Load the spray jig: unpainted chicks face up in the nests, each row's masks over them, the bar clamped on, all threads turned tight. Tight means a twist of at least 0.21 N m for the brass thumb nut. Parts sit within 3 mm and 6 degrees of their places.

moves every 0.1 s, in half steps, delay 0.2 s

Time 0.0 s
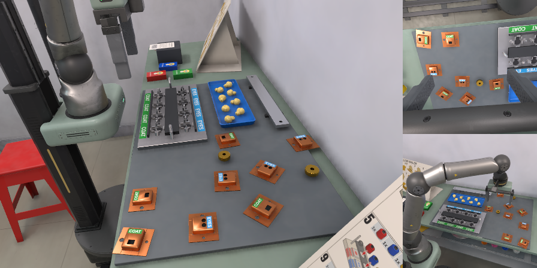C534 R460542369500600500489500599110e405489440

hold
R504502504
R511506511500502500460
R528520532500504500460
R550538556500506500460
R570564577500508500466
R583586588500510500500
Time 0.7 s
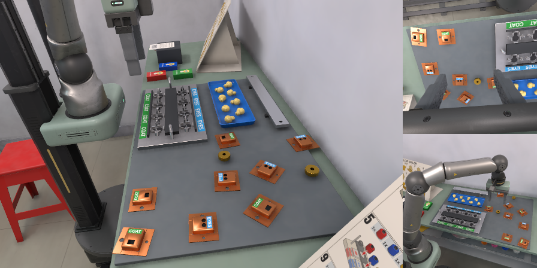C534 R465546374500600500491500600057e405489441

R587602594500512500500
R587612596500510500500
R587616596500510500500
R587616596500512500500
R587612596502512500500
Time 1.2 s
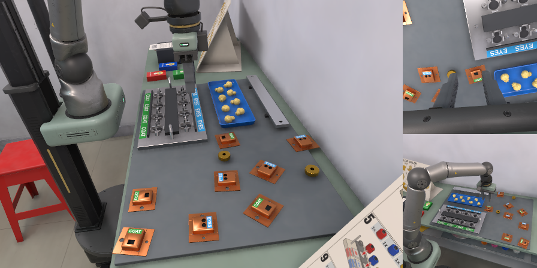C534 R487572399500600500501500600036e413490446

R587604596502510498500
R583588590500510498500
R574568581500510498500
R555542560500506500500
R531520534500504500500
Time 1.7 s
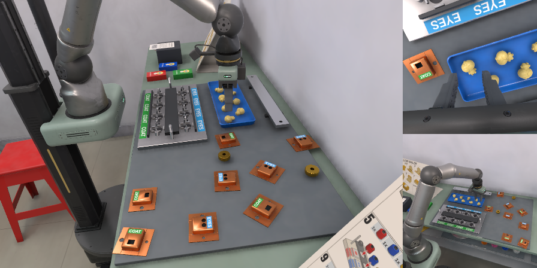C534 R510600424500600500512500599036e432499448

R513508515
R504502504
hold
hold
R500502500
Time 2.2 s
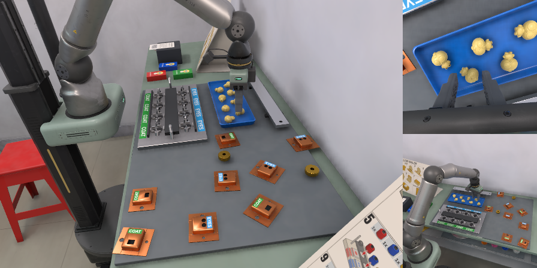C534 R517604431500600500514500599036e439503450

R500512500
R498522498500498500500
R498520498
R500512500
R502506500
R500504500
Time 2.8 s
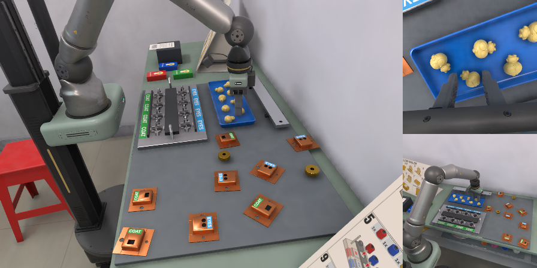C534 R516608431500600500513500599036e440504450

hold
R500500500
R500500500500500500489
R500500500
hold
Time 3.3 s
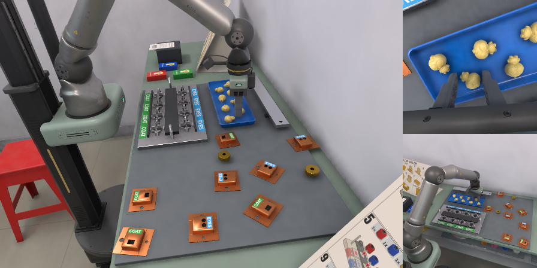C534 R516608431500600500513500599036e441504450

hold
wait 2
R500484500
R500466500
R498448498500502500500
R490444497500506500500
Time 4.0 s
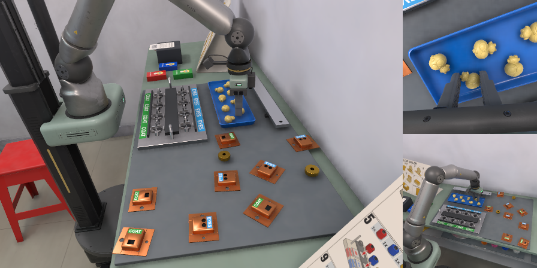C534 R516607431500600500513500599029e440504450

R467464488500516500500
R444488480500526500500
R424502470500538500500
R407504465500546500500
R401506463500550500500
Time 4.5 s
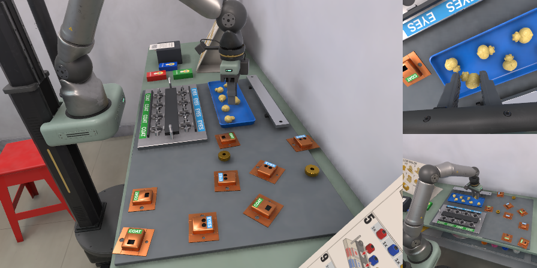C534 R510597429500600500525500597029e432498452

R401506463500550500500
R409506465500546502500
R422504470500538502500
R449502482500526502500
R473500490500514500500
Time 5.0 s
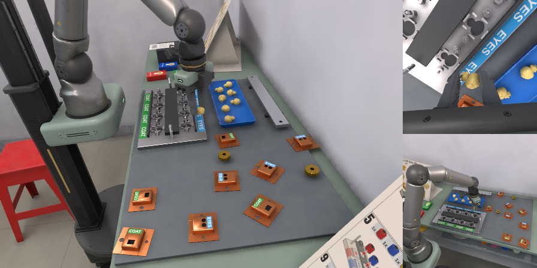C534 R484599418501600500565500576029e417490454

R490500495
hold
hold
hold
R500510502502500502500
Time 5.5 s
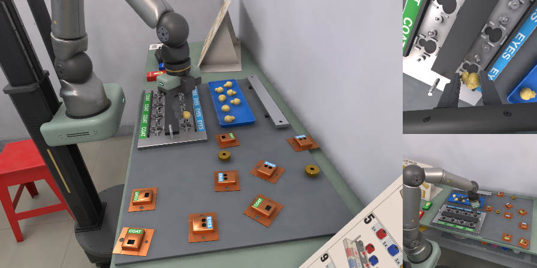C534 R476599415500600500574500567029e413488455

R500520500504500504500
R502522500
R500520500
R500518500
R500514500
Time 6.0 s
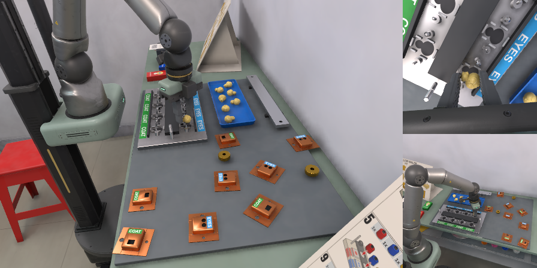C534 R476603416498600502574500567029e416489453

R500508500
R500504500
hold
hold
hold
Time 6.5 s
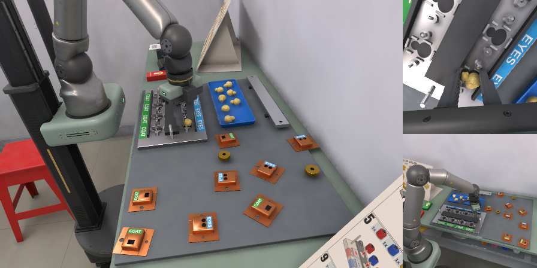C534 R477605416499600502574500567029e418490452

R500500500500500500510
R500500500500500500506
hold
hold
hold
hold
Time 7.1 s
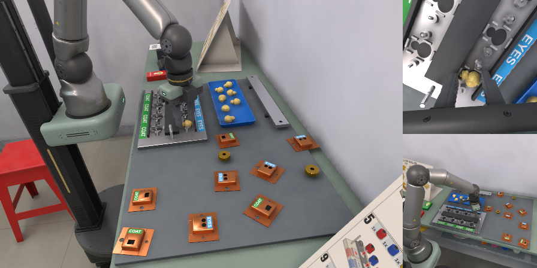C534 R477605416499600502574500567035e418490452

R500494500
R500486500
R500482500
R506482502500500500503
R527488506500496500500
R553498510500490498500e523512488
R583504514498484498500
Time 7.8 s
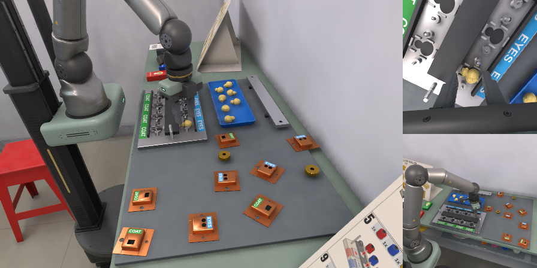C534 R477602416499600502574500567038e416489453

R605506516498480498500
R610510522498480498500
R596512517498482498500
R565510511500488498500
R535506507500494498500
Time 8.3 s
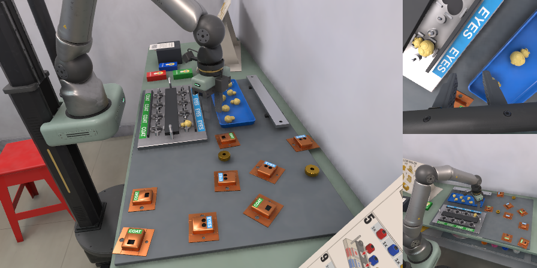C534 R500603420499600500563500578038e429496450

R512502503
R504500500500498500500
hold
hold
R498512500
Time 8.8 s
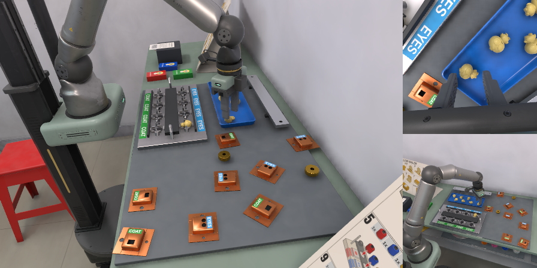C534 R509604422500600500558500582038e436501450

R496522500
R496520500
R500512500
R500506500
R500502500
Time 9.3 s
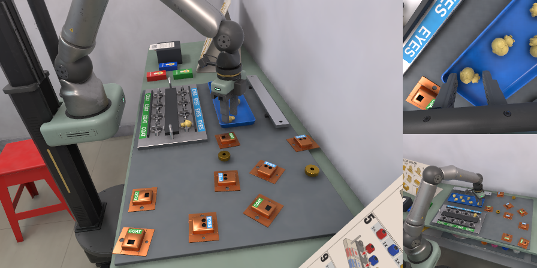C534 R509607422500600500558500582038e437502449

hold
R500500500500500500488
hold
hold
hold
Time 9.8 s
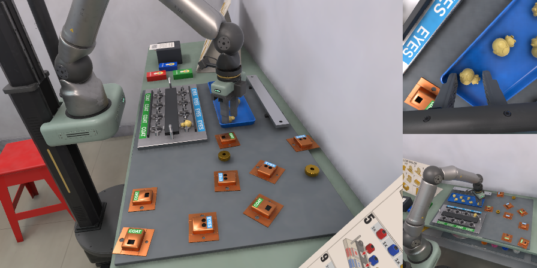C534 R509608422500600500558500582034e437502449

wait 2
R500484500
R500466500
R498448500500498500500
R494442500500492500500
R480458503500470500500
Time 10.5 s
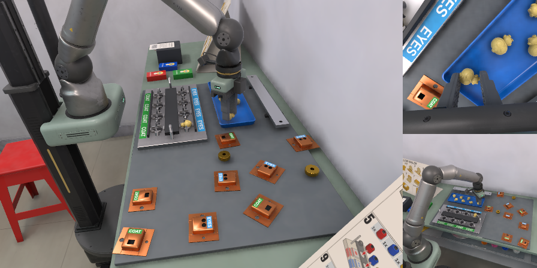C534 R509605422500600500558500582029e436501450

R464484507500448500500
R448500508500426500500
R439502511500412500500
R437504511500406500500
R437504511500404500500
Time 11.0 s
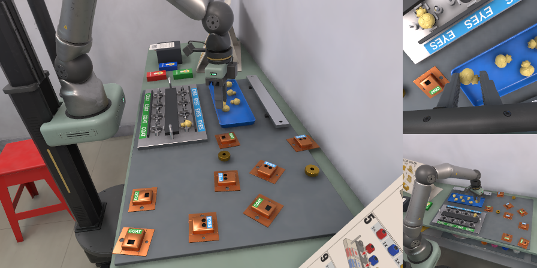C534 R501596423500600500524500597029e426495450

R435504511500404502500
R435504513500404502500
R437504513500406500500
R435504511500404500500
R435504511500404500500
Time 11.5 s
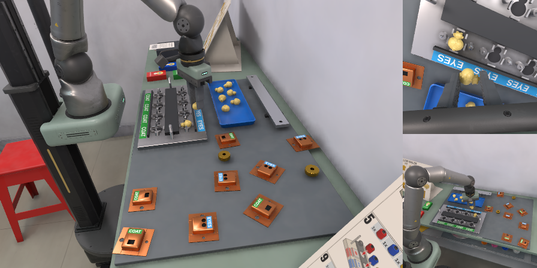C534 R484598426500600500438500579029e413489451

R435504511500404500500
R435502511500404500500
R437502511500404502500
R443502510500412502500
R451502510500424500500
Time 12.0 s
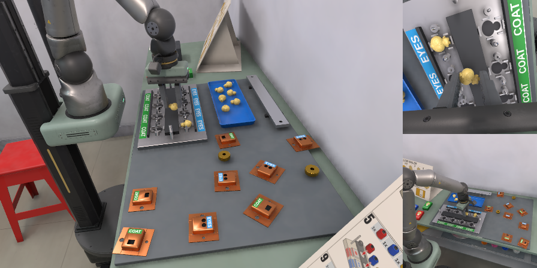C534 R465599429500600500400500500029e400484457

R466500507500448500500
R482500503500474500500
R494500500500490500500
hold
hold
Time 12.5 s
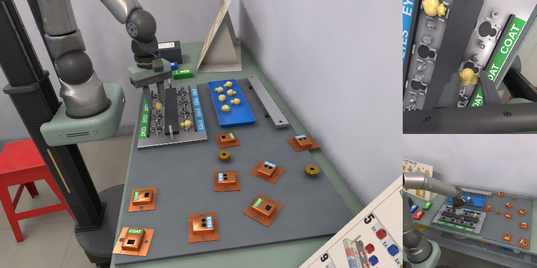C534 R454599431500600500417500445029e393482463

R498502500500498498500
R496506502498496496500
R498512502498496496500
R500516500
R500520500
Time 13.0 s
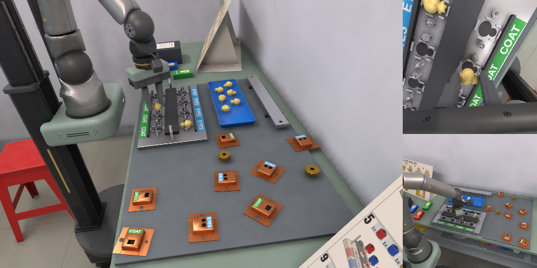C534 R454599431502600499418501443029e392482464

R500518500
R500516500
R500512500
R500508500
R500506500
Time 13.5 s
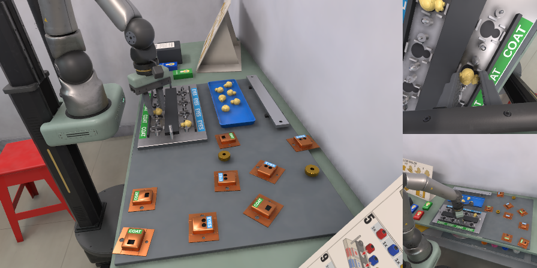C534 R454604431502600499419501442029e394483462

hold
hold
R500500500
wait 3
R500500500500500500510
R500500500500500500506
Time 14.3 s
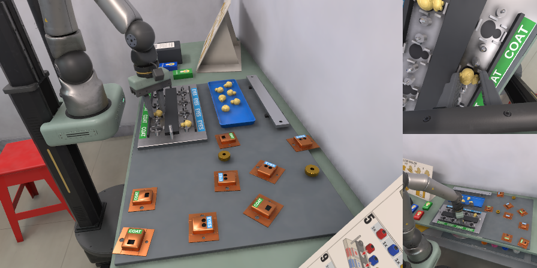C534 R454605431502600499419501442029e395483461

hold
hold
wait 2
R500492500
R500484500
R500480500
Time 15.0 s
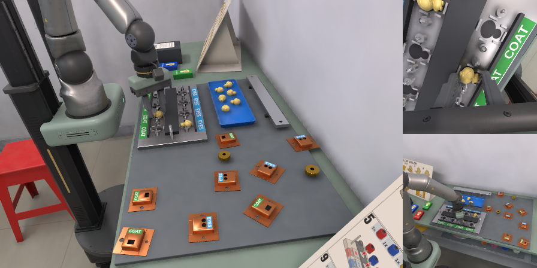C534 R454605431502600499419501442035e395483461

R506482502
R523490510500496500500
R546496521500492500503
R573500533500488502500
R593500541500484502500
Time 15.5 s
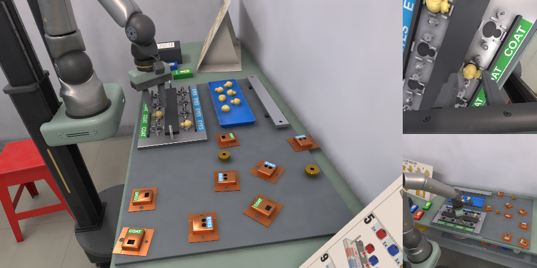C534 R456601432503600499419501441035e394482463

R604502544500482502500
R606502546500482500500
R608504548502482500500
R606506546502482502500
R597510543502482502500
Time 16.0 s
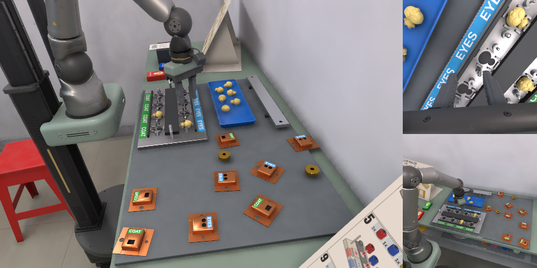C534 R480601443501600499429500430038e409487454

R583512538500486500500
R554510524500490498500
R529506512
R510502505
R502502502500500500500
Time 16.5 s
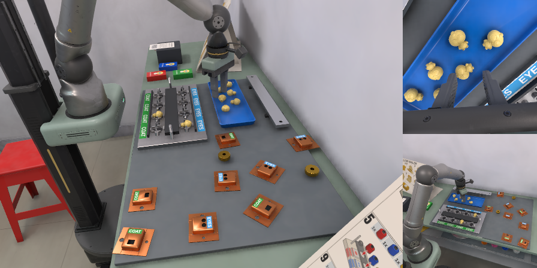C534 R504604454500600500440500420038e428496449

hold
hold
R500510500
R498520500
R498520500
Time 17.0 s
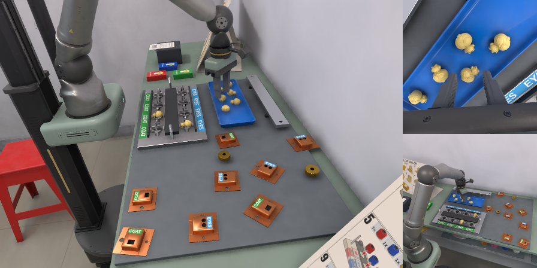C534 R505604454500600500440500420038e429497449

R500512500
R500506500
hold
hold
R502500500500498500488
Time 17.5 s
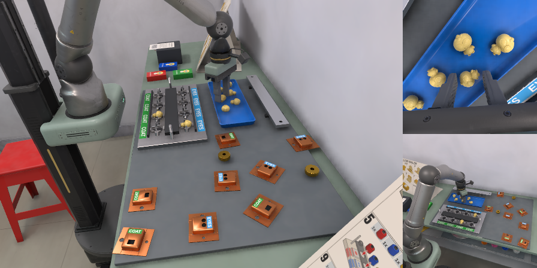C534 R505608455500600500440500420038e431498449

hold
R500500500500500500500
hold
hold
hold
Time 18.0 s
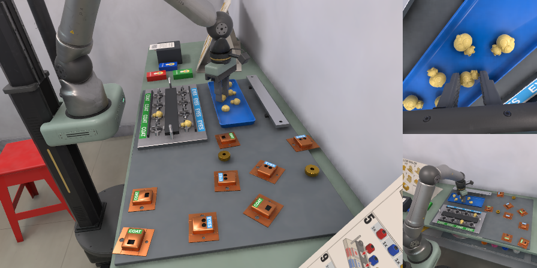C534 R505608455500600500440500420029e431498449

R500484500
R500466500
R496450500500504500500
R492446503500510500500
R473462512500528500500
R453488522500550500500
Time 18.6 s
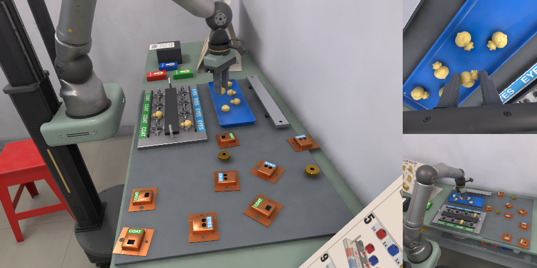C534 R504600455500600500439500421029e428496450

R434502529500572500500
R422506534500588502500
R414506536500594502500
R416506536500592500500
R422504534500586500500
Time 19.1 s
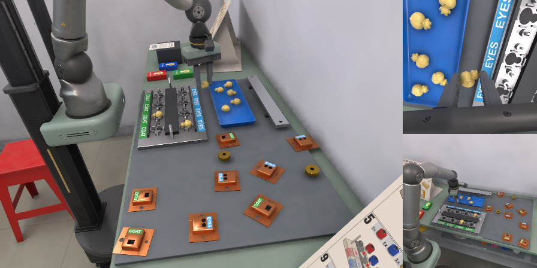C534 R488598461500600500404500471029e416488459

R434504529500574502500
R455502519502550502500
R479500510502526500500
R492500503500510500500
hold
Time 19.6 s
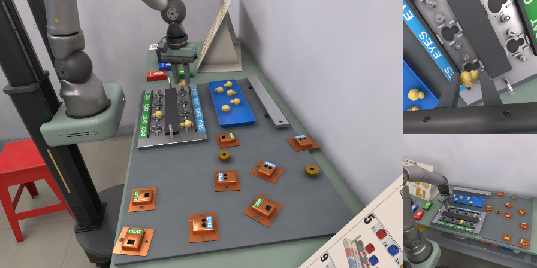C534 R471599469500600500406500534029e401483467

hold
hold
R500510500500502500500
R498520500
R498524500
R500524500
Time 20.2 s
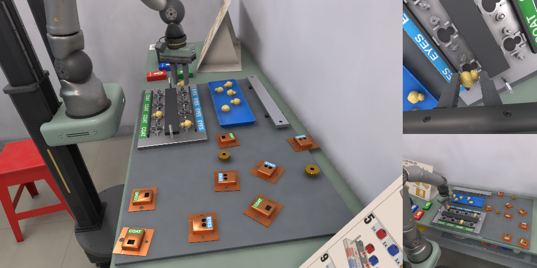C534 R471599469500600500407500537029e401483467

R500520500
R500514500
R500508500
hold
R500502500
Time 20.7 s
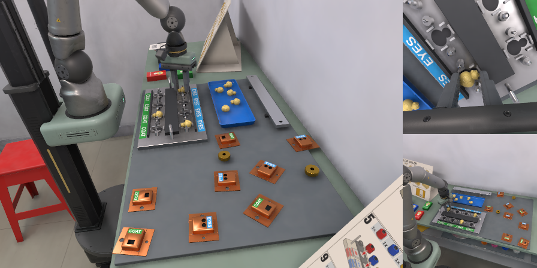C534 R471605469500600500407500538029e405484466

hold
hold
R500500500
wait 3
R500500500500500500510
R500500500500500500506
hold
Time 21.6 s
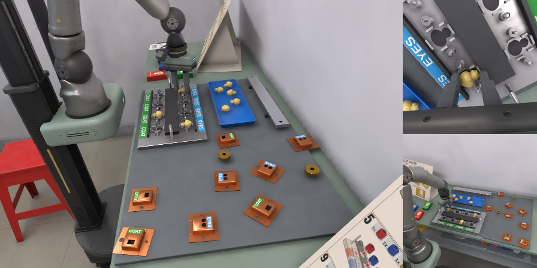C534 R471606469500600500407500537031e405484466

hold
hold
hold
R500492500
R500486500
R500482502
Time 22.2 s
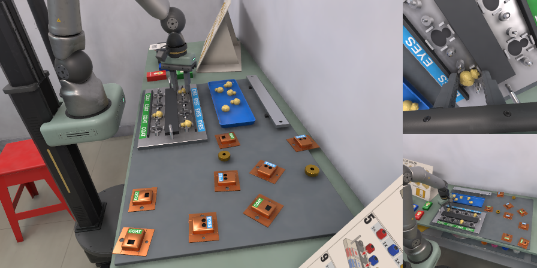C534 R471605469500600500407500537035e405484466

R506484502500504502500
R526490502500514500500
R552498502500528500500
R583502504500544500500
R607506504500556500500
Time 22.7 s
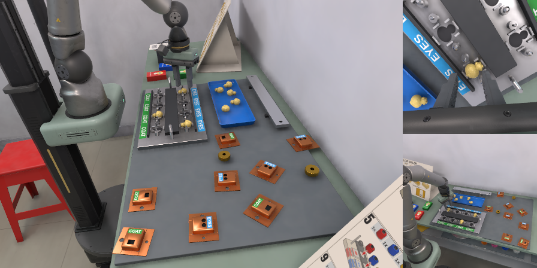C534 R475602469500600500410500544035e404484466

R609510506500558500500
R595512505500552500500
R564508503500536498500
R534506501500518498500
R512502501
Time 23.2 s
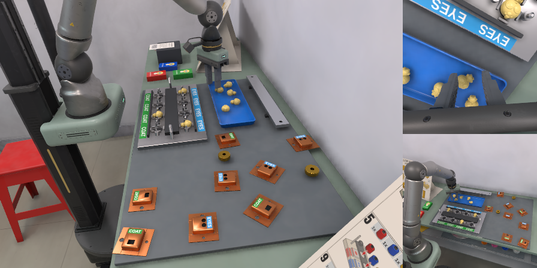C534 R500604471499600500441500581035e426492464

R504502500500502500500
R500500500
hold
R498502500
R498510500
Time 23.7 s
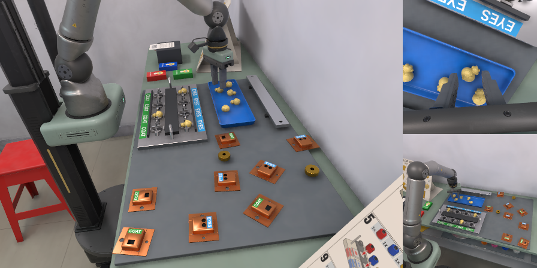C534 R503604471500600500446500584035e429494465

R498518502500498500500
R498518502
R498514500
hold
R500502500
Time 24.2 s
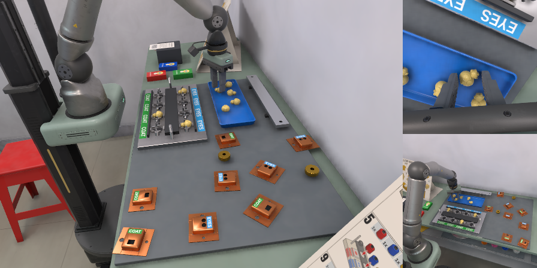C534 R503608471500600500445500583035e430495464

R500500500500500500490
hold
hold
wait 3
R500484500
R500466500
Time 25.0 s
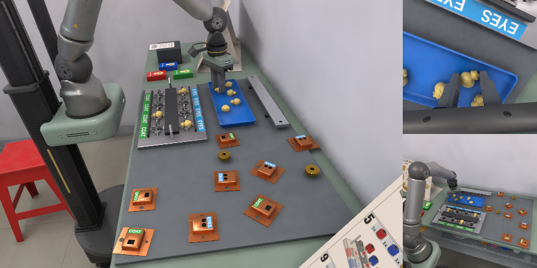C534 R503608471500600500445500583029e431495464

R498450498
R494446494500496500500
R477462484500486500500
R458486473500476500500
R441502462500466500500
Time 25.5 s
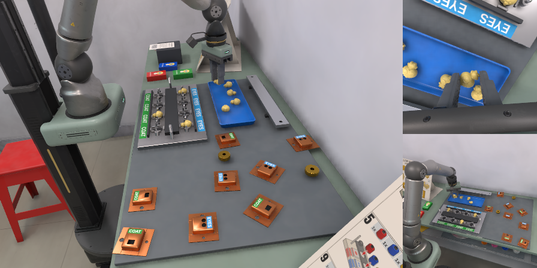C534 R502599471500600500444500583029e425492465

R430506453500460500500
R426506449500456500500
R426506451500456502500
R430504455500460502500
R441504460500466500500
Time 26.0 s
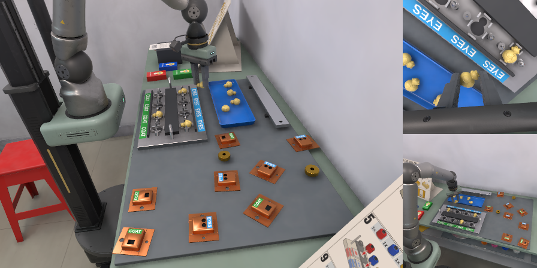C534 R486598460501600500420500560029e412487463

R460502473500478500500
R479500486498488500500
hold
hold
hold
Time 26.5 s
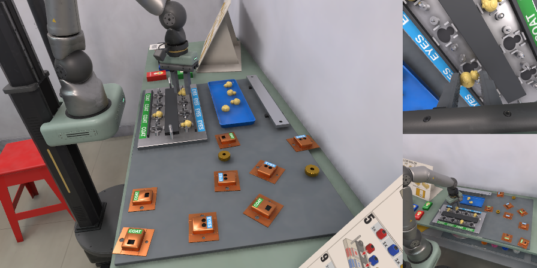C534 R473599451500600500407500537029e403484463

R500500500
R500502500
R500510500502502500500
R500520502
R500524502500502500500
R500524502
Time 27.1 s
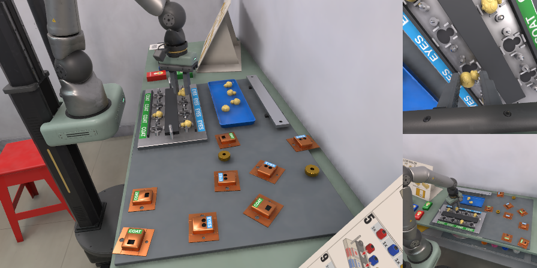C534 R473599451500600500407500538029e403484463

R500520500
R500514500
R500508500
R500504500
R500502500
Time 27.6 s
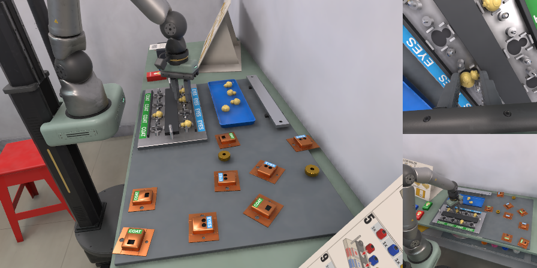C534 R473605451500600500408500538029e407485461

hold
hold
R500502500500500500510
R500502500500500500506
hold
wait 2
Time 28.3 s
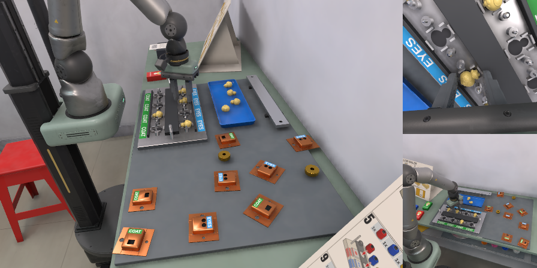C534 R473606451500600500408500538035e407485461

hold
R498492500
R500484500
R504480500500502500500
R512482499
R532488498500506500500
R558496494500512500500
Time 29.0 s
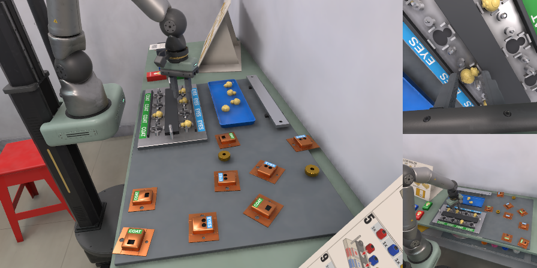C534 R473603451500600500408500539035e405485462

R584500492500518500500
R599500489500520500500
R605504488500520500500
R604508490500522500500
R596512491500520500500
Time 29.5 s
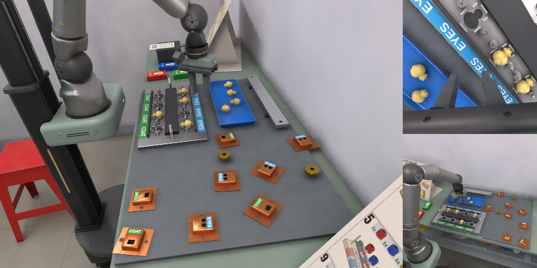C534 R490601449500600500413500550035e418489458

R582514492500516498500
R556510494500512498500
R528506498
R510502497
hold
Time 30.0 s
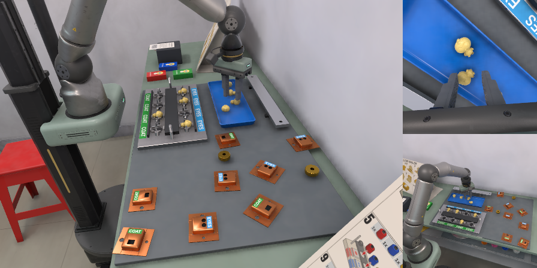C534 R514604447499600500423499564035e436500455

R500500500
hold
R500502500
R498510500
R498520500
R498520500
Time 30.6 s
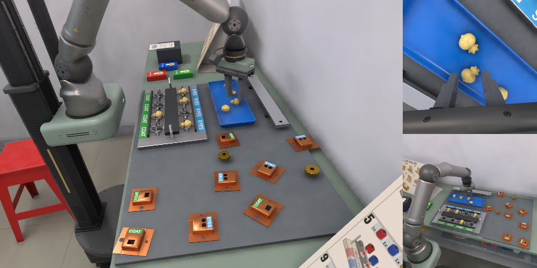C534 R515604447500600500423500564035e437500455

R500514500
R500506500
hold
R500500500
R500500500500500500490
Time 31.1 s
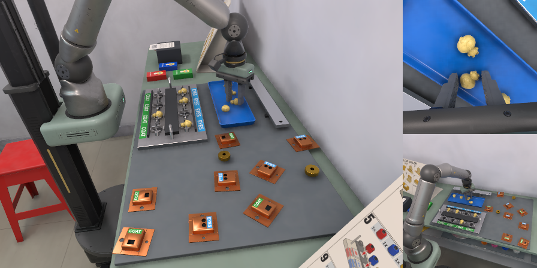C534 R515608447500600500423500564035e438502454

hold
hold
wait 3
R500484500
R500466500
R498450500
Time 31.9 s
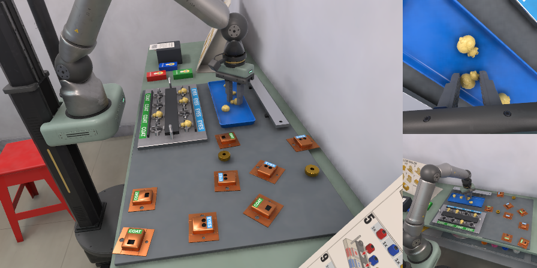C534 R515608447500600500423500564028e438502454

R490446497500498500500
R469462488500496500500
R444488480500492500500
R422502474500490500500
R405504469500488502500
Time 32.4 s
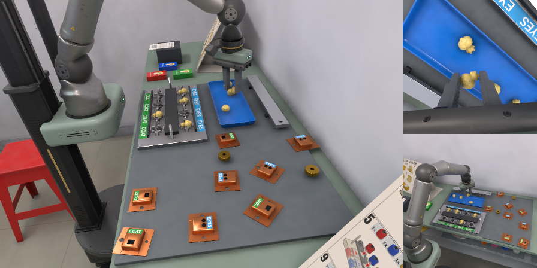C534 R512597446500600500422500563028e432497455

R399506465500488502500
R401508465500488500500
R409506469500488500500
R422504472500490502500
R449502482500494502500
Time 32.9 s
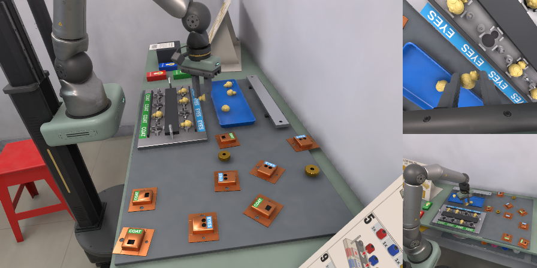C534 R487598437500600500416500554028e415488456

R473500490
R490500497
hold
hold
hold
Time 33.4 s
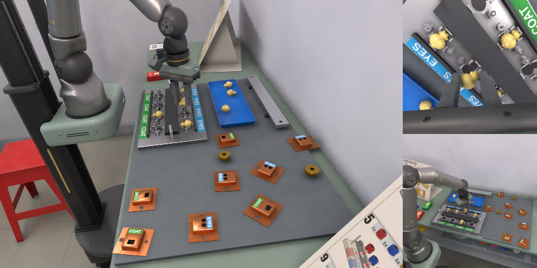C534 R474599433500600500413500550028e407486457

R500510500
R500520500
R500524500
R500522500
R498518500
R500514500
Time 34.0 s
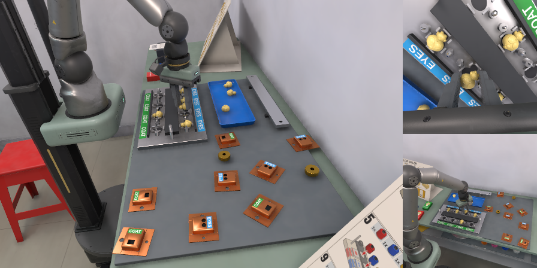C534 R475602433500600500413500550028e409486456

R500508500
R500504500
hold
hold
R500502500500500500510
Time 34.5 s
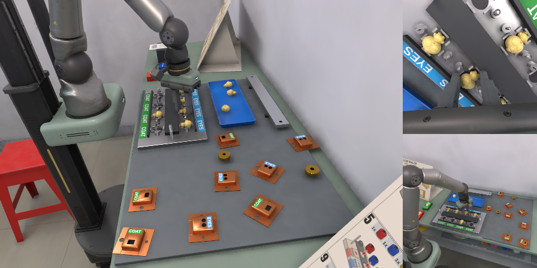C534 R474605433500600500413500550028e410487455

R500502500500500500506
hold
hold
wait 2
R500494500
R500486500
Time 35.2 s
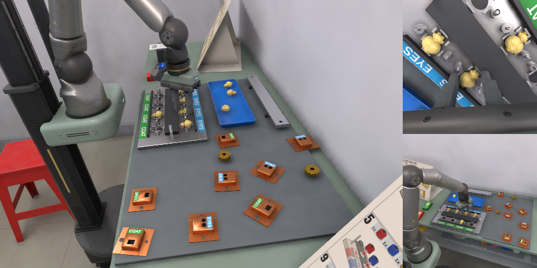C534 R474606433500600500413500550034e410487455

R502480500500502500500
R508482501500504500503
R526490504500514500500
R551498508500528500500
R583504514500544500500
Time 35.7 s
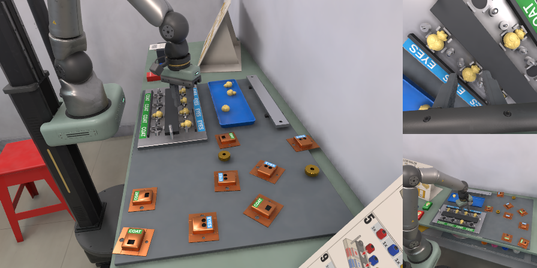C534 R476602433500600500415500552037e409486456

R606506518500558500500
R610510518500560500500
R595512515500552500500
R565510511500536500500
R535506507500520500500
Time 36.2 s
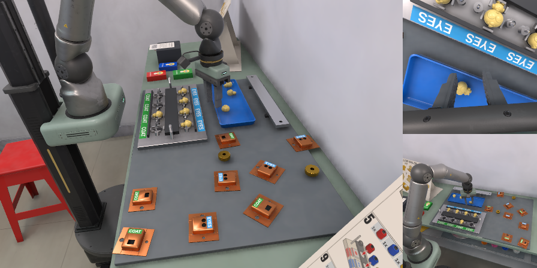C534 R500603437500600500447500585037e425493455

R512502501
R502500500
hold
hold
R500510500
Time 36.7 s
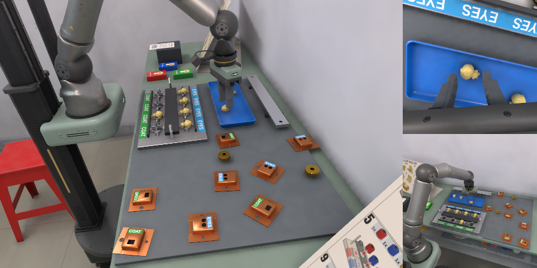C534 R507604438500600500459500591037e433497455

R498520500
R498520500
R500514500
R500508500
hold
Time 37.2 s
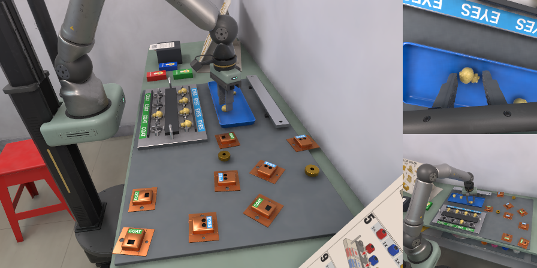C534 R507608439500600500458500591037e434498455

hold
R500500500500500500488
hold
hold
hold
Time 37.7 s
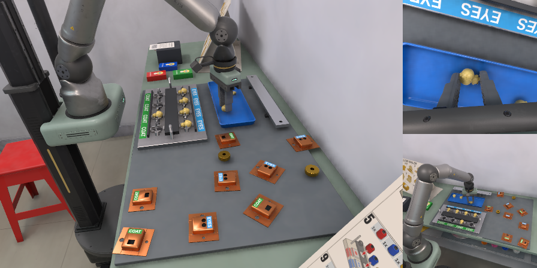C534 R507608439500600500458500591029e434498455

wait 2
R500484500
R500466500
R496448500500498500500
R490444505500492500500
R471460514500474500500
R450486526500456500500
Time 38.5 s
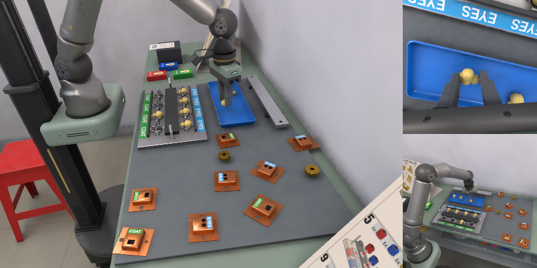C534 R506602439500600500458500591029e431496455

R430500535500438500500
R417504542500426500500
R409504547500420500500
R407504547500418500500
R409504547500420500500
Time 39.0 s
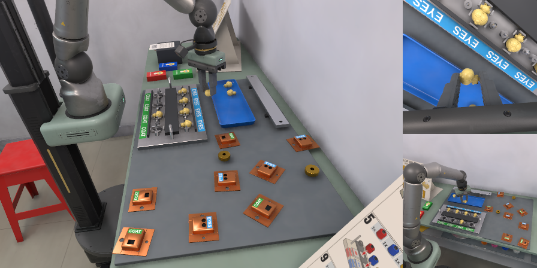C534 R492597446500600500422500562029e417489459

R409504545500420502500
R409504545500420502500
R411504545500420502500
R417504542500426502500
R429502537502436500500
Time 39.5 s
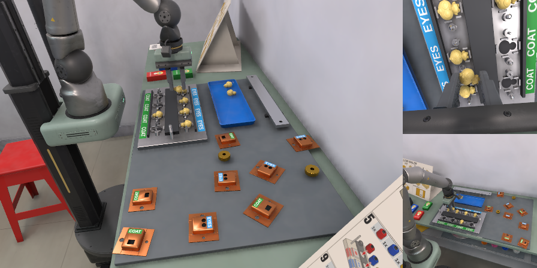C534 R466598458500600500400500490029e396482467

R452500524502458500500
R477500512500478502500
R492502505500490502500
hold
hold
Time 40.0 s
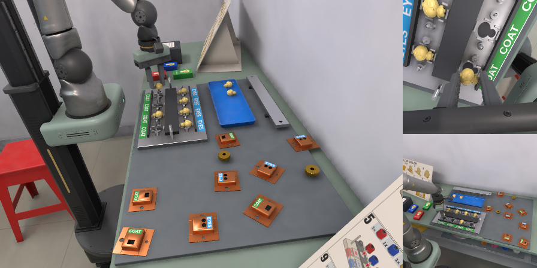C534 R450599466500600500417500445029e382481474

hold
R500508500500498500500
R500518502500496500500
R500522502
R500522500
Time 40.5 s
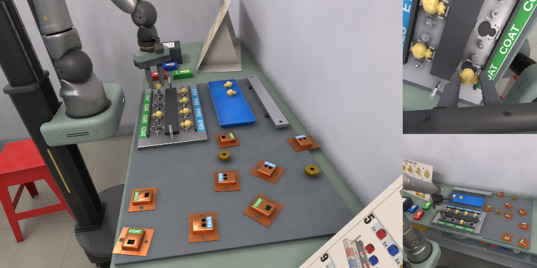C534 R450600467500600500418500443029e382481474

R500518500
R500514500
R500508500
R500504500
R500502500
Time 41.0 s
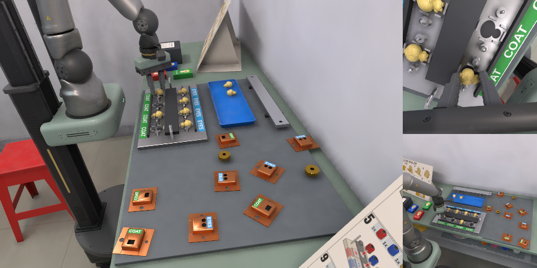C534 R450605467500600500419500442029e387481472

hold
hold
R500500500500500500510
R500500500500500500506
hold
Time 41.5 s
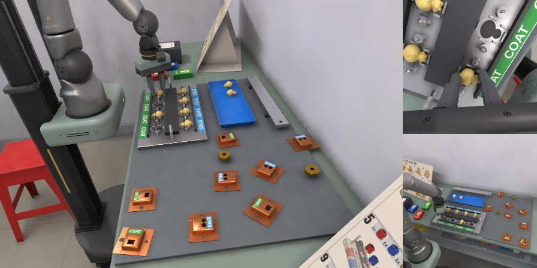C534 R450606467500600500419500442030e387481472

hold
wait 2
R500492500
R500484500
R502480500
R506480502500498500500
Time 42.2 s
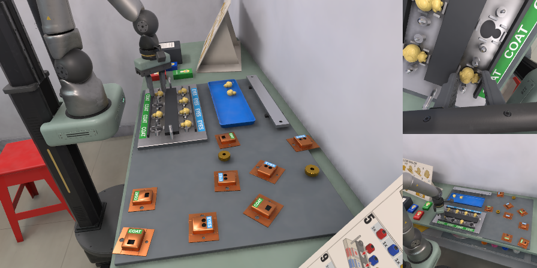C534 R450605467500600500419500442035e387481472

R527488506500496500500
R553496510500492500503
R588502518500486500500
R612500524500484500500
R624500527500482500500
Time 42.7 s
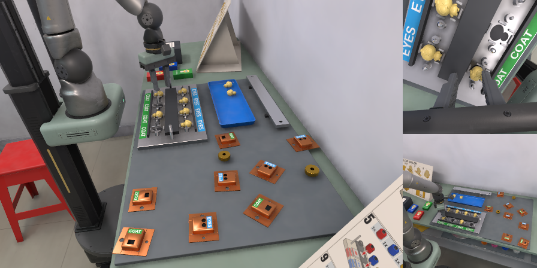C534 R456601468500600500421500439035e389482472

R626502527500480500500e608530464
R628504527500480498500
R628508525502482498500
R616510523500482498500
R600512519500484498500
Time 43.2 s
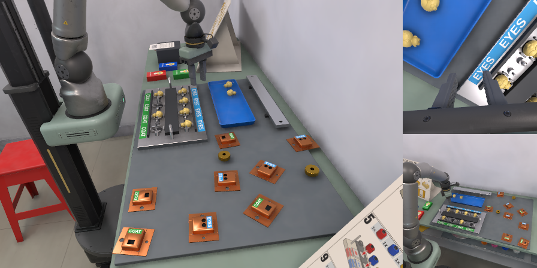C534 R489601475499600500432499426038e418489463

R567510513500490498500
R535506507
R512502503500498500500
hold
hold
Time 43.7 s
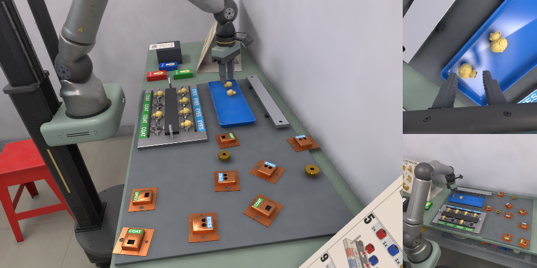C534 R511604480500600500441500419038e436499461

hold
R500510500
R500520502500502498500
R500520502
R498512500
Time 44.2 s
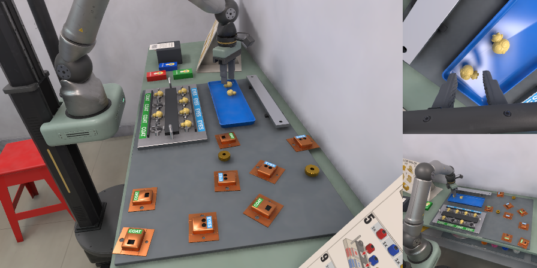C534 R511605480499600500442500419038e437499461

R498508500
hold
hold
R500500500500500500488
hold
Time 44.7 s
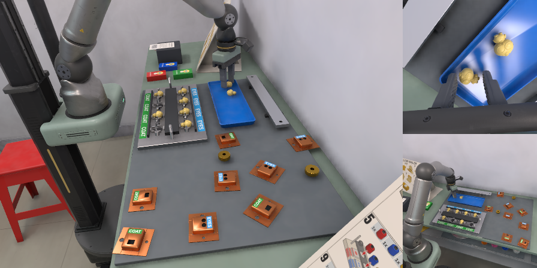C534 R511608480500600500441500419038e438500461

hold
hold
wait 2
R500484500
R500466500
R500448500
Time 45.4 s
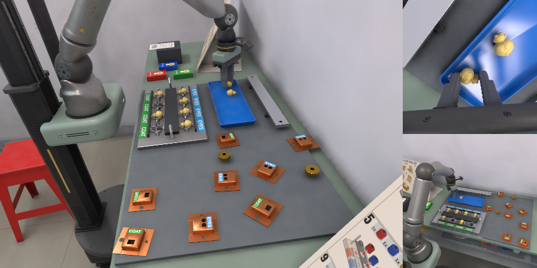C534 R511608480500600500441500419029e438500461

R496442496
R479460488500504502500
R458486477500508502500
R433500465500510500500
R410502455500514500500
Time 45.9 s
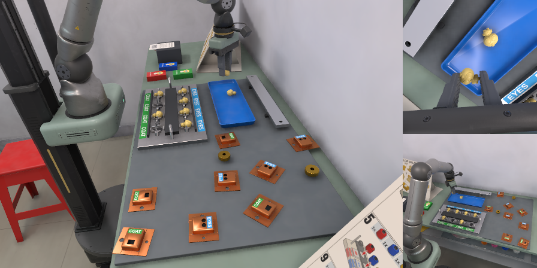C534 R508596479500600500439500420029e431496461

R400504451500516500500
R400506449500516500500
R400506447500516500500
R400504447500518502500
R400504449500518502500
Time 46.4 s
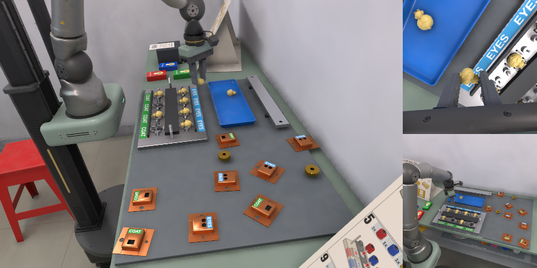C534 R483598466501600500429500429029e412487462

R400504449500516500500
R408502453500514500500
R421502460500512502500
R448502474500508502500
R473500486
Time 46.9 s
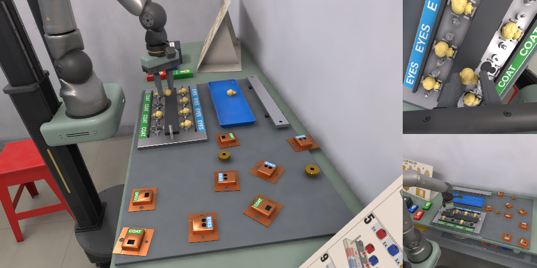C534 R457599452501600501419501441029e391482469

R490500495498502502500
R498500498
hold
hold
R500510500500498500500
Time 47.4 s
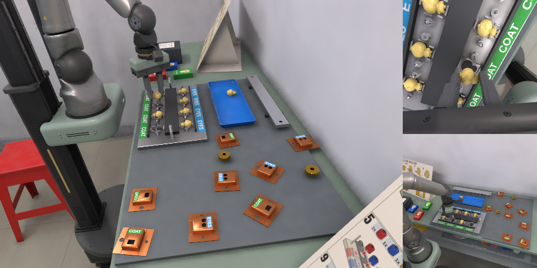C534 R452599449500600500417500444029e386481471

R500520500500496500500
R500524500
R500522500
R500518500
R500514500
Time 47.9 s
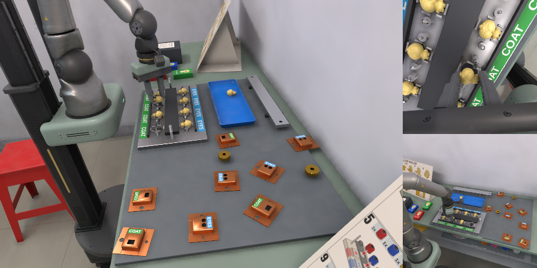C534 R452603449500600500418500442029e389482469

R500508500
R500504500
hold
hold
R500500500500500500506
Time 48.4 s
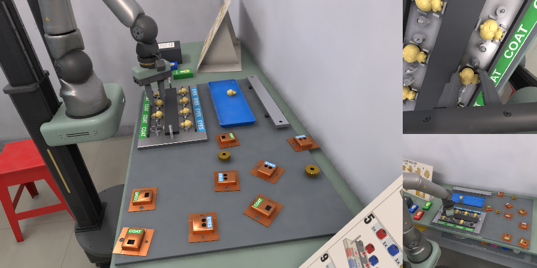C534 R452605449500600500418500442029e392482468

hold
hold
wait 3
R500492500
R502484500
R504480502500502500500
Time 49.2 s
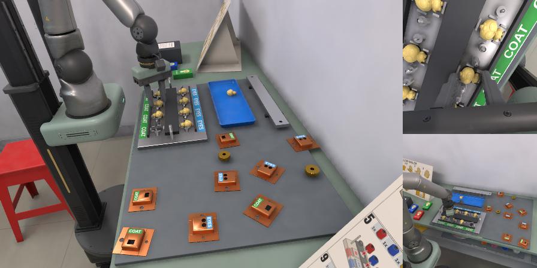C534 R452605449500600500418500442035e392482468

R510482503500508500500
R531488508500522500500
R555496512500536500500
R580500518500552500500
R594500521500564500500
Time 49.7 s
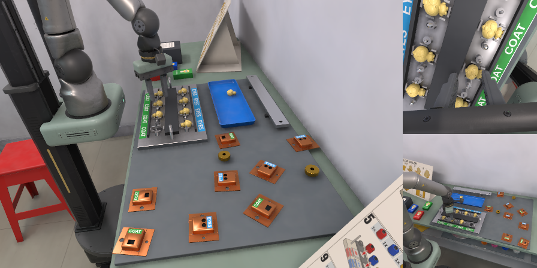C534 R455601450500600500414500449035e391482469

R600502523500568500500
R600502525500568500500
R600500525500568498500
R600500523500570498500
R600504523500570500500
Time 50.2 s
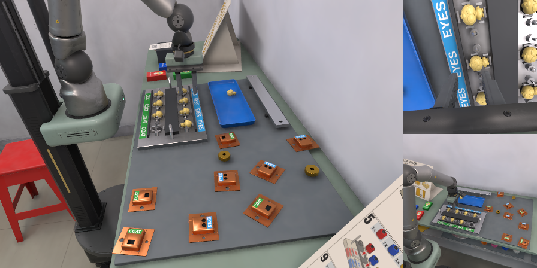C534 R480601456499600500400499504035e410486461

R600508523500568500500
R592510521500562498500
R578512518500554498500
R551510512500536500500
R527508506500518500500
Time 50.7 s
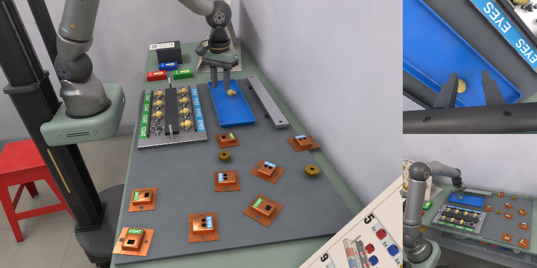C534 R507603462500600500422500562035e431495461

R510502501500508498500
hold
hold
hold
R498510502
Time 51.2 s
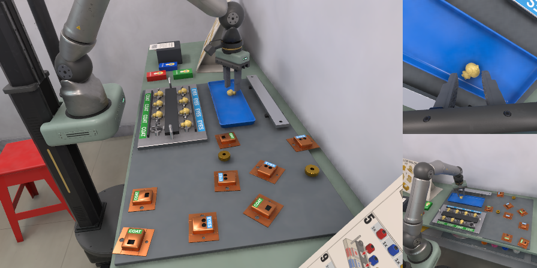C534 R514604464500600500435500576035e437499463

R498520502500502500500
R500520500
R500514500
hold
R500502500
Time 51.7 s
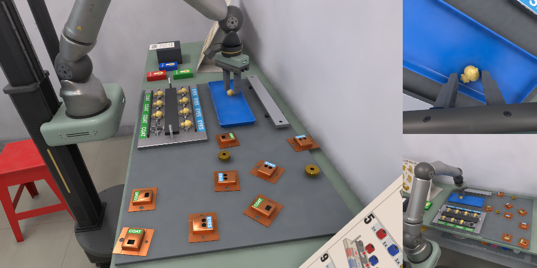C534 R514607464500600500435500576035e438500463

R500500498500500500490
hold
R500500500
hold
hold
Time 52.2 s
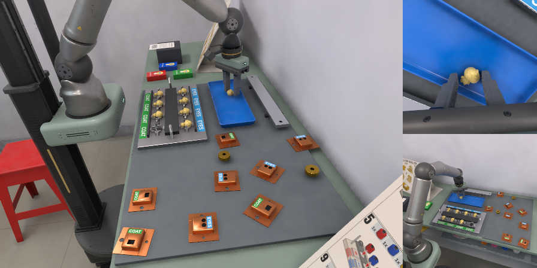C534 R514608464500600500435500576035e438500463

hold
hold
hold
R500484500
R500466500
R498448498500502500500
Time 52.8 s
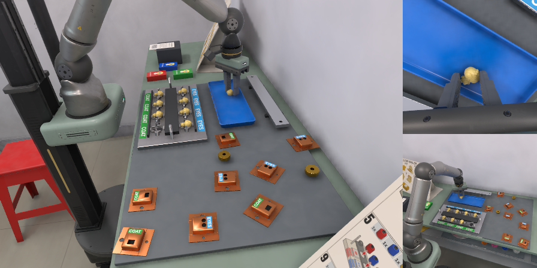C534 R514608464500600500435500576028e438500463

R494442494500510500500
R477460482500530500500
R459484467500552500500
R446498452500574500500
R436502443500588502500
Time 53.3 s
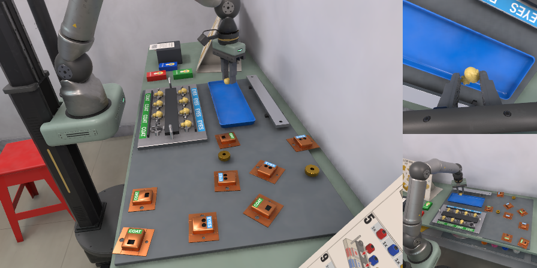C534 R510596461500600500449500586028e432495464

R431504439500594502500
R431504439500594500500
R431504439500596500500
R429504439500596502500
R429504441500594502500
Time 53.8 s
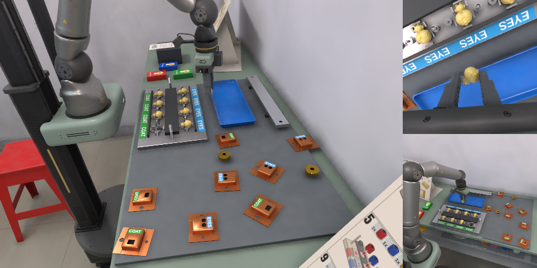C534 R493597445500600500530500595028e420489464

R429504439500596500500
R431504439498596500500
R431504439498594502500
R431504441500594502500
R431504441500594500500
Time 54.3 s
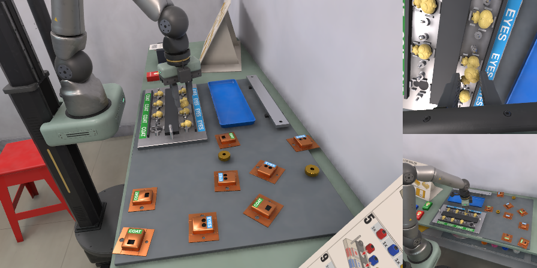C534 R474598428500600500594500534028e410486463

R438502444500588500500
R446500452500576500500
R464500469500550502500
R481500483498526502500
hold
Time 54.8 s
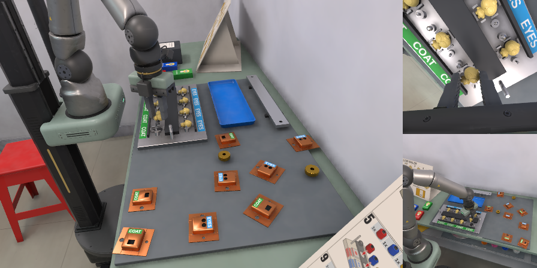C534 R457599414500600501590500457028e405484462

R498500498500502500500
hold
hold
R500510500500502500500
R498520500
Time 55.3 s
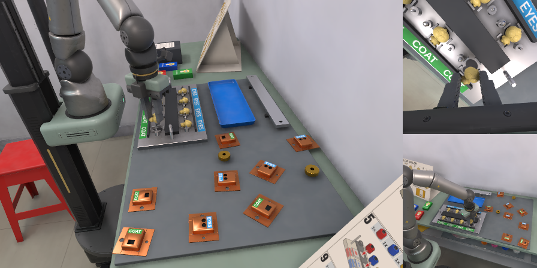C534 R456599412500600500587500450028e404484461

R498524500500502500500
R500522502
R502518500
R500514500
R500508500
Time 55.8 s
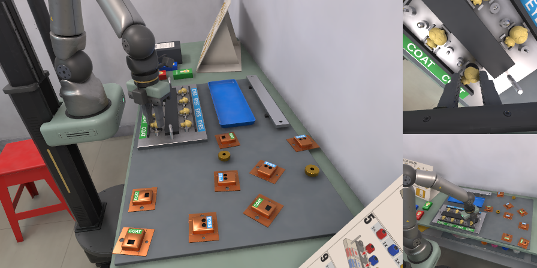C534 R456604413500600500586500449028e407485460

R500504500
R500502500
hold
hold
R500502500500500500510
R500502500500500500506
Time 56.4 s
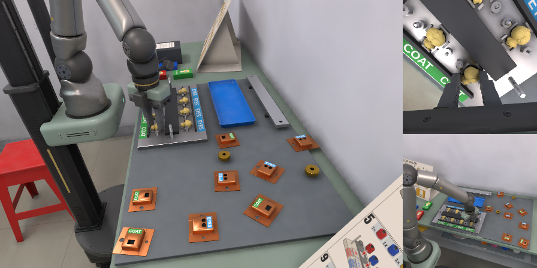C534 R455605413500600500586500449028e409486460

hold
hold
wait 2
R500492500
R500482500
R500462500
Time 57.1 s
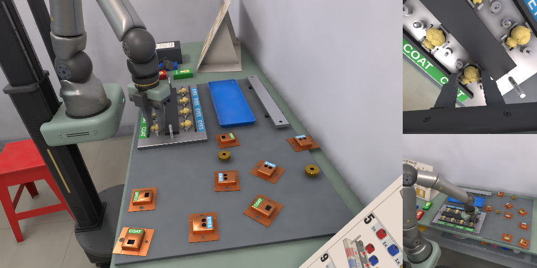C534 R455605413500600500586500449034e409486460

R500448500
R500454500
R500472500
R500488500
hold
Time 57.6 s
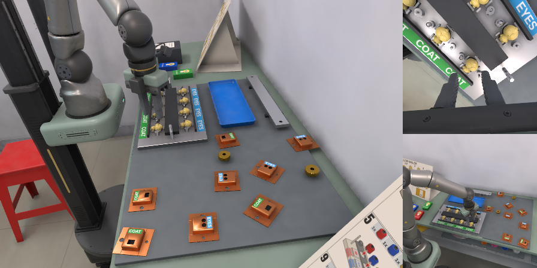C534 R455595413500600500586500449034e402484462

hold
hold
B500496500
B500485500
B500470500
B500456500
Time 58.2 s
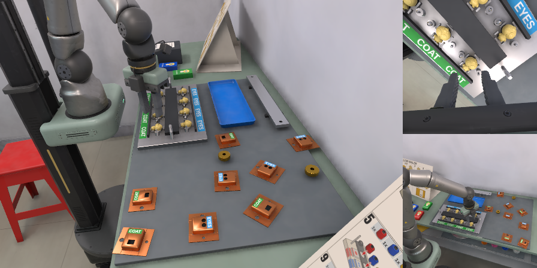C534 R455594412500600500586500449034e401483462

B500447500
B500445500
B500449500
B501459500
B501473500
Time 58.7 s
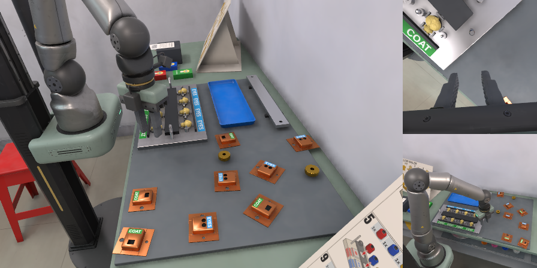C534 R458594386500600500586500449034e403483439

B499488500
hold
hold
hold
hold
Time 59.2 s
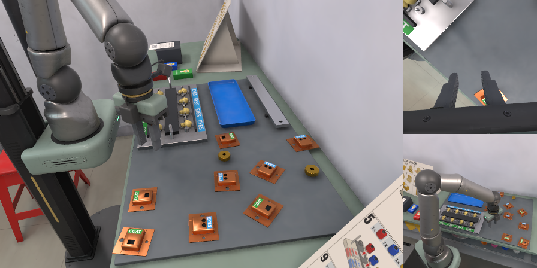C534 R459594376500600500586500449034e405484426

hold
R505502492500498500500
R512504479500492500518
R531512454500484500500
R547520428500474500500
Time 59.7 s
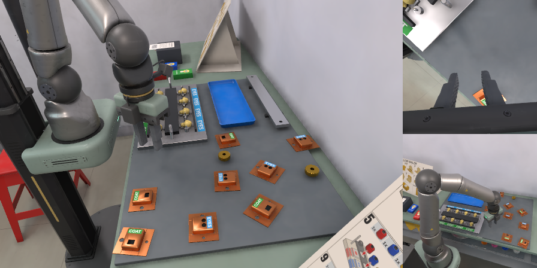C534 R460594375500600500587500450036e405484426

R559528407500466500500
R565530397500462500500
R568532393500462500500
R568532393500462498500
R561528401498464498500
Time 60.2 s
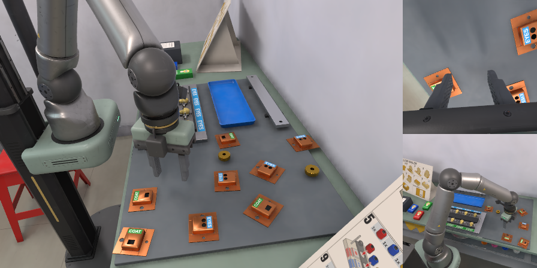C534 R475601352499600501597501477052e426492414

R552522416498468498500
R536514445500480498500
R520508470500490498500
R507500487
hold
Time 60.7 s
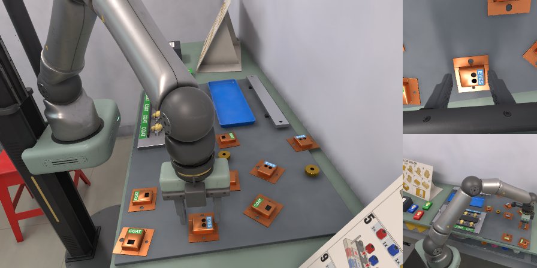C534 R488607331500600501600500504052e440508397

R500500500
hold
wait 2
R500508502
R498516504500498502500
R500516504
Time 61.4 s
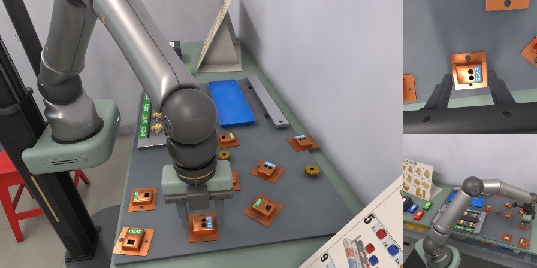C534 R489607330500600500600500505052e441509396

R500510502
R500506500
R500504500
hold
R500500500500500500486
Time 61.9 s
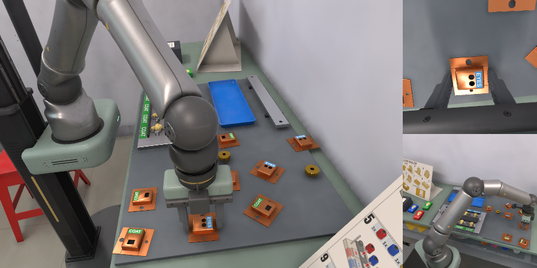C534 R489610331500600500600500506052e442510395

hold
hold
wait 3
R500482502
R498462506
R496442524
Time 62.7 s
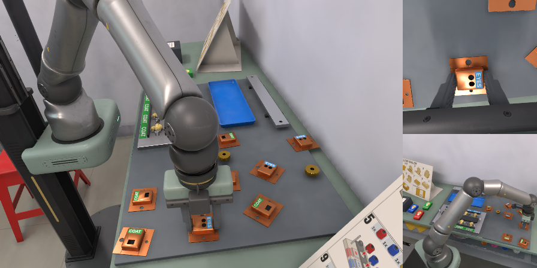C534 R489610331500600500600500506041e442510395

R494432549
R490438581500498500500
R486456605
R485478617500498500500
R483492620
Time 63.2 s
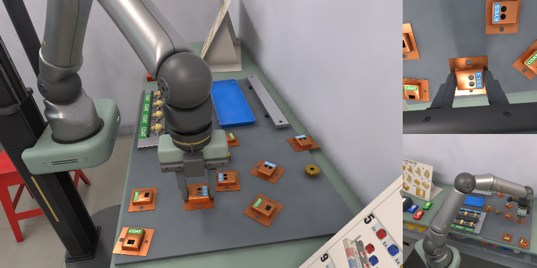C534 R487596342500600500600500506041e435500405

R485500619500498502500
R485500619500496502500
R485500619
R483498620502498500500
R483500620
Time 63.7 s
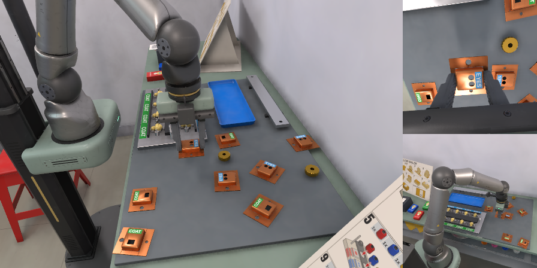C534 R483593374500600499600500508041e421489422

R483500620500498500500
R486500607500496500500
R487502593
R491516563
R496528532
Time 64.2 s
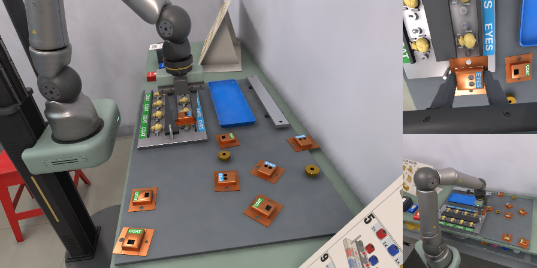C534 R478593406500600499599500511041e407484431

R499530510
R500526502
R500514500
hold
hold
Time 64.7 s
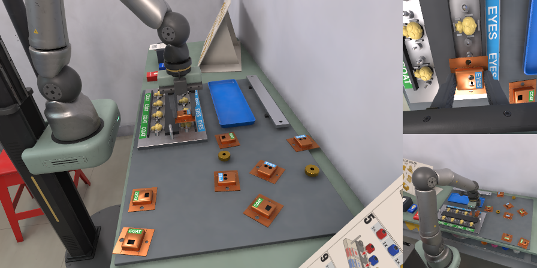C534 R477599415500600500599500511041e408484433

hold
R500510500
R500518500
R502516500
R500510500
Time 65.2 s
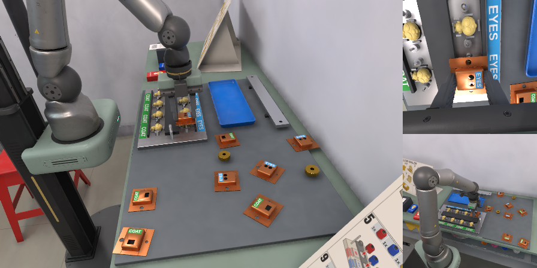C534 R477602415500600500599500511041e409484433

R500508502
R500508502
R500506500
R500504500
R500502500
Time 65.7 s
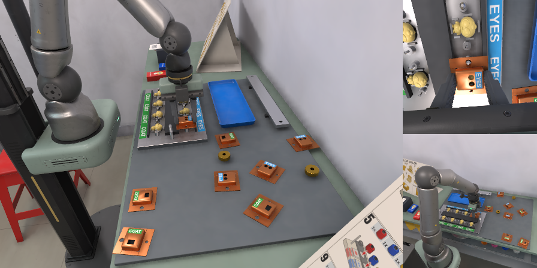C534 R477604416500600500599500511041e412485433

hold
hold
R500500500500498500509
hold
R500500500500500500500
hold
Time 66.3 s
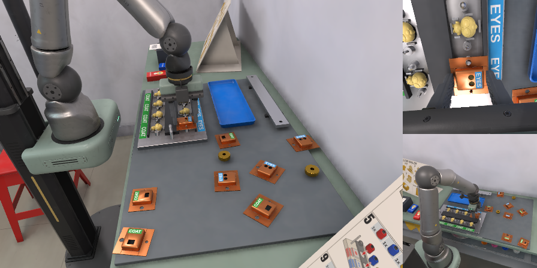C534 R477605415500600500599500512050e412485433

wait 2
R500492500
R500484500
R500482498
R504484496500498500500
R519490483500492500500
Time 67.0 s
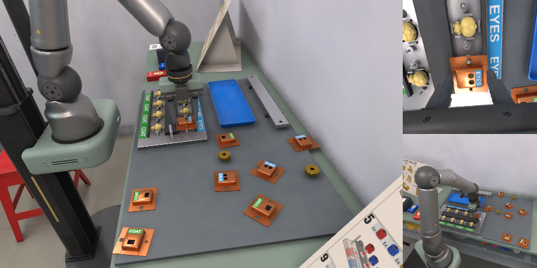C534 R477603415500600500599500512050e411485433

R536496465500484500503
R556500444500474500500
R571500429500466500500
R580502420500462500500
R584502418500462500500
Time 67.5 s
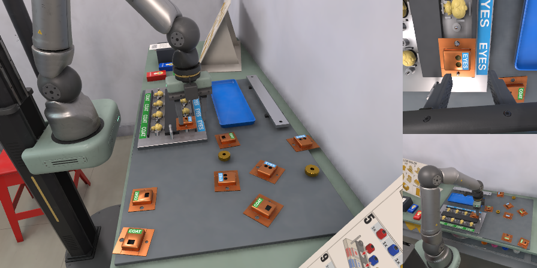C534 R484601408500600500597500523053e417486431

R584502416500460500500e569542451
R584502416500460500500
R582508416500462498500
R582518420500462498500
R575524424500464498500
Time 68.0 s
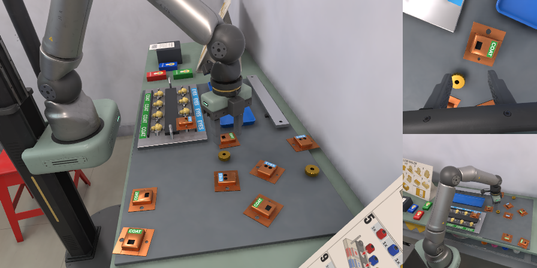C534 R507601386499600500582501557053e437497419

R565526435500470498500
R543520457498480498500
R522512478498488500500
R510504493
R504502498
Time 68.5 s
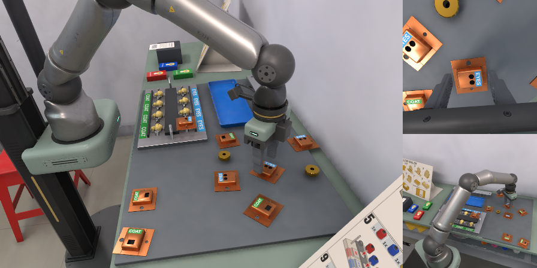C534 R525607368499600500562500579053e452513407

hold
hold
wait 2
R500500502
hold
hold
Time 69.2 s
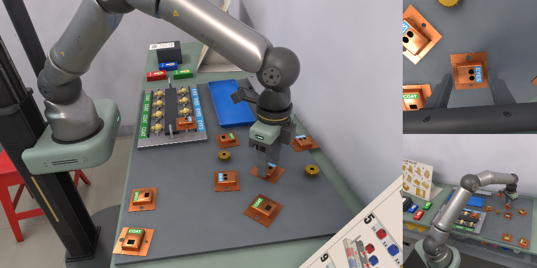C534 R527607367499600500560501580053e453515406

hold
R498506500
R496514502500500498500
R498516502
R500510500
R500506500
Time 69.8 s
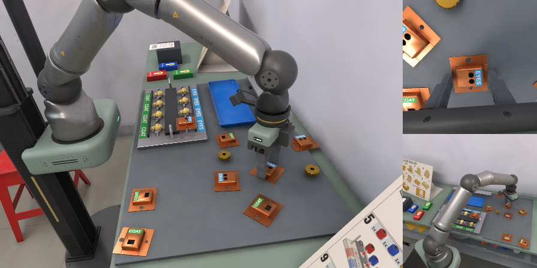C534 R526609367500600500560500580053e453515406

R500504500
hold
R500500500500500500485
hold
hold
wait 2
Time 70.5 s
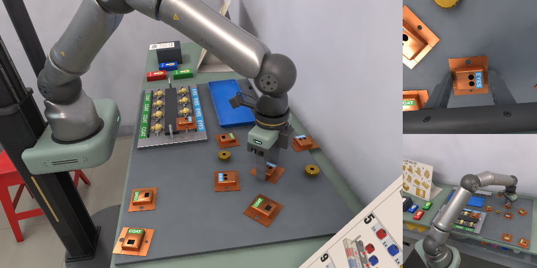C534 R526610367500600500560500580053e453515406

hold
hold
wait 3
R500484500
R496466504500502500500
R483444519500508500500
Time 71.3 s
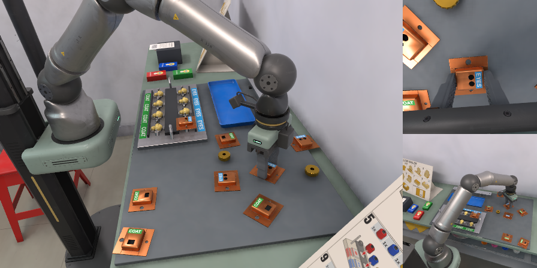C534 R526610367500600500560500580041e453515406

R469436540500514500500
R453450564500522500500
R438476583500528502500
R431492593500532502500
R429500596500534500500
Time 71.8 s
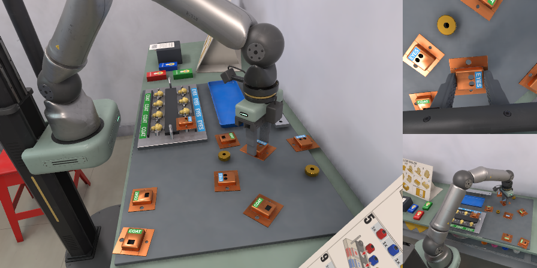C534 R520598375501600500568500573041e444504413

R429504596500534500500
R429506594502532500500
R427504596502532502500
R427504596500534502500
R429504596500534500500
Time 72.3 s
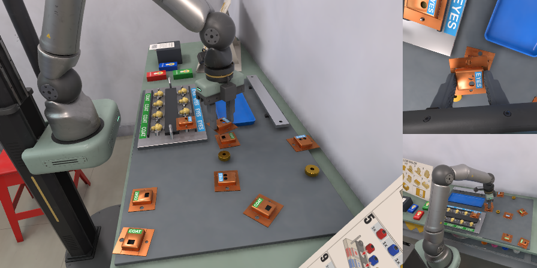C534 R500598401501600500587499548041e427491427

R431504593500532500500
R434502585500530502500
R443502574502526502500
R464500549502518500500
R482500525500510500500
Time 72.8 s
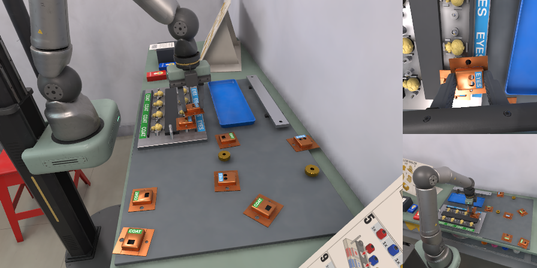C534 R480599426500600499598500520041e409484435

hold
R498500502
hold
hold
R500512500
R500524500
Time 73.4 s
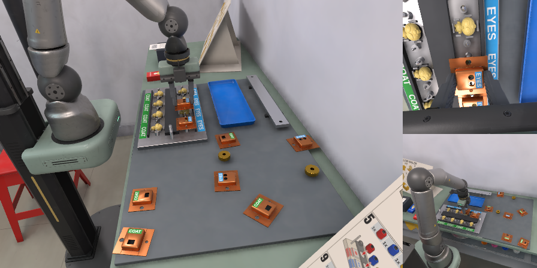C534 R475599433500600500599500511041e404483436

R500522500
R500512500
R500508500
R500508500
R500506500
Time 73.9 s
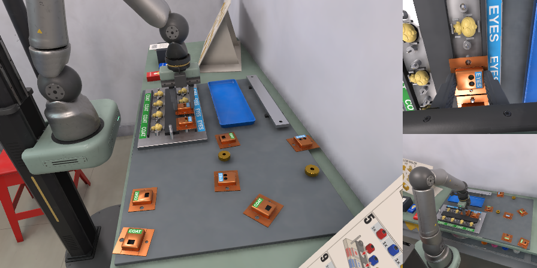C534 R475603434500600500599500511041e408484436

R500504500
hold
hold
hold
R500500500500500500509
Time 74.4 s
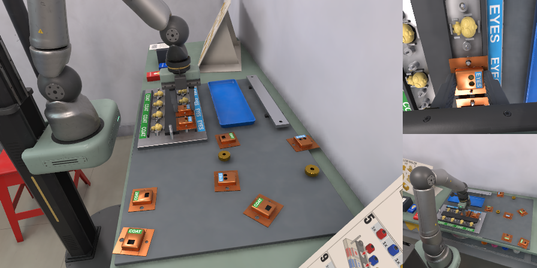C534 R475604434500600500599500511041e409484436

hold
hold
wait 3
R500492500
R500484500
R500482498
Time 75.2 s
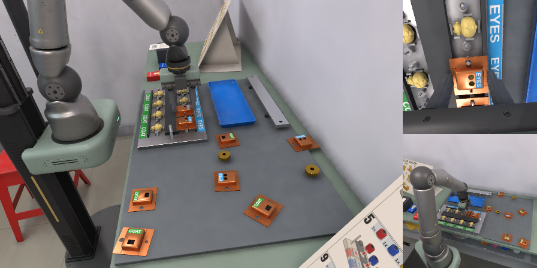C534 R475604434500600500599500511050e409484436

R504484494
R510490473500502500500
R518498449500502500503
R530502418500504500500
R540500393500504500500
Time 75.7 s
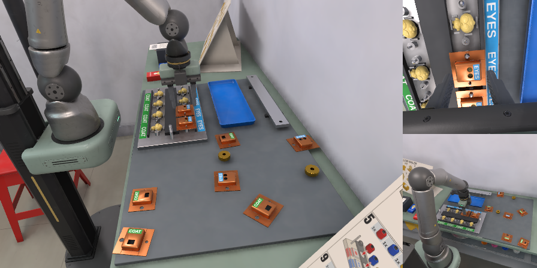C534 R476601431500600500599500510050e407484435

R545500380500504500500
R545500378500506500500
R545500376500506500500
R545502376500504500500
R545510376500504500500
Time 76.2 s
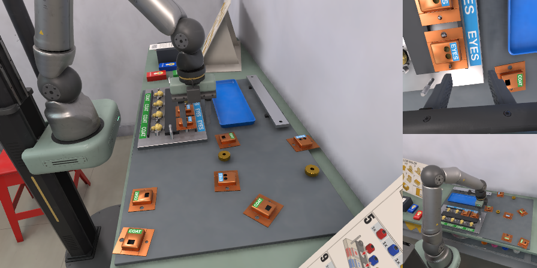C534 R487601403500600500600500506053e419488430

R545518380498506500500e562542441
R542524389
R535524403500504498500
R523520438
R512512469
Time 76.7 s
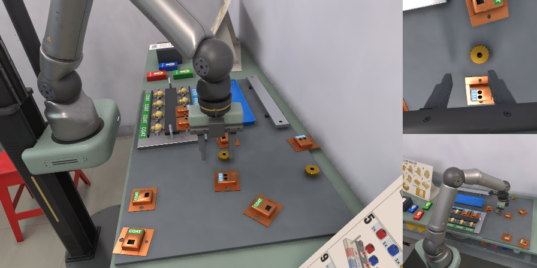C534 R499604370499600500600501502053e437498415

R505504490
hold
hold
hold
R500508502
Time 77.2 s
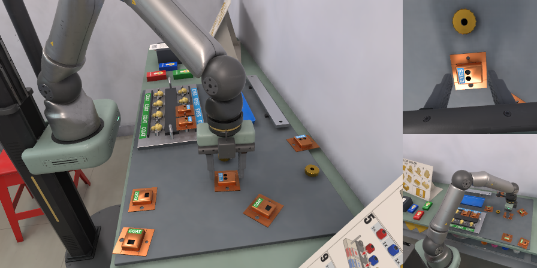C534 R502607361500600501600500501053e442503410

R498516502500502500500
R498516502
R500512502
R500508502
R500504500
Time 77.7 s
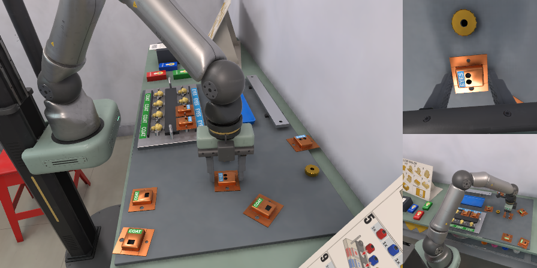C534 R502609361500600500600500500053e442504410

hold
R500500500500500500485
hold
hold
hold
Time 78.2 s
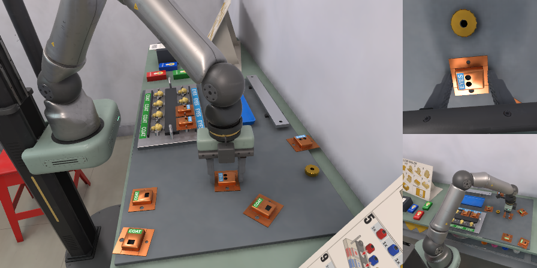C534 R502610361500600500600500500041e443504410

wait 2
R500484500
R498464504500494500500
R494444521500478500500
R487436541500458500500
R479450566500432500500
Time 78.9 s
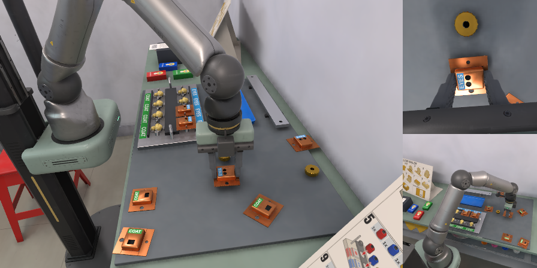C534 R502605362500600500600500504041e441503411

R474474584500412500500
R471492594500404500500
R469500597500400500500
R469504599500398502500
R469504599500400502500
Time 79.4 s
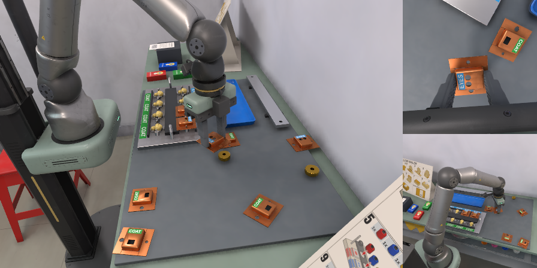C534 R495597383501600500571500570041e427492418

R469504597500400500500
R469504597502398500500
R471504596502398500500
R469504597500398500500
R469502599500400500500
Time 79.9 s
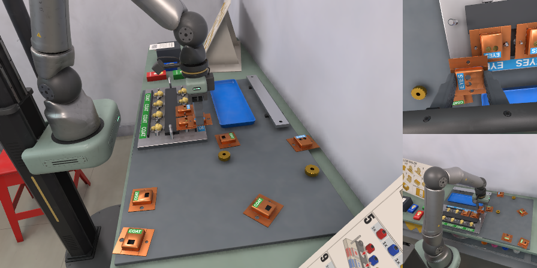C534 R487598410500600500482500598041e416487425

R471502598500400500500
R469504597500398502500
R469502595500400502500
R472502588502408500500
R478500576502420500500
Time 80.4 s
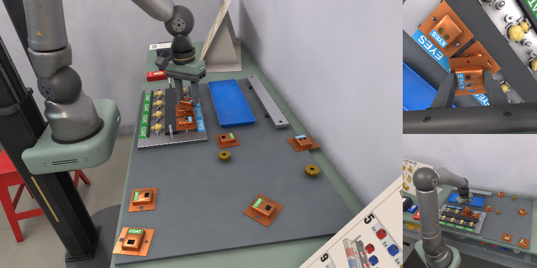C534 R478599436500600499409500541041e408484431

R484500551500448500500
R492500527500474500500
R497500510502488500500
hold
hold
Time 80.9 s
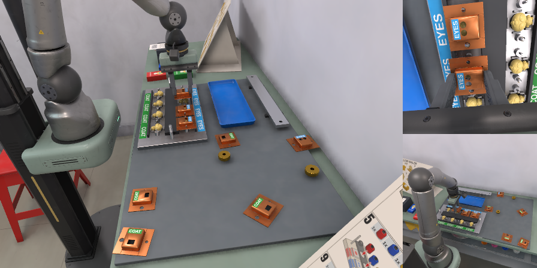C534 R473599451500600500401500489041e405483434

hold
hold
R500514500
R500526500500502500500
R500524500
R500512500
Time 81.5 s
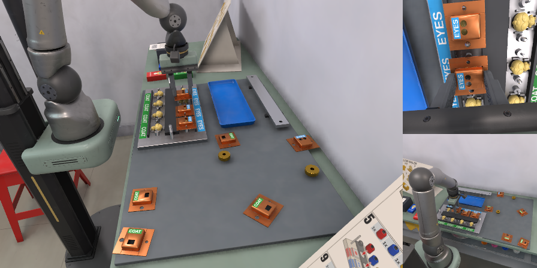C534 R473601451500600500401500489041e405483434

R500508500
R500508500
R500506500
hold
R500502500
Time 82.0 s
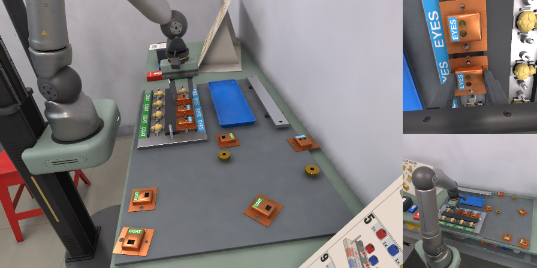C534 R473604451500600500401500490041e409484434

hold
hold
R500500500500500500510
R500500500500500500509
hold
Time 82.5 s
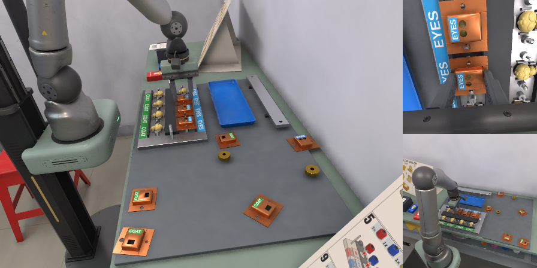C534 R473605451500600500401500490042e409484434

hold
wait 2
R500492500
R500484500
R500482500
R504484496
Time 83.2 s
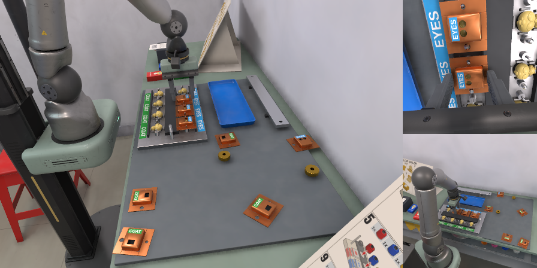C534 R473604451500600500401500490050e409484434

R514488477
R527496454500498500503
R545502426500496500500
R559500407500494500500
R565500397500494500500
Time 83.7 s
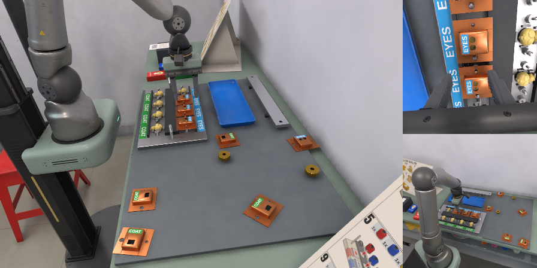C534 R477601444500600500401500488053e408484433

R566500393498496500500
R566500391498496500500
R564504393500494500500
R559514401500494500500
R552526418500496498500
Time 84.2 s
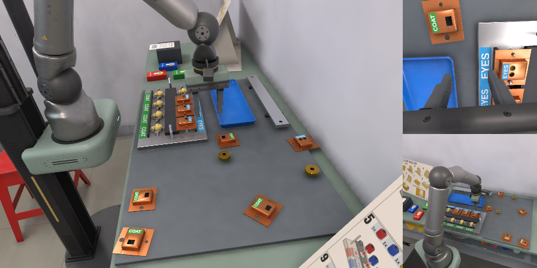C534 R496601415500600500401500484053e421489423

R534528445
R518524471
R507514489
hold
hold
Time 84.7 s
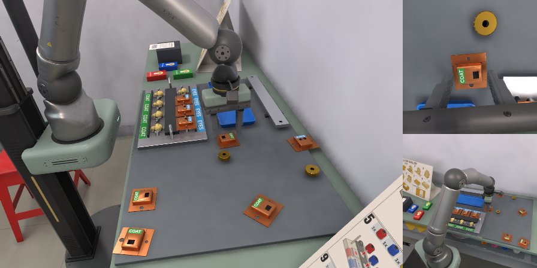C534 R505607399500600500402500481053e432496413

hold
R500508504
R498516504
R500516502
R500512502
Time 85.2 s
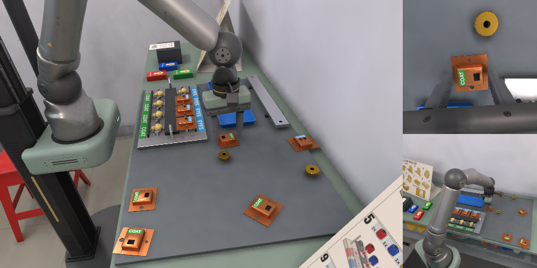C534 R505608400500600500402500481053e433496413

hold
R500502500
hold
R500502500500500500485
hold
R500500500
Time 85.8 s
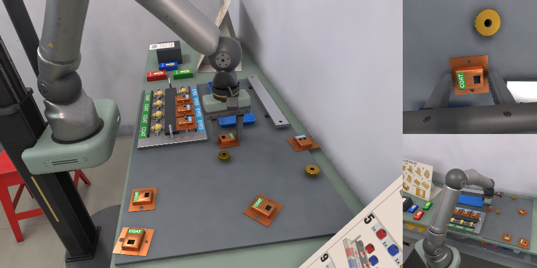C534 R505610400500600500402500481053e434497413

hold
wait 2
R498484500
R496464504
R481446517
R462438535
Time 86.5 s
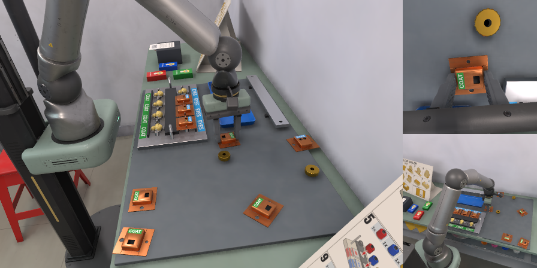C534 R505609400500600500402500481041e433497413

R440452557500502500500
R423478574500504502500
R414494583500504502500
R412498583500504500500
R410498583500504500500
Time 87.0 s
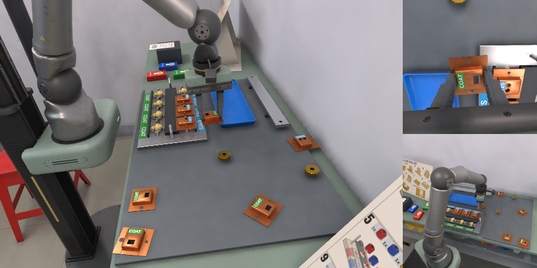C534 R493597412500600500402500483041e418488422

R410500583500504502500
R412504583500504502500
R414506583500504500500
R419510576502504500500
R431512565502504502500
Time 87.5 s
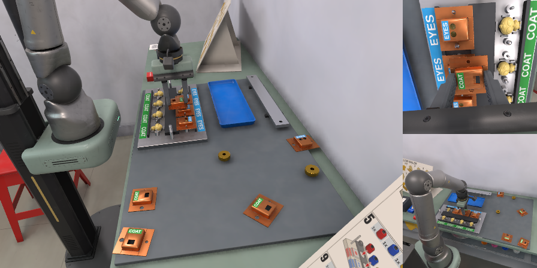C534 R468597434500600500401500486041e397482434

R455510543
R476506522
R491504509
hold
hold
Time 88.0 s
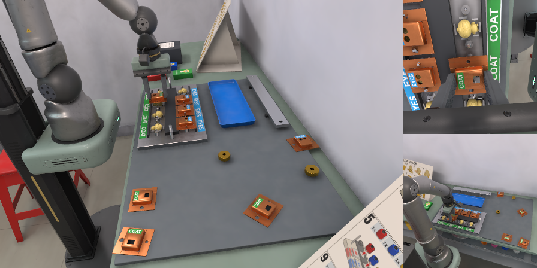C534 R452600448500600500401500489041e385481439

hold
R500508500
R500516500
R500516500
R500512500
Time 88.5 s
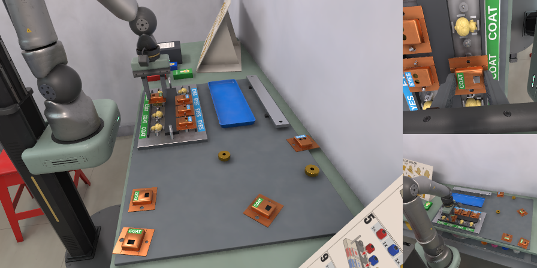C534 R452601449500600500401500489041e386481439

R500508500
R500508500
R500506500
R500504500
hold
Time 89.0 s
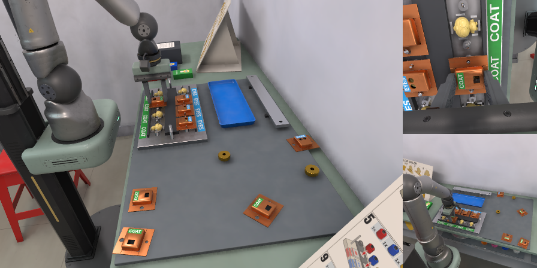C534 R452604449500600500401500489041e389481438

hold
R500500500500500500509
hold
hold
hold
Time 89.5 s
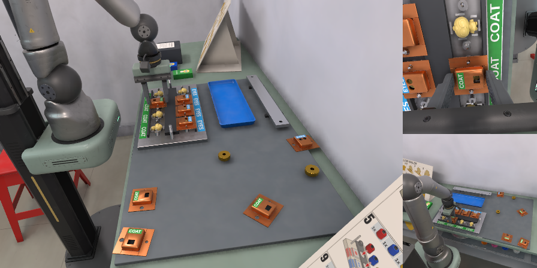C534 R452605449500600500401500489050e390481438

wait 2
R500484500
R502468498
R509458485500502500500
R520458468500506500503
R536474439500514500500
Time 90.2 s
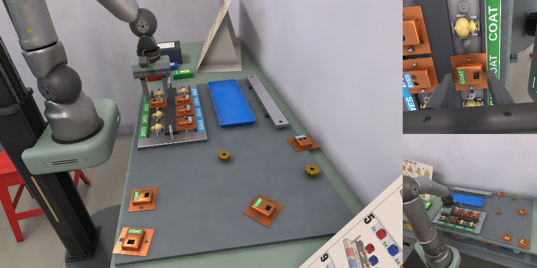C534 R452600448500600500401500489050e386481438

R552490414500518500500
R563500397500522500500
R564500391498524500500
R566502391498522500500
R568502391500522500500
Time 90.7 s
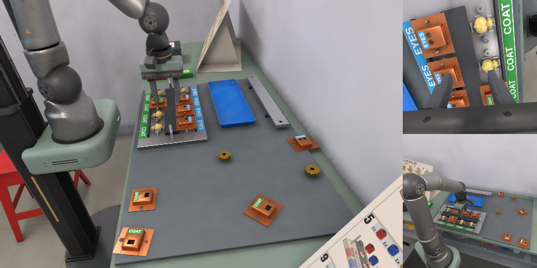C534 R465595428500600501400500505053e392482435

R566500389500524500500e566516447
R566500389498524500500
R568500391498522498500
R568502393500522498500
R566502391500524498500
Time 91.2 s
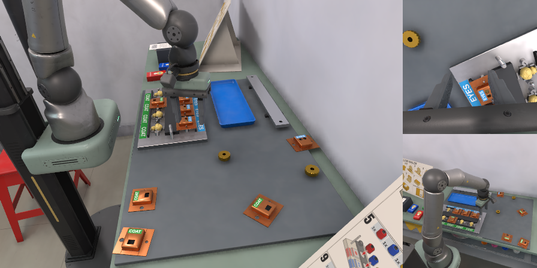C534 R484595397499600500404499526053e411485422

R566502391498524500500
R566508391498524500500
R566516391500522498500
R566528391500522498500
R564536393498522500500
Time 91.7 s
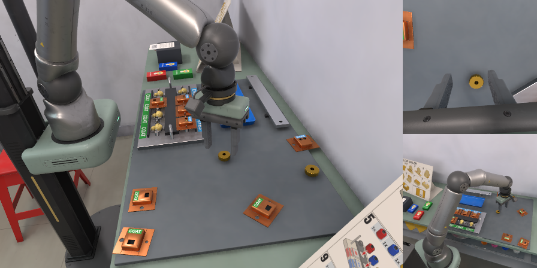C534 R502596368499600500412499547053e429496407

R561540401498522500500
R552538416500518498500
R536526443500512498500
R520514470
R507504491498502498500
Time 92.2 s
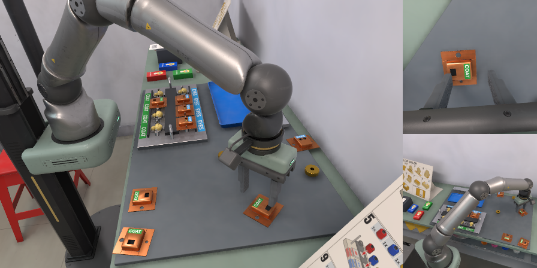C534 R518606341499600501422499563053e446517390

R502502498
hold
hold
R500508504
R500514504
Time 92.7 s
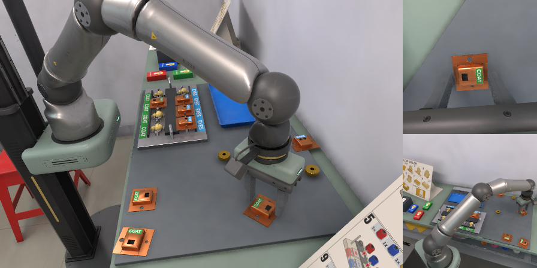C534 R519607339500600500423500564053e448521388

R500516502
R500512500
R500508500
hold
hold
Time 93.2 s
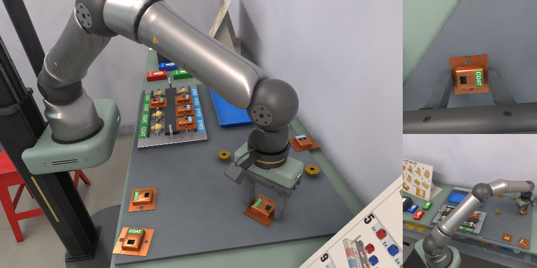C534 R519610340500600500423500564053e449522388

R500500500500500500485
hold
hold
hold
hold
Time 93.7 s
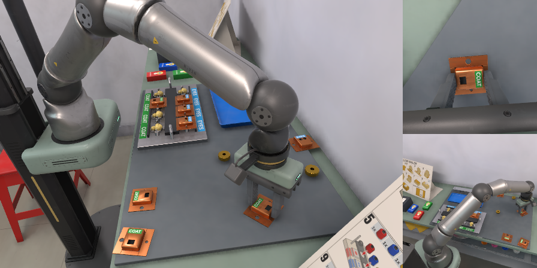C534 R519610340500600500423500564041e449522388

hold
R498484502
R496464506500502500500
R486440521500516500500
R471430540500530500500
R453438568500548500500
R440456587500564502500
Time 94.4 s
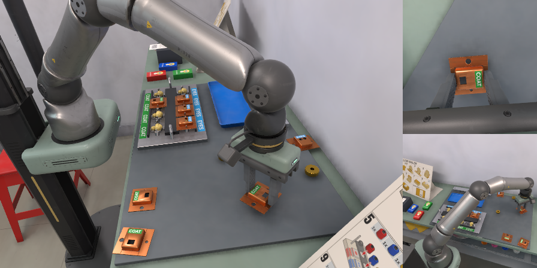C534 R517601343500600500429500570041e446517391

R433476597502570502500
R429492598502572500500
R429500600500574500500
R429500600500574502500
R429500600500574502500
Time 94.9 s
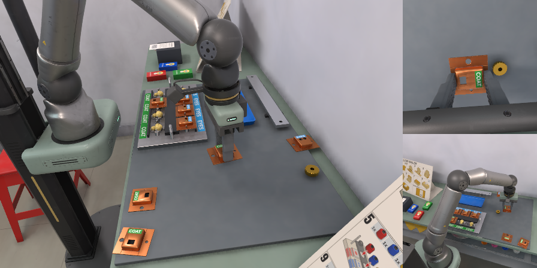C534 R500593367501600500482500598041e432497409

R431500599500572502500
R431500599502572500500
R431500599502574500500
R429498600500574502500
R431500599500574502500
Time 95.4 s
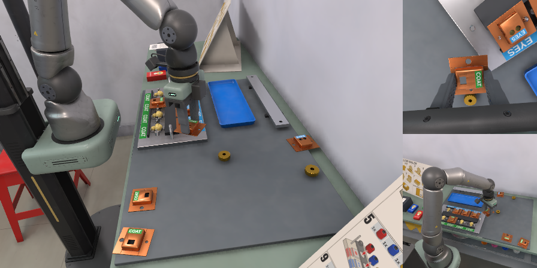C534 R480593394501600500549500587041e414486426

R431506597500574500500
R431514597502572500500
R439520591502566502500
R446522576500558502500
R464518551500540500500
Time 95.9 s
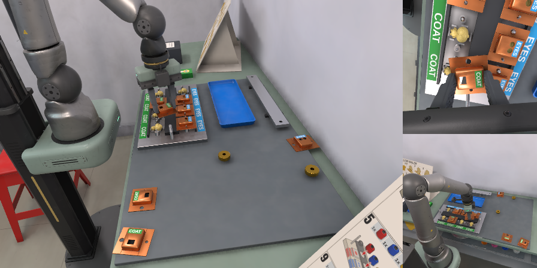C534 R461595421501600500593500536041e392482433

R480512528502522500500
R495506510
hold
hold
R500512500
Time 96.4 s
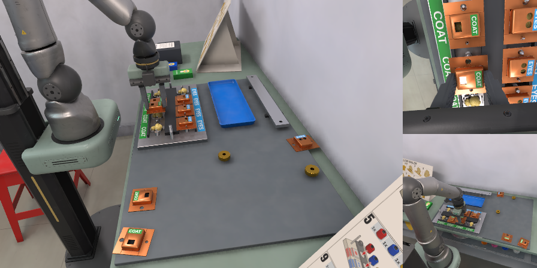C534 R454599431500600500599500511041e385481434

R500524500
R500522500
R500512500
R500508500
R500508500
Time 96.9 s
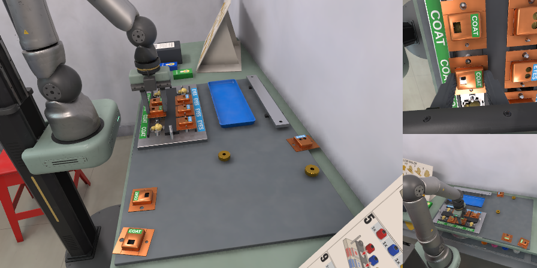C534 R454603431500600500599500511041e389481434

R500506500
hold
hold
R500500500
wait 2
R500500500500500500509
hold
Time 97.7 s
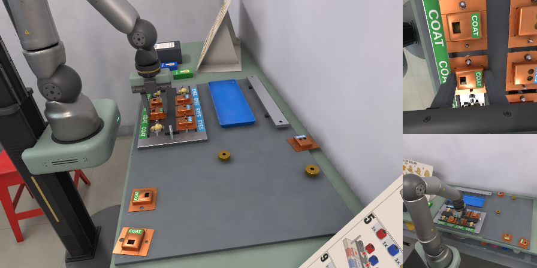C534 R454604431500600500599500511041e390481434

hold
hold
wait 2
R500486500
R500470494500498500500
R500458476500490500500
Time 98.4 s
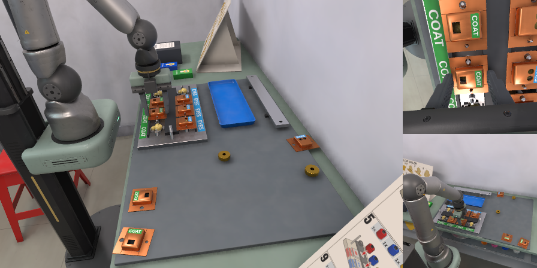C534 R454604431500600500599500511050e391481434

R502456452500482500503
R502472422500472500500
R501492400500464500500
R502500388500460500500
R502500386498460500500
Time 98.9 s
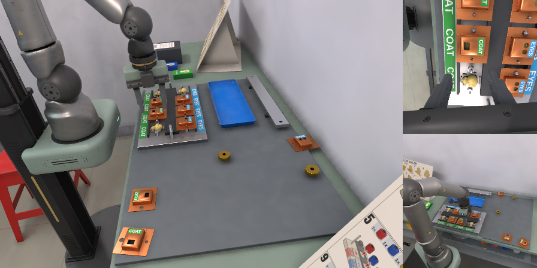C534 R454595418500600501596500528053e384481433

R504502385498460500500
R503502383498458500500
R503500383498458500500
R501500384498458500500
R503502383500458500500
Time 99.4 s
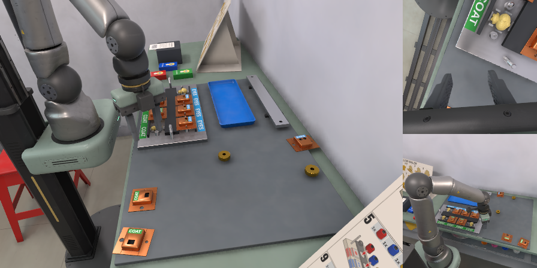C534 R455595386500600500578500562053e395482429

R501502384500458500500
R502508386498458500500
R502516386498458500500
R504528385500458500500
R504536387500458498500
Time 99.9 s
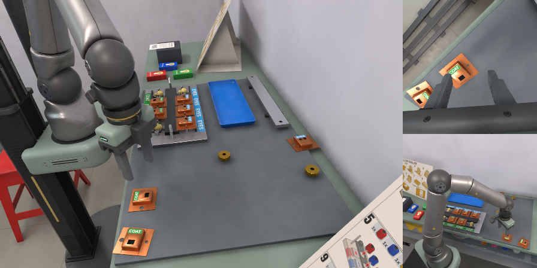C534 R456596354500600500549500587053e412487418

R502540396498462498500
R501536410498468500500
R502526440498478500500
R502516470498488500500
hold
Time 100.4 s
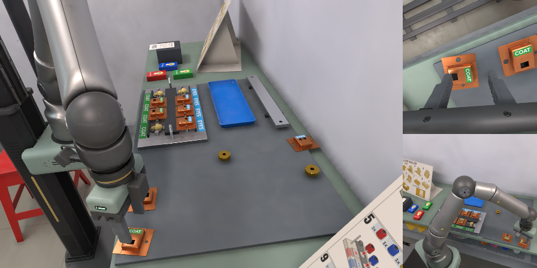C534 R457606327499600501516499599053e425498398

R502500498500498498500
hold
R500500500500500500500
R500502502
R498508502
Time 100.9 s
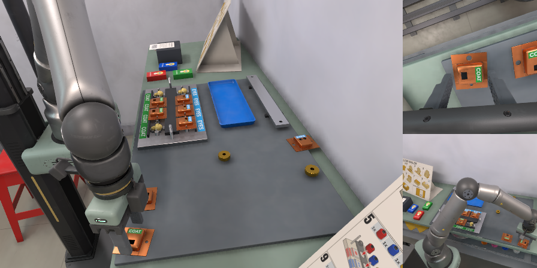C534 R457607324500600500513500599053e426500394

R498516502
R500518500
R500512500
R500506500
R500502500
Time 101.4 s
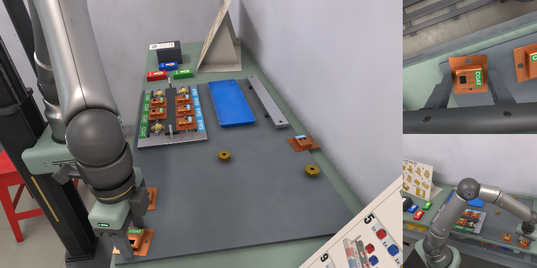C534 R457610325500600500513500599053e427501394

hold
R500500500500500500485
hold
hold
hold
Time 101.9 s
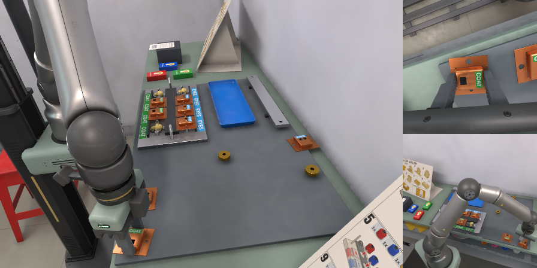C534 R457610325500600500513500599041e427501393

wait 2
R500484500
R498464506500504500500
R500442526500512500500
R500430552500522500500
R500438586500536500500
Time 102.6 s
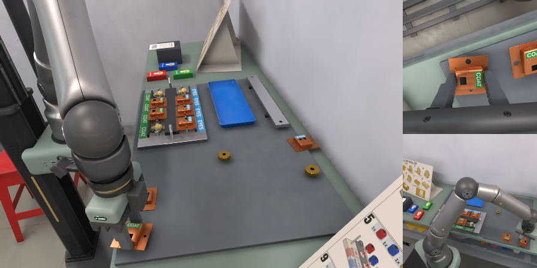C534 R457605326500600500515500599041e426499395

R500456610500548500500
R501478622500552502500
R499494624502554502500
R501500626502554500500
R501500626500554500500
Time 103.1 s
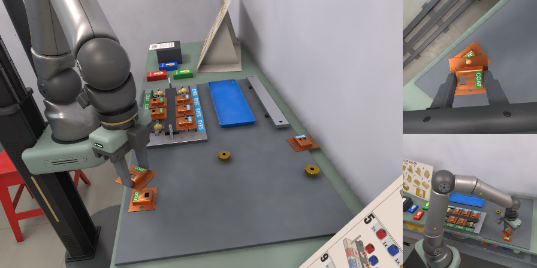C534 R457593353500600500552500585041e415488415

R499500626500556500500
R499500626502556500500
R499498626502556500500
R501500622502554502500
R500500612502550500500
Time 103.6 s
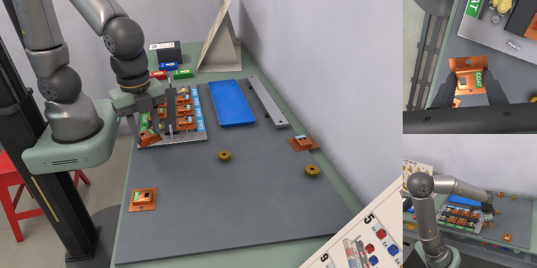C534 R456593387500600500588500548041e397482428

R501502598500544500500
R499512566500530500500
R501522534502516500500
R501526512
R500524504
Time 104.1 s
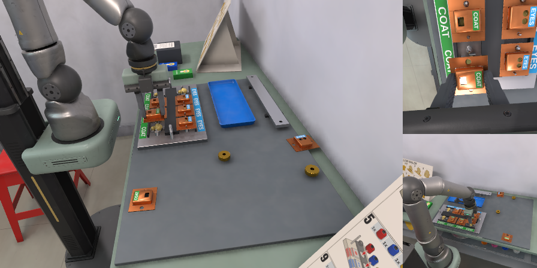C534 R456595412500600499599500513041e386481432

R500514500
hold
hold
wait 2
R500512500
R500524500
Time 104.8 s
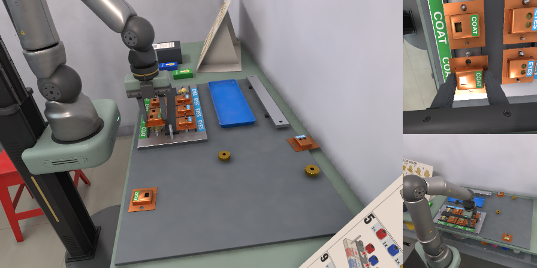C534 R456599413500600500599500511041e390481432

R500522500
R500514500
R500510500
R500508500
R500506500
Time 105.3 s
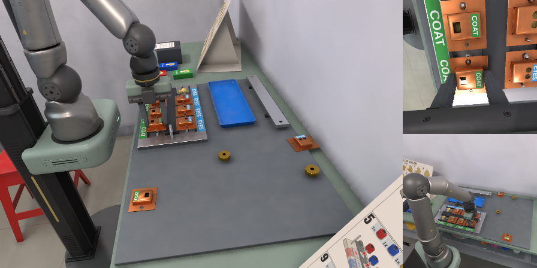C534 R456603413500600500599500511041e394482432

hold
hold
hold
R500500500500500500509
hold
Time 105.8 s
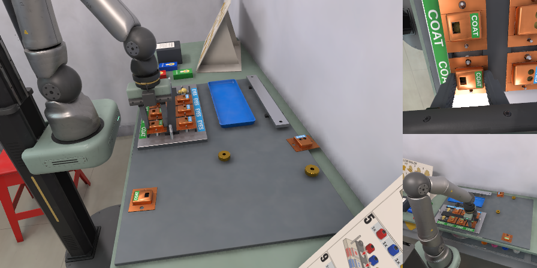C534 R456605413500600500599500511041e395482432

hold
hold
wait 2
R500484500
R500468494
R500458478
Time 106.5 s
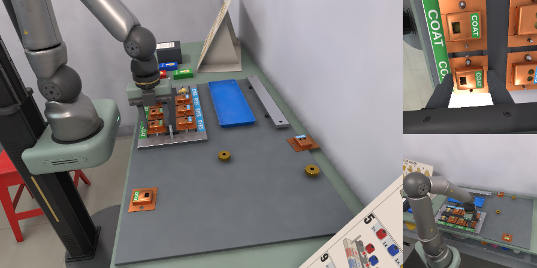C534 R456604413500600500599500511050e395482432

R501458456500502500503
R501474428
R499492408
R500500398500502502500
R500502394
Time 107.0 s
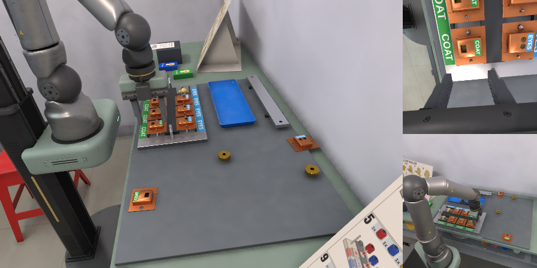C534 R456595401501600500599499510053e390482431

R500508392498504500500
R500516394
R500528394498504500500
R500536396
R499538404500502500500
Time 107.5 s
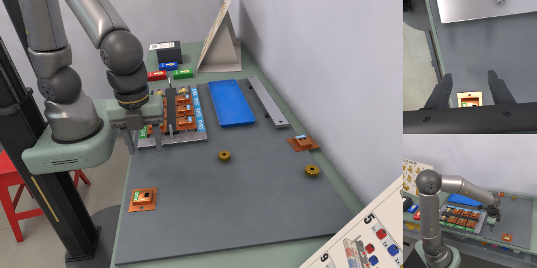C534 R457598372500600500600500508053e405484425

R500536418e550528444
R502528444
R500514472498502498500
R499504492
R500502498
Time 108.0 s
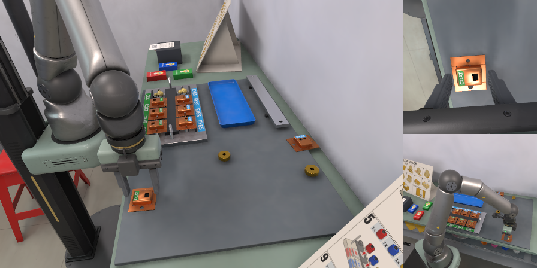C534 R457607350500600501600500506053e421491411

hold
hold
R498506502
R498514502
R498514502
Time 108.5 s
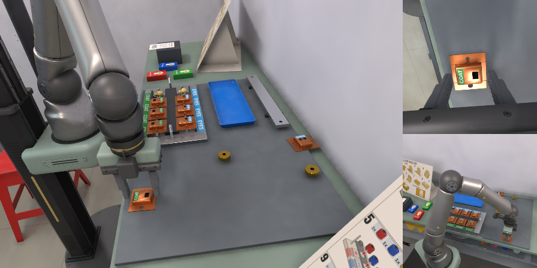C534 R457607350500600500600500505053e422491411

R500512500
R500508500
hold
hold
R500500500500500500485
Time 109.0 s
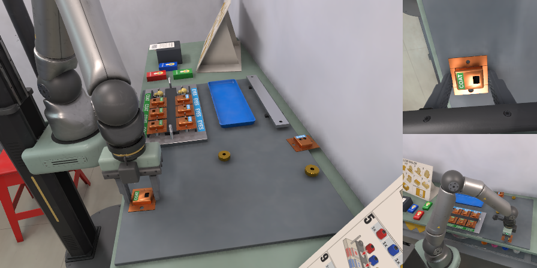C534 R457610350500600500600500505053e423492410

hold
hold
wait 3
R500482502
R498464506500496500500
R498442526500478500500
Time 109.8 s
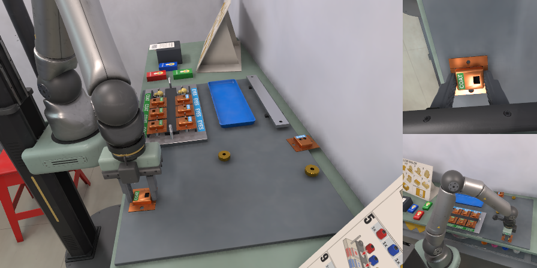C534 R456610350500600500600500505041e423492410

R498430552500458502500
R496438587500434500500
R496456611500414500500
R495478621500404500500
R495492625502400502500
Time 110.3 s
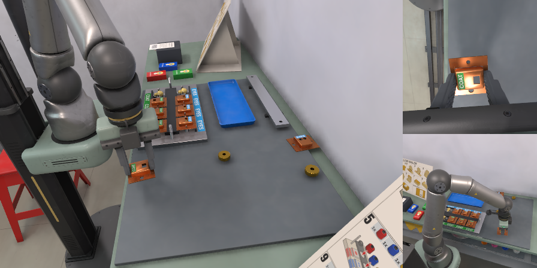C534 R456596362500600500593500536041e409485420

R495500627502400502500
R495500627502402500500
R493500627502400500500
R493500627500400500500
R495500627500402500500
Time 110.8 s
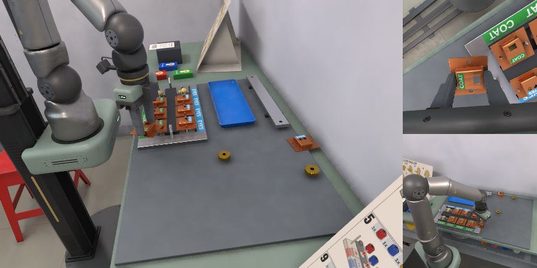C534 R454593396500600500527500596041e390481431

R495500627502400502500
R495500627502400502500
R496502629502402500500
R496508629502400500500
R497514625502402502500
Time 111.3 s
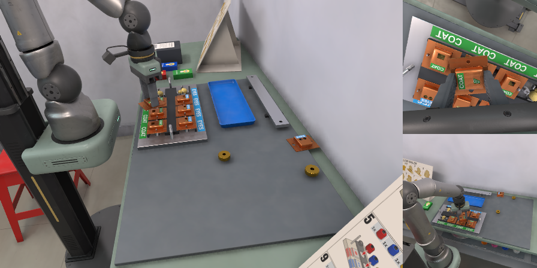C534 R452593430500600499437501578041e379482434

R497520617502410502500
R498524602502422500500
R499520568502448500500
R501512538502474500500
R501506516502490500500
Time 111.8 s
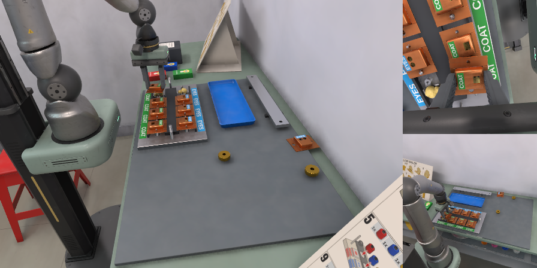C534 R450597462500600499400500501041e385481435

R500502504
hold
hold
hold
hold
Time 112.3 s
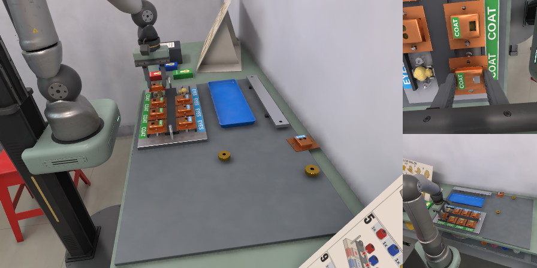C534 R450599467500600500401500489041e388481437

R502500500
hold
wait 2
R500512498
R498524498
R498522500
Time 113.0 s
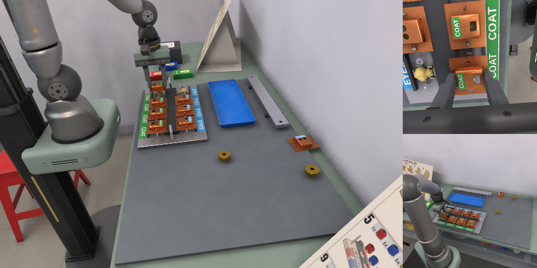C534 R450599467500600500401500489041e388481437

R500514500
R500508500
R500508500
R500506500500498500500
R500504500
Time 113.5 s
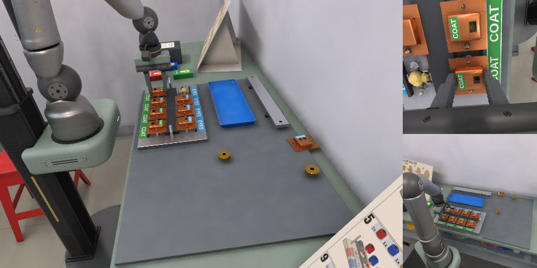C534 R450603467500600500401500489041e392482438

R500502500
hold
hold
R500500500500500500510
R500500500500500500509
hold
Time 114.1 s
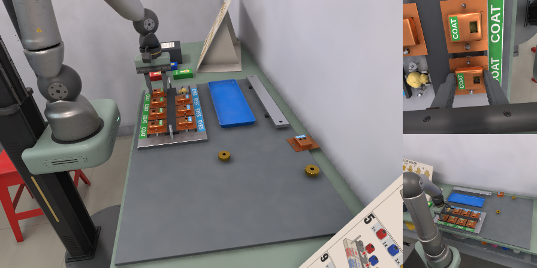C534 R450604467500600500401500488041e393482438

hold
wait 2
R500492500
R500484500
R502480498500502500500
R506482496
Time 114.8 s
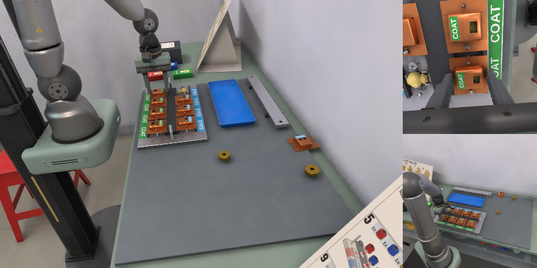C534 R450604467500600500401500488050e392482438

R521488484500508500500
R542496469500518500503
R567500451500528498500
R585500435502536496500
R595502429502538496500
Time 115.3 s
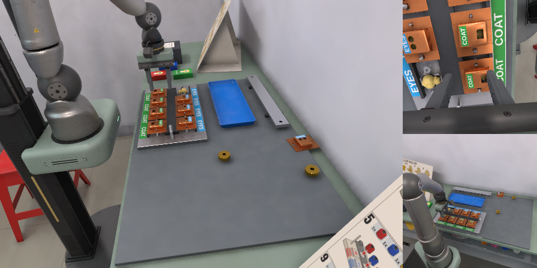C534 R455600463500600500400500495053e392482437

R599502426502540498500
R599500426502542498500
R599500426500542496500
R599500426500540496500
R599500426502540496500
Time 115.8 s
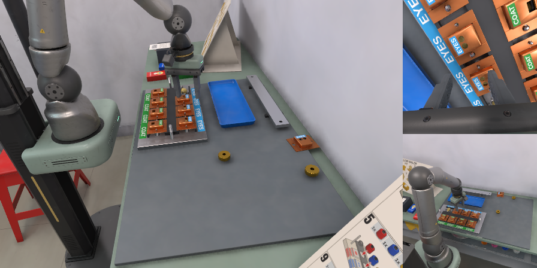C534 R481600444503600501405502532053e409484437

R599500426504540496500
R599500426504540496500
R599502426502540498500
R599502428502540498500
R599500426504542496500
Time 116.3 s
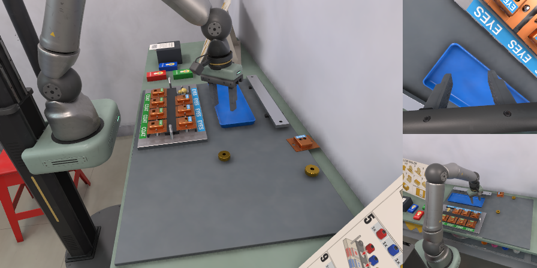C534 R508600424506600502424503565053e430492433

R599502426504542496500
R599510426504540496500
R597518429504538496500
R589522431504536498500
R578526444504532498500
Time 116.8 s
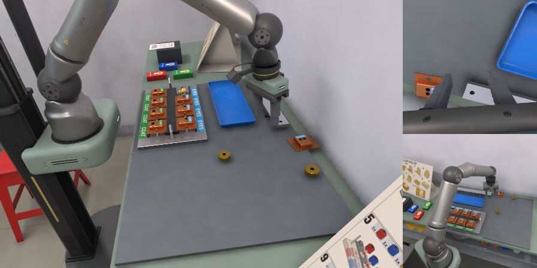C534 R535601404508600502455502589053e451507427

R551522464502522498500
R527512480500512498500
R510504493
hold
R500500500
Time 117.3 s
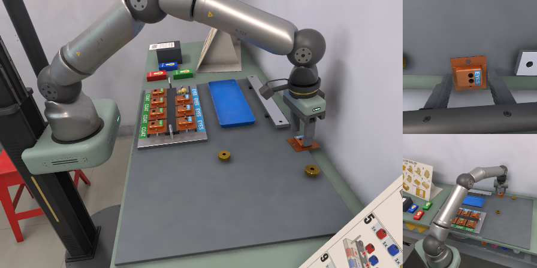C534 R553606391510599503478500598053e465524420

hold
hold
R498502502
R496506504
R498510502500498500500
R500512500
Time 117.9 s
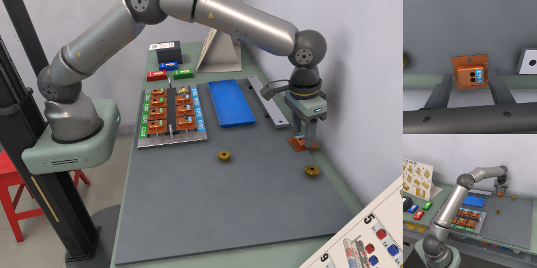C534 R553607391511599502478500598053e465525420

R502512500
R500510502
R500506500
R500502500
R502500500500500498485
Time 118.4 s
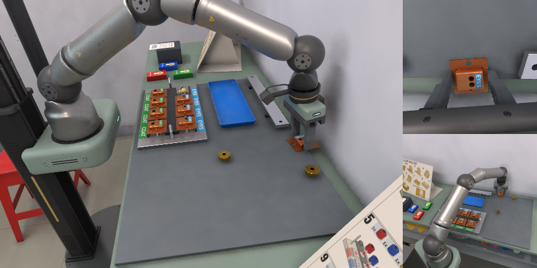C534 R553610392511599502478500597053e465525420

hold
R500500500
hold
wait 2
R498484500
R494464504500504502500
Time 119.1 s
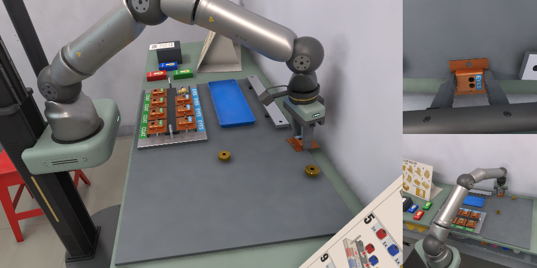C534 R553610392511599502478500597041e465525420

R481444517500512502500
R465436537500522502500
R442450558500534502500
R423474574502544504500
R414492583502550504500
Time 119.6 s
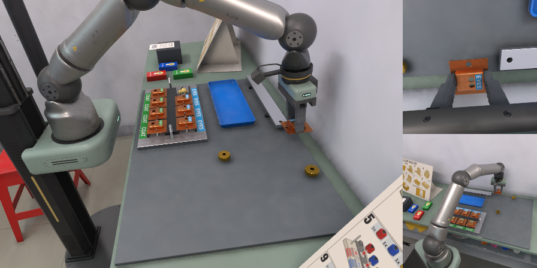C534 R547598397511599501490500600041e460517424

R412500585500552504500
R412504587500552504500
R412504587500552504500
R412504585500552502500
R414504585498554502500
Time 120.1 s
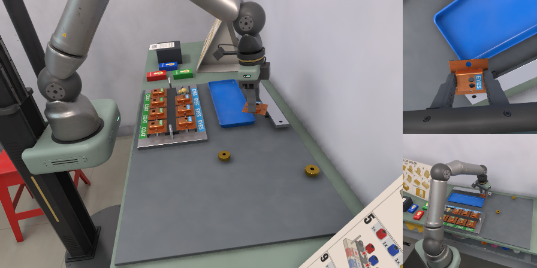C534 R523597420508600498537499593041e442500440

R414502585498554502500e433472545
R412504585498552502500
R412504585498552500500
R412502585498554500500
R414502587498554500500
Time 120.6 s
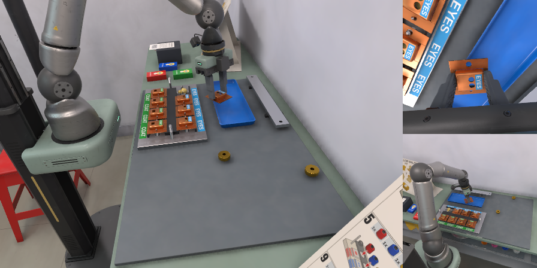C534 R499598443505600493577501564041e423490452

R414502585498552500500
R422502578498548498500
R431500567498542498500
R455500543500528500500
R478500522500516500500
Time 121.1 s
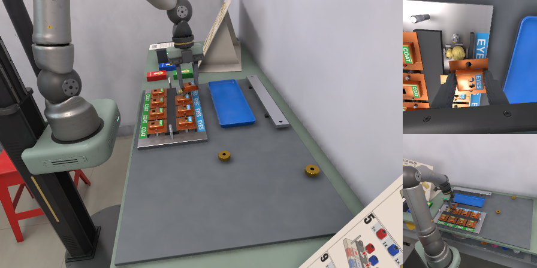C534 R476599465502599489598500522041e406485454

R493500509
hold
R500500500
hold
R500502500
R500514500
R498524500
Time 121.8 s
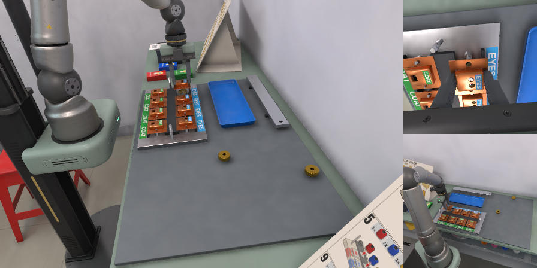C534 R471599470501599489599500511041e403485453

R498522500
R500512500
R500508500
R500508500
R500506500
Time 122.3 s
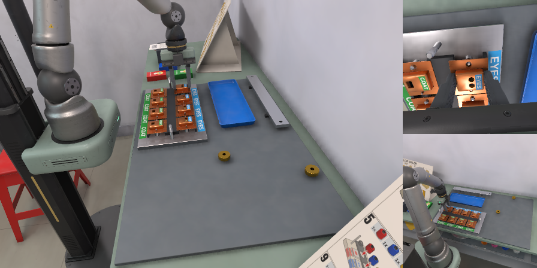C534 R471603470501599489599500511041e405486456

R500504500
hold
hold
hold
R500500500500500500510
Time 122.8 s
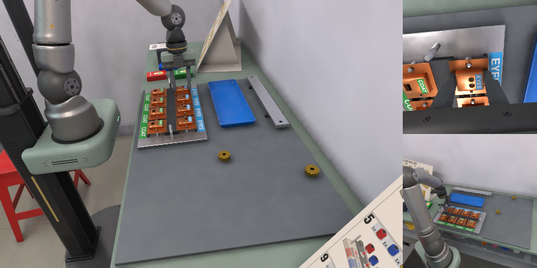C534 R471605470501599489599500511041e405486457

R500500500500500500509
hold
hold
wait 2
R500492500
R500484500
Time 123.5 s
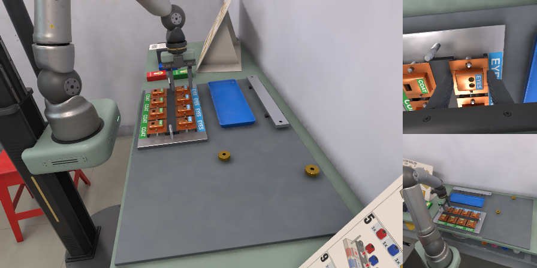C534 R471605470501599489599500511050e405486457

R502480500
R506482500
R526490494
R547496486502500500500
R577500478504500502500
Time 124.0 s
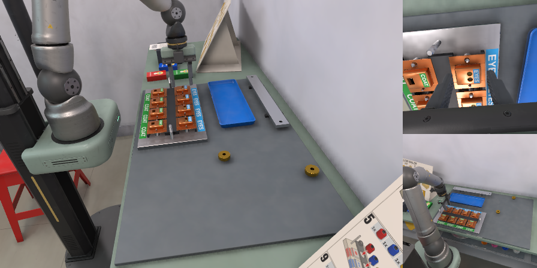C534 R472600470501599489599500511050e404485455

R600500472506500502500
R614502471506500500500
R614502469506500500500
R616500467
R616502467506500500500
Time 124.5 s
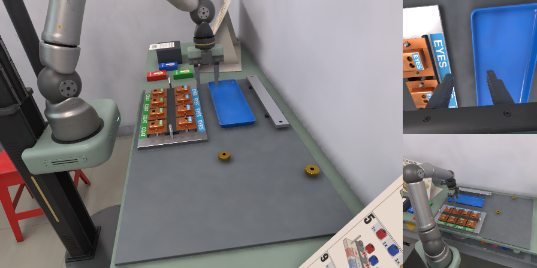C534 R497600463500600493599500511050e418491462

R616506469506500500500
R614512469506500500500
R604518472506500500500
R588520475
R561518483502500498500
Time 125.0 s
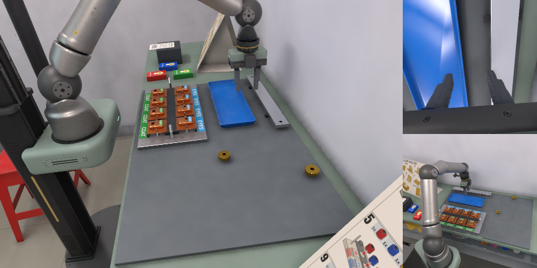C534 R528602455499600498599501511050e443506463

R532512494502500498500
R510504497
hold
R500500500
hold
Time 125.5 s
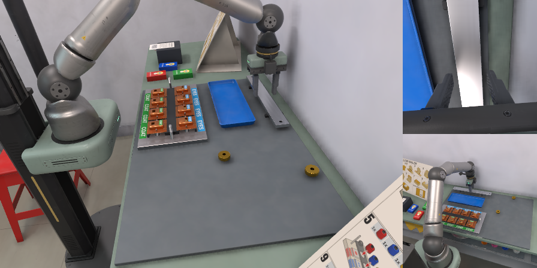C534 R540606452500600500599500511050e455516460

R500502500
R500508500
R500514500
R500516500
R500512500
R500506500
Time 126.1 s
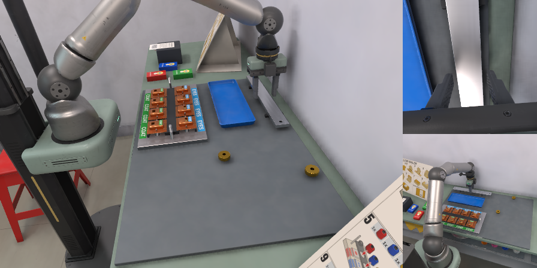C534 R540608452500600500599500511050e455516460

R500502500
R500502500500500500460
R500502500500500500460
R500500500500500500463
hold
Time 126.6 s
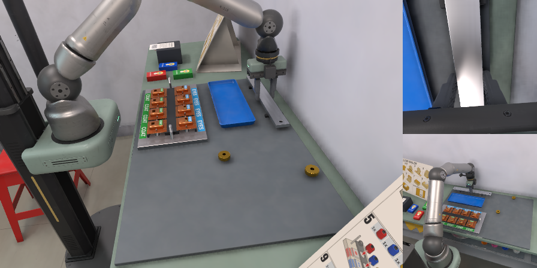C534 R540609452500600500599500511038e456517460

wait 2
R492484499
R478464498
R449438494
R421426490
R397434486
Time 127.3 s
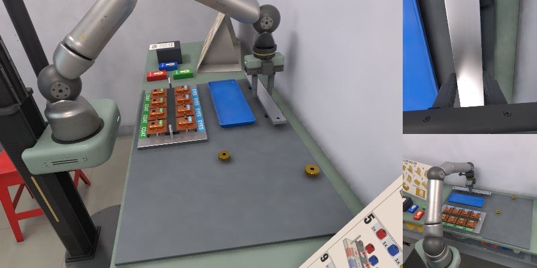C534 R536604451500600500599500511038e453514460

R387454484500502502500e403428487
R383478485
R381496485
R380502483
R383504485
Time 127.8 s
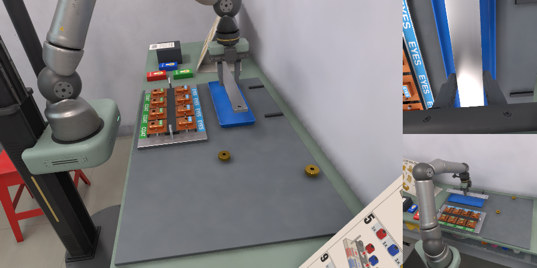C534 R507592447500600500599500510038e429494456

R383504485500502500500
R385502485
R393500486
R409500487
R437500491
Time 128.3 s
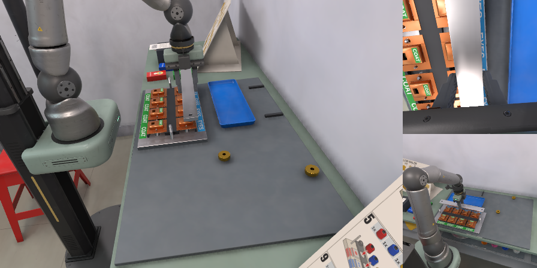C534 R475594443501600500600499510038e404483442

R468500496
R490498499
hold
R500498500
hold
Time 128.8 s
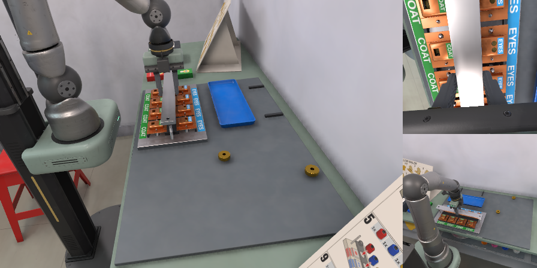C534 R464594441500600500600500509038e391482432

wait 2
R500504500500498500500
R500510500500496500500
R500512500
R500512500
R500514500
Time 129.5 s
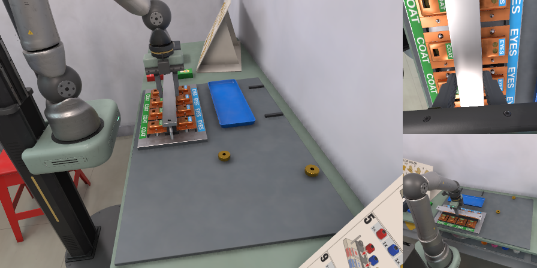C534 R464596441500600500599500511038e392482432

R500518500
R500522500
R500524500
R498520500
R500514500
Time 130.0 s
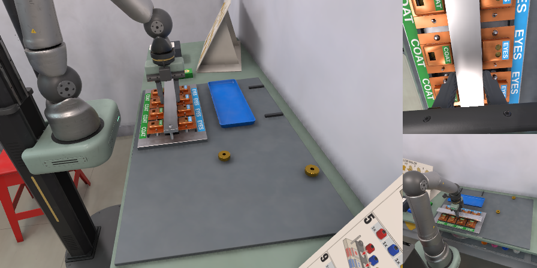C534 R464601441500600500599500511038e396482436

R500508500
R500504500
hold
hold
R500500500500500500510
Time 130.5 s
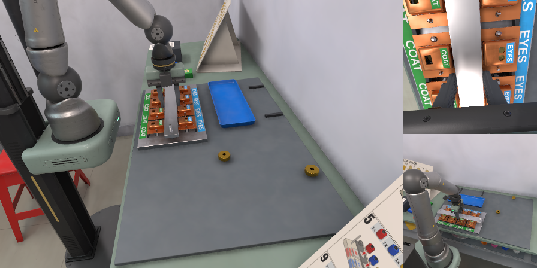C534 R464605441500600500599500511038e399482438

R500500500500500500509
hold
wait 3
R500492500
R500484500
R500480498
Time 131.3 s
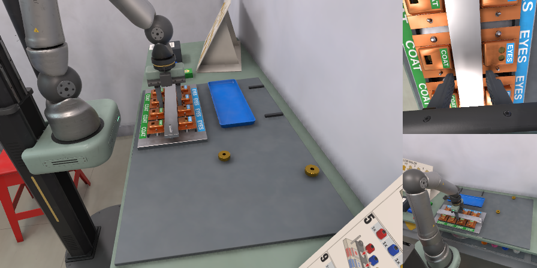C534 R464605441500600500599500511047e399482438

R506482496500498500500
R521490482500488500500
R540498465500478500494
R562500443500468500500
R581500426500458500500
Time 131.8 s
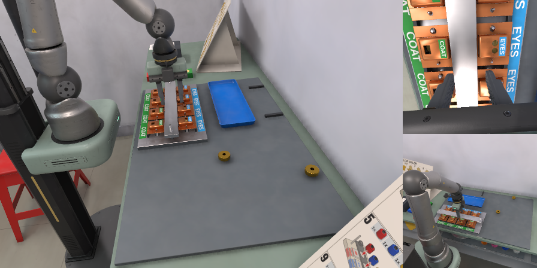C534 R467601438500600500598500518047e398482437

R592500417500454500500
R594502413500452500500
R592502413500450500500
R594500415500450498500
R594500415500450498500
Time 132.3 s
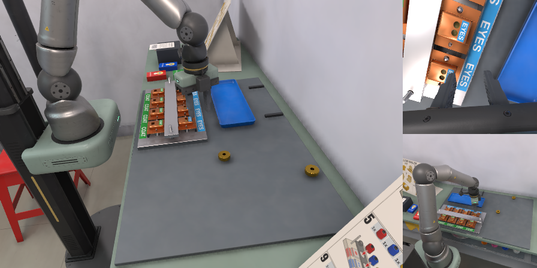C534 R490601417499600500584500555041e419488443

R594500415500450498500
R594500415500450500500
R592500415500452498500
R592502415500452498500e572564448
R592502415498450498500
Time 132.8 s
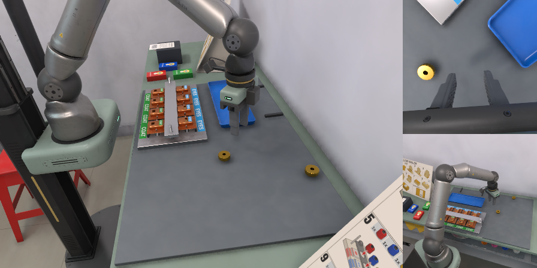C534 R516601394499600501550500587041e443500435

R596508415498450498500
R592514415500452498500
R585520424500456498500
R573520436500462498500
R551518456500474498500
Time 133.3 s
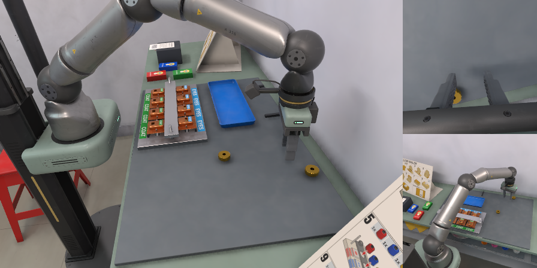C534 R541603371499600500506500600041e463522416

R528512476498486498500
R513504491
hold
R500500500500500500500
R500498502
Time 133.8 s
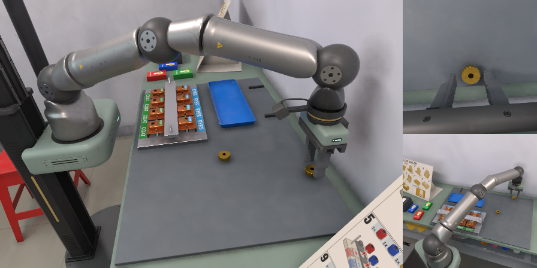C534 R550607363500600500489500599041e470543404

hold
R500502500
R498510502
R498520504
R500520502
R500514500
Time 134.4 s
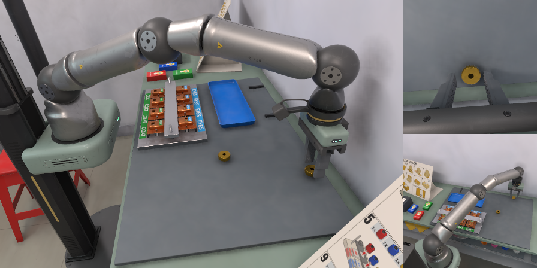C534 R550607363500600500489500599041e470543404

R500506500
hold
R500502500500500500460
hold
R500500500
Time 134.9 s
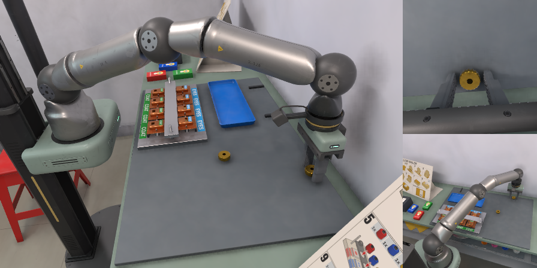C534 R550610363500600500489500599041e470543405

hold
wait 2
R498484500
R494464502500496500500
R475440512500480500500
R454428524500462500500
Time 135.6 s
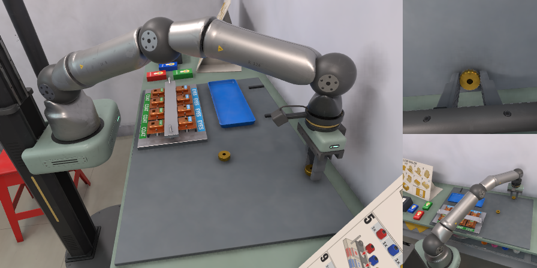C534 R550610363500600500489500599029e470543405

R424430536500442500500
R403446545500424500500
R390468554500412500500
R384492557500408502500
R382504555500408502500
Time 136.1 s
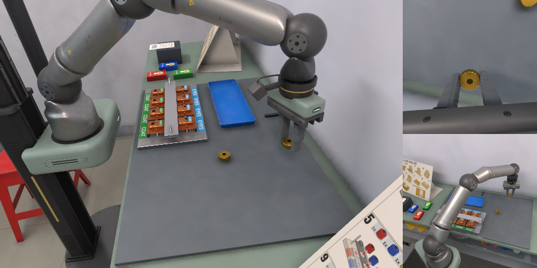C534 R534593370501600500448501586029e456516413

R382506555500408502500
R382506555500406502500
R384506555500406502500
R382504555500408502500
R384504557500408502500
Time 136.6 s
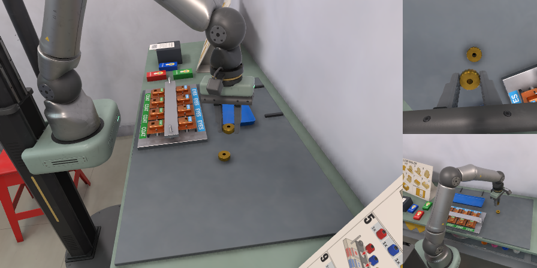C534 R502593385501600500401501514029e429493419

R394504552502414502500
R407502543502426502500
R434500529500450502500
R465500517500472500500
R488502507
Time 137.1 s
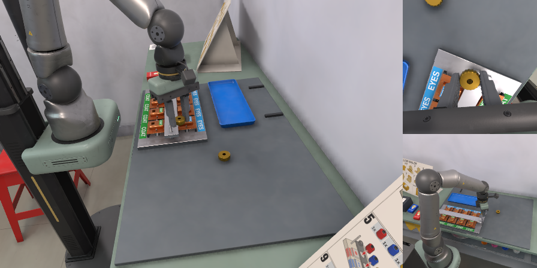C534 R473594399500600500422500438029e404483427

hold
R500500500500500502500
hold
hold
hold
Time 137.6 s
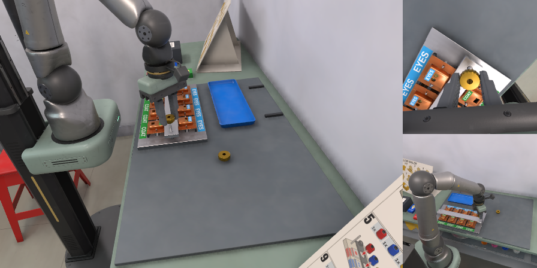C534 R468594401500600500430500428029e400482429

R500504500
R500508500
R500510500
R500510500
R500510500
R500512500
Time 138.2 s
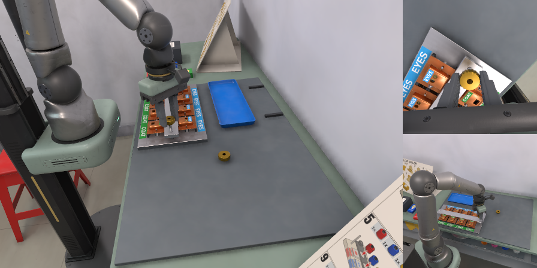C534 R468596401500600500430500428029e401483428

R500512500
R500512500
R500510500
R500508500
R500506500
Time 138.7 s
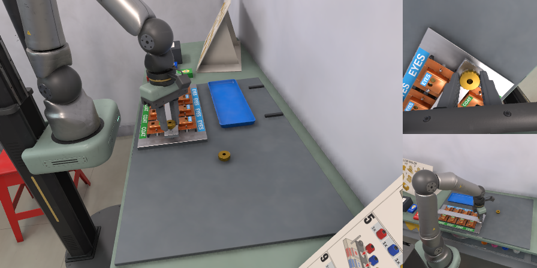C534 R468599401500600500430500428029e403483427

R500504500
hold
hold
R500500500500508500500
R500500500500548500500
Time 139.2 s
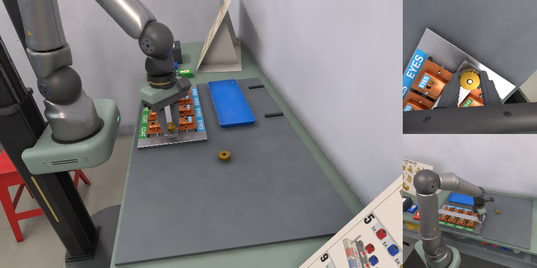C534 R468600401500600500430500428029e404483427

R500500500500590500500
R500500500500608500500
R500500500500612500500
R500500500500614500500
R500500500500614500500
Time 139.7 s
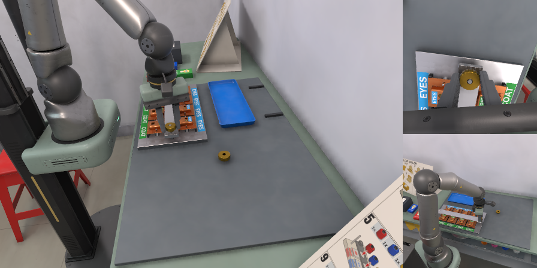C534 R468601401500600500403500477029e404483427

R500500500500614500500
R500500500500614500500
R498500500500614500500
R498500500500614500500
R498500500500612502500
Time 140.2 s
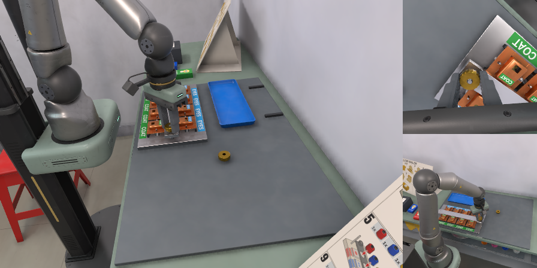C534 R468601401500600500433500574029e404483428

R498500500500614502500
R498500500500614500500
R498500500500614500500
R498500500500614502500
R498500502500614502500
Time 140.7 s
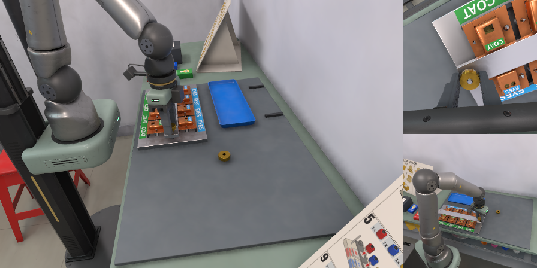C534 R468601401500600500533500594029e404483429

R498500502500614500500
R498500502500614500500
R498500502500612502500
R500500502500612500500
R500500502500614500500
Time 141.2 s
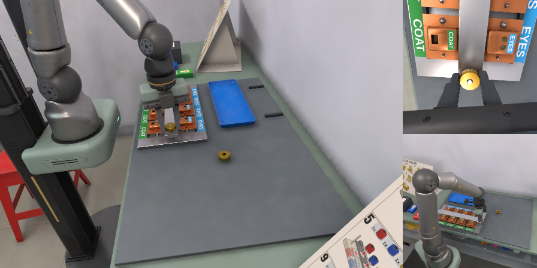C534 R468601401500600500599500515029e405483429

R500500502502614500500
R500500502500614500500
R500500502500614500500
R500500502500614500500
R500500500500606500500
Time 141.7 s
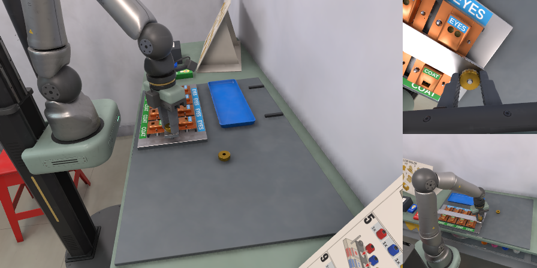C534 R468601401500600500560500420029e405483430

R500500500500566500500
hold
hold
R500498500500500500500
R500500500500492500510
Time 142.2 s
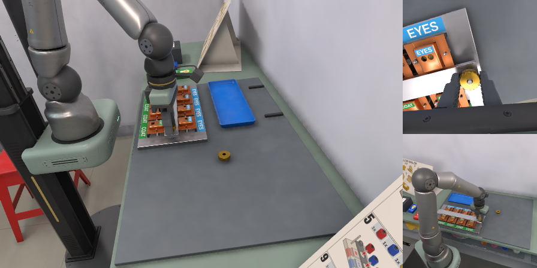C534 R468601401500600500493500400029e406483431

R500500500500452500507
R500500500500410500500
R500500500500390500500
R500500500500386500500
R500500500500386500500
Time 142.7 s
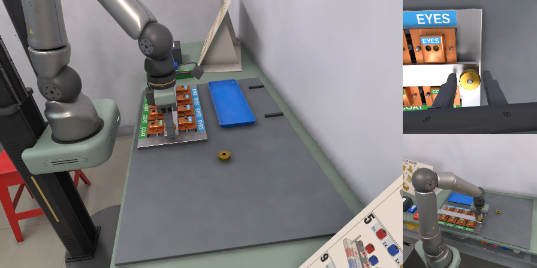C534 R468601401500600500527500404039e405483431

R500500500500386500500
R500500500502386500500
R500500500500386500500
R500500500500386500500
R500500500500386500500
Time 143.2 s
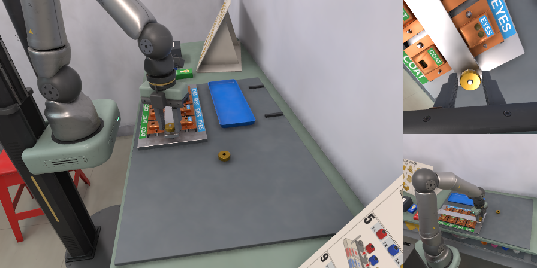C534 R468601401500600500598500479036e405483430

R500500500500386500500
R500500500500386500500
R500500500500386500500
R500500500500386500500
R500500500500386500500
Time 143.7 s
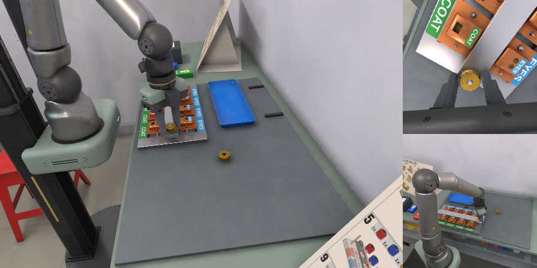C534 R468601401500600500565500576036e405483429

R500500500500386500500
R500500500500386500500
R500500500500386500500
R500500500500386500500
R500500500500386500500
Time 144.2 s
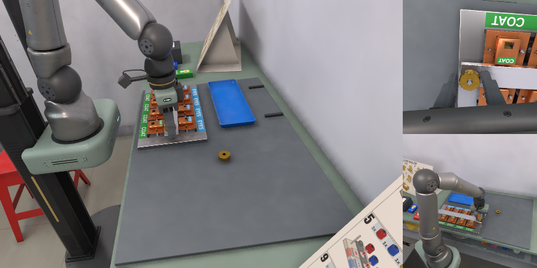C534 R468601401500600500464500593036e404483428

R500500500500386500500
R500500500500388500500
R500500500500388500500
R500500500500386498500
R500500500500386498500
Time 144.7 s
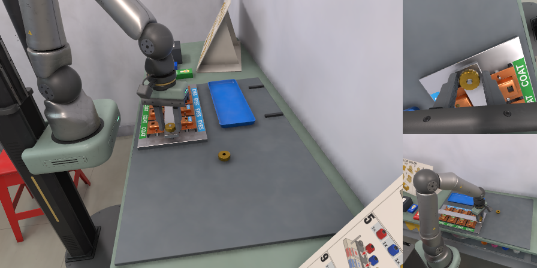C534 R468601401500600500401500512036e404483427

R500500500500402500464
R500500500500482500500
R500500500500568500500
R500500500500608500500
R500500500500616500500
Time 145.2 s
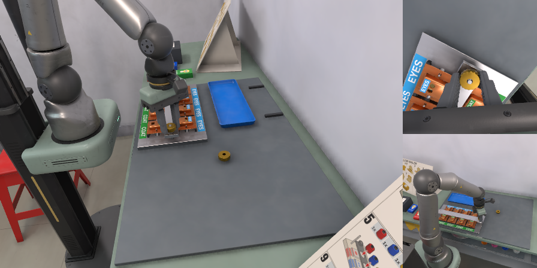C534 R468601401500600500420500440029e404483427

R500500500500616500500
R500500500500616500500
R500500500500616500500
R500500500500616500500
R498500500500616500500
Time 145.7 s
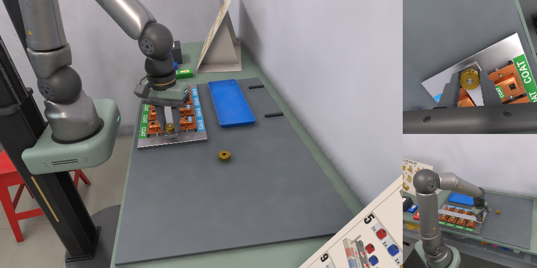C534 R468601401500600500408500540029e404483428

R498500500500616500500
R498500500500616500500
R498500500500616500500
R498500500500616500500
R498500500500614500500
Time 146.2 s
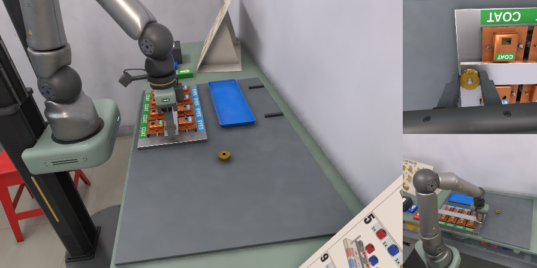C534 R468601401500600500494500600029e405483428

R498500500500616500500
R498500502500616500500
R498500502500616500500
R498500502502616500500
R500500502502616500500
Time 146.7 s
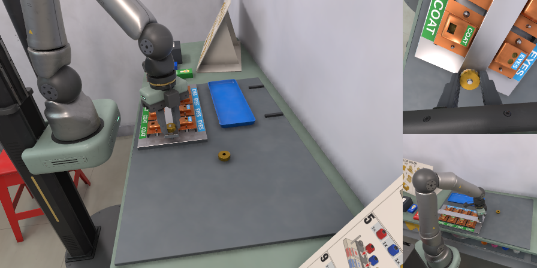C534 R468601401500600500586500551029e405483429

R500500502500616500500
R500500502500614500500
R500500502500614500500
R500500502500616500500
R500500502500616500500
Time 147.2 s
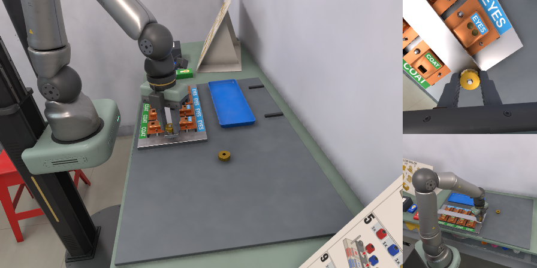C534 R468601401500600500585500448029e405483430

R500500502500616500500
R500500500500608500500
R500500500500568500500
hold
hold
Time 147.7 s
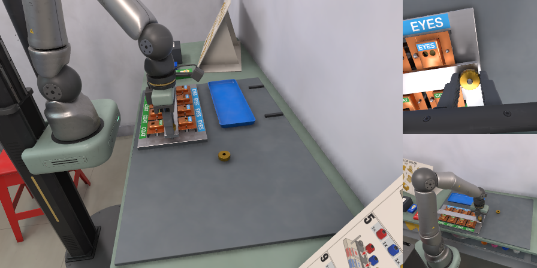C534 R468601401500600500495500400029e406483431

R500500500500500500500
R500500500500492500510
R500500500500452500507
R500500500500408500500
R500500500500388500500
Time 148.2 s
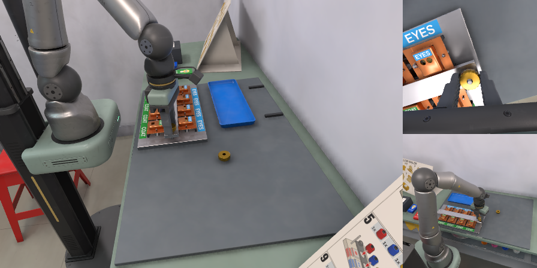C534 R468601401500600500487500401036e406483431

R500500500502384500500
R500500500502386500500
R500500500500386500500
R500500500500384500500
R500500500500384500500
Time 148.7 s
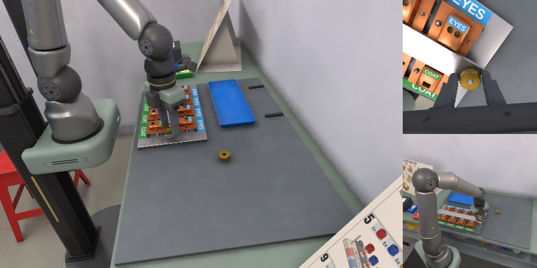C534 R468601401500600500575500434036e406483430

R502500500500384500500
R500500500500384500500
R500500500500384500500
R500500500500384500500
R500500500500386500500
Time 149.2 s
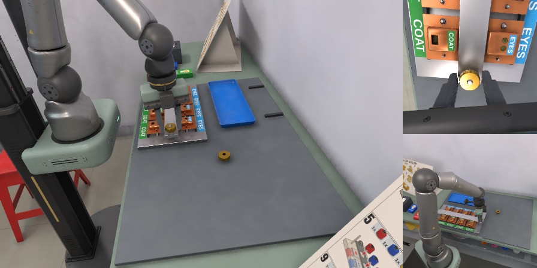C534 R468601401500600500593500537036e405483429

R500500500500384500500
R500500500500384500500
R500500500500386500500
R500500500500384500500
R500500500500384500500
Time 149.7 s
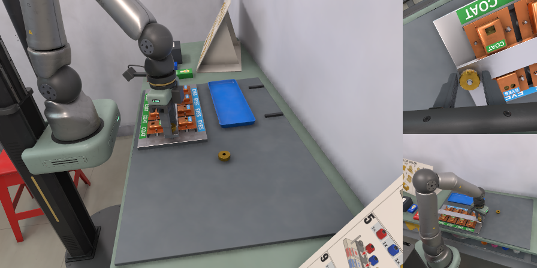C534 R468601401500600500510500600036e405483429

R500500500500384500500
R500500500500384500500
R500500500500384500500
R500500500500386500500
R500500500500386500500
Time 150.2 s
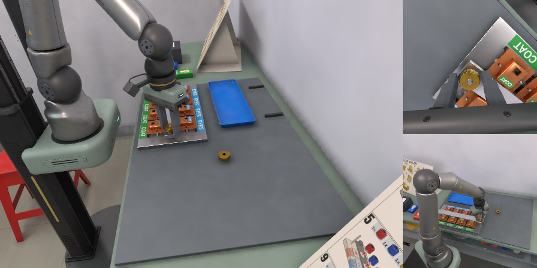C534 R468601401500600500416500554036e405483428

R500500500500384500500
R500500500500384500500
R500500500500400500464
R500500500500482500500
R500500500500568500500
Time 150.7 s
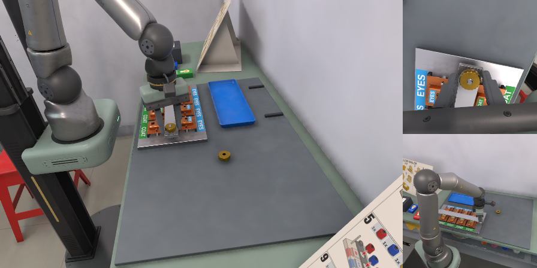C534 R468601401500600500413500451036e404483427

R500500500500608500500
R500500500500616500500
R500500500500616500500
R500500500500616500500
R500500500500616500500
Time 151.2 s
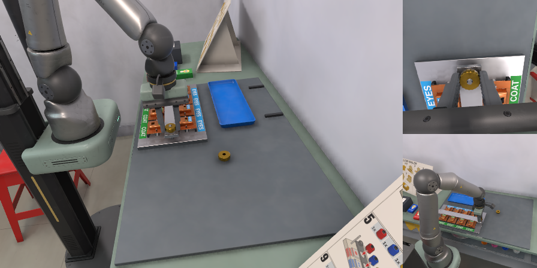C534 R468601401500600500400500498029e405483427

R500500500500616500500
R500500500500616500500
R498500500500616500500
R498500500500616500500
R498500500500616502500
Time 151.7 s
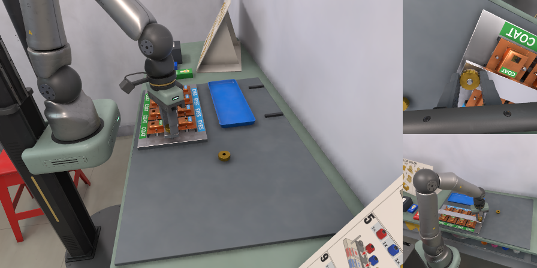C534 R468601401500600500452500588029e405483428

R498500500500616502500
R498500500500614502500
R498500500500614500500
R498500500500616500500
R498500500500616502500
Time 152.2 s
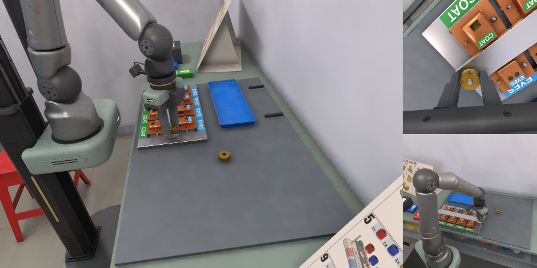C534 R468601401500600500556500583029e405483429

R500500502500616502500
R500500502500616500500
R500500502500616500500
R500500502500616500500
R500500502500616500500
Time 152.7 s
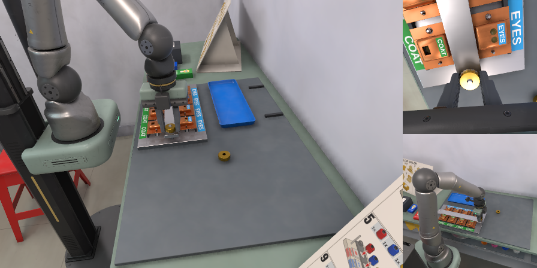C534 R468601401500600500599500488029e406483430

R500500500500614500500
R500500500500614500500
R500500500500616500500
R500500500500608500500
R500500500500568500500
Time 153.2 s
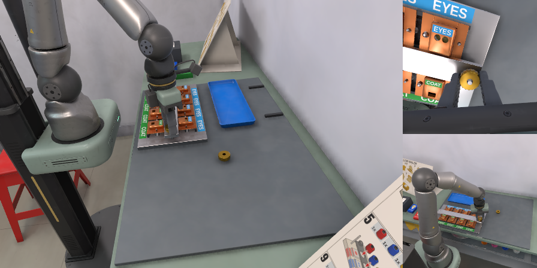C534 R468601401500600500535500406029e406483431

R500500500500524500500
hold
hold
R500500500500452500510
R500500500500402500507
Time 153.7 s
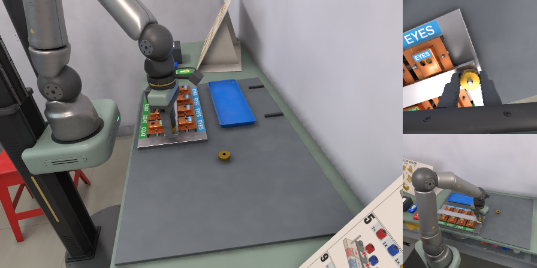C534 R468601401500600500484500401029e406483431

R500500500500386500500
R500500500500386500500
R500500500500384500500
R500500500502384500500
R500500500502384500500
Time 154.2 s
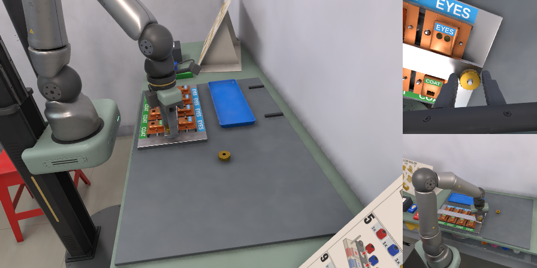C534 R468601401500600500559500419036e406483431

R500500500500384500500
R500500500500384500500
R500500500500386500500
R500500500500384500500
R500500500500384500500
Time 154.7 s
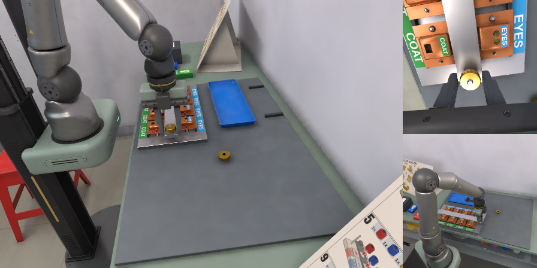C534 R468601401500600500599500515036e406483430

R500500500500384500500
R500500500500384500500
R500500500500386500500
R500500500500386500500
R500500500500384500500
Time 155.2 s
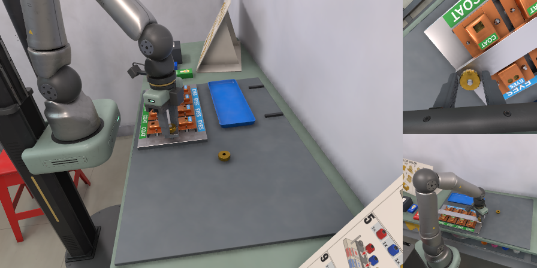C534 R468601401500600500532500595036e405483429

R500500500500384500500
R500500500500384500500
R500500500500384500500
R500500500500384500500
R500500500500384500500
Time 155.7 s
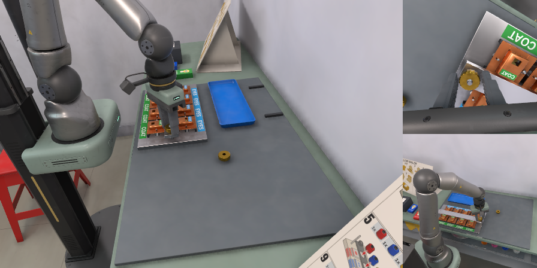C534 R468601401500600500430500572036e405483428

R500500500500386500500
R500500500500386500500
R500500500500384500500
R500500500502400500464
R500500500502482500500
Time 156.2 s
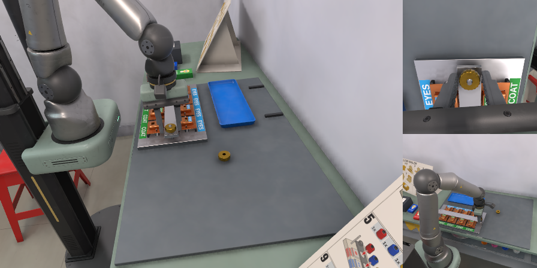C534 R468601401500600500404500471036e405483427

R500500500500568500500
R500500500500608500500
R500500500500616500500
R500500500498616500500
R500500500498616500500
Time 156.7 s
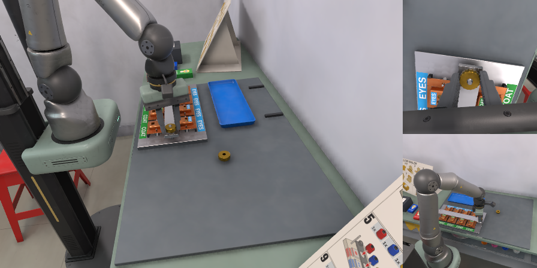C534 R468601401500600501403500477029e405483427

R500500500500616500500
R500500500500616500500
R498500500500616500500
R498500500500616500500
R498500500500616500500
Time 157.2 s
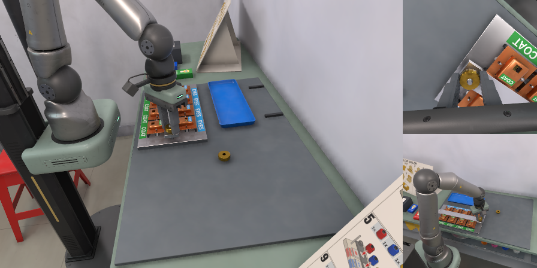C534 R468601401500600500435500576029e405483428

R498500500500616500500
R498500500500616500500
R498500500500616500500
R498500500500616500500
R498500502500616500500
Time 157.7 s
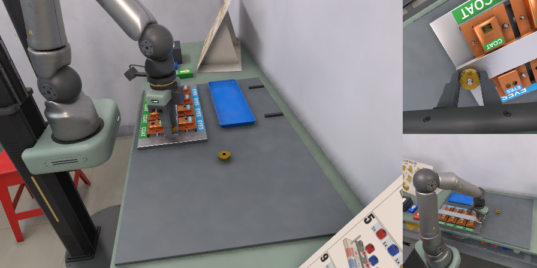C534 R468601401500600500538500593029e405483429

R498500502500616500500
R498500502502614500500
R500500502502614500500
R500500502500616500500
R500500502500616500500
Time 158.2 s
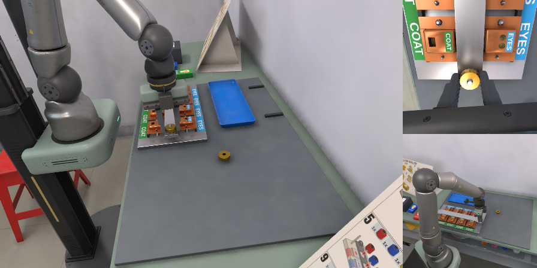C534 R468601401500600500600500509029e406483430

R500500502500616500500
R500500502500616500500
R500500502500616500500
R500500502500616500500
R500500500500608500500
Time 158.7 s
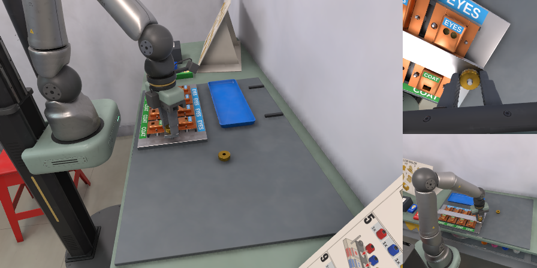C534 R468601401500600500554500416029e406483431

R500500500500566500500
R500500500500524500500
hold
hold
R500500500500500500511
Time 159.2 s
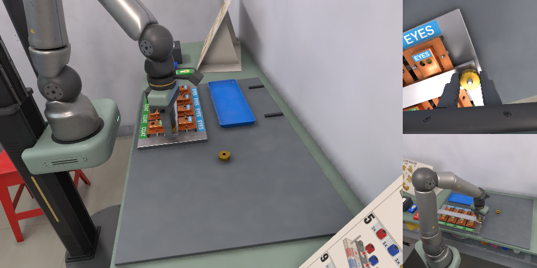C534 R468601401500600500483500401029e407484432

hold
hold
hold
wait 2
R500488500
R500476500
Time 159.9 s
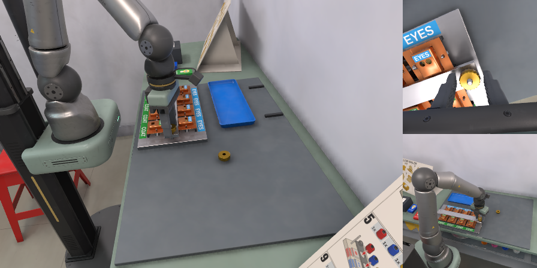C534 R468602401500600500483500401040e407484432

R500472500500498500500
R502474500500494500500
R510484495500482500500
R517496489500464500500
R531502482500440500500
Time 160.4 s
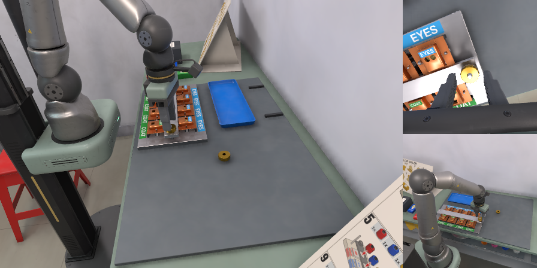C534 R468596401500600500485500401040e402483431

R536500477500422500500
R540500473500412500500
R542500473500410500500
R544500473500410500500
R542500473500410500500
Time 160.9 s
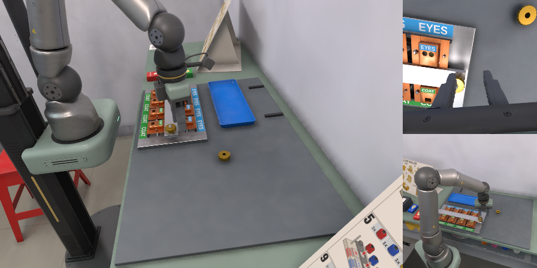C534 R476595396500600500543500410040e411485431

R540500473502410500500
R542502473502408500500
R544508473500408498500
R542514475500410498500
R542524475500410500500
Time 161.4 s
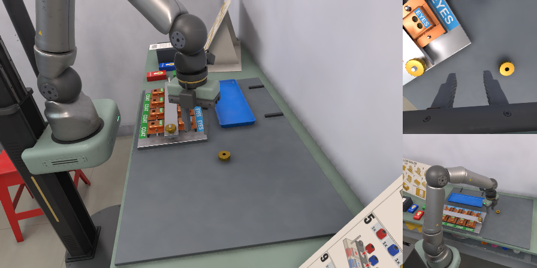C534 R488595389500600501596501473040e422488426

R542534473500410500500
R538536475500418498500
R533534480500430498500e527524464
R521526486500452500500
R509514491500474500500
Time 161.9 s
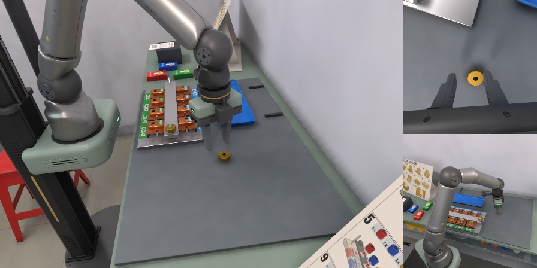C534 R499603382500600500585500553040e432495418

R504504498
R502502500
hold
hold
hold
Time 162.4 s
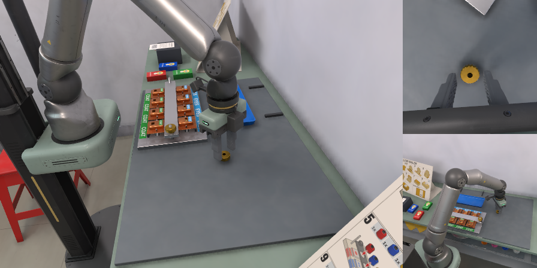C534 R503606380500600500569500572040e435498414

hold
hold
R498500502
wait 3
R500510500
R498520500
R498520500
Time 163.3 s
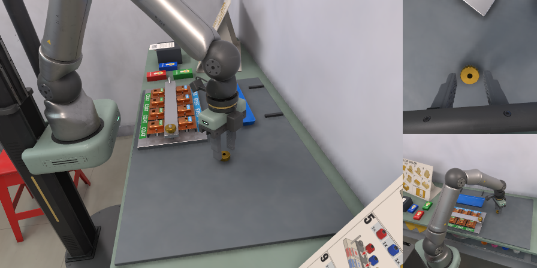C534 R502606380500600500570500572040e435498414

R500514500
hold
hold
R500500500500498500460
hold
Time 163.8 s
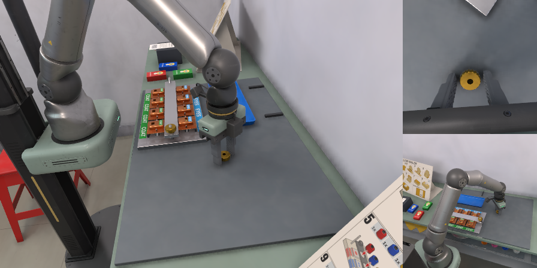C534 R502610380500600500570500572040e437499413

hold
hold
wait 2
R500484502
R498464504500496500500
R491440519500478500500
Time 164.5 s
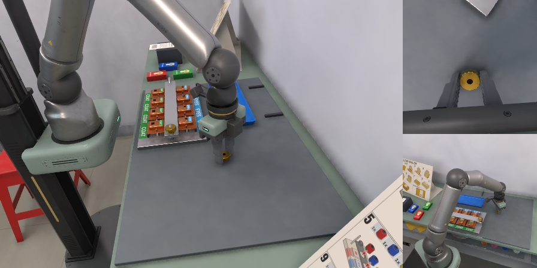C534 R502610380500600500569500572029e437499413

R485428537500458500500
R474430560500434500500
R468444577500414500500
R464468585500404500500
R464490587500400500500
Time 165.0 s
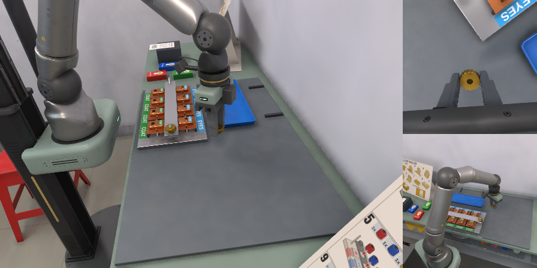C534 R498594390500600500535500594029e426492418

R464502589500398500500
R463502589500400500500
R463502589500400502500
R462504587500400502500
R464504589502398500500
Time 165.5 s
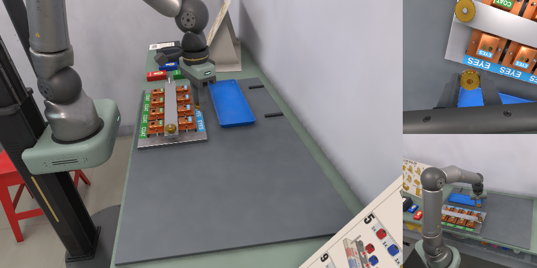C534 R487592414501600500445501583029e412485426

R464502589502398500500
R462502587500400500500
R462504587500400500500
R464502587500400500500
R464502589500400500500
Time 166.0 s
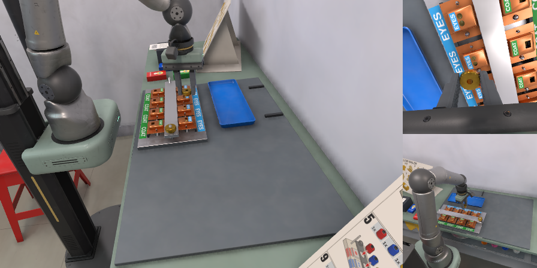C534 R477593439500600500400500502029e403483432

R463502589502400500500
R463502589502400502500
R464502587500400502500
R464502587500400500500
R466502579502408500500
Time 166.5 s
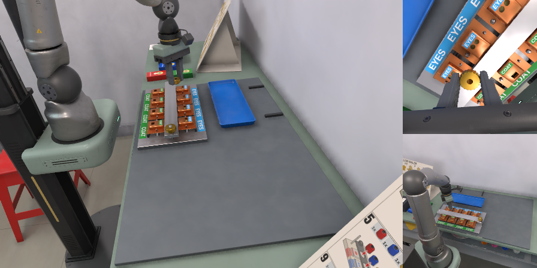C534 R467593463500600500441500420029e398482437

R471500568502422500500
R481500546500448500500
R490500525500472500500
R497500508
hold
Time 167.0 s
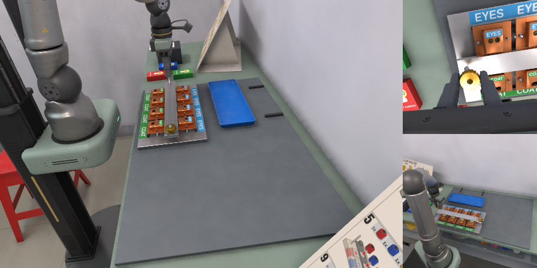C534 R459594480500600500506500400029e398482439

R500500500500500500500
hold
R500500500
R500504500
R500508500
R500510500
R502512500
R502512500
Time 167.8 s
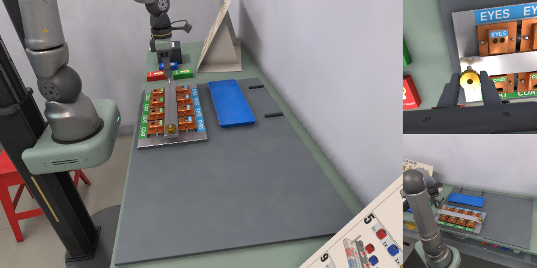C534 R459595481500600500508500400029e399482439

R500510500
R498510500
R500512500
R500510500
R500508500
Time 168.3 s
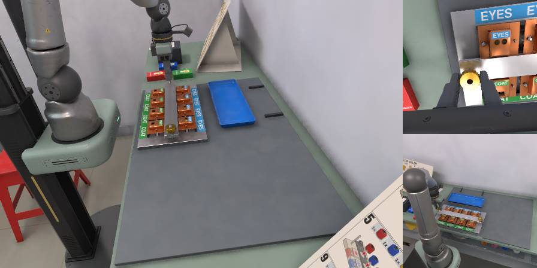C534 R459598481500600500509500400029e401483439

R500508500
hold
R500502500
hold
hold
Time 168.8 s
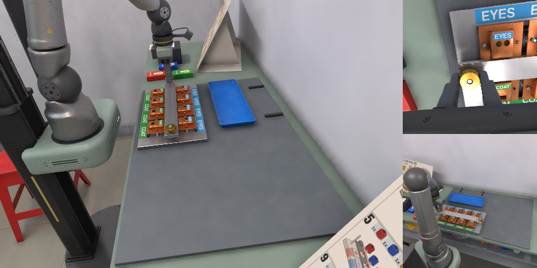C534 R459600481500600500508500400029e404483439

hold
R500500500500546500500
R500500500500592500500
R500500500500608500500
R500500500500610500500
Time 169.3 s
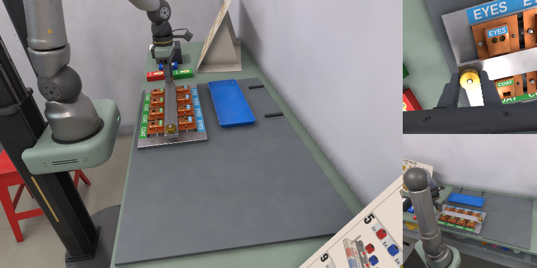C534 R459600481500600500485500401029e404483439

R500500500500610500500
R500500500500610500500
R500500500500610500500
R500500500500610500500
R500500500500610500500
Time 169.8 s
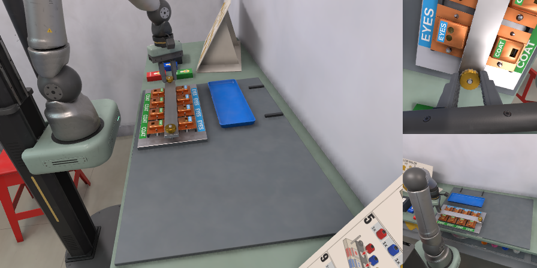C534 R459600481500600500407500463029e403483440

R500500500500610500500
R500500500500610500500
R500500500500610500500
R500500500500610500500
R500500500500610500500
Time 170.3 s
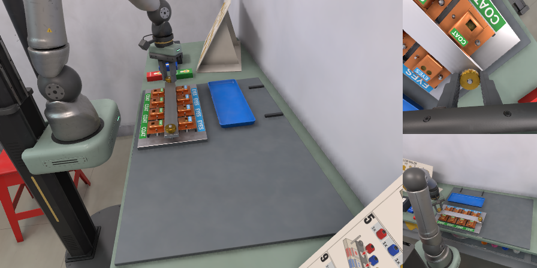C534 R459600481500600500421500561029e403483441

R500500500500610500500
R500500500500610500500
R500500500500610500500
R500500500500610500500
R500500500500610500500
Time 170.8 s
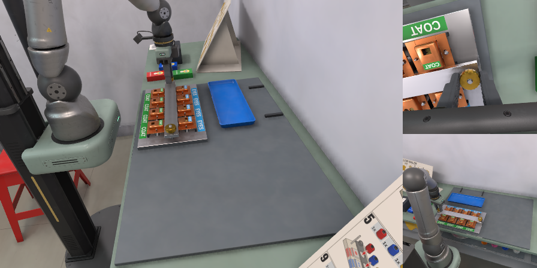C534 R459600481500600500513500599029e402483442

R500500500500610500500
R500500500500610500500
R500500500500610500500
R500500500500610500500
R500500500500610500500
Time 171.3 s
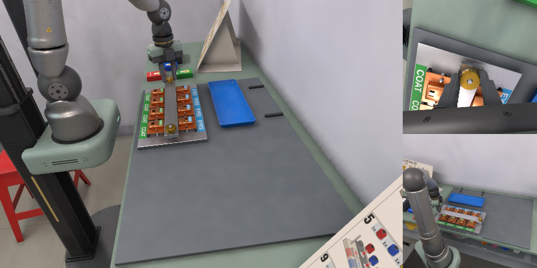C534 R459601481500600500592500539029e402483442

R500500500500610500500
R500500500500602500500
R500500500500564500500
hold
R500500500500504500500
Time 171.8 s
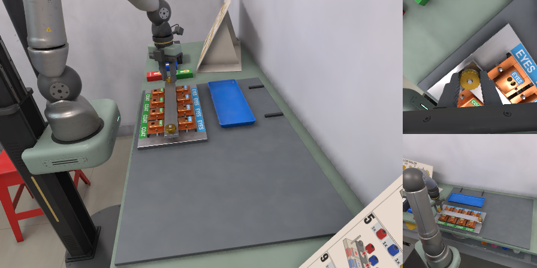C534 R459601481500600500584500446029e402483443

hold
hold
R500500500500452500510
R500500500500404500507
R500500500500386500500
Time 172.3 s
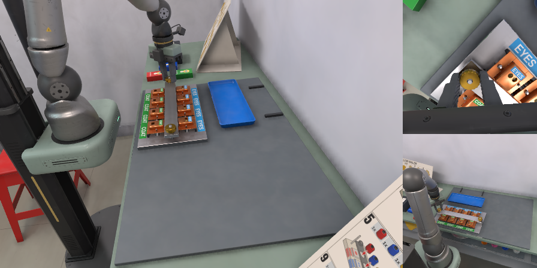C534 R459601481500600500584500446030e402483443

R500500500500386500500
R500500500500386500500
R500500500500386500500
R500500498500386500500
R500500500500386500500
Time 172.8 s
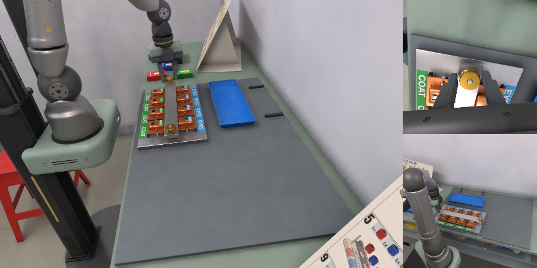C534 R459601481500600500588500548036e402483442

R500500500500386500500
R500500500500386500500
R500500500500386500500
R500500500500386500500
R500500500500384500500
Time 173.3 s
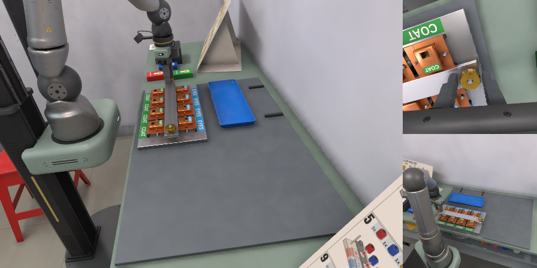C534 R459601481500600501500499600036e402483442

R500500500500384500500
R500500500500386500500e505500492
R500500500500386500500
R500500500500386498500
R500500502500386498500
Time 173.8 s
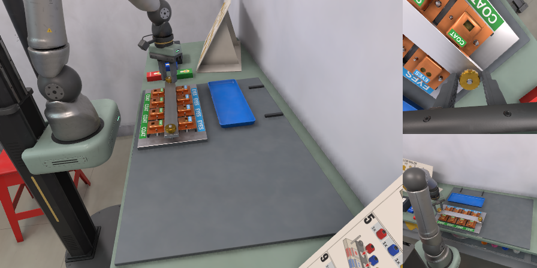C534 R459601481500600500411500546036e403483441

R500500500500386500500
R500500498500386500500
R500500500500386500500
R500500500500386500500
R500500500500386500500
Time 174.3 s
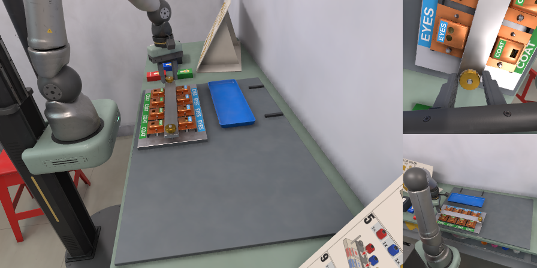C534 R459601481500600500417500444036e403483440

R500500500500386500500
R500500500500386500500
R500500500500402500464
R500500500500482500500
R500500500500568500500
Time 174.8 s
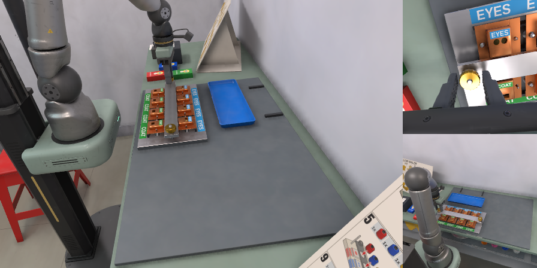C534 R459601481500600500509500400036e404483439

R500500500500608500500
R500500500500616500500
R500500500500616500500
R500500500500616500500
R500500500500616500500
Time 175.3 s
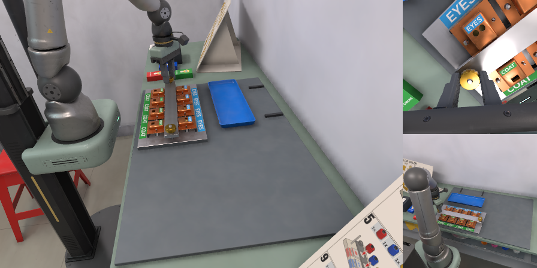C534 R459601481500600500443500418029e404483440

R500500500500616500500
R500500500500616500500
R500500500500616500500
R500500500500616500500
R500500500500616500500
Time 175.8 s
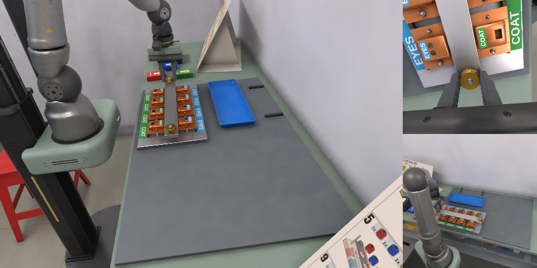C534 R459601481500600500401500513029e403483440

R500500498500616500500
R500500500500616500500
R500500500500616500500
R500500500500616500500
R500500500500616500500
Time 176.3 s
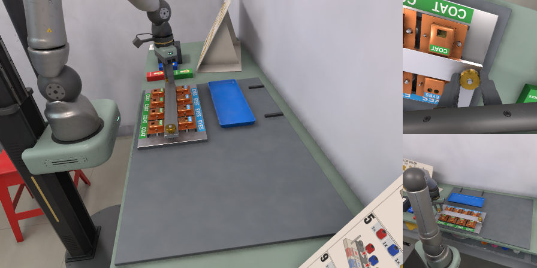C534 R459601481500600500466500594029e403483441

R500500500500616502500
R500500500500614502500
R500500500500616500500
R500500500500616500500
R500500500500616500500
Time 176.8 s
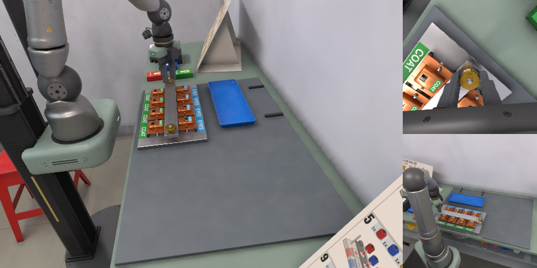C534 R459601481500600500568500574029e402483442

R500500500500616500500
R500500500500616500500
R500500500500616500500
R500500500500608500500
R500500500500566500500
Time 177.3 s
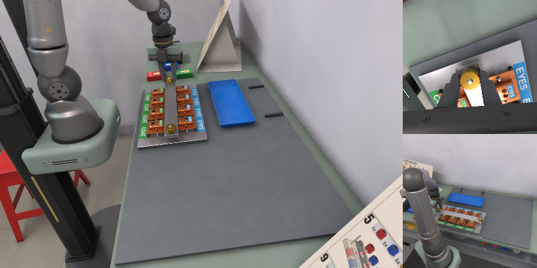C534 R459601481500600500596500473029e402483442

R500500500500524502500
hold
R500500500500500500500
hold
R500500500500492500510
R500500500500450500507
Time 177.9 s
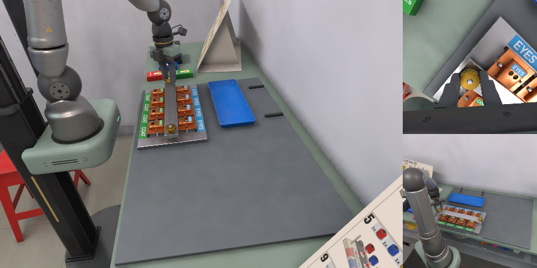C534 R459601481500600500577500437029e402483443

R500500500500406500500
R500500500500388500500
R500500500500386500500
R500500500500386500500
R500500500500384500500
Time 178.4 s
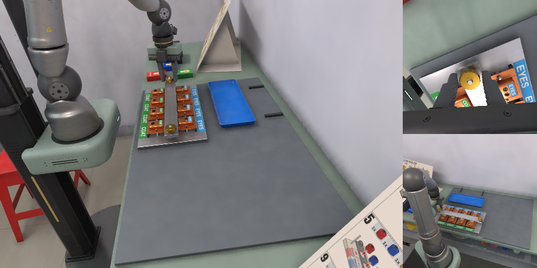C534 R459601481500600500599500490036e402483443

R500500500500384500500
R500500500500384500500
R500500498500384500500
R500500500500384500500
R500500500500386500500
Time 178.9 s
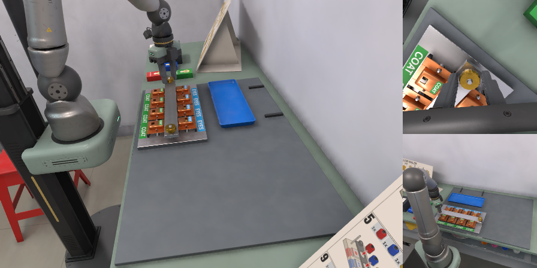C534 R459601481500600500555500584036e402483442

R500500500500384500500
R500500500500384500500
R500500500500384500500
R500500500500384500500
R500500500500386500500
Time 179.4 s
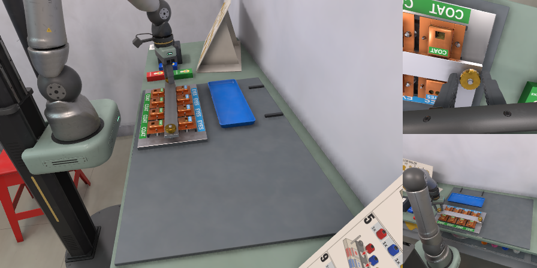C534 R459601481500600500451500587036e403483441

R500500500500386500500e507500491
R500500500500384500500
R500500498500384500500
R500500500500384500500
R500500500500384500500
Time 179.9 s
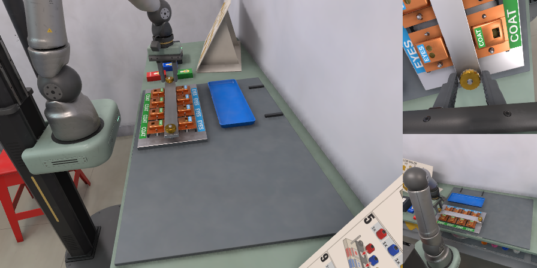C534 R459601481500600500400500497036e404483440

R500500502500384498500
R500500500500386498500
R500500500500386500500
R500500500500384502500
R500500500500400500464
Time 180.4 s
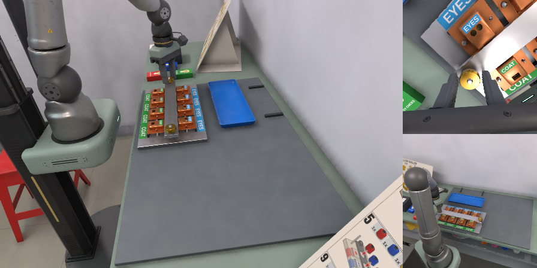C534 R459601481500600500457500410036e404483439

R500500500500482500500
R500500500500568500500
R500500500500608500500
R500500500500616500500
R500500500500616500500
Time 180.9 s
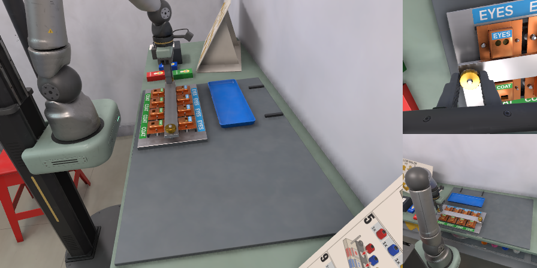C534 R459601481500600500494500400029e405483439

R500500500500616500500
R500500500500616500500
R500500500500616500500
R500500500500616500500
R500500500500616500500
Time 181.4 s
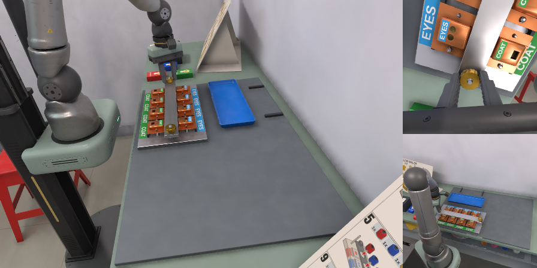C534 R459601481500600500409500460029e404483440

R500500500500616500500
R500500500500616500500
R500500500500616500500
R500500500500616500500
R500500500500616500500
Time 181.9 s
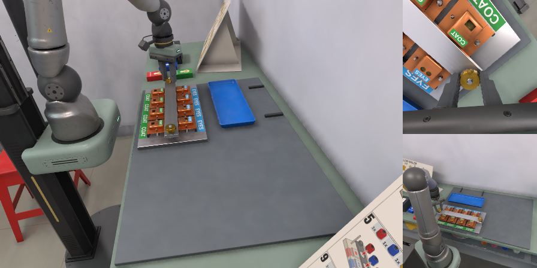C534 R459601481500600500422500563029e403483441

R500500500500614500500
R500500500500614500500
R500500500500616502500
R500500500500616502500
R500500500500610500500
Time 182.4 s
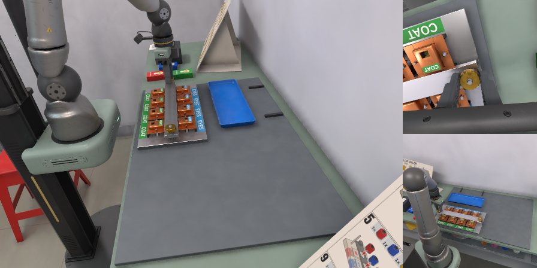C534 R459601481500600500520500598029e403483442

R500500500500584500500
R500500500500554500500
R500500500500540500500
R500500500500538500500
R500500500500538500500
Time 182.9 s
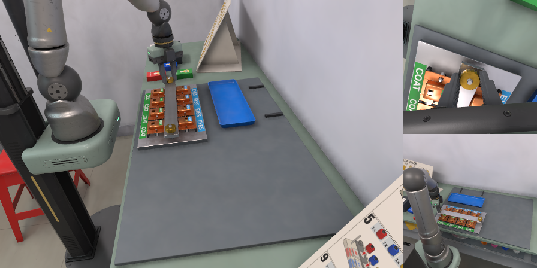C534 R459601481500600500587500549029e402483442

R500500500500544500500
R500500500500570500500
R500500500500600500500
R500500500500614500500
R500500500500608500500
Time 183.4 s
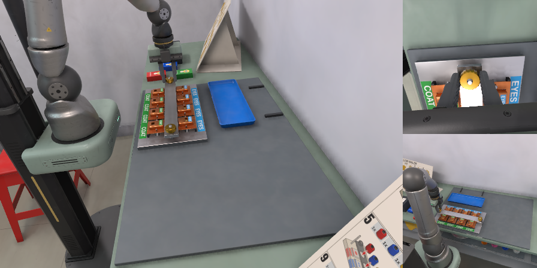C534 R459601481500600500600500505029e402483442

R500500500500566500500
R500500500500524500500
hold
hold
R500500500500450500510
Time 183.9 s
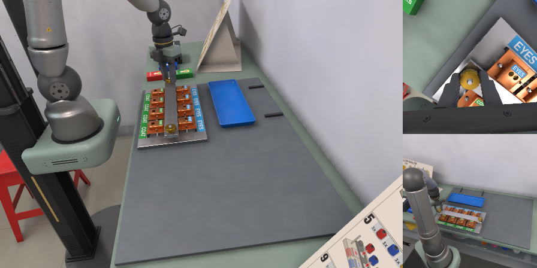C534 R459601481500600500578500437029e402483443

R500500500500402500507
R500500500500386500500
R500500498500384500500
R500500500500384500500
R500500500500386500500
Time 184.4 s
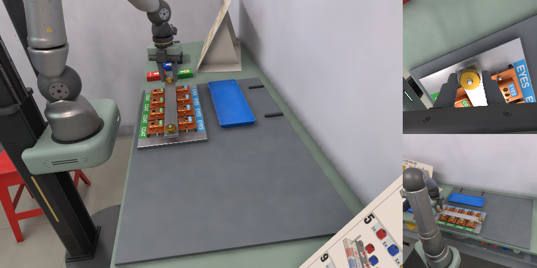C534 R459601481500600500599500489036e402483443

R500500500500384500500
R500500500500384500500
R500500500500384500500
R500500500500384500500
R500500500500384500500
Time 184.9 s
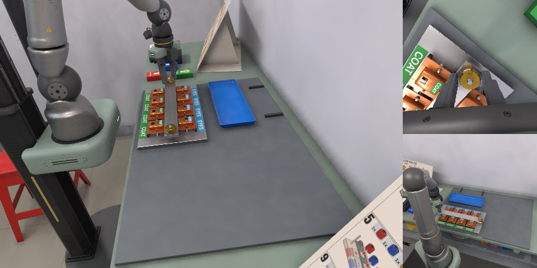C534 R459601481500600500555500584036e403483442

R500500500500384500500
R500500500500386500500
R500500500500384500500
R500500500500384500500
R500500500500384500500
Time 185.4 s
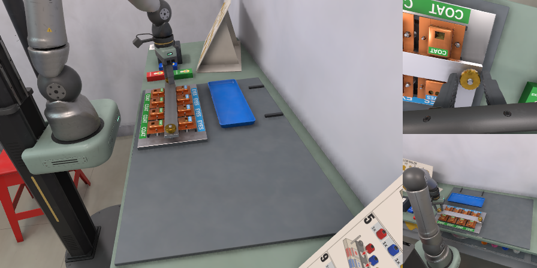C534 R459601481500600500451500587036e403483441

R500500500500386498500
R500500500500386498500
R500500500500384500500e505500492
R500500500500384500500
R500500498500384500500
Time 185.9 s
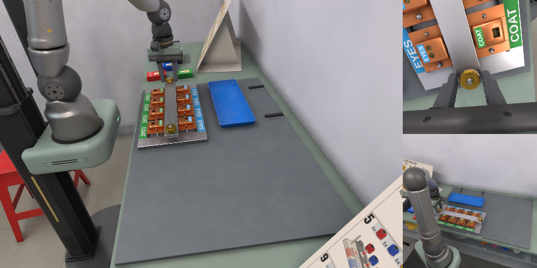C534 R459601481500600500400500497036e403483441

R498500500500384500500
R500502500500384500500
R500500500500384500500
R500500500500386500500
R500500500500402500464
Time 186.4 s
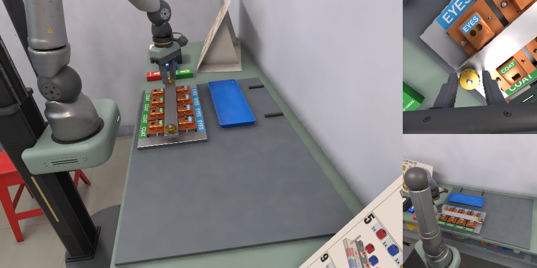C534 R459601481500600500458500409036e404483439

R500500500500482500500
R500500500500568500500
R500500500500608500500
R500500500500614500500
R500500500500614500500
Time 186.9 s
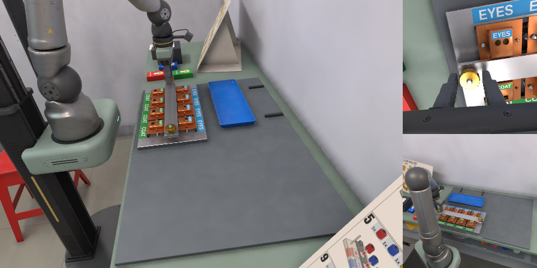C534 R459601481500600500494500400036e405483439

R500500500500616500500
R500500498500616500500
R500500498500616500500
R500500498500616500500
R500500498500616500500
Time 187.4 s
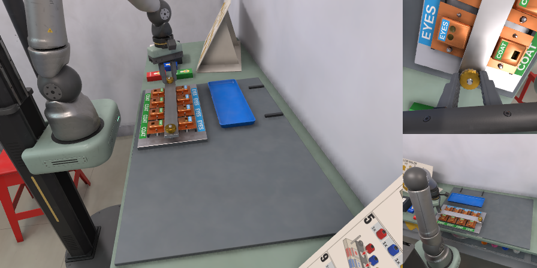C534 R459601481500600500409500459029e404483440

R500500498500616502500
R500500500500616502500
R500500500500616500500
R500500500500616500500
R500500500500616500500
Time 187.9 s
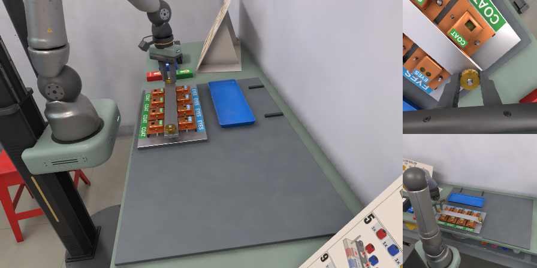C534 R459601481500600500422500563029e403483441

R500500500500616502500
R500500500500616502500
R500500500500616500500
R500500500500616500500
R500500500500614500500
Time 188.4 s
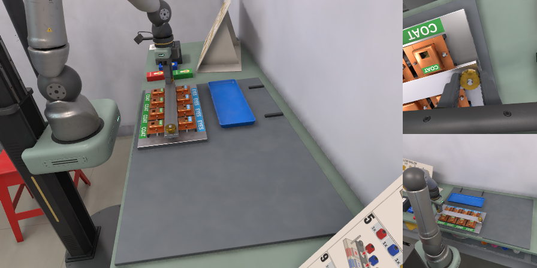C534 R459601481500600500520500598029e403483442

R500500498500616500500
R500500498500616500500
R500500498500616500500
R500500500500616500500
R500500500500616500500
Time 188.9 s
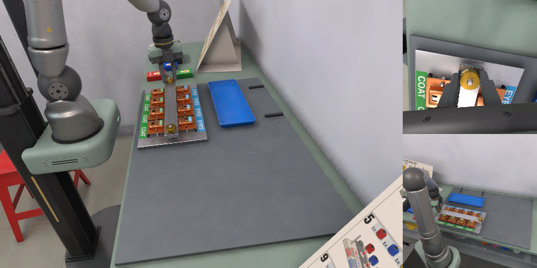C534 R459601481500600500596500527029e403483442

R500500500500608500500
R500500498500568500500
hold
hold
hold
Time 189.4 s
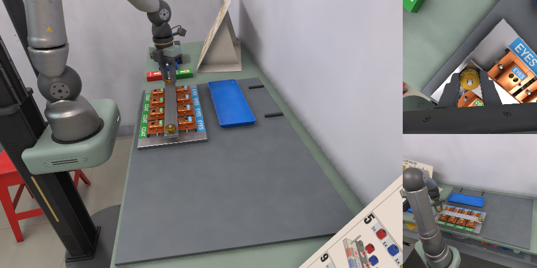C534 R459601481500600500579500438029e402483443

R500500500500450500510
R500500500500400500507
R500500500500384500500
R500500500500384500500
R500500500500382500500
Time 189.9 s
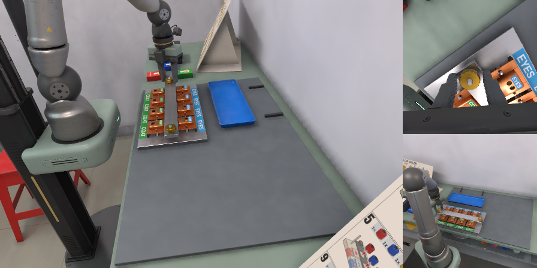C534 R459601481500600500595500469036e402483443

R500500500500382500500
R500500500500382500500
R500500500500382500500
R500500500500382500500
R500500500500382500500
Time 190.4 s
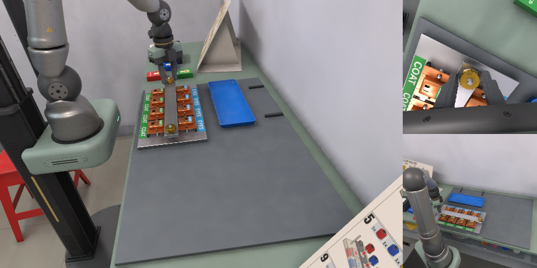C534 R459601481500600500570500572036e403483442

R500500500500382500500
R500500500500382500500
R500500500500382500500
R500500500500382500500
R500500500500384500500
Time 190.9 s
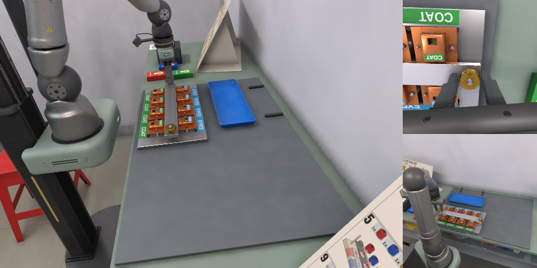C534 R459601481500600500466500594036e403483442

R500500500500382500500
R500500498500382500500
R500500500500382498500e505500492
R500500500500382498500
R500500500500382500500
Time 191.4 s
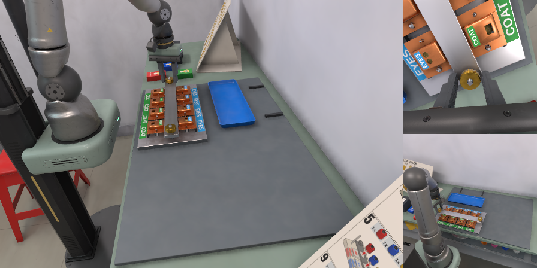C534 R459601481500600500401500511036e404483441

R498500500500382500500
R500500500500396500464
R500500500500470500500
R500500500500550500500
R500500500500584500500
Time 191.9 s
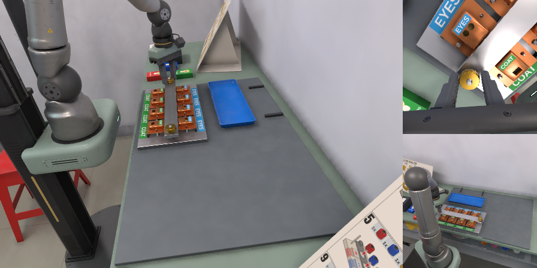C534 R459601481500600500443500418029e405483439

R500500500500590500500
R500500500500592500500
R500500500500592500500
R500500500500590500500
R500500500500590500500
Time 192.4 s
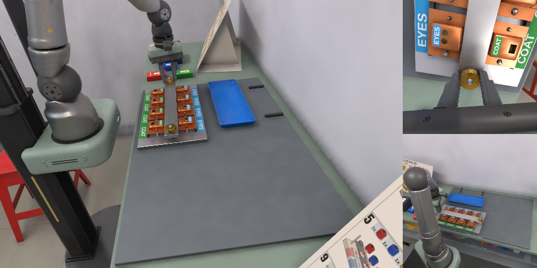C534 R459601481500600500404500472029e404483440

R500500500500592500500
R500500500500592500500
R500500500500590500500
R500500500500590500500
R500500500500590500500
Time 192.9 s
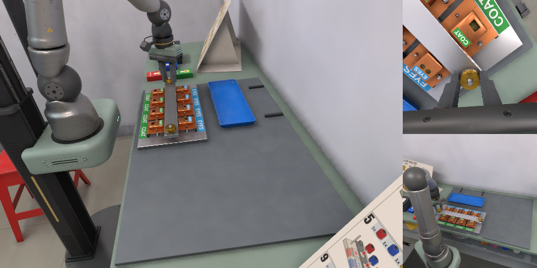C534 R459601481500600500416500555029e404483441

R500500500500590500500
R500500500500592500500
R500500500500592500500
R500500500500590500500
R500500500500590500500
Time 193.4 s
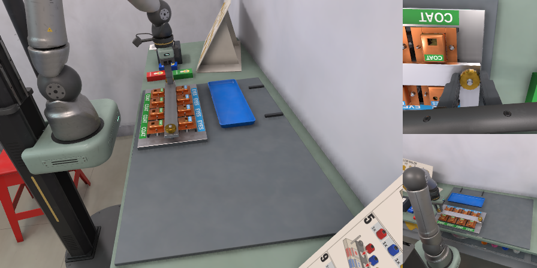C534 R459601481500600500487500599029e403483442

R500500500500590500500
R500500500500592500500
R500500500500592500500
R500500500500590500500
R500500500500590500500
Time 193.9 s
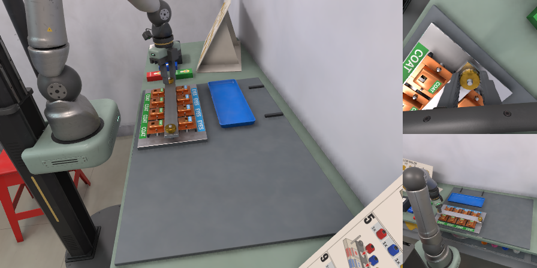C534 R459601481500600500566500575029e403483442

R500500498500592500500
R500500498500592500500
R500500500500590500500
R500500500500590500500
R500500500500586500500
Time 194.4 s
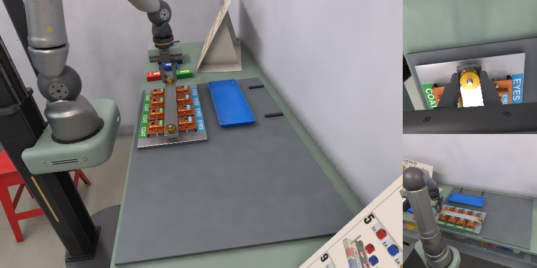C534 R459601481500600500600500499029e403483443

R500500498500554500500
R500500498500520500500
hold
hold
R500500500500516500500
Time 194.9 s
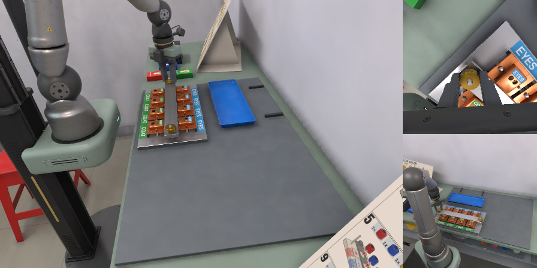C534 R459601481500600500584500445029e403483443

R500500500500526500500
R500500498500520500500
hold
hold
R500500500500502500511
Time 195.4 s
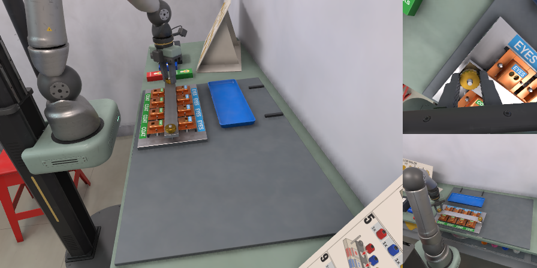C534 R459601481500600500577500436029e402483443

hold
hold
hold
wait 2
R500486500
R500470500
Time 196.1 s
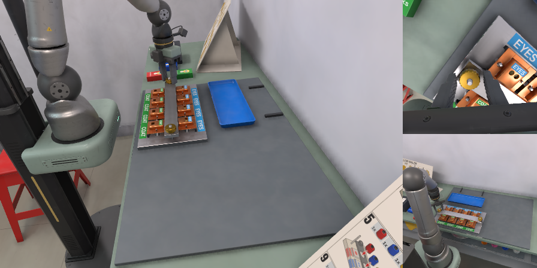C534 R459601481500600500576500435040e402483443

R500460498500498500500
R501460492500490500500
R502474478500470500500
R503492464500446500500
R506502447500424502500
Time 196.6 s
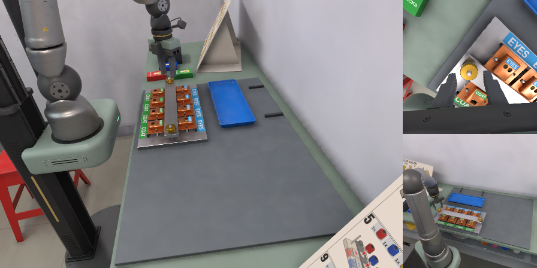C534 R459594480500600500578500437040e397482441

R507504437500410500500
R507504433500404500500
R505502431500402500500
R507502431500402500500
R507504431498402500500
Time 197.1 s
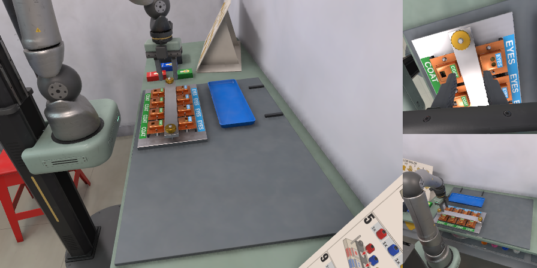C534 R461593466500600500600500503040e393481437

R507504433498402500500
R507502433500400500500
R507502431500400500500
R507504431500402500500
R507504433500402500500
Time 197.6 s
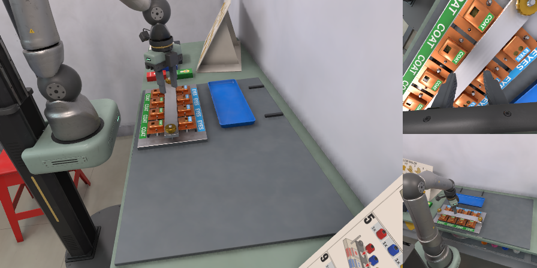C534 R463594447500600500557500582040e391481435

R507504433500402500500
R507504431498400498500
R507502431498400498500
R507502433500402500500
R509502433500402500500
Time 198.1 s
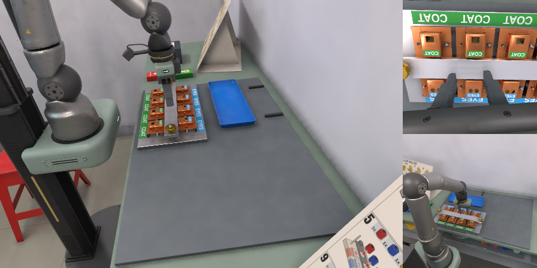C534 R465595428500600500469500595040e393481433

R507502431498400500500
R505502433498402500500
R508502439500410500500
R506500447500422500500
R503500464500448500500
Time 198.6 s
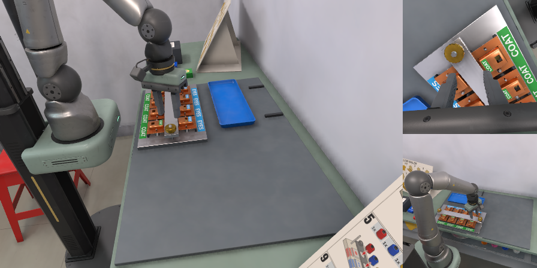C534 R467596410500600500405500532040e399482432

R501500482500474498500
R502500494498488498500
hold
R500500500500500500500
R500500500
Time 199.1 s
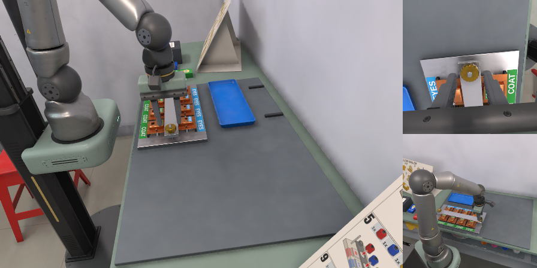C534 R468596401500600500401500490040e402483430

hold
hold
hold
R500510500
R498518500
R498522500
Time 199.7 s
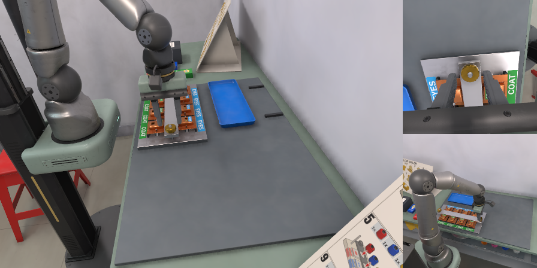C534 R468596401500600500401500490040e402483430

R500520500
R500516500
R500512500
R500508500
hold
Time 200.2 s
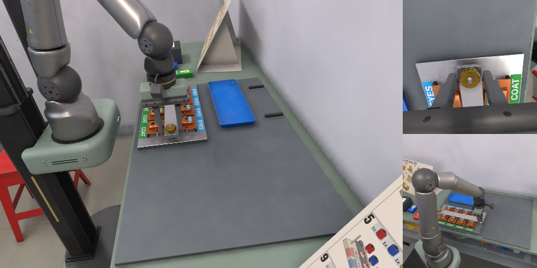C534 R468601401500600500401500490040e405483430

hold
R500500500500500500460
hold
hold
hold
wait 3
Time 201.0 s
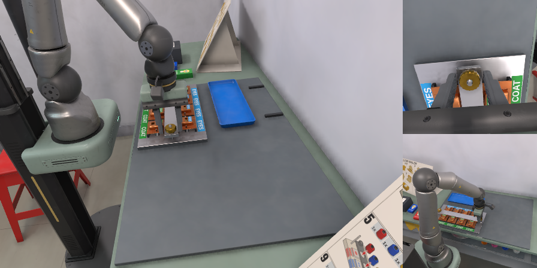C534 R468602401500600500401500490040e406483430

hold
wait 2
R500500500500538500500
R500500500500574500500
R500500500500586500500
R500500500500588500500
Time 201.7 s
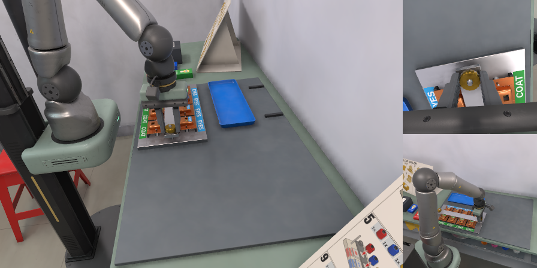C534 R468602401500600500400500509029e406483430

R500500500500588500500
R500500500500588500500
R500500500500588500500
R500500500500588500500
R500500500500588500500
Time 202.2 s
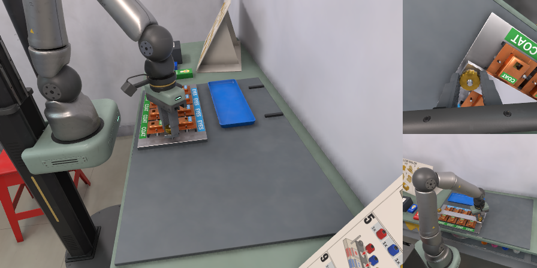C534 R468602401500600500439500579029e406483431

R500500500500588500500
R500500500500588500500
R500500500500586500500
R500500500500586500500
R500500500500588500500
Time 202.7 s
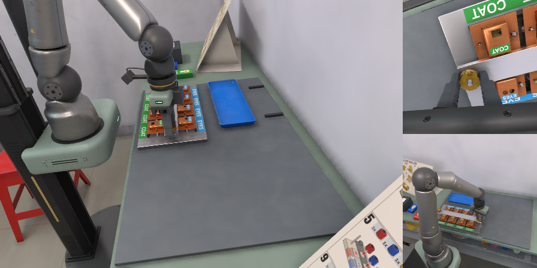C534 R468602401500600500518500598029e407483431

R500500500500588500500
R500500500500588500500
R500500500500588500500
R500500500500588500500
R500500500500590500500
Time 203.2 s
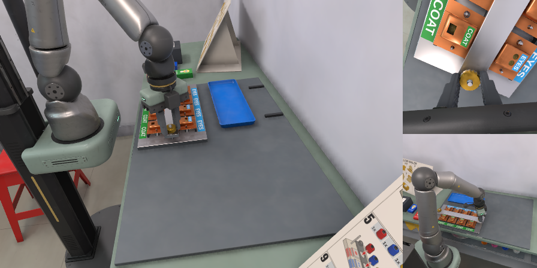C534 R468602401500600500584500554029e407484432

R500500500500590500500
R500500500500588500500
R500500500500588500500
R500500500500590500500
R500500500500586500500
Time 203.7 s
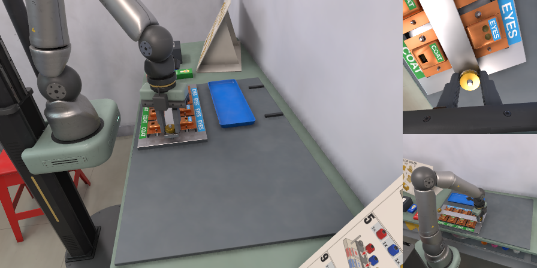C534 R468602401500600500597500475029e408484434

R500500500500564500500
R500500500500542500500
R500500500500532500500
R500500500500530500500
R500500500500532500500
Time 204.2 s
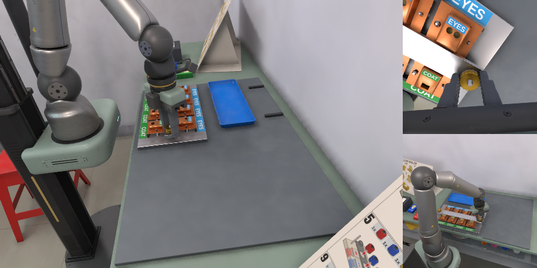C534 R468602401500600500566500425029e408484435

R500500500500530500500
R500500500500520500500
hold
hold
R500500500500516500500
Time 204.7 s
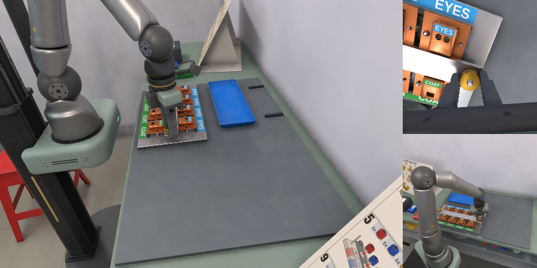C534 R468602401500600500549500413029e409484435

R500500500500526500500
R500500500500520500500
hold
hold
R500500500500502500511
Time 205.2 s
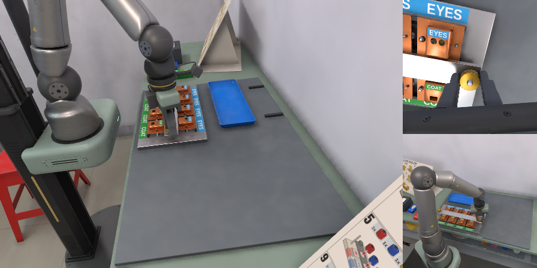C534 R468602401500600500538500407030e409484435

hold
hold
hold
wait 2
R500488500
R500470500500500500540
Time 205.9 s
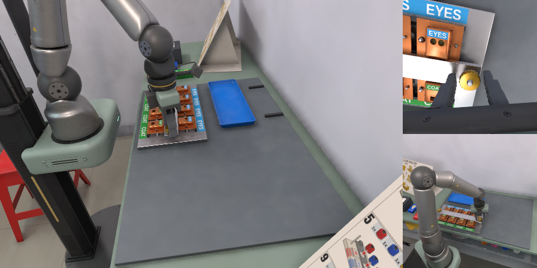C534 R468602401500600500537500407041e409484435

R500432500
R500398500
R498380500
R500386500
R500420500
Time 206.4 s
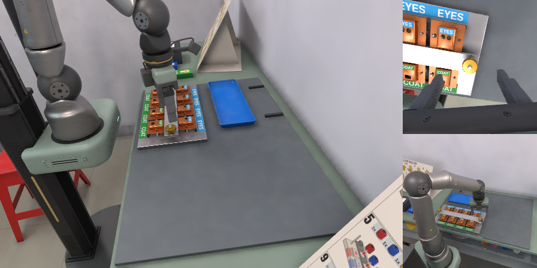C534 R468584401501600500537500407081e397482432

R500458500
R500484500
hold
hold
hold
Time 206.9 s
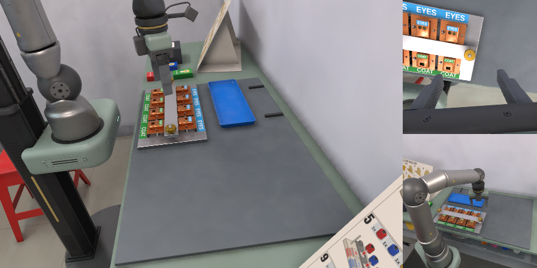C534 R468569401500600500537500407081e386481427

hold
hold
hold
hold
hold
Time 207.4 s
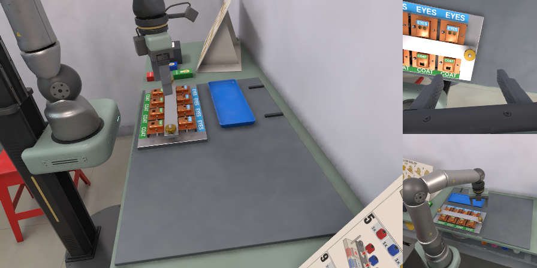C534 R468569401500600500537500407081e386481427

hold
hold
hold
hold
hold
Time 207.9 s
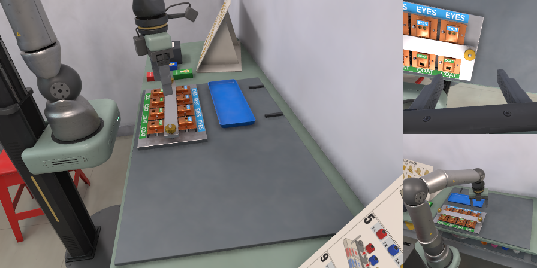C534 R468569401500600500537500407081e386481427

done
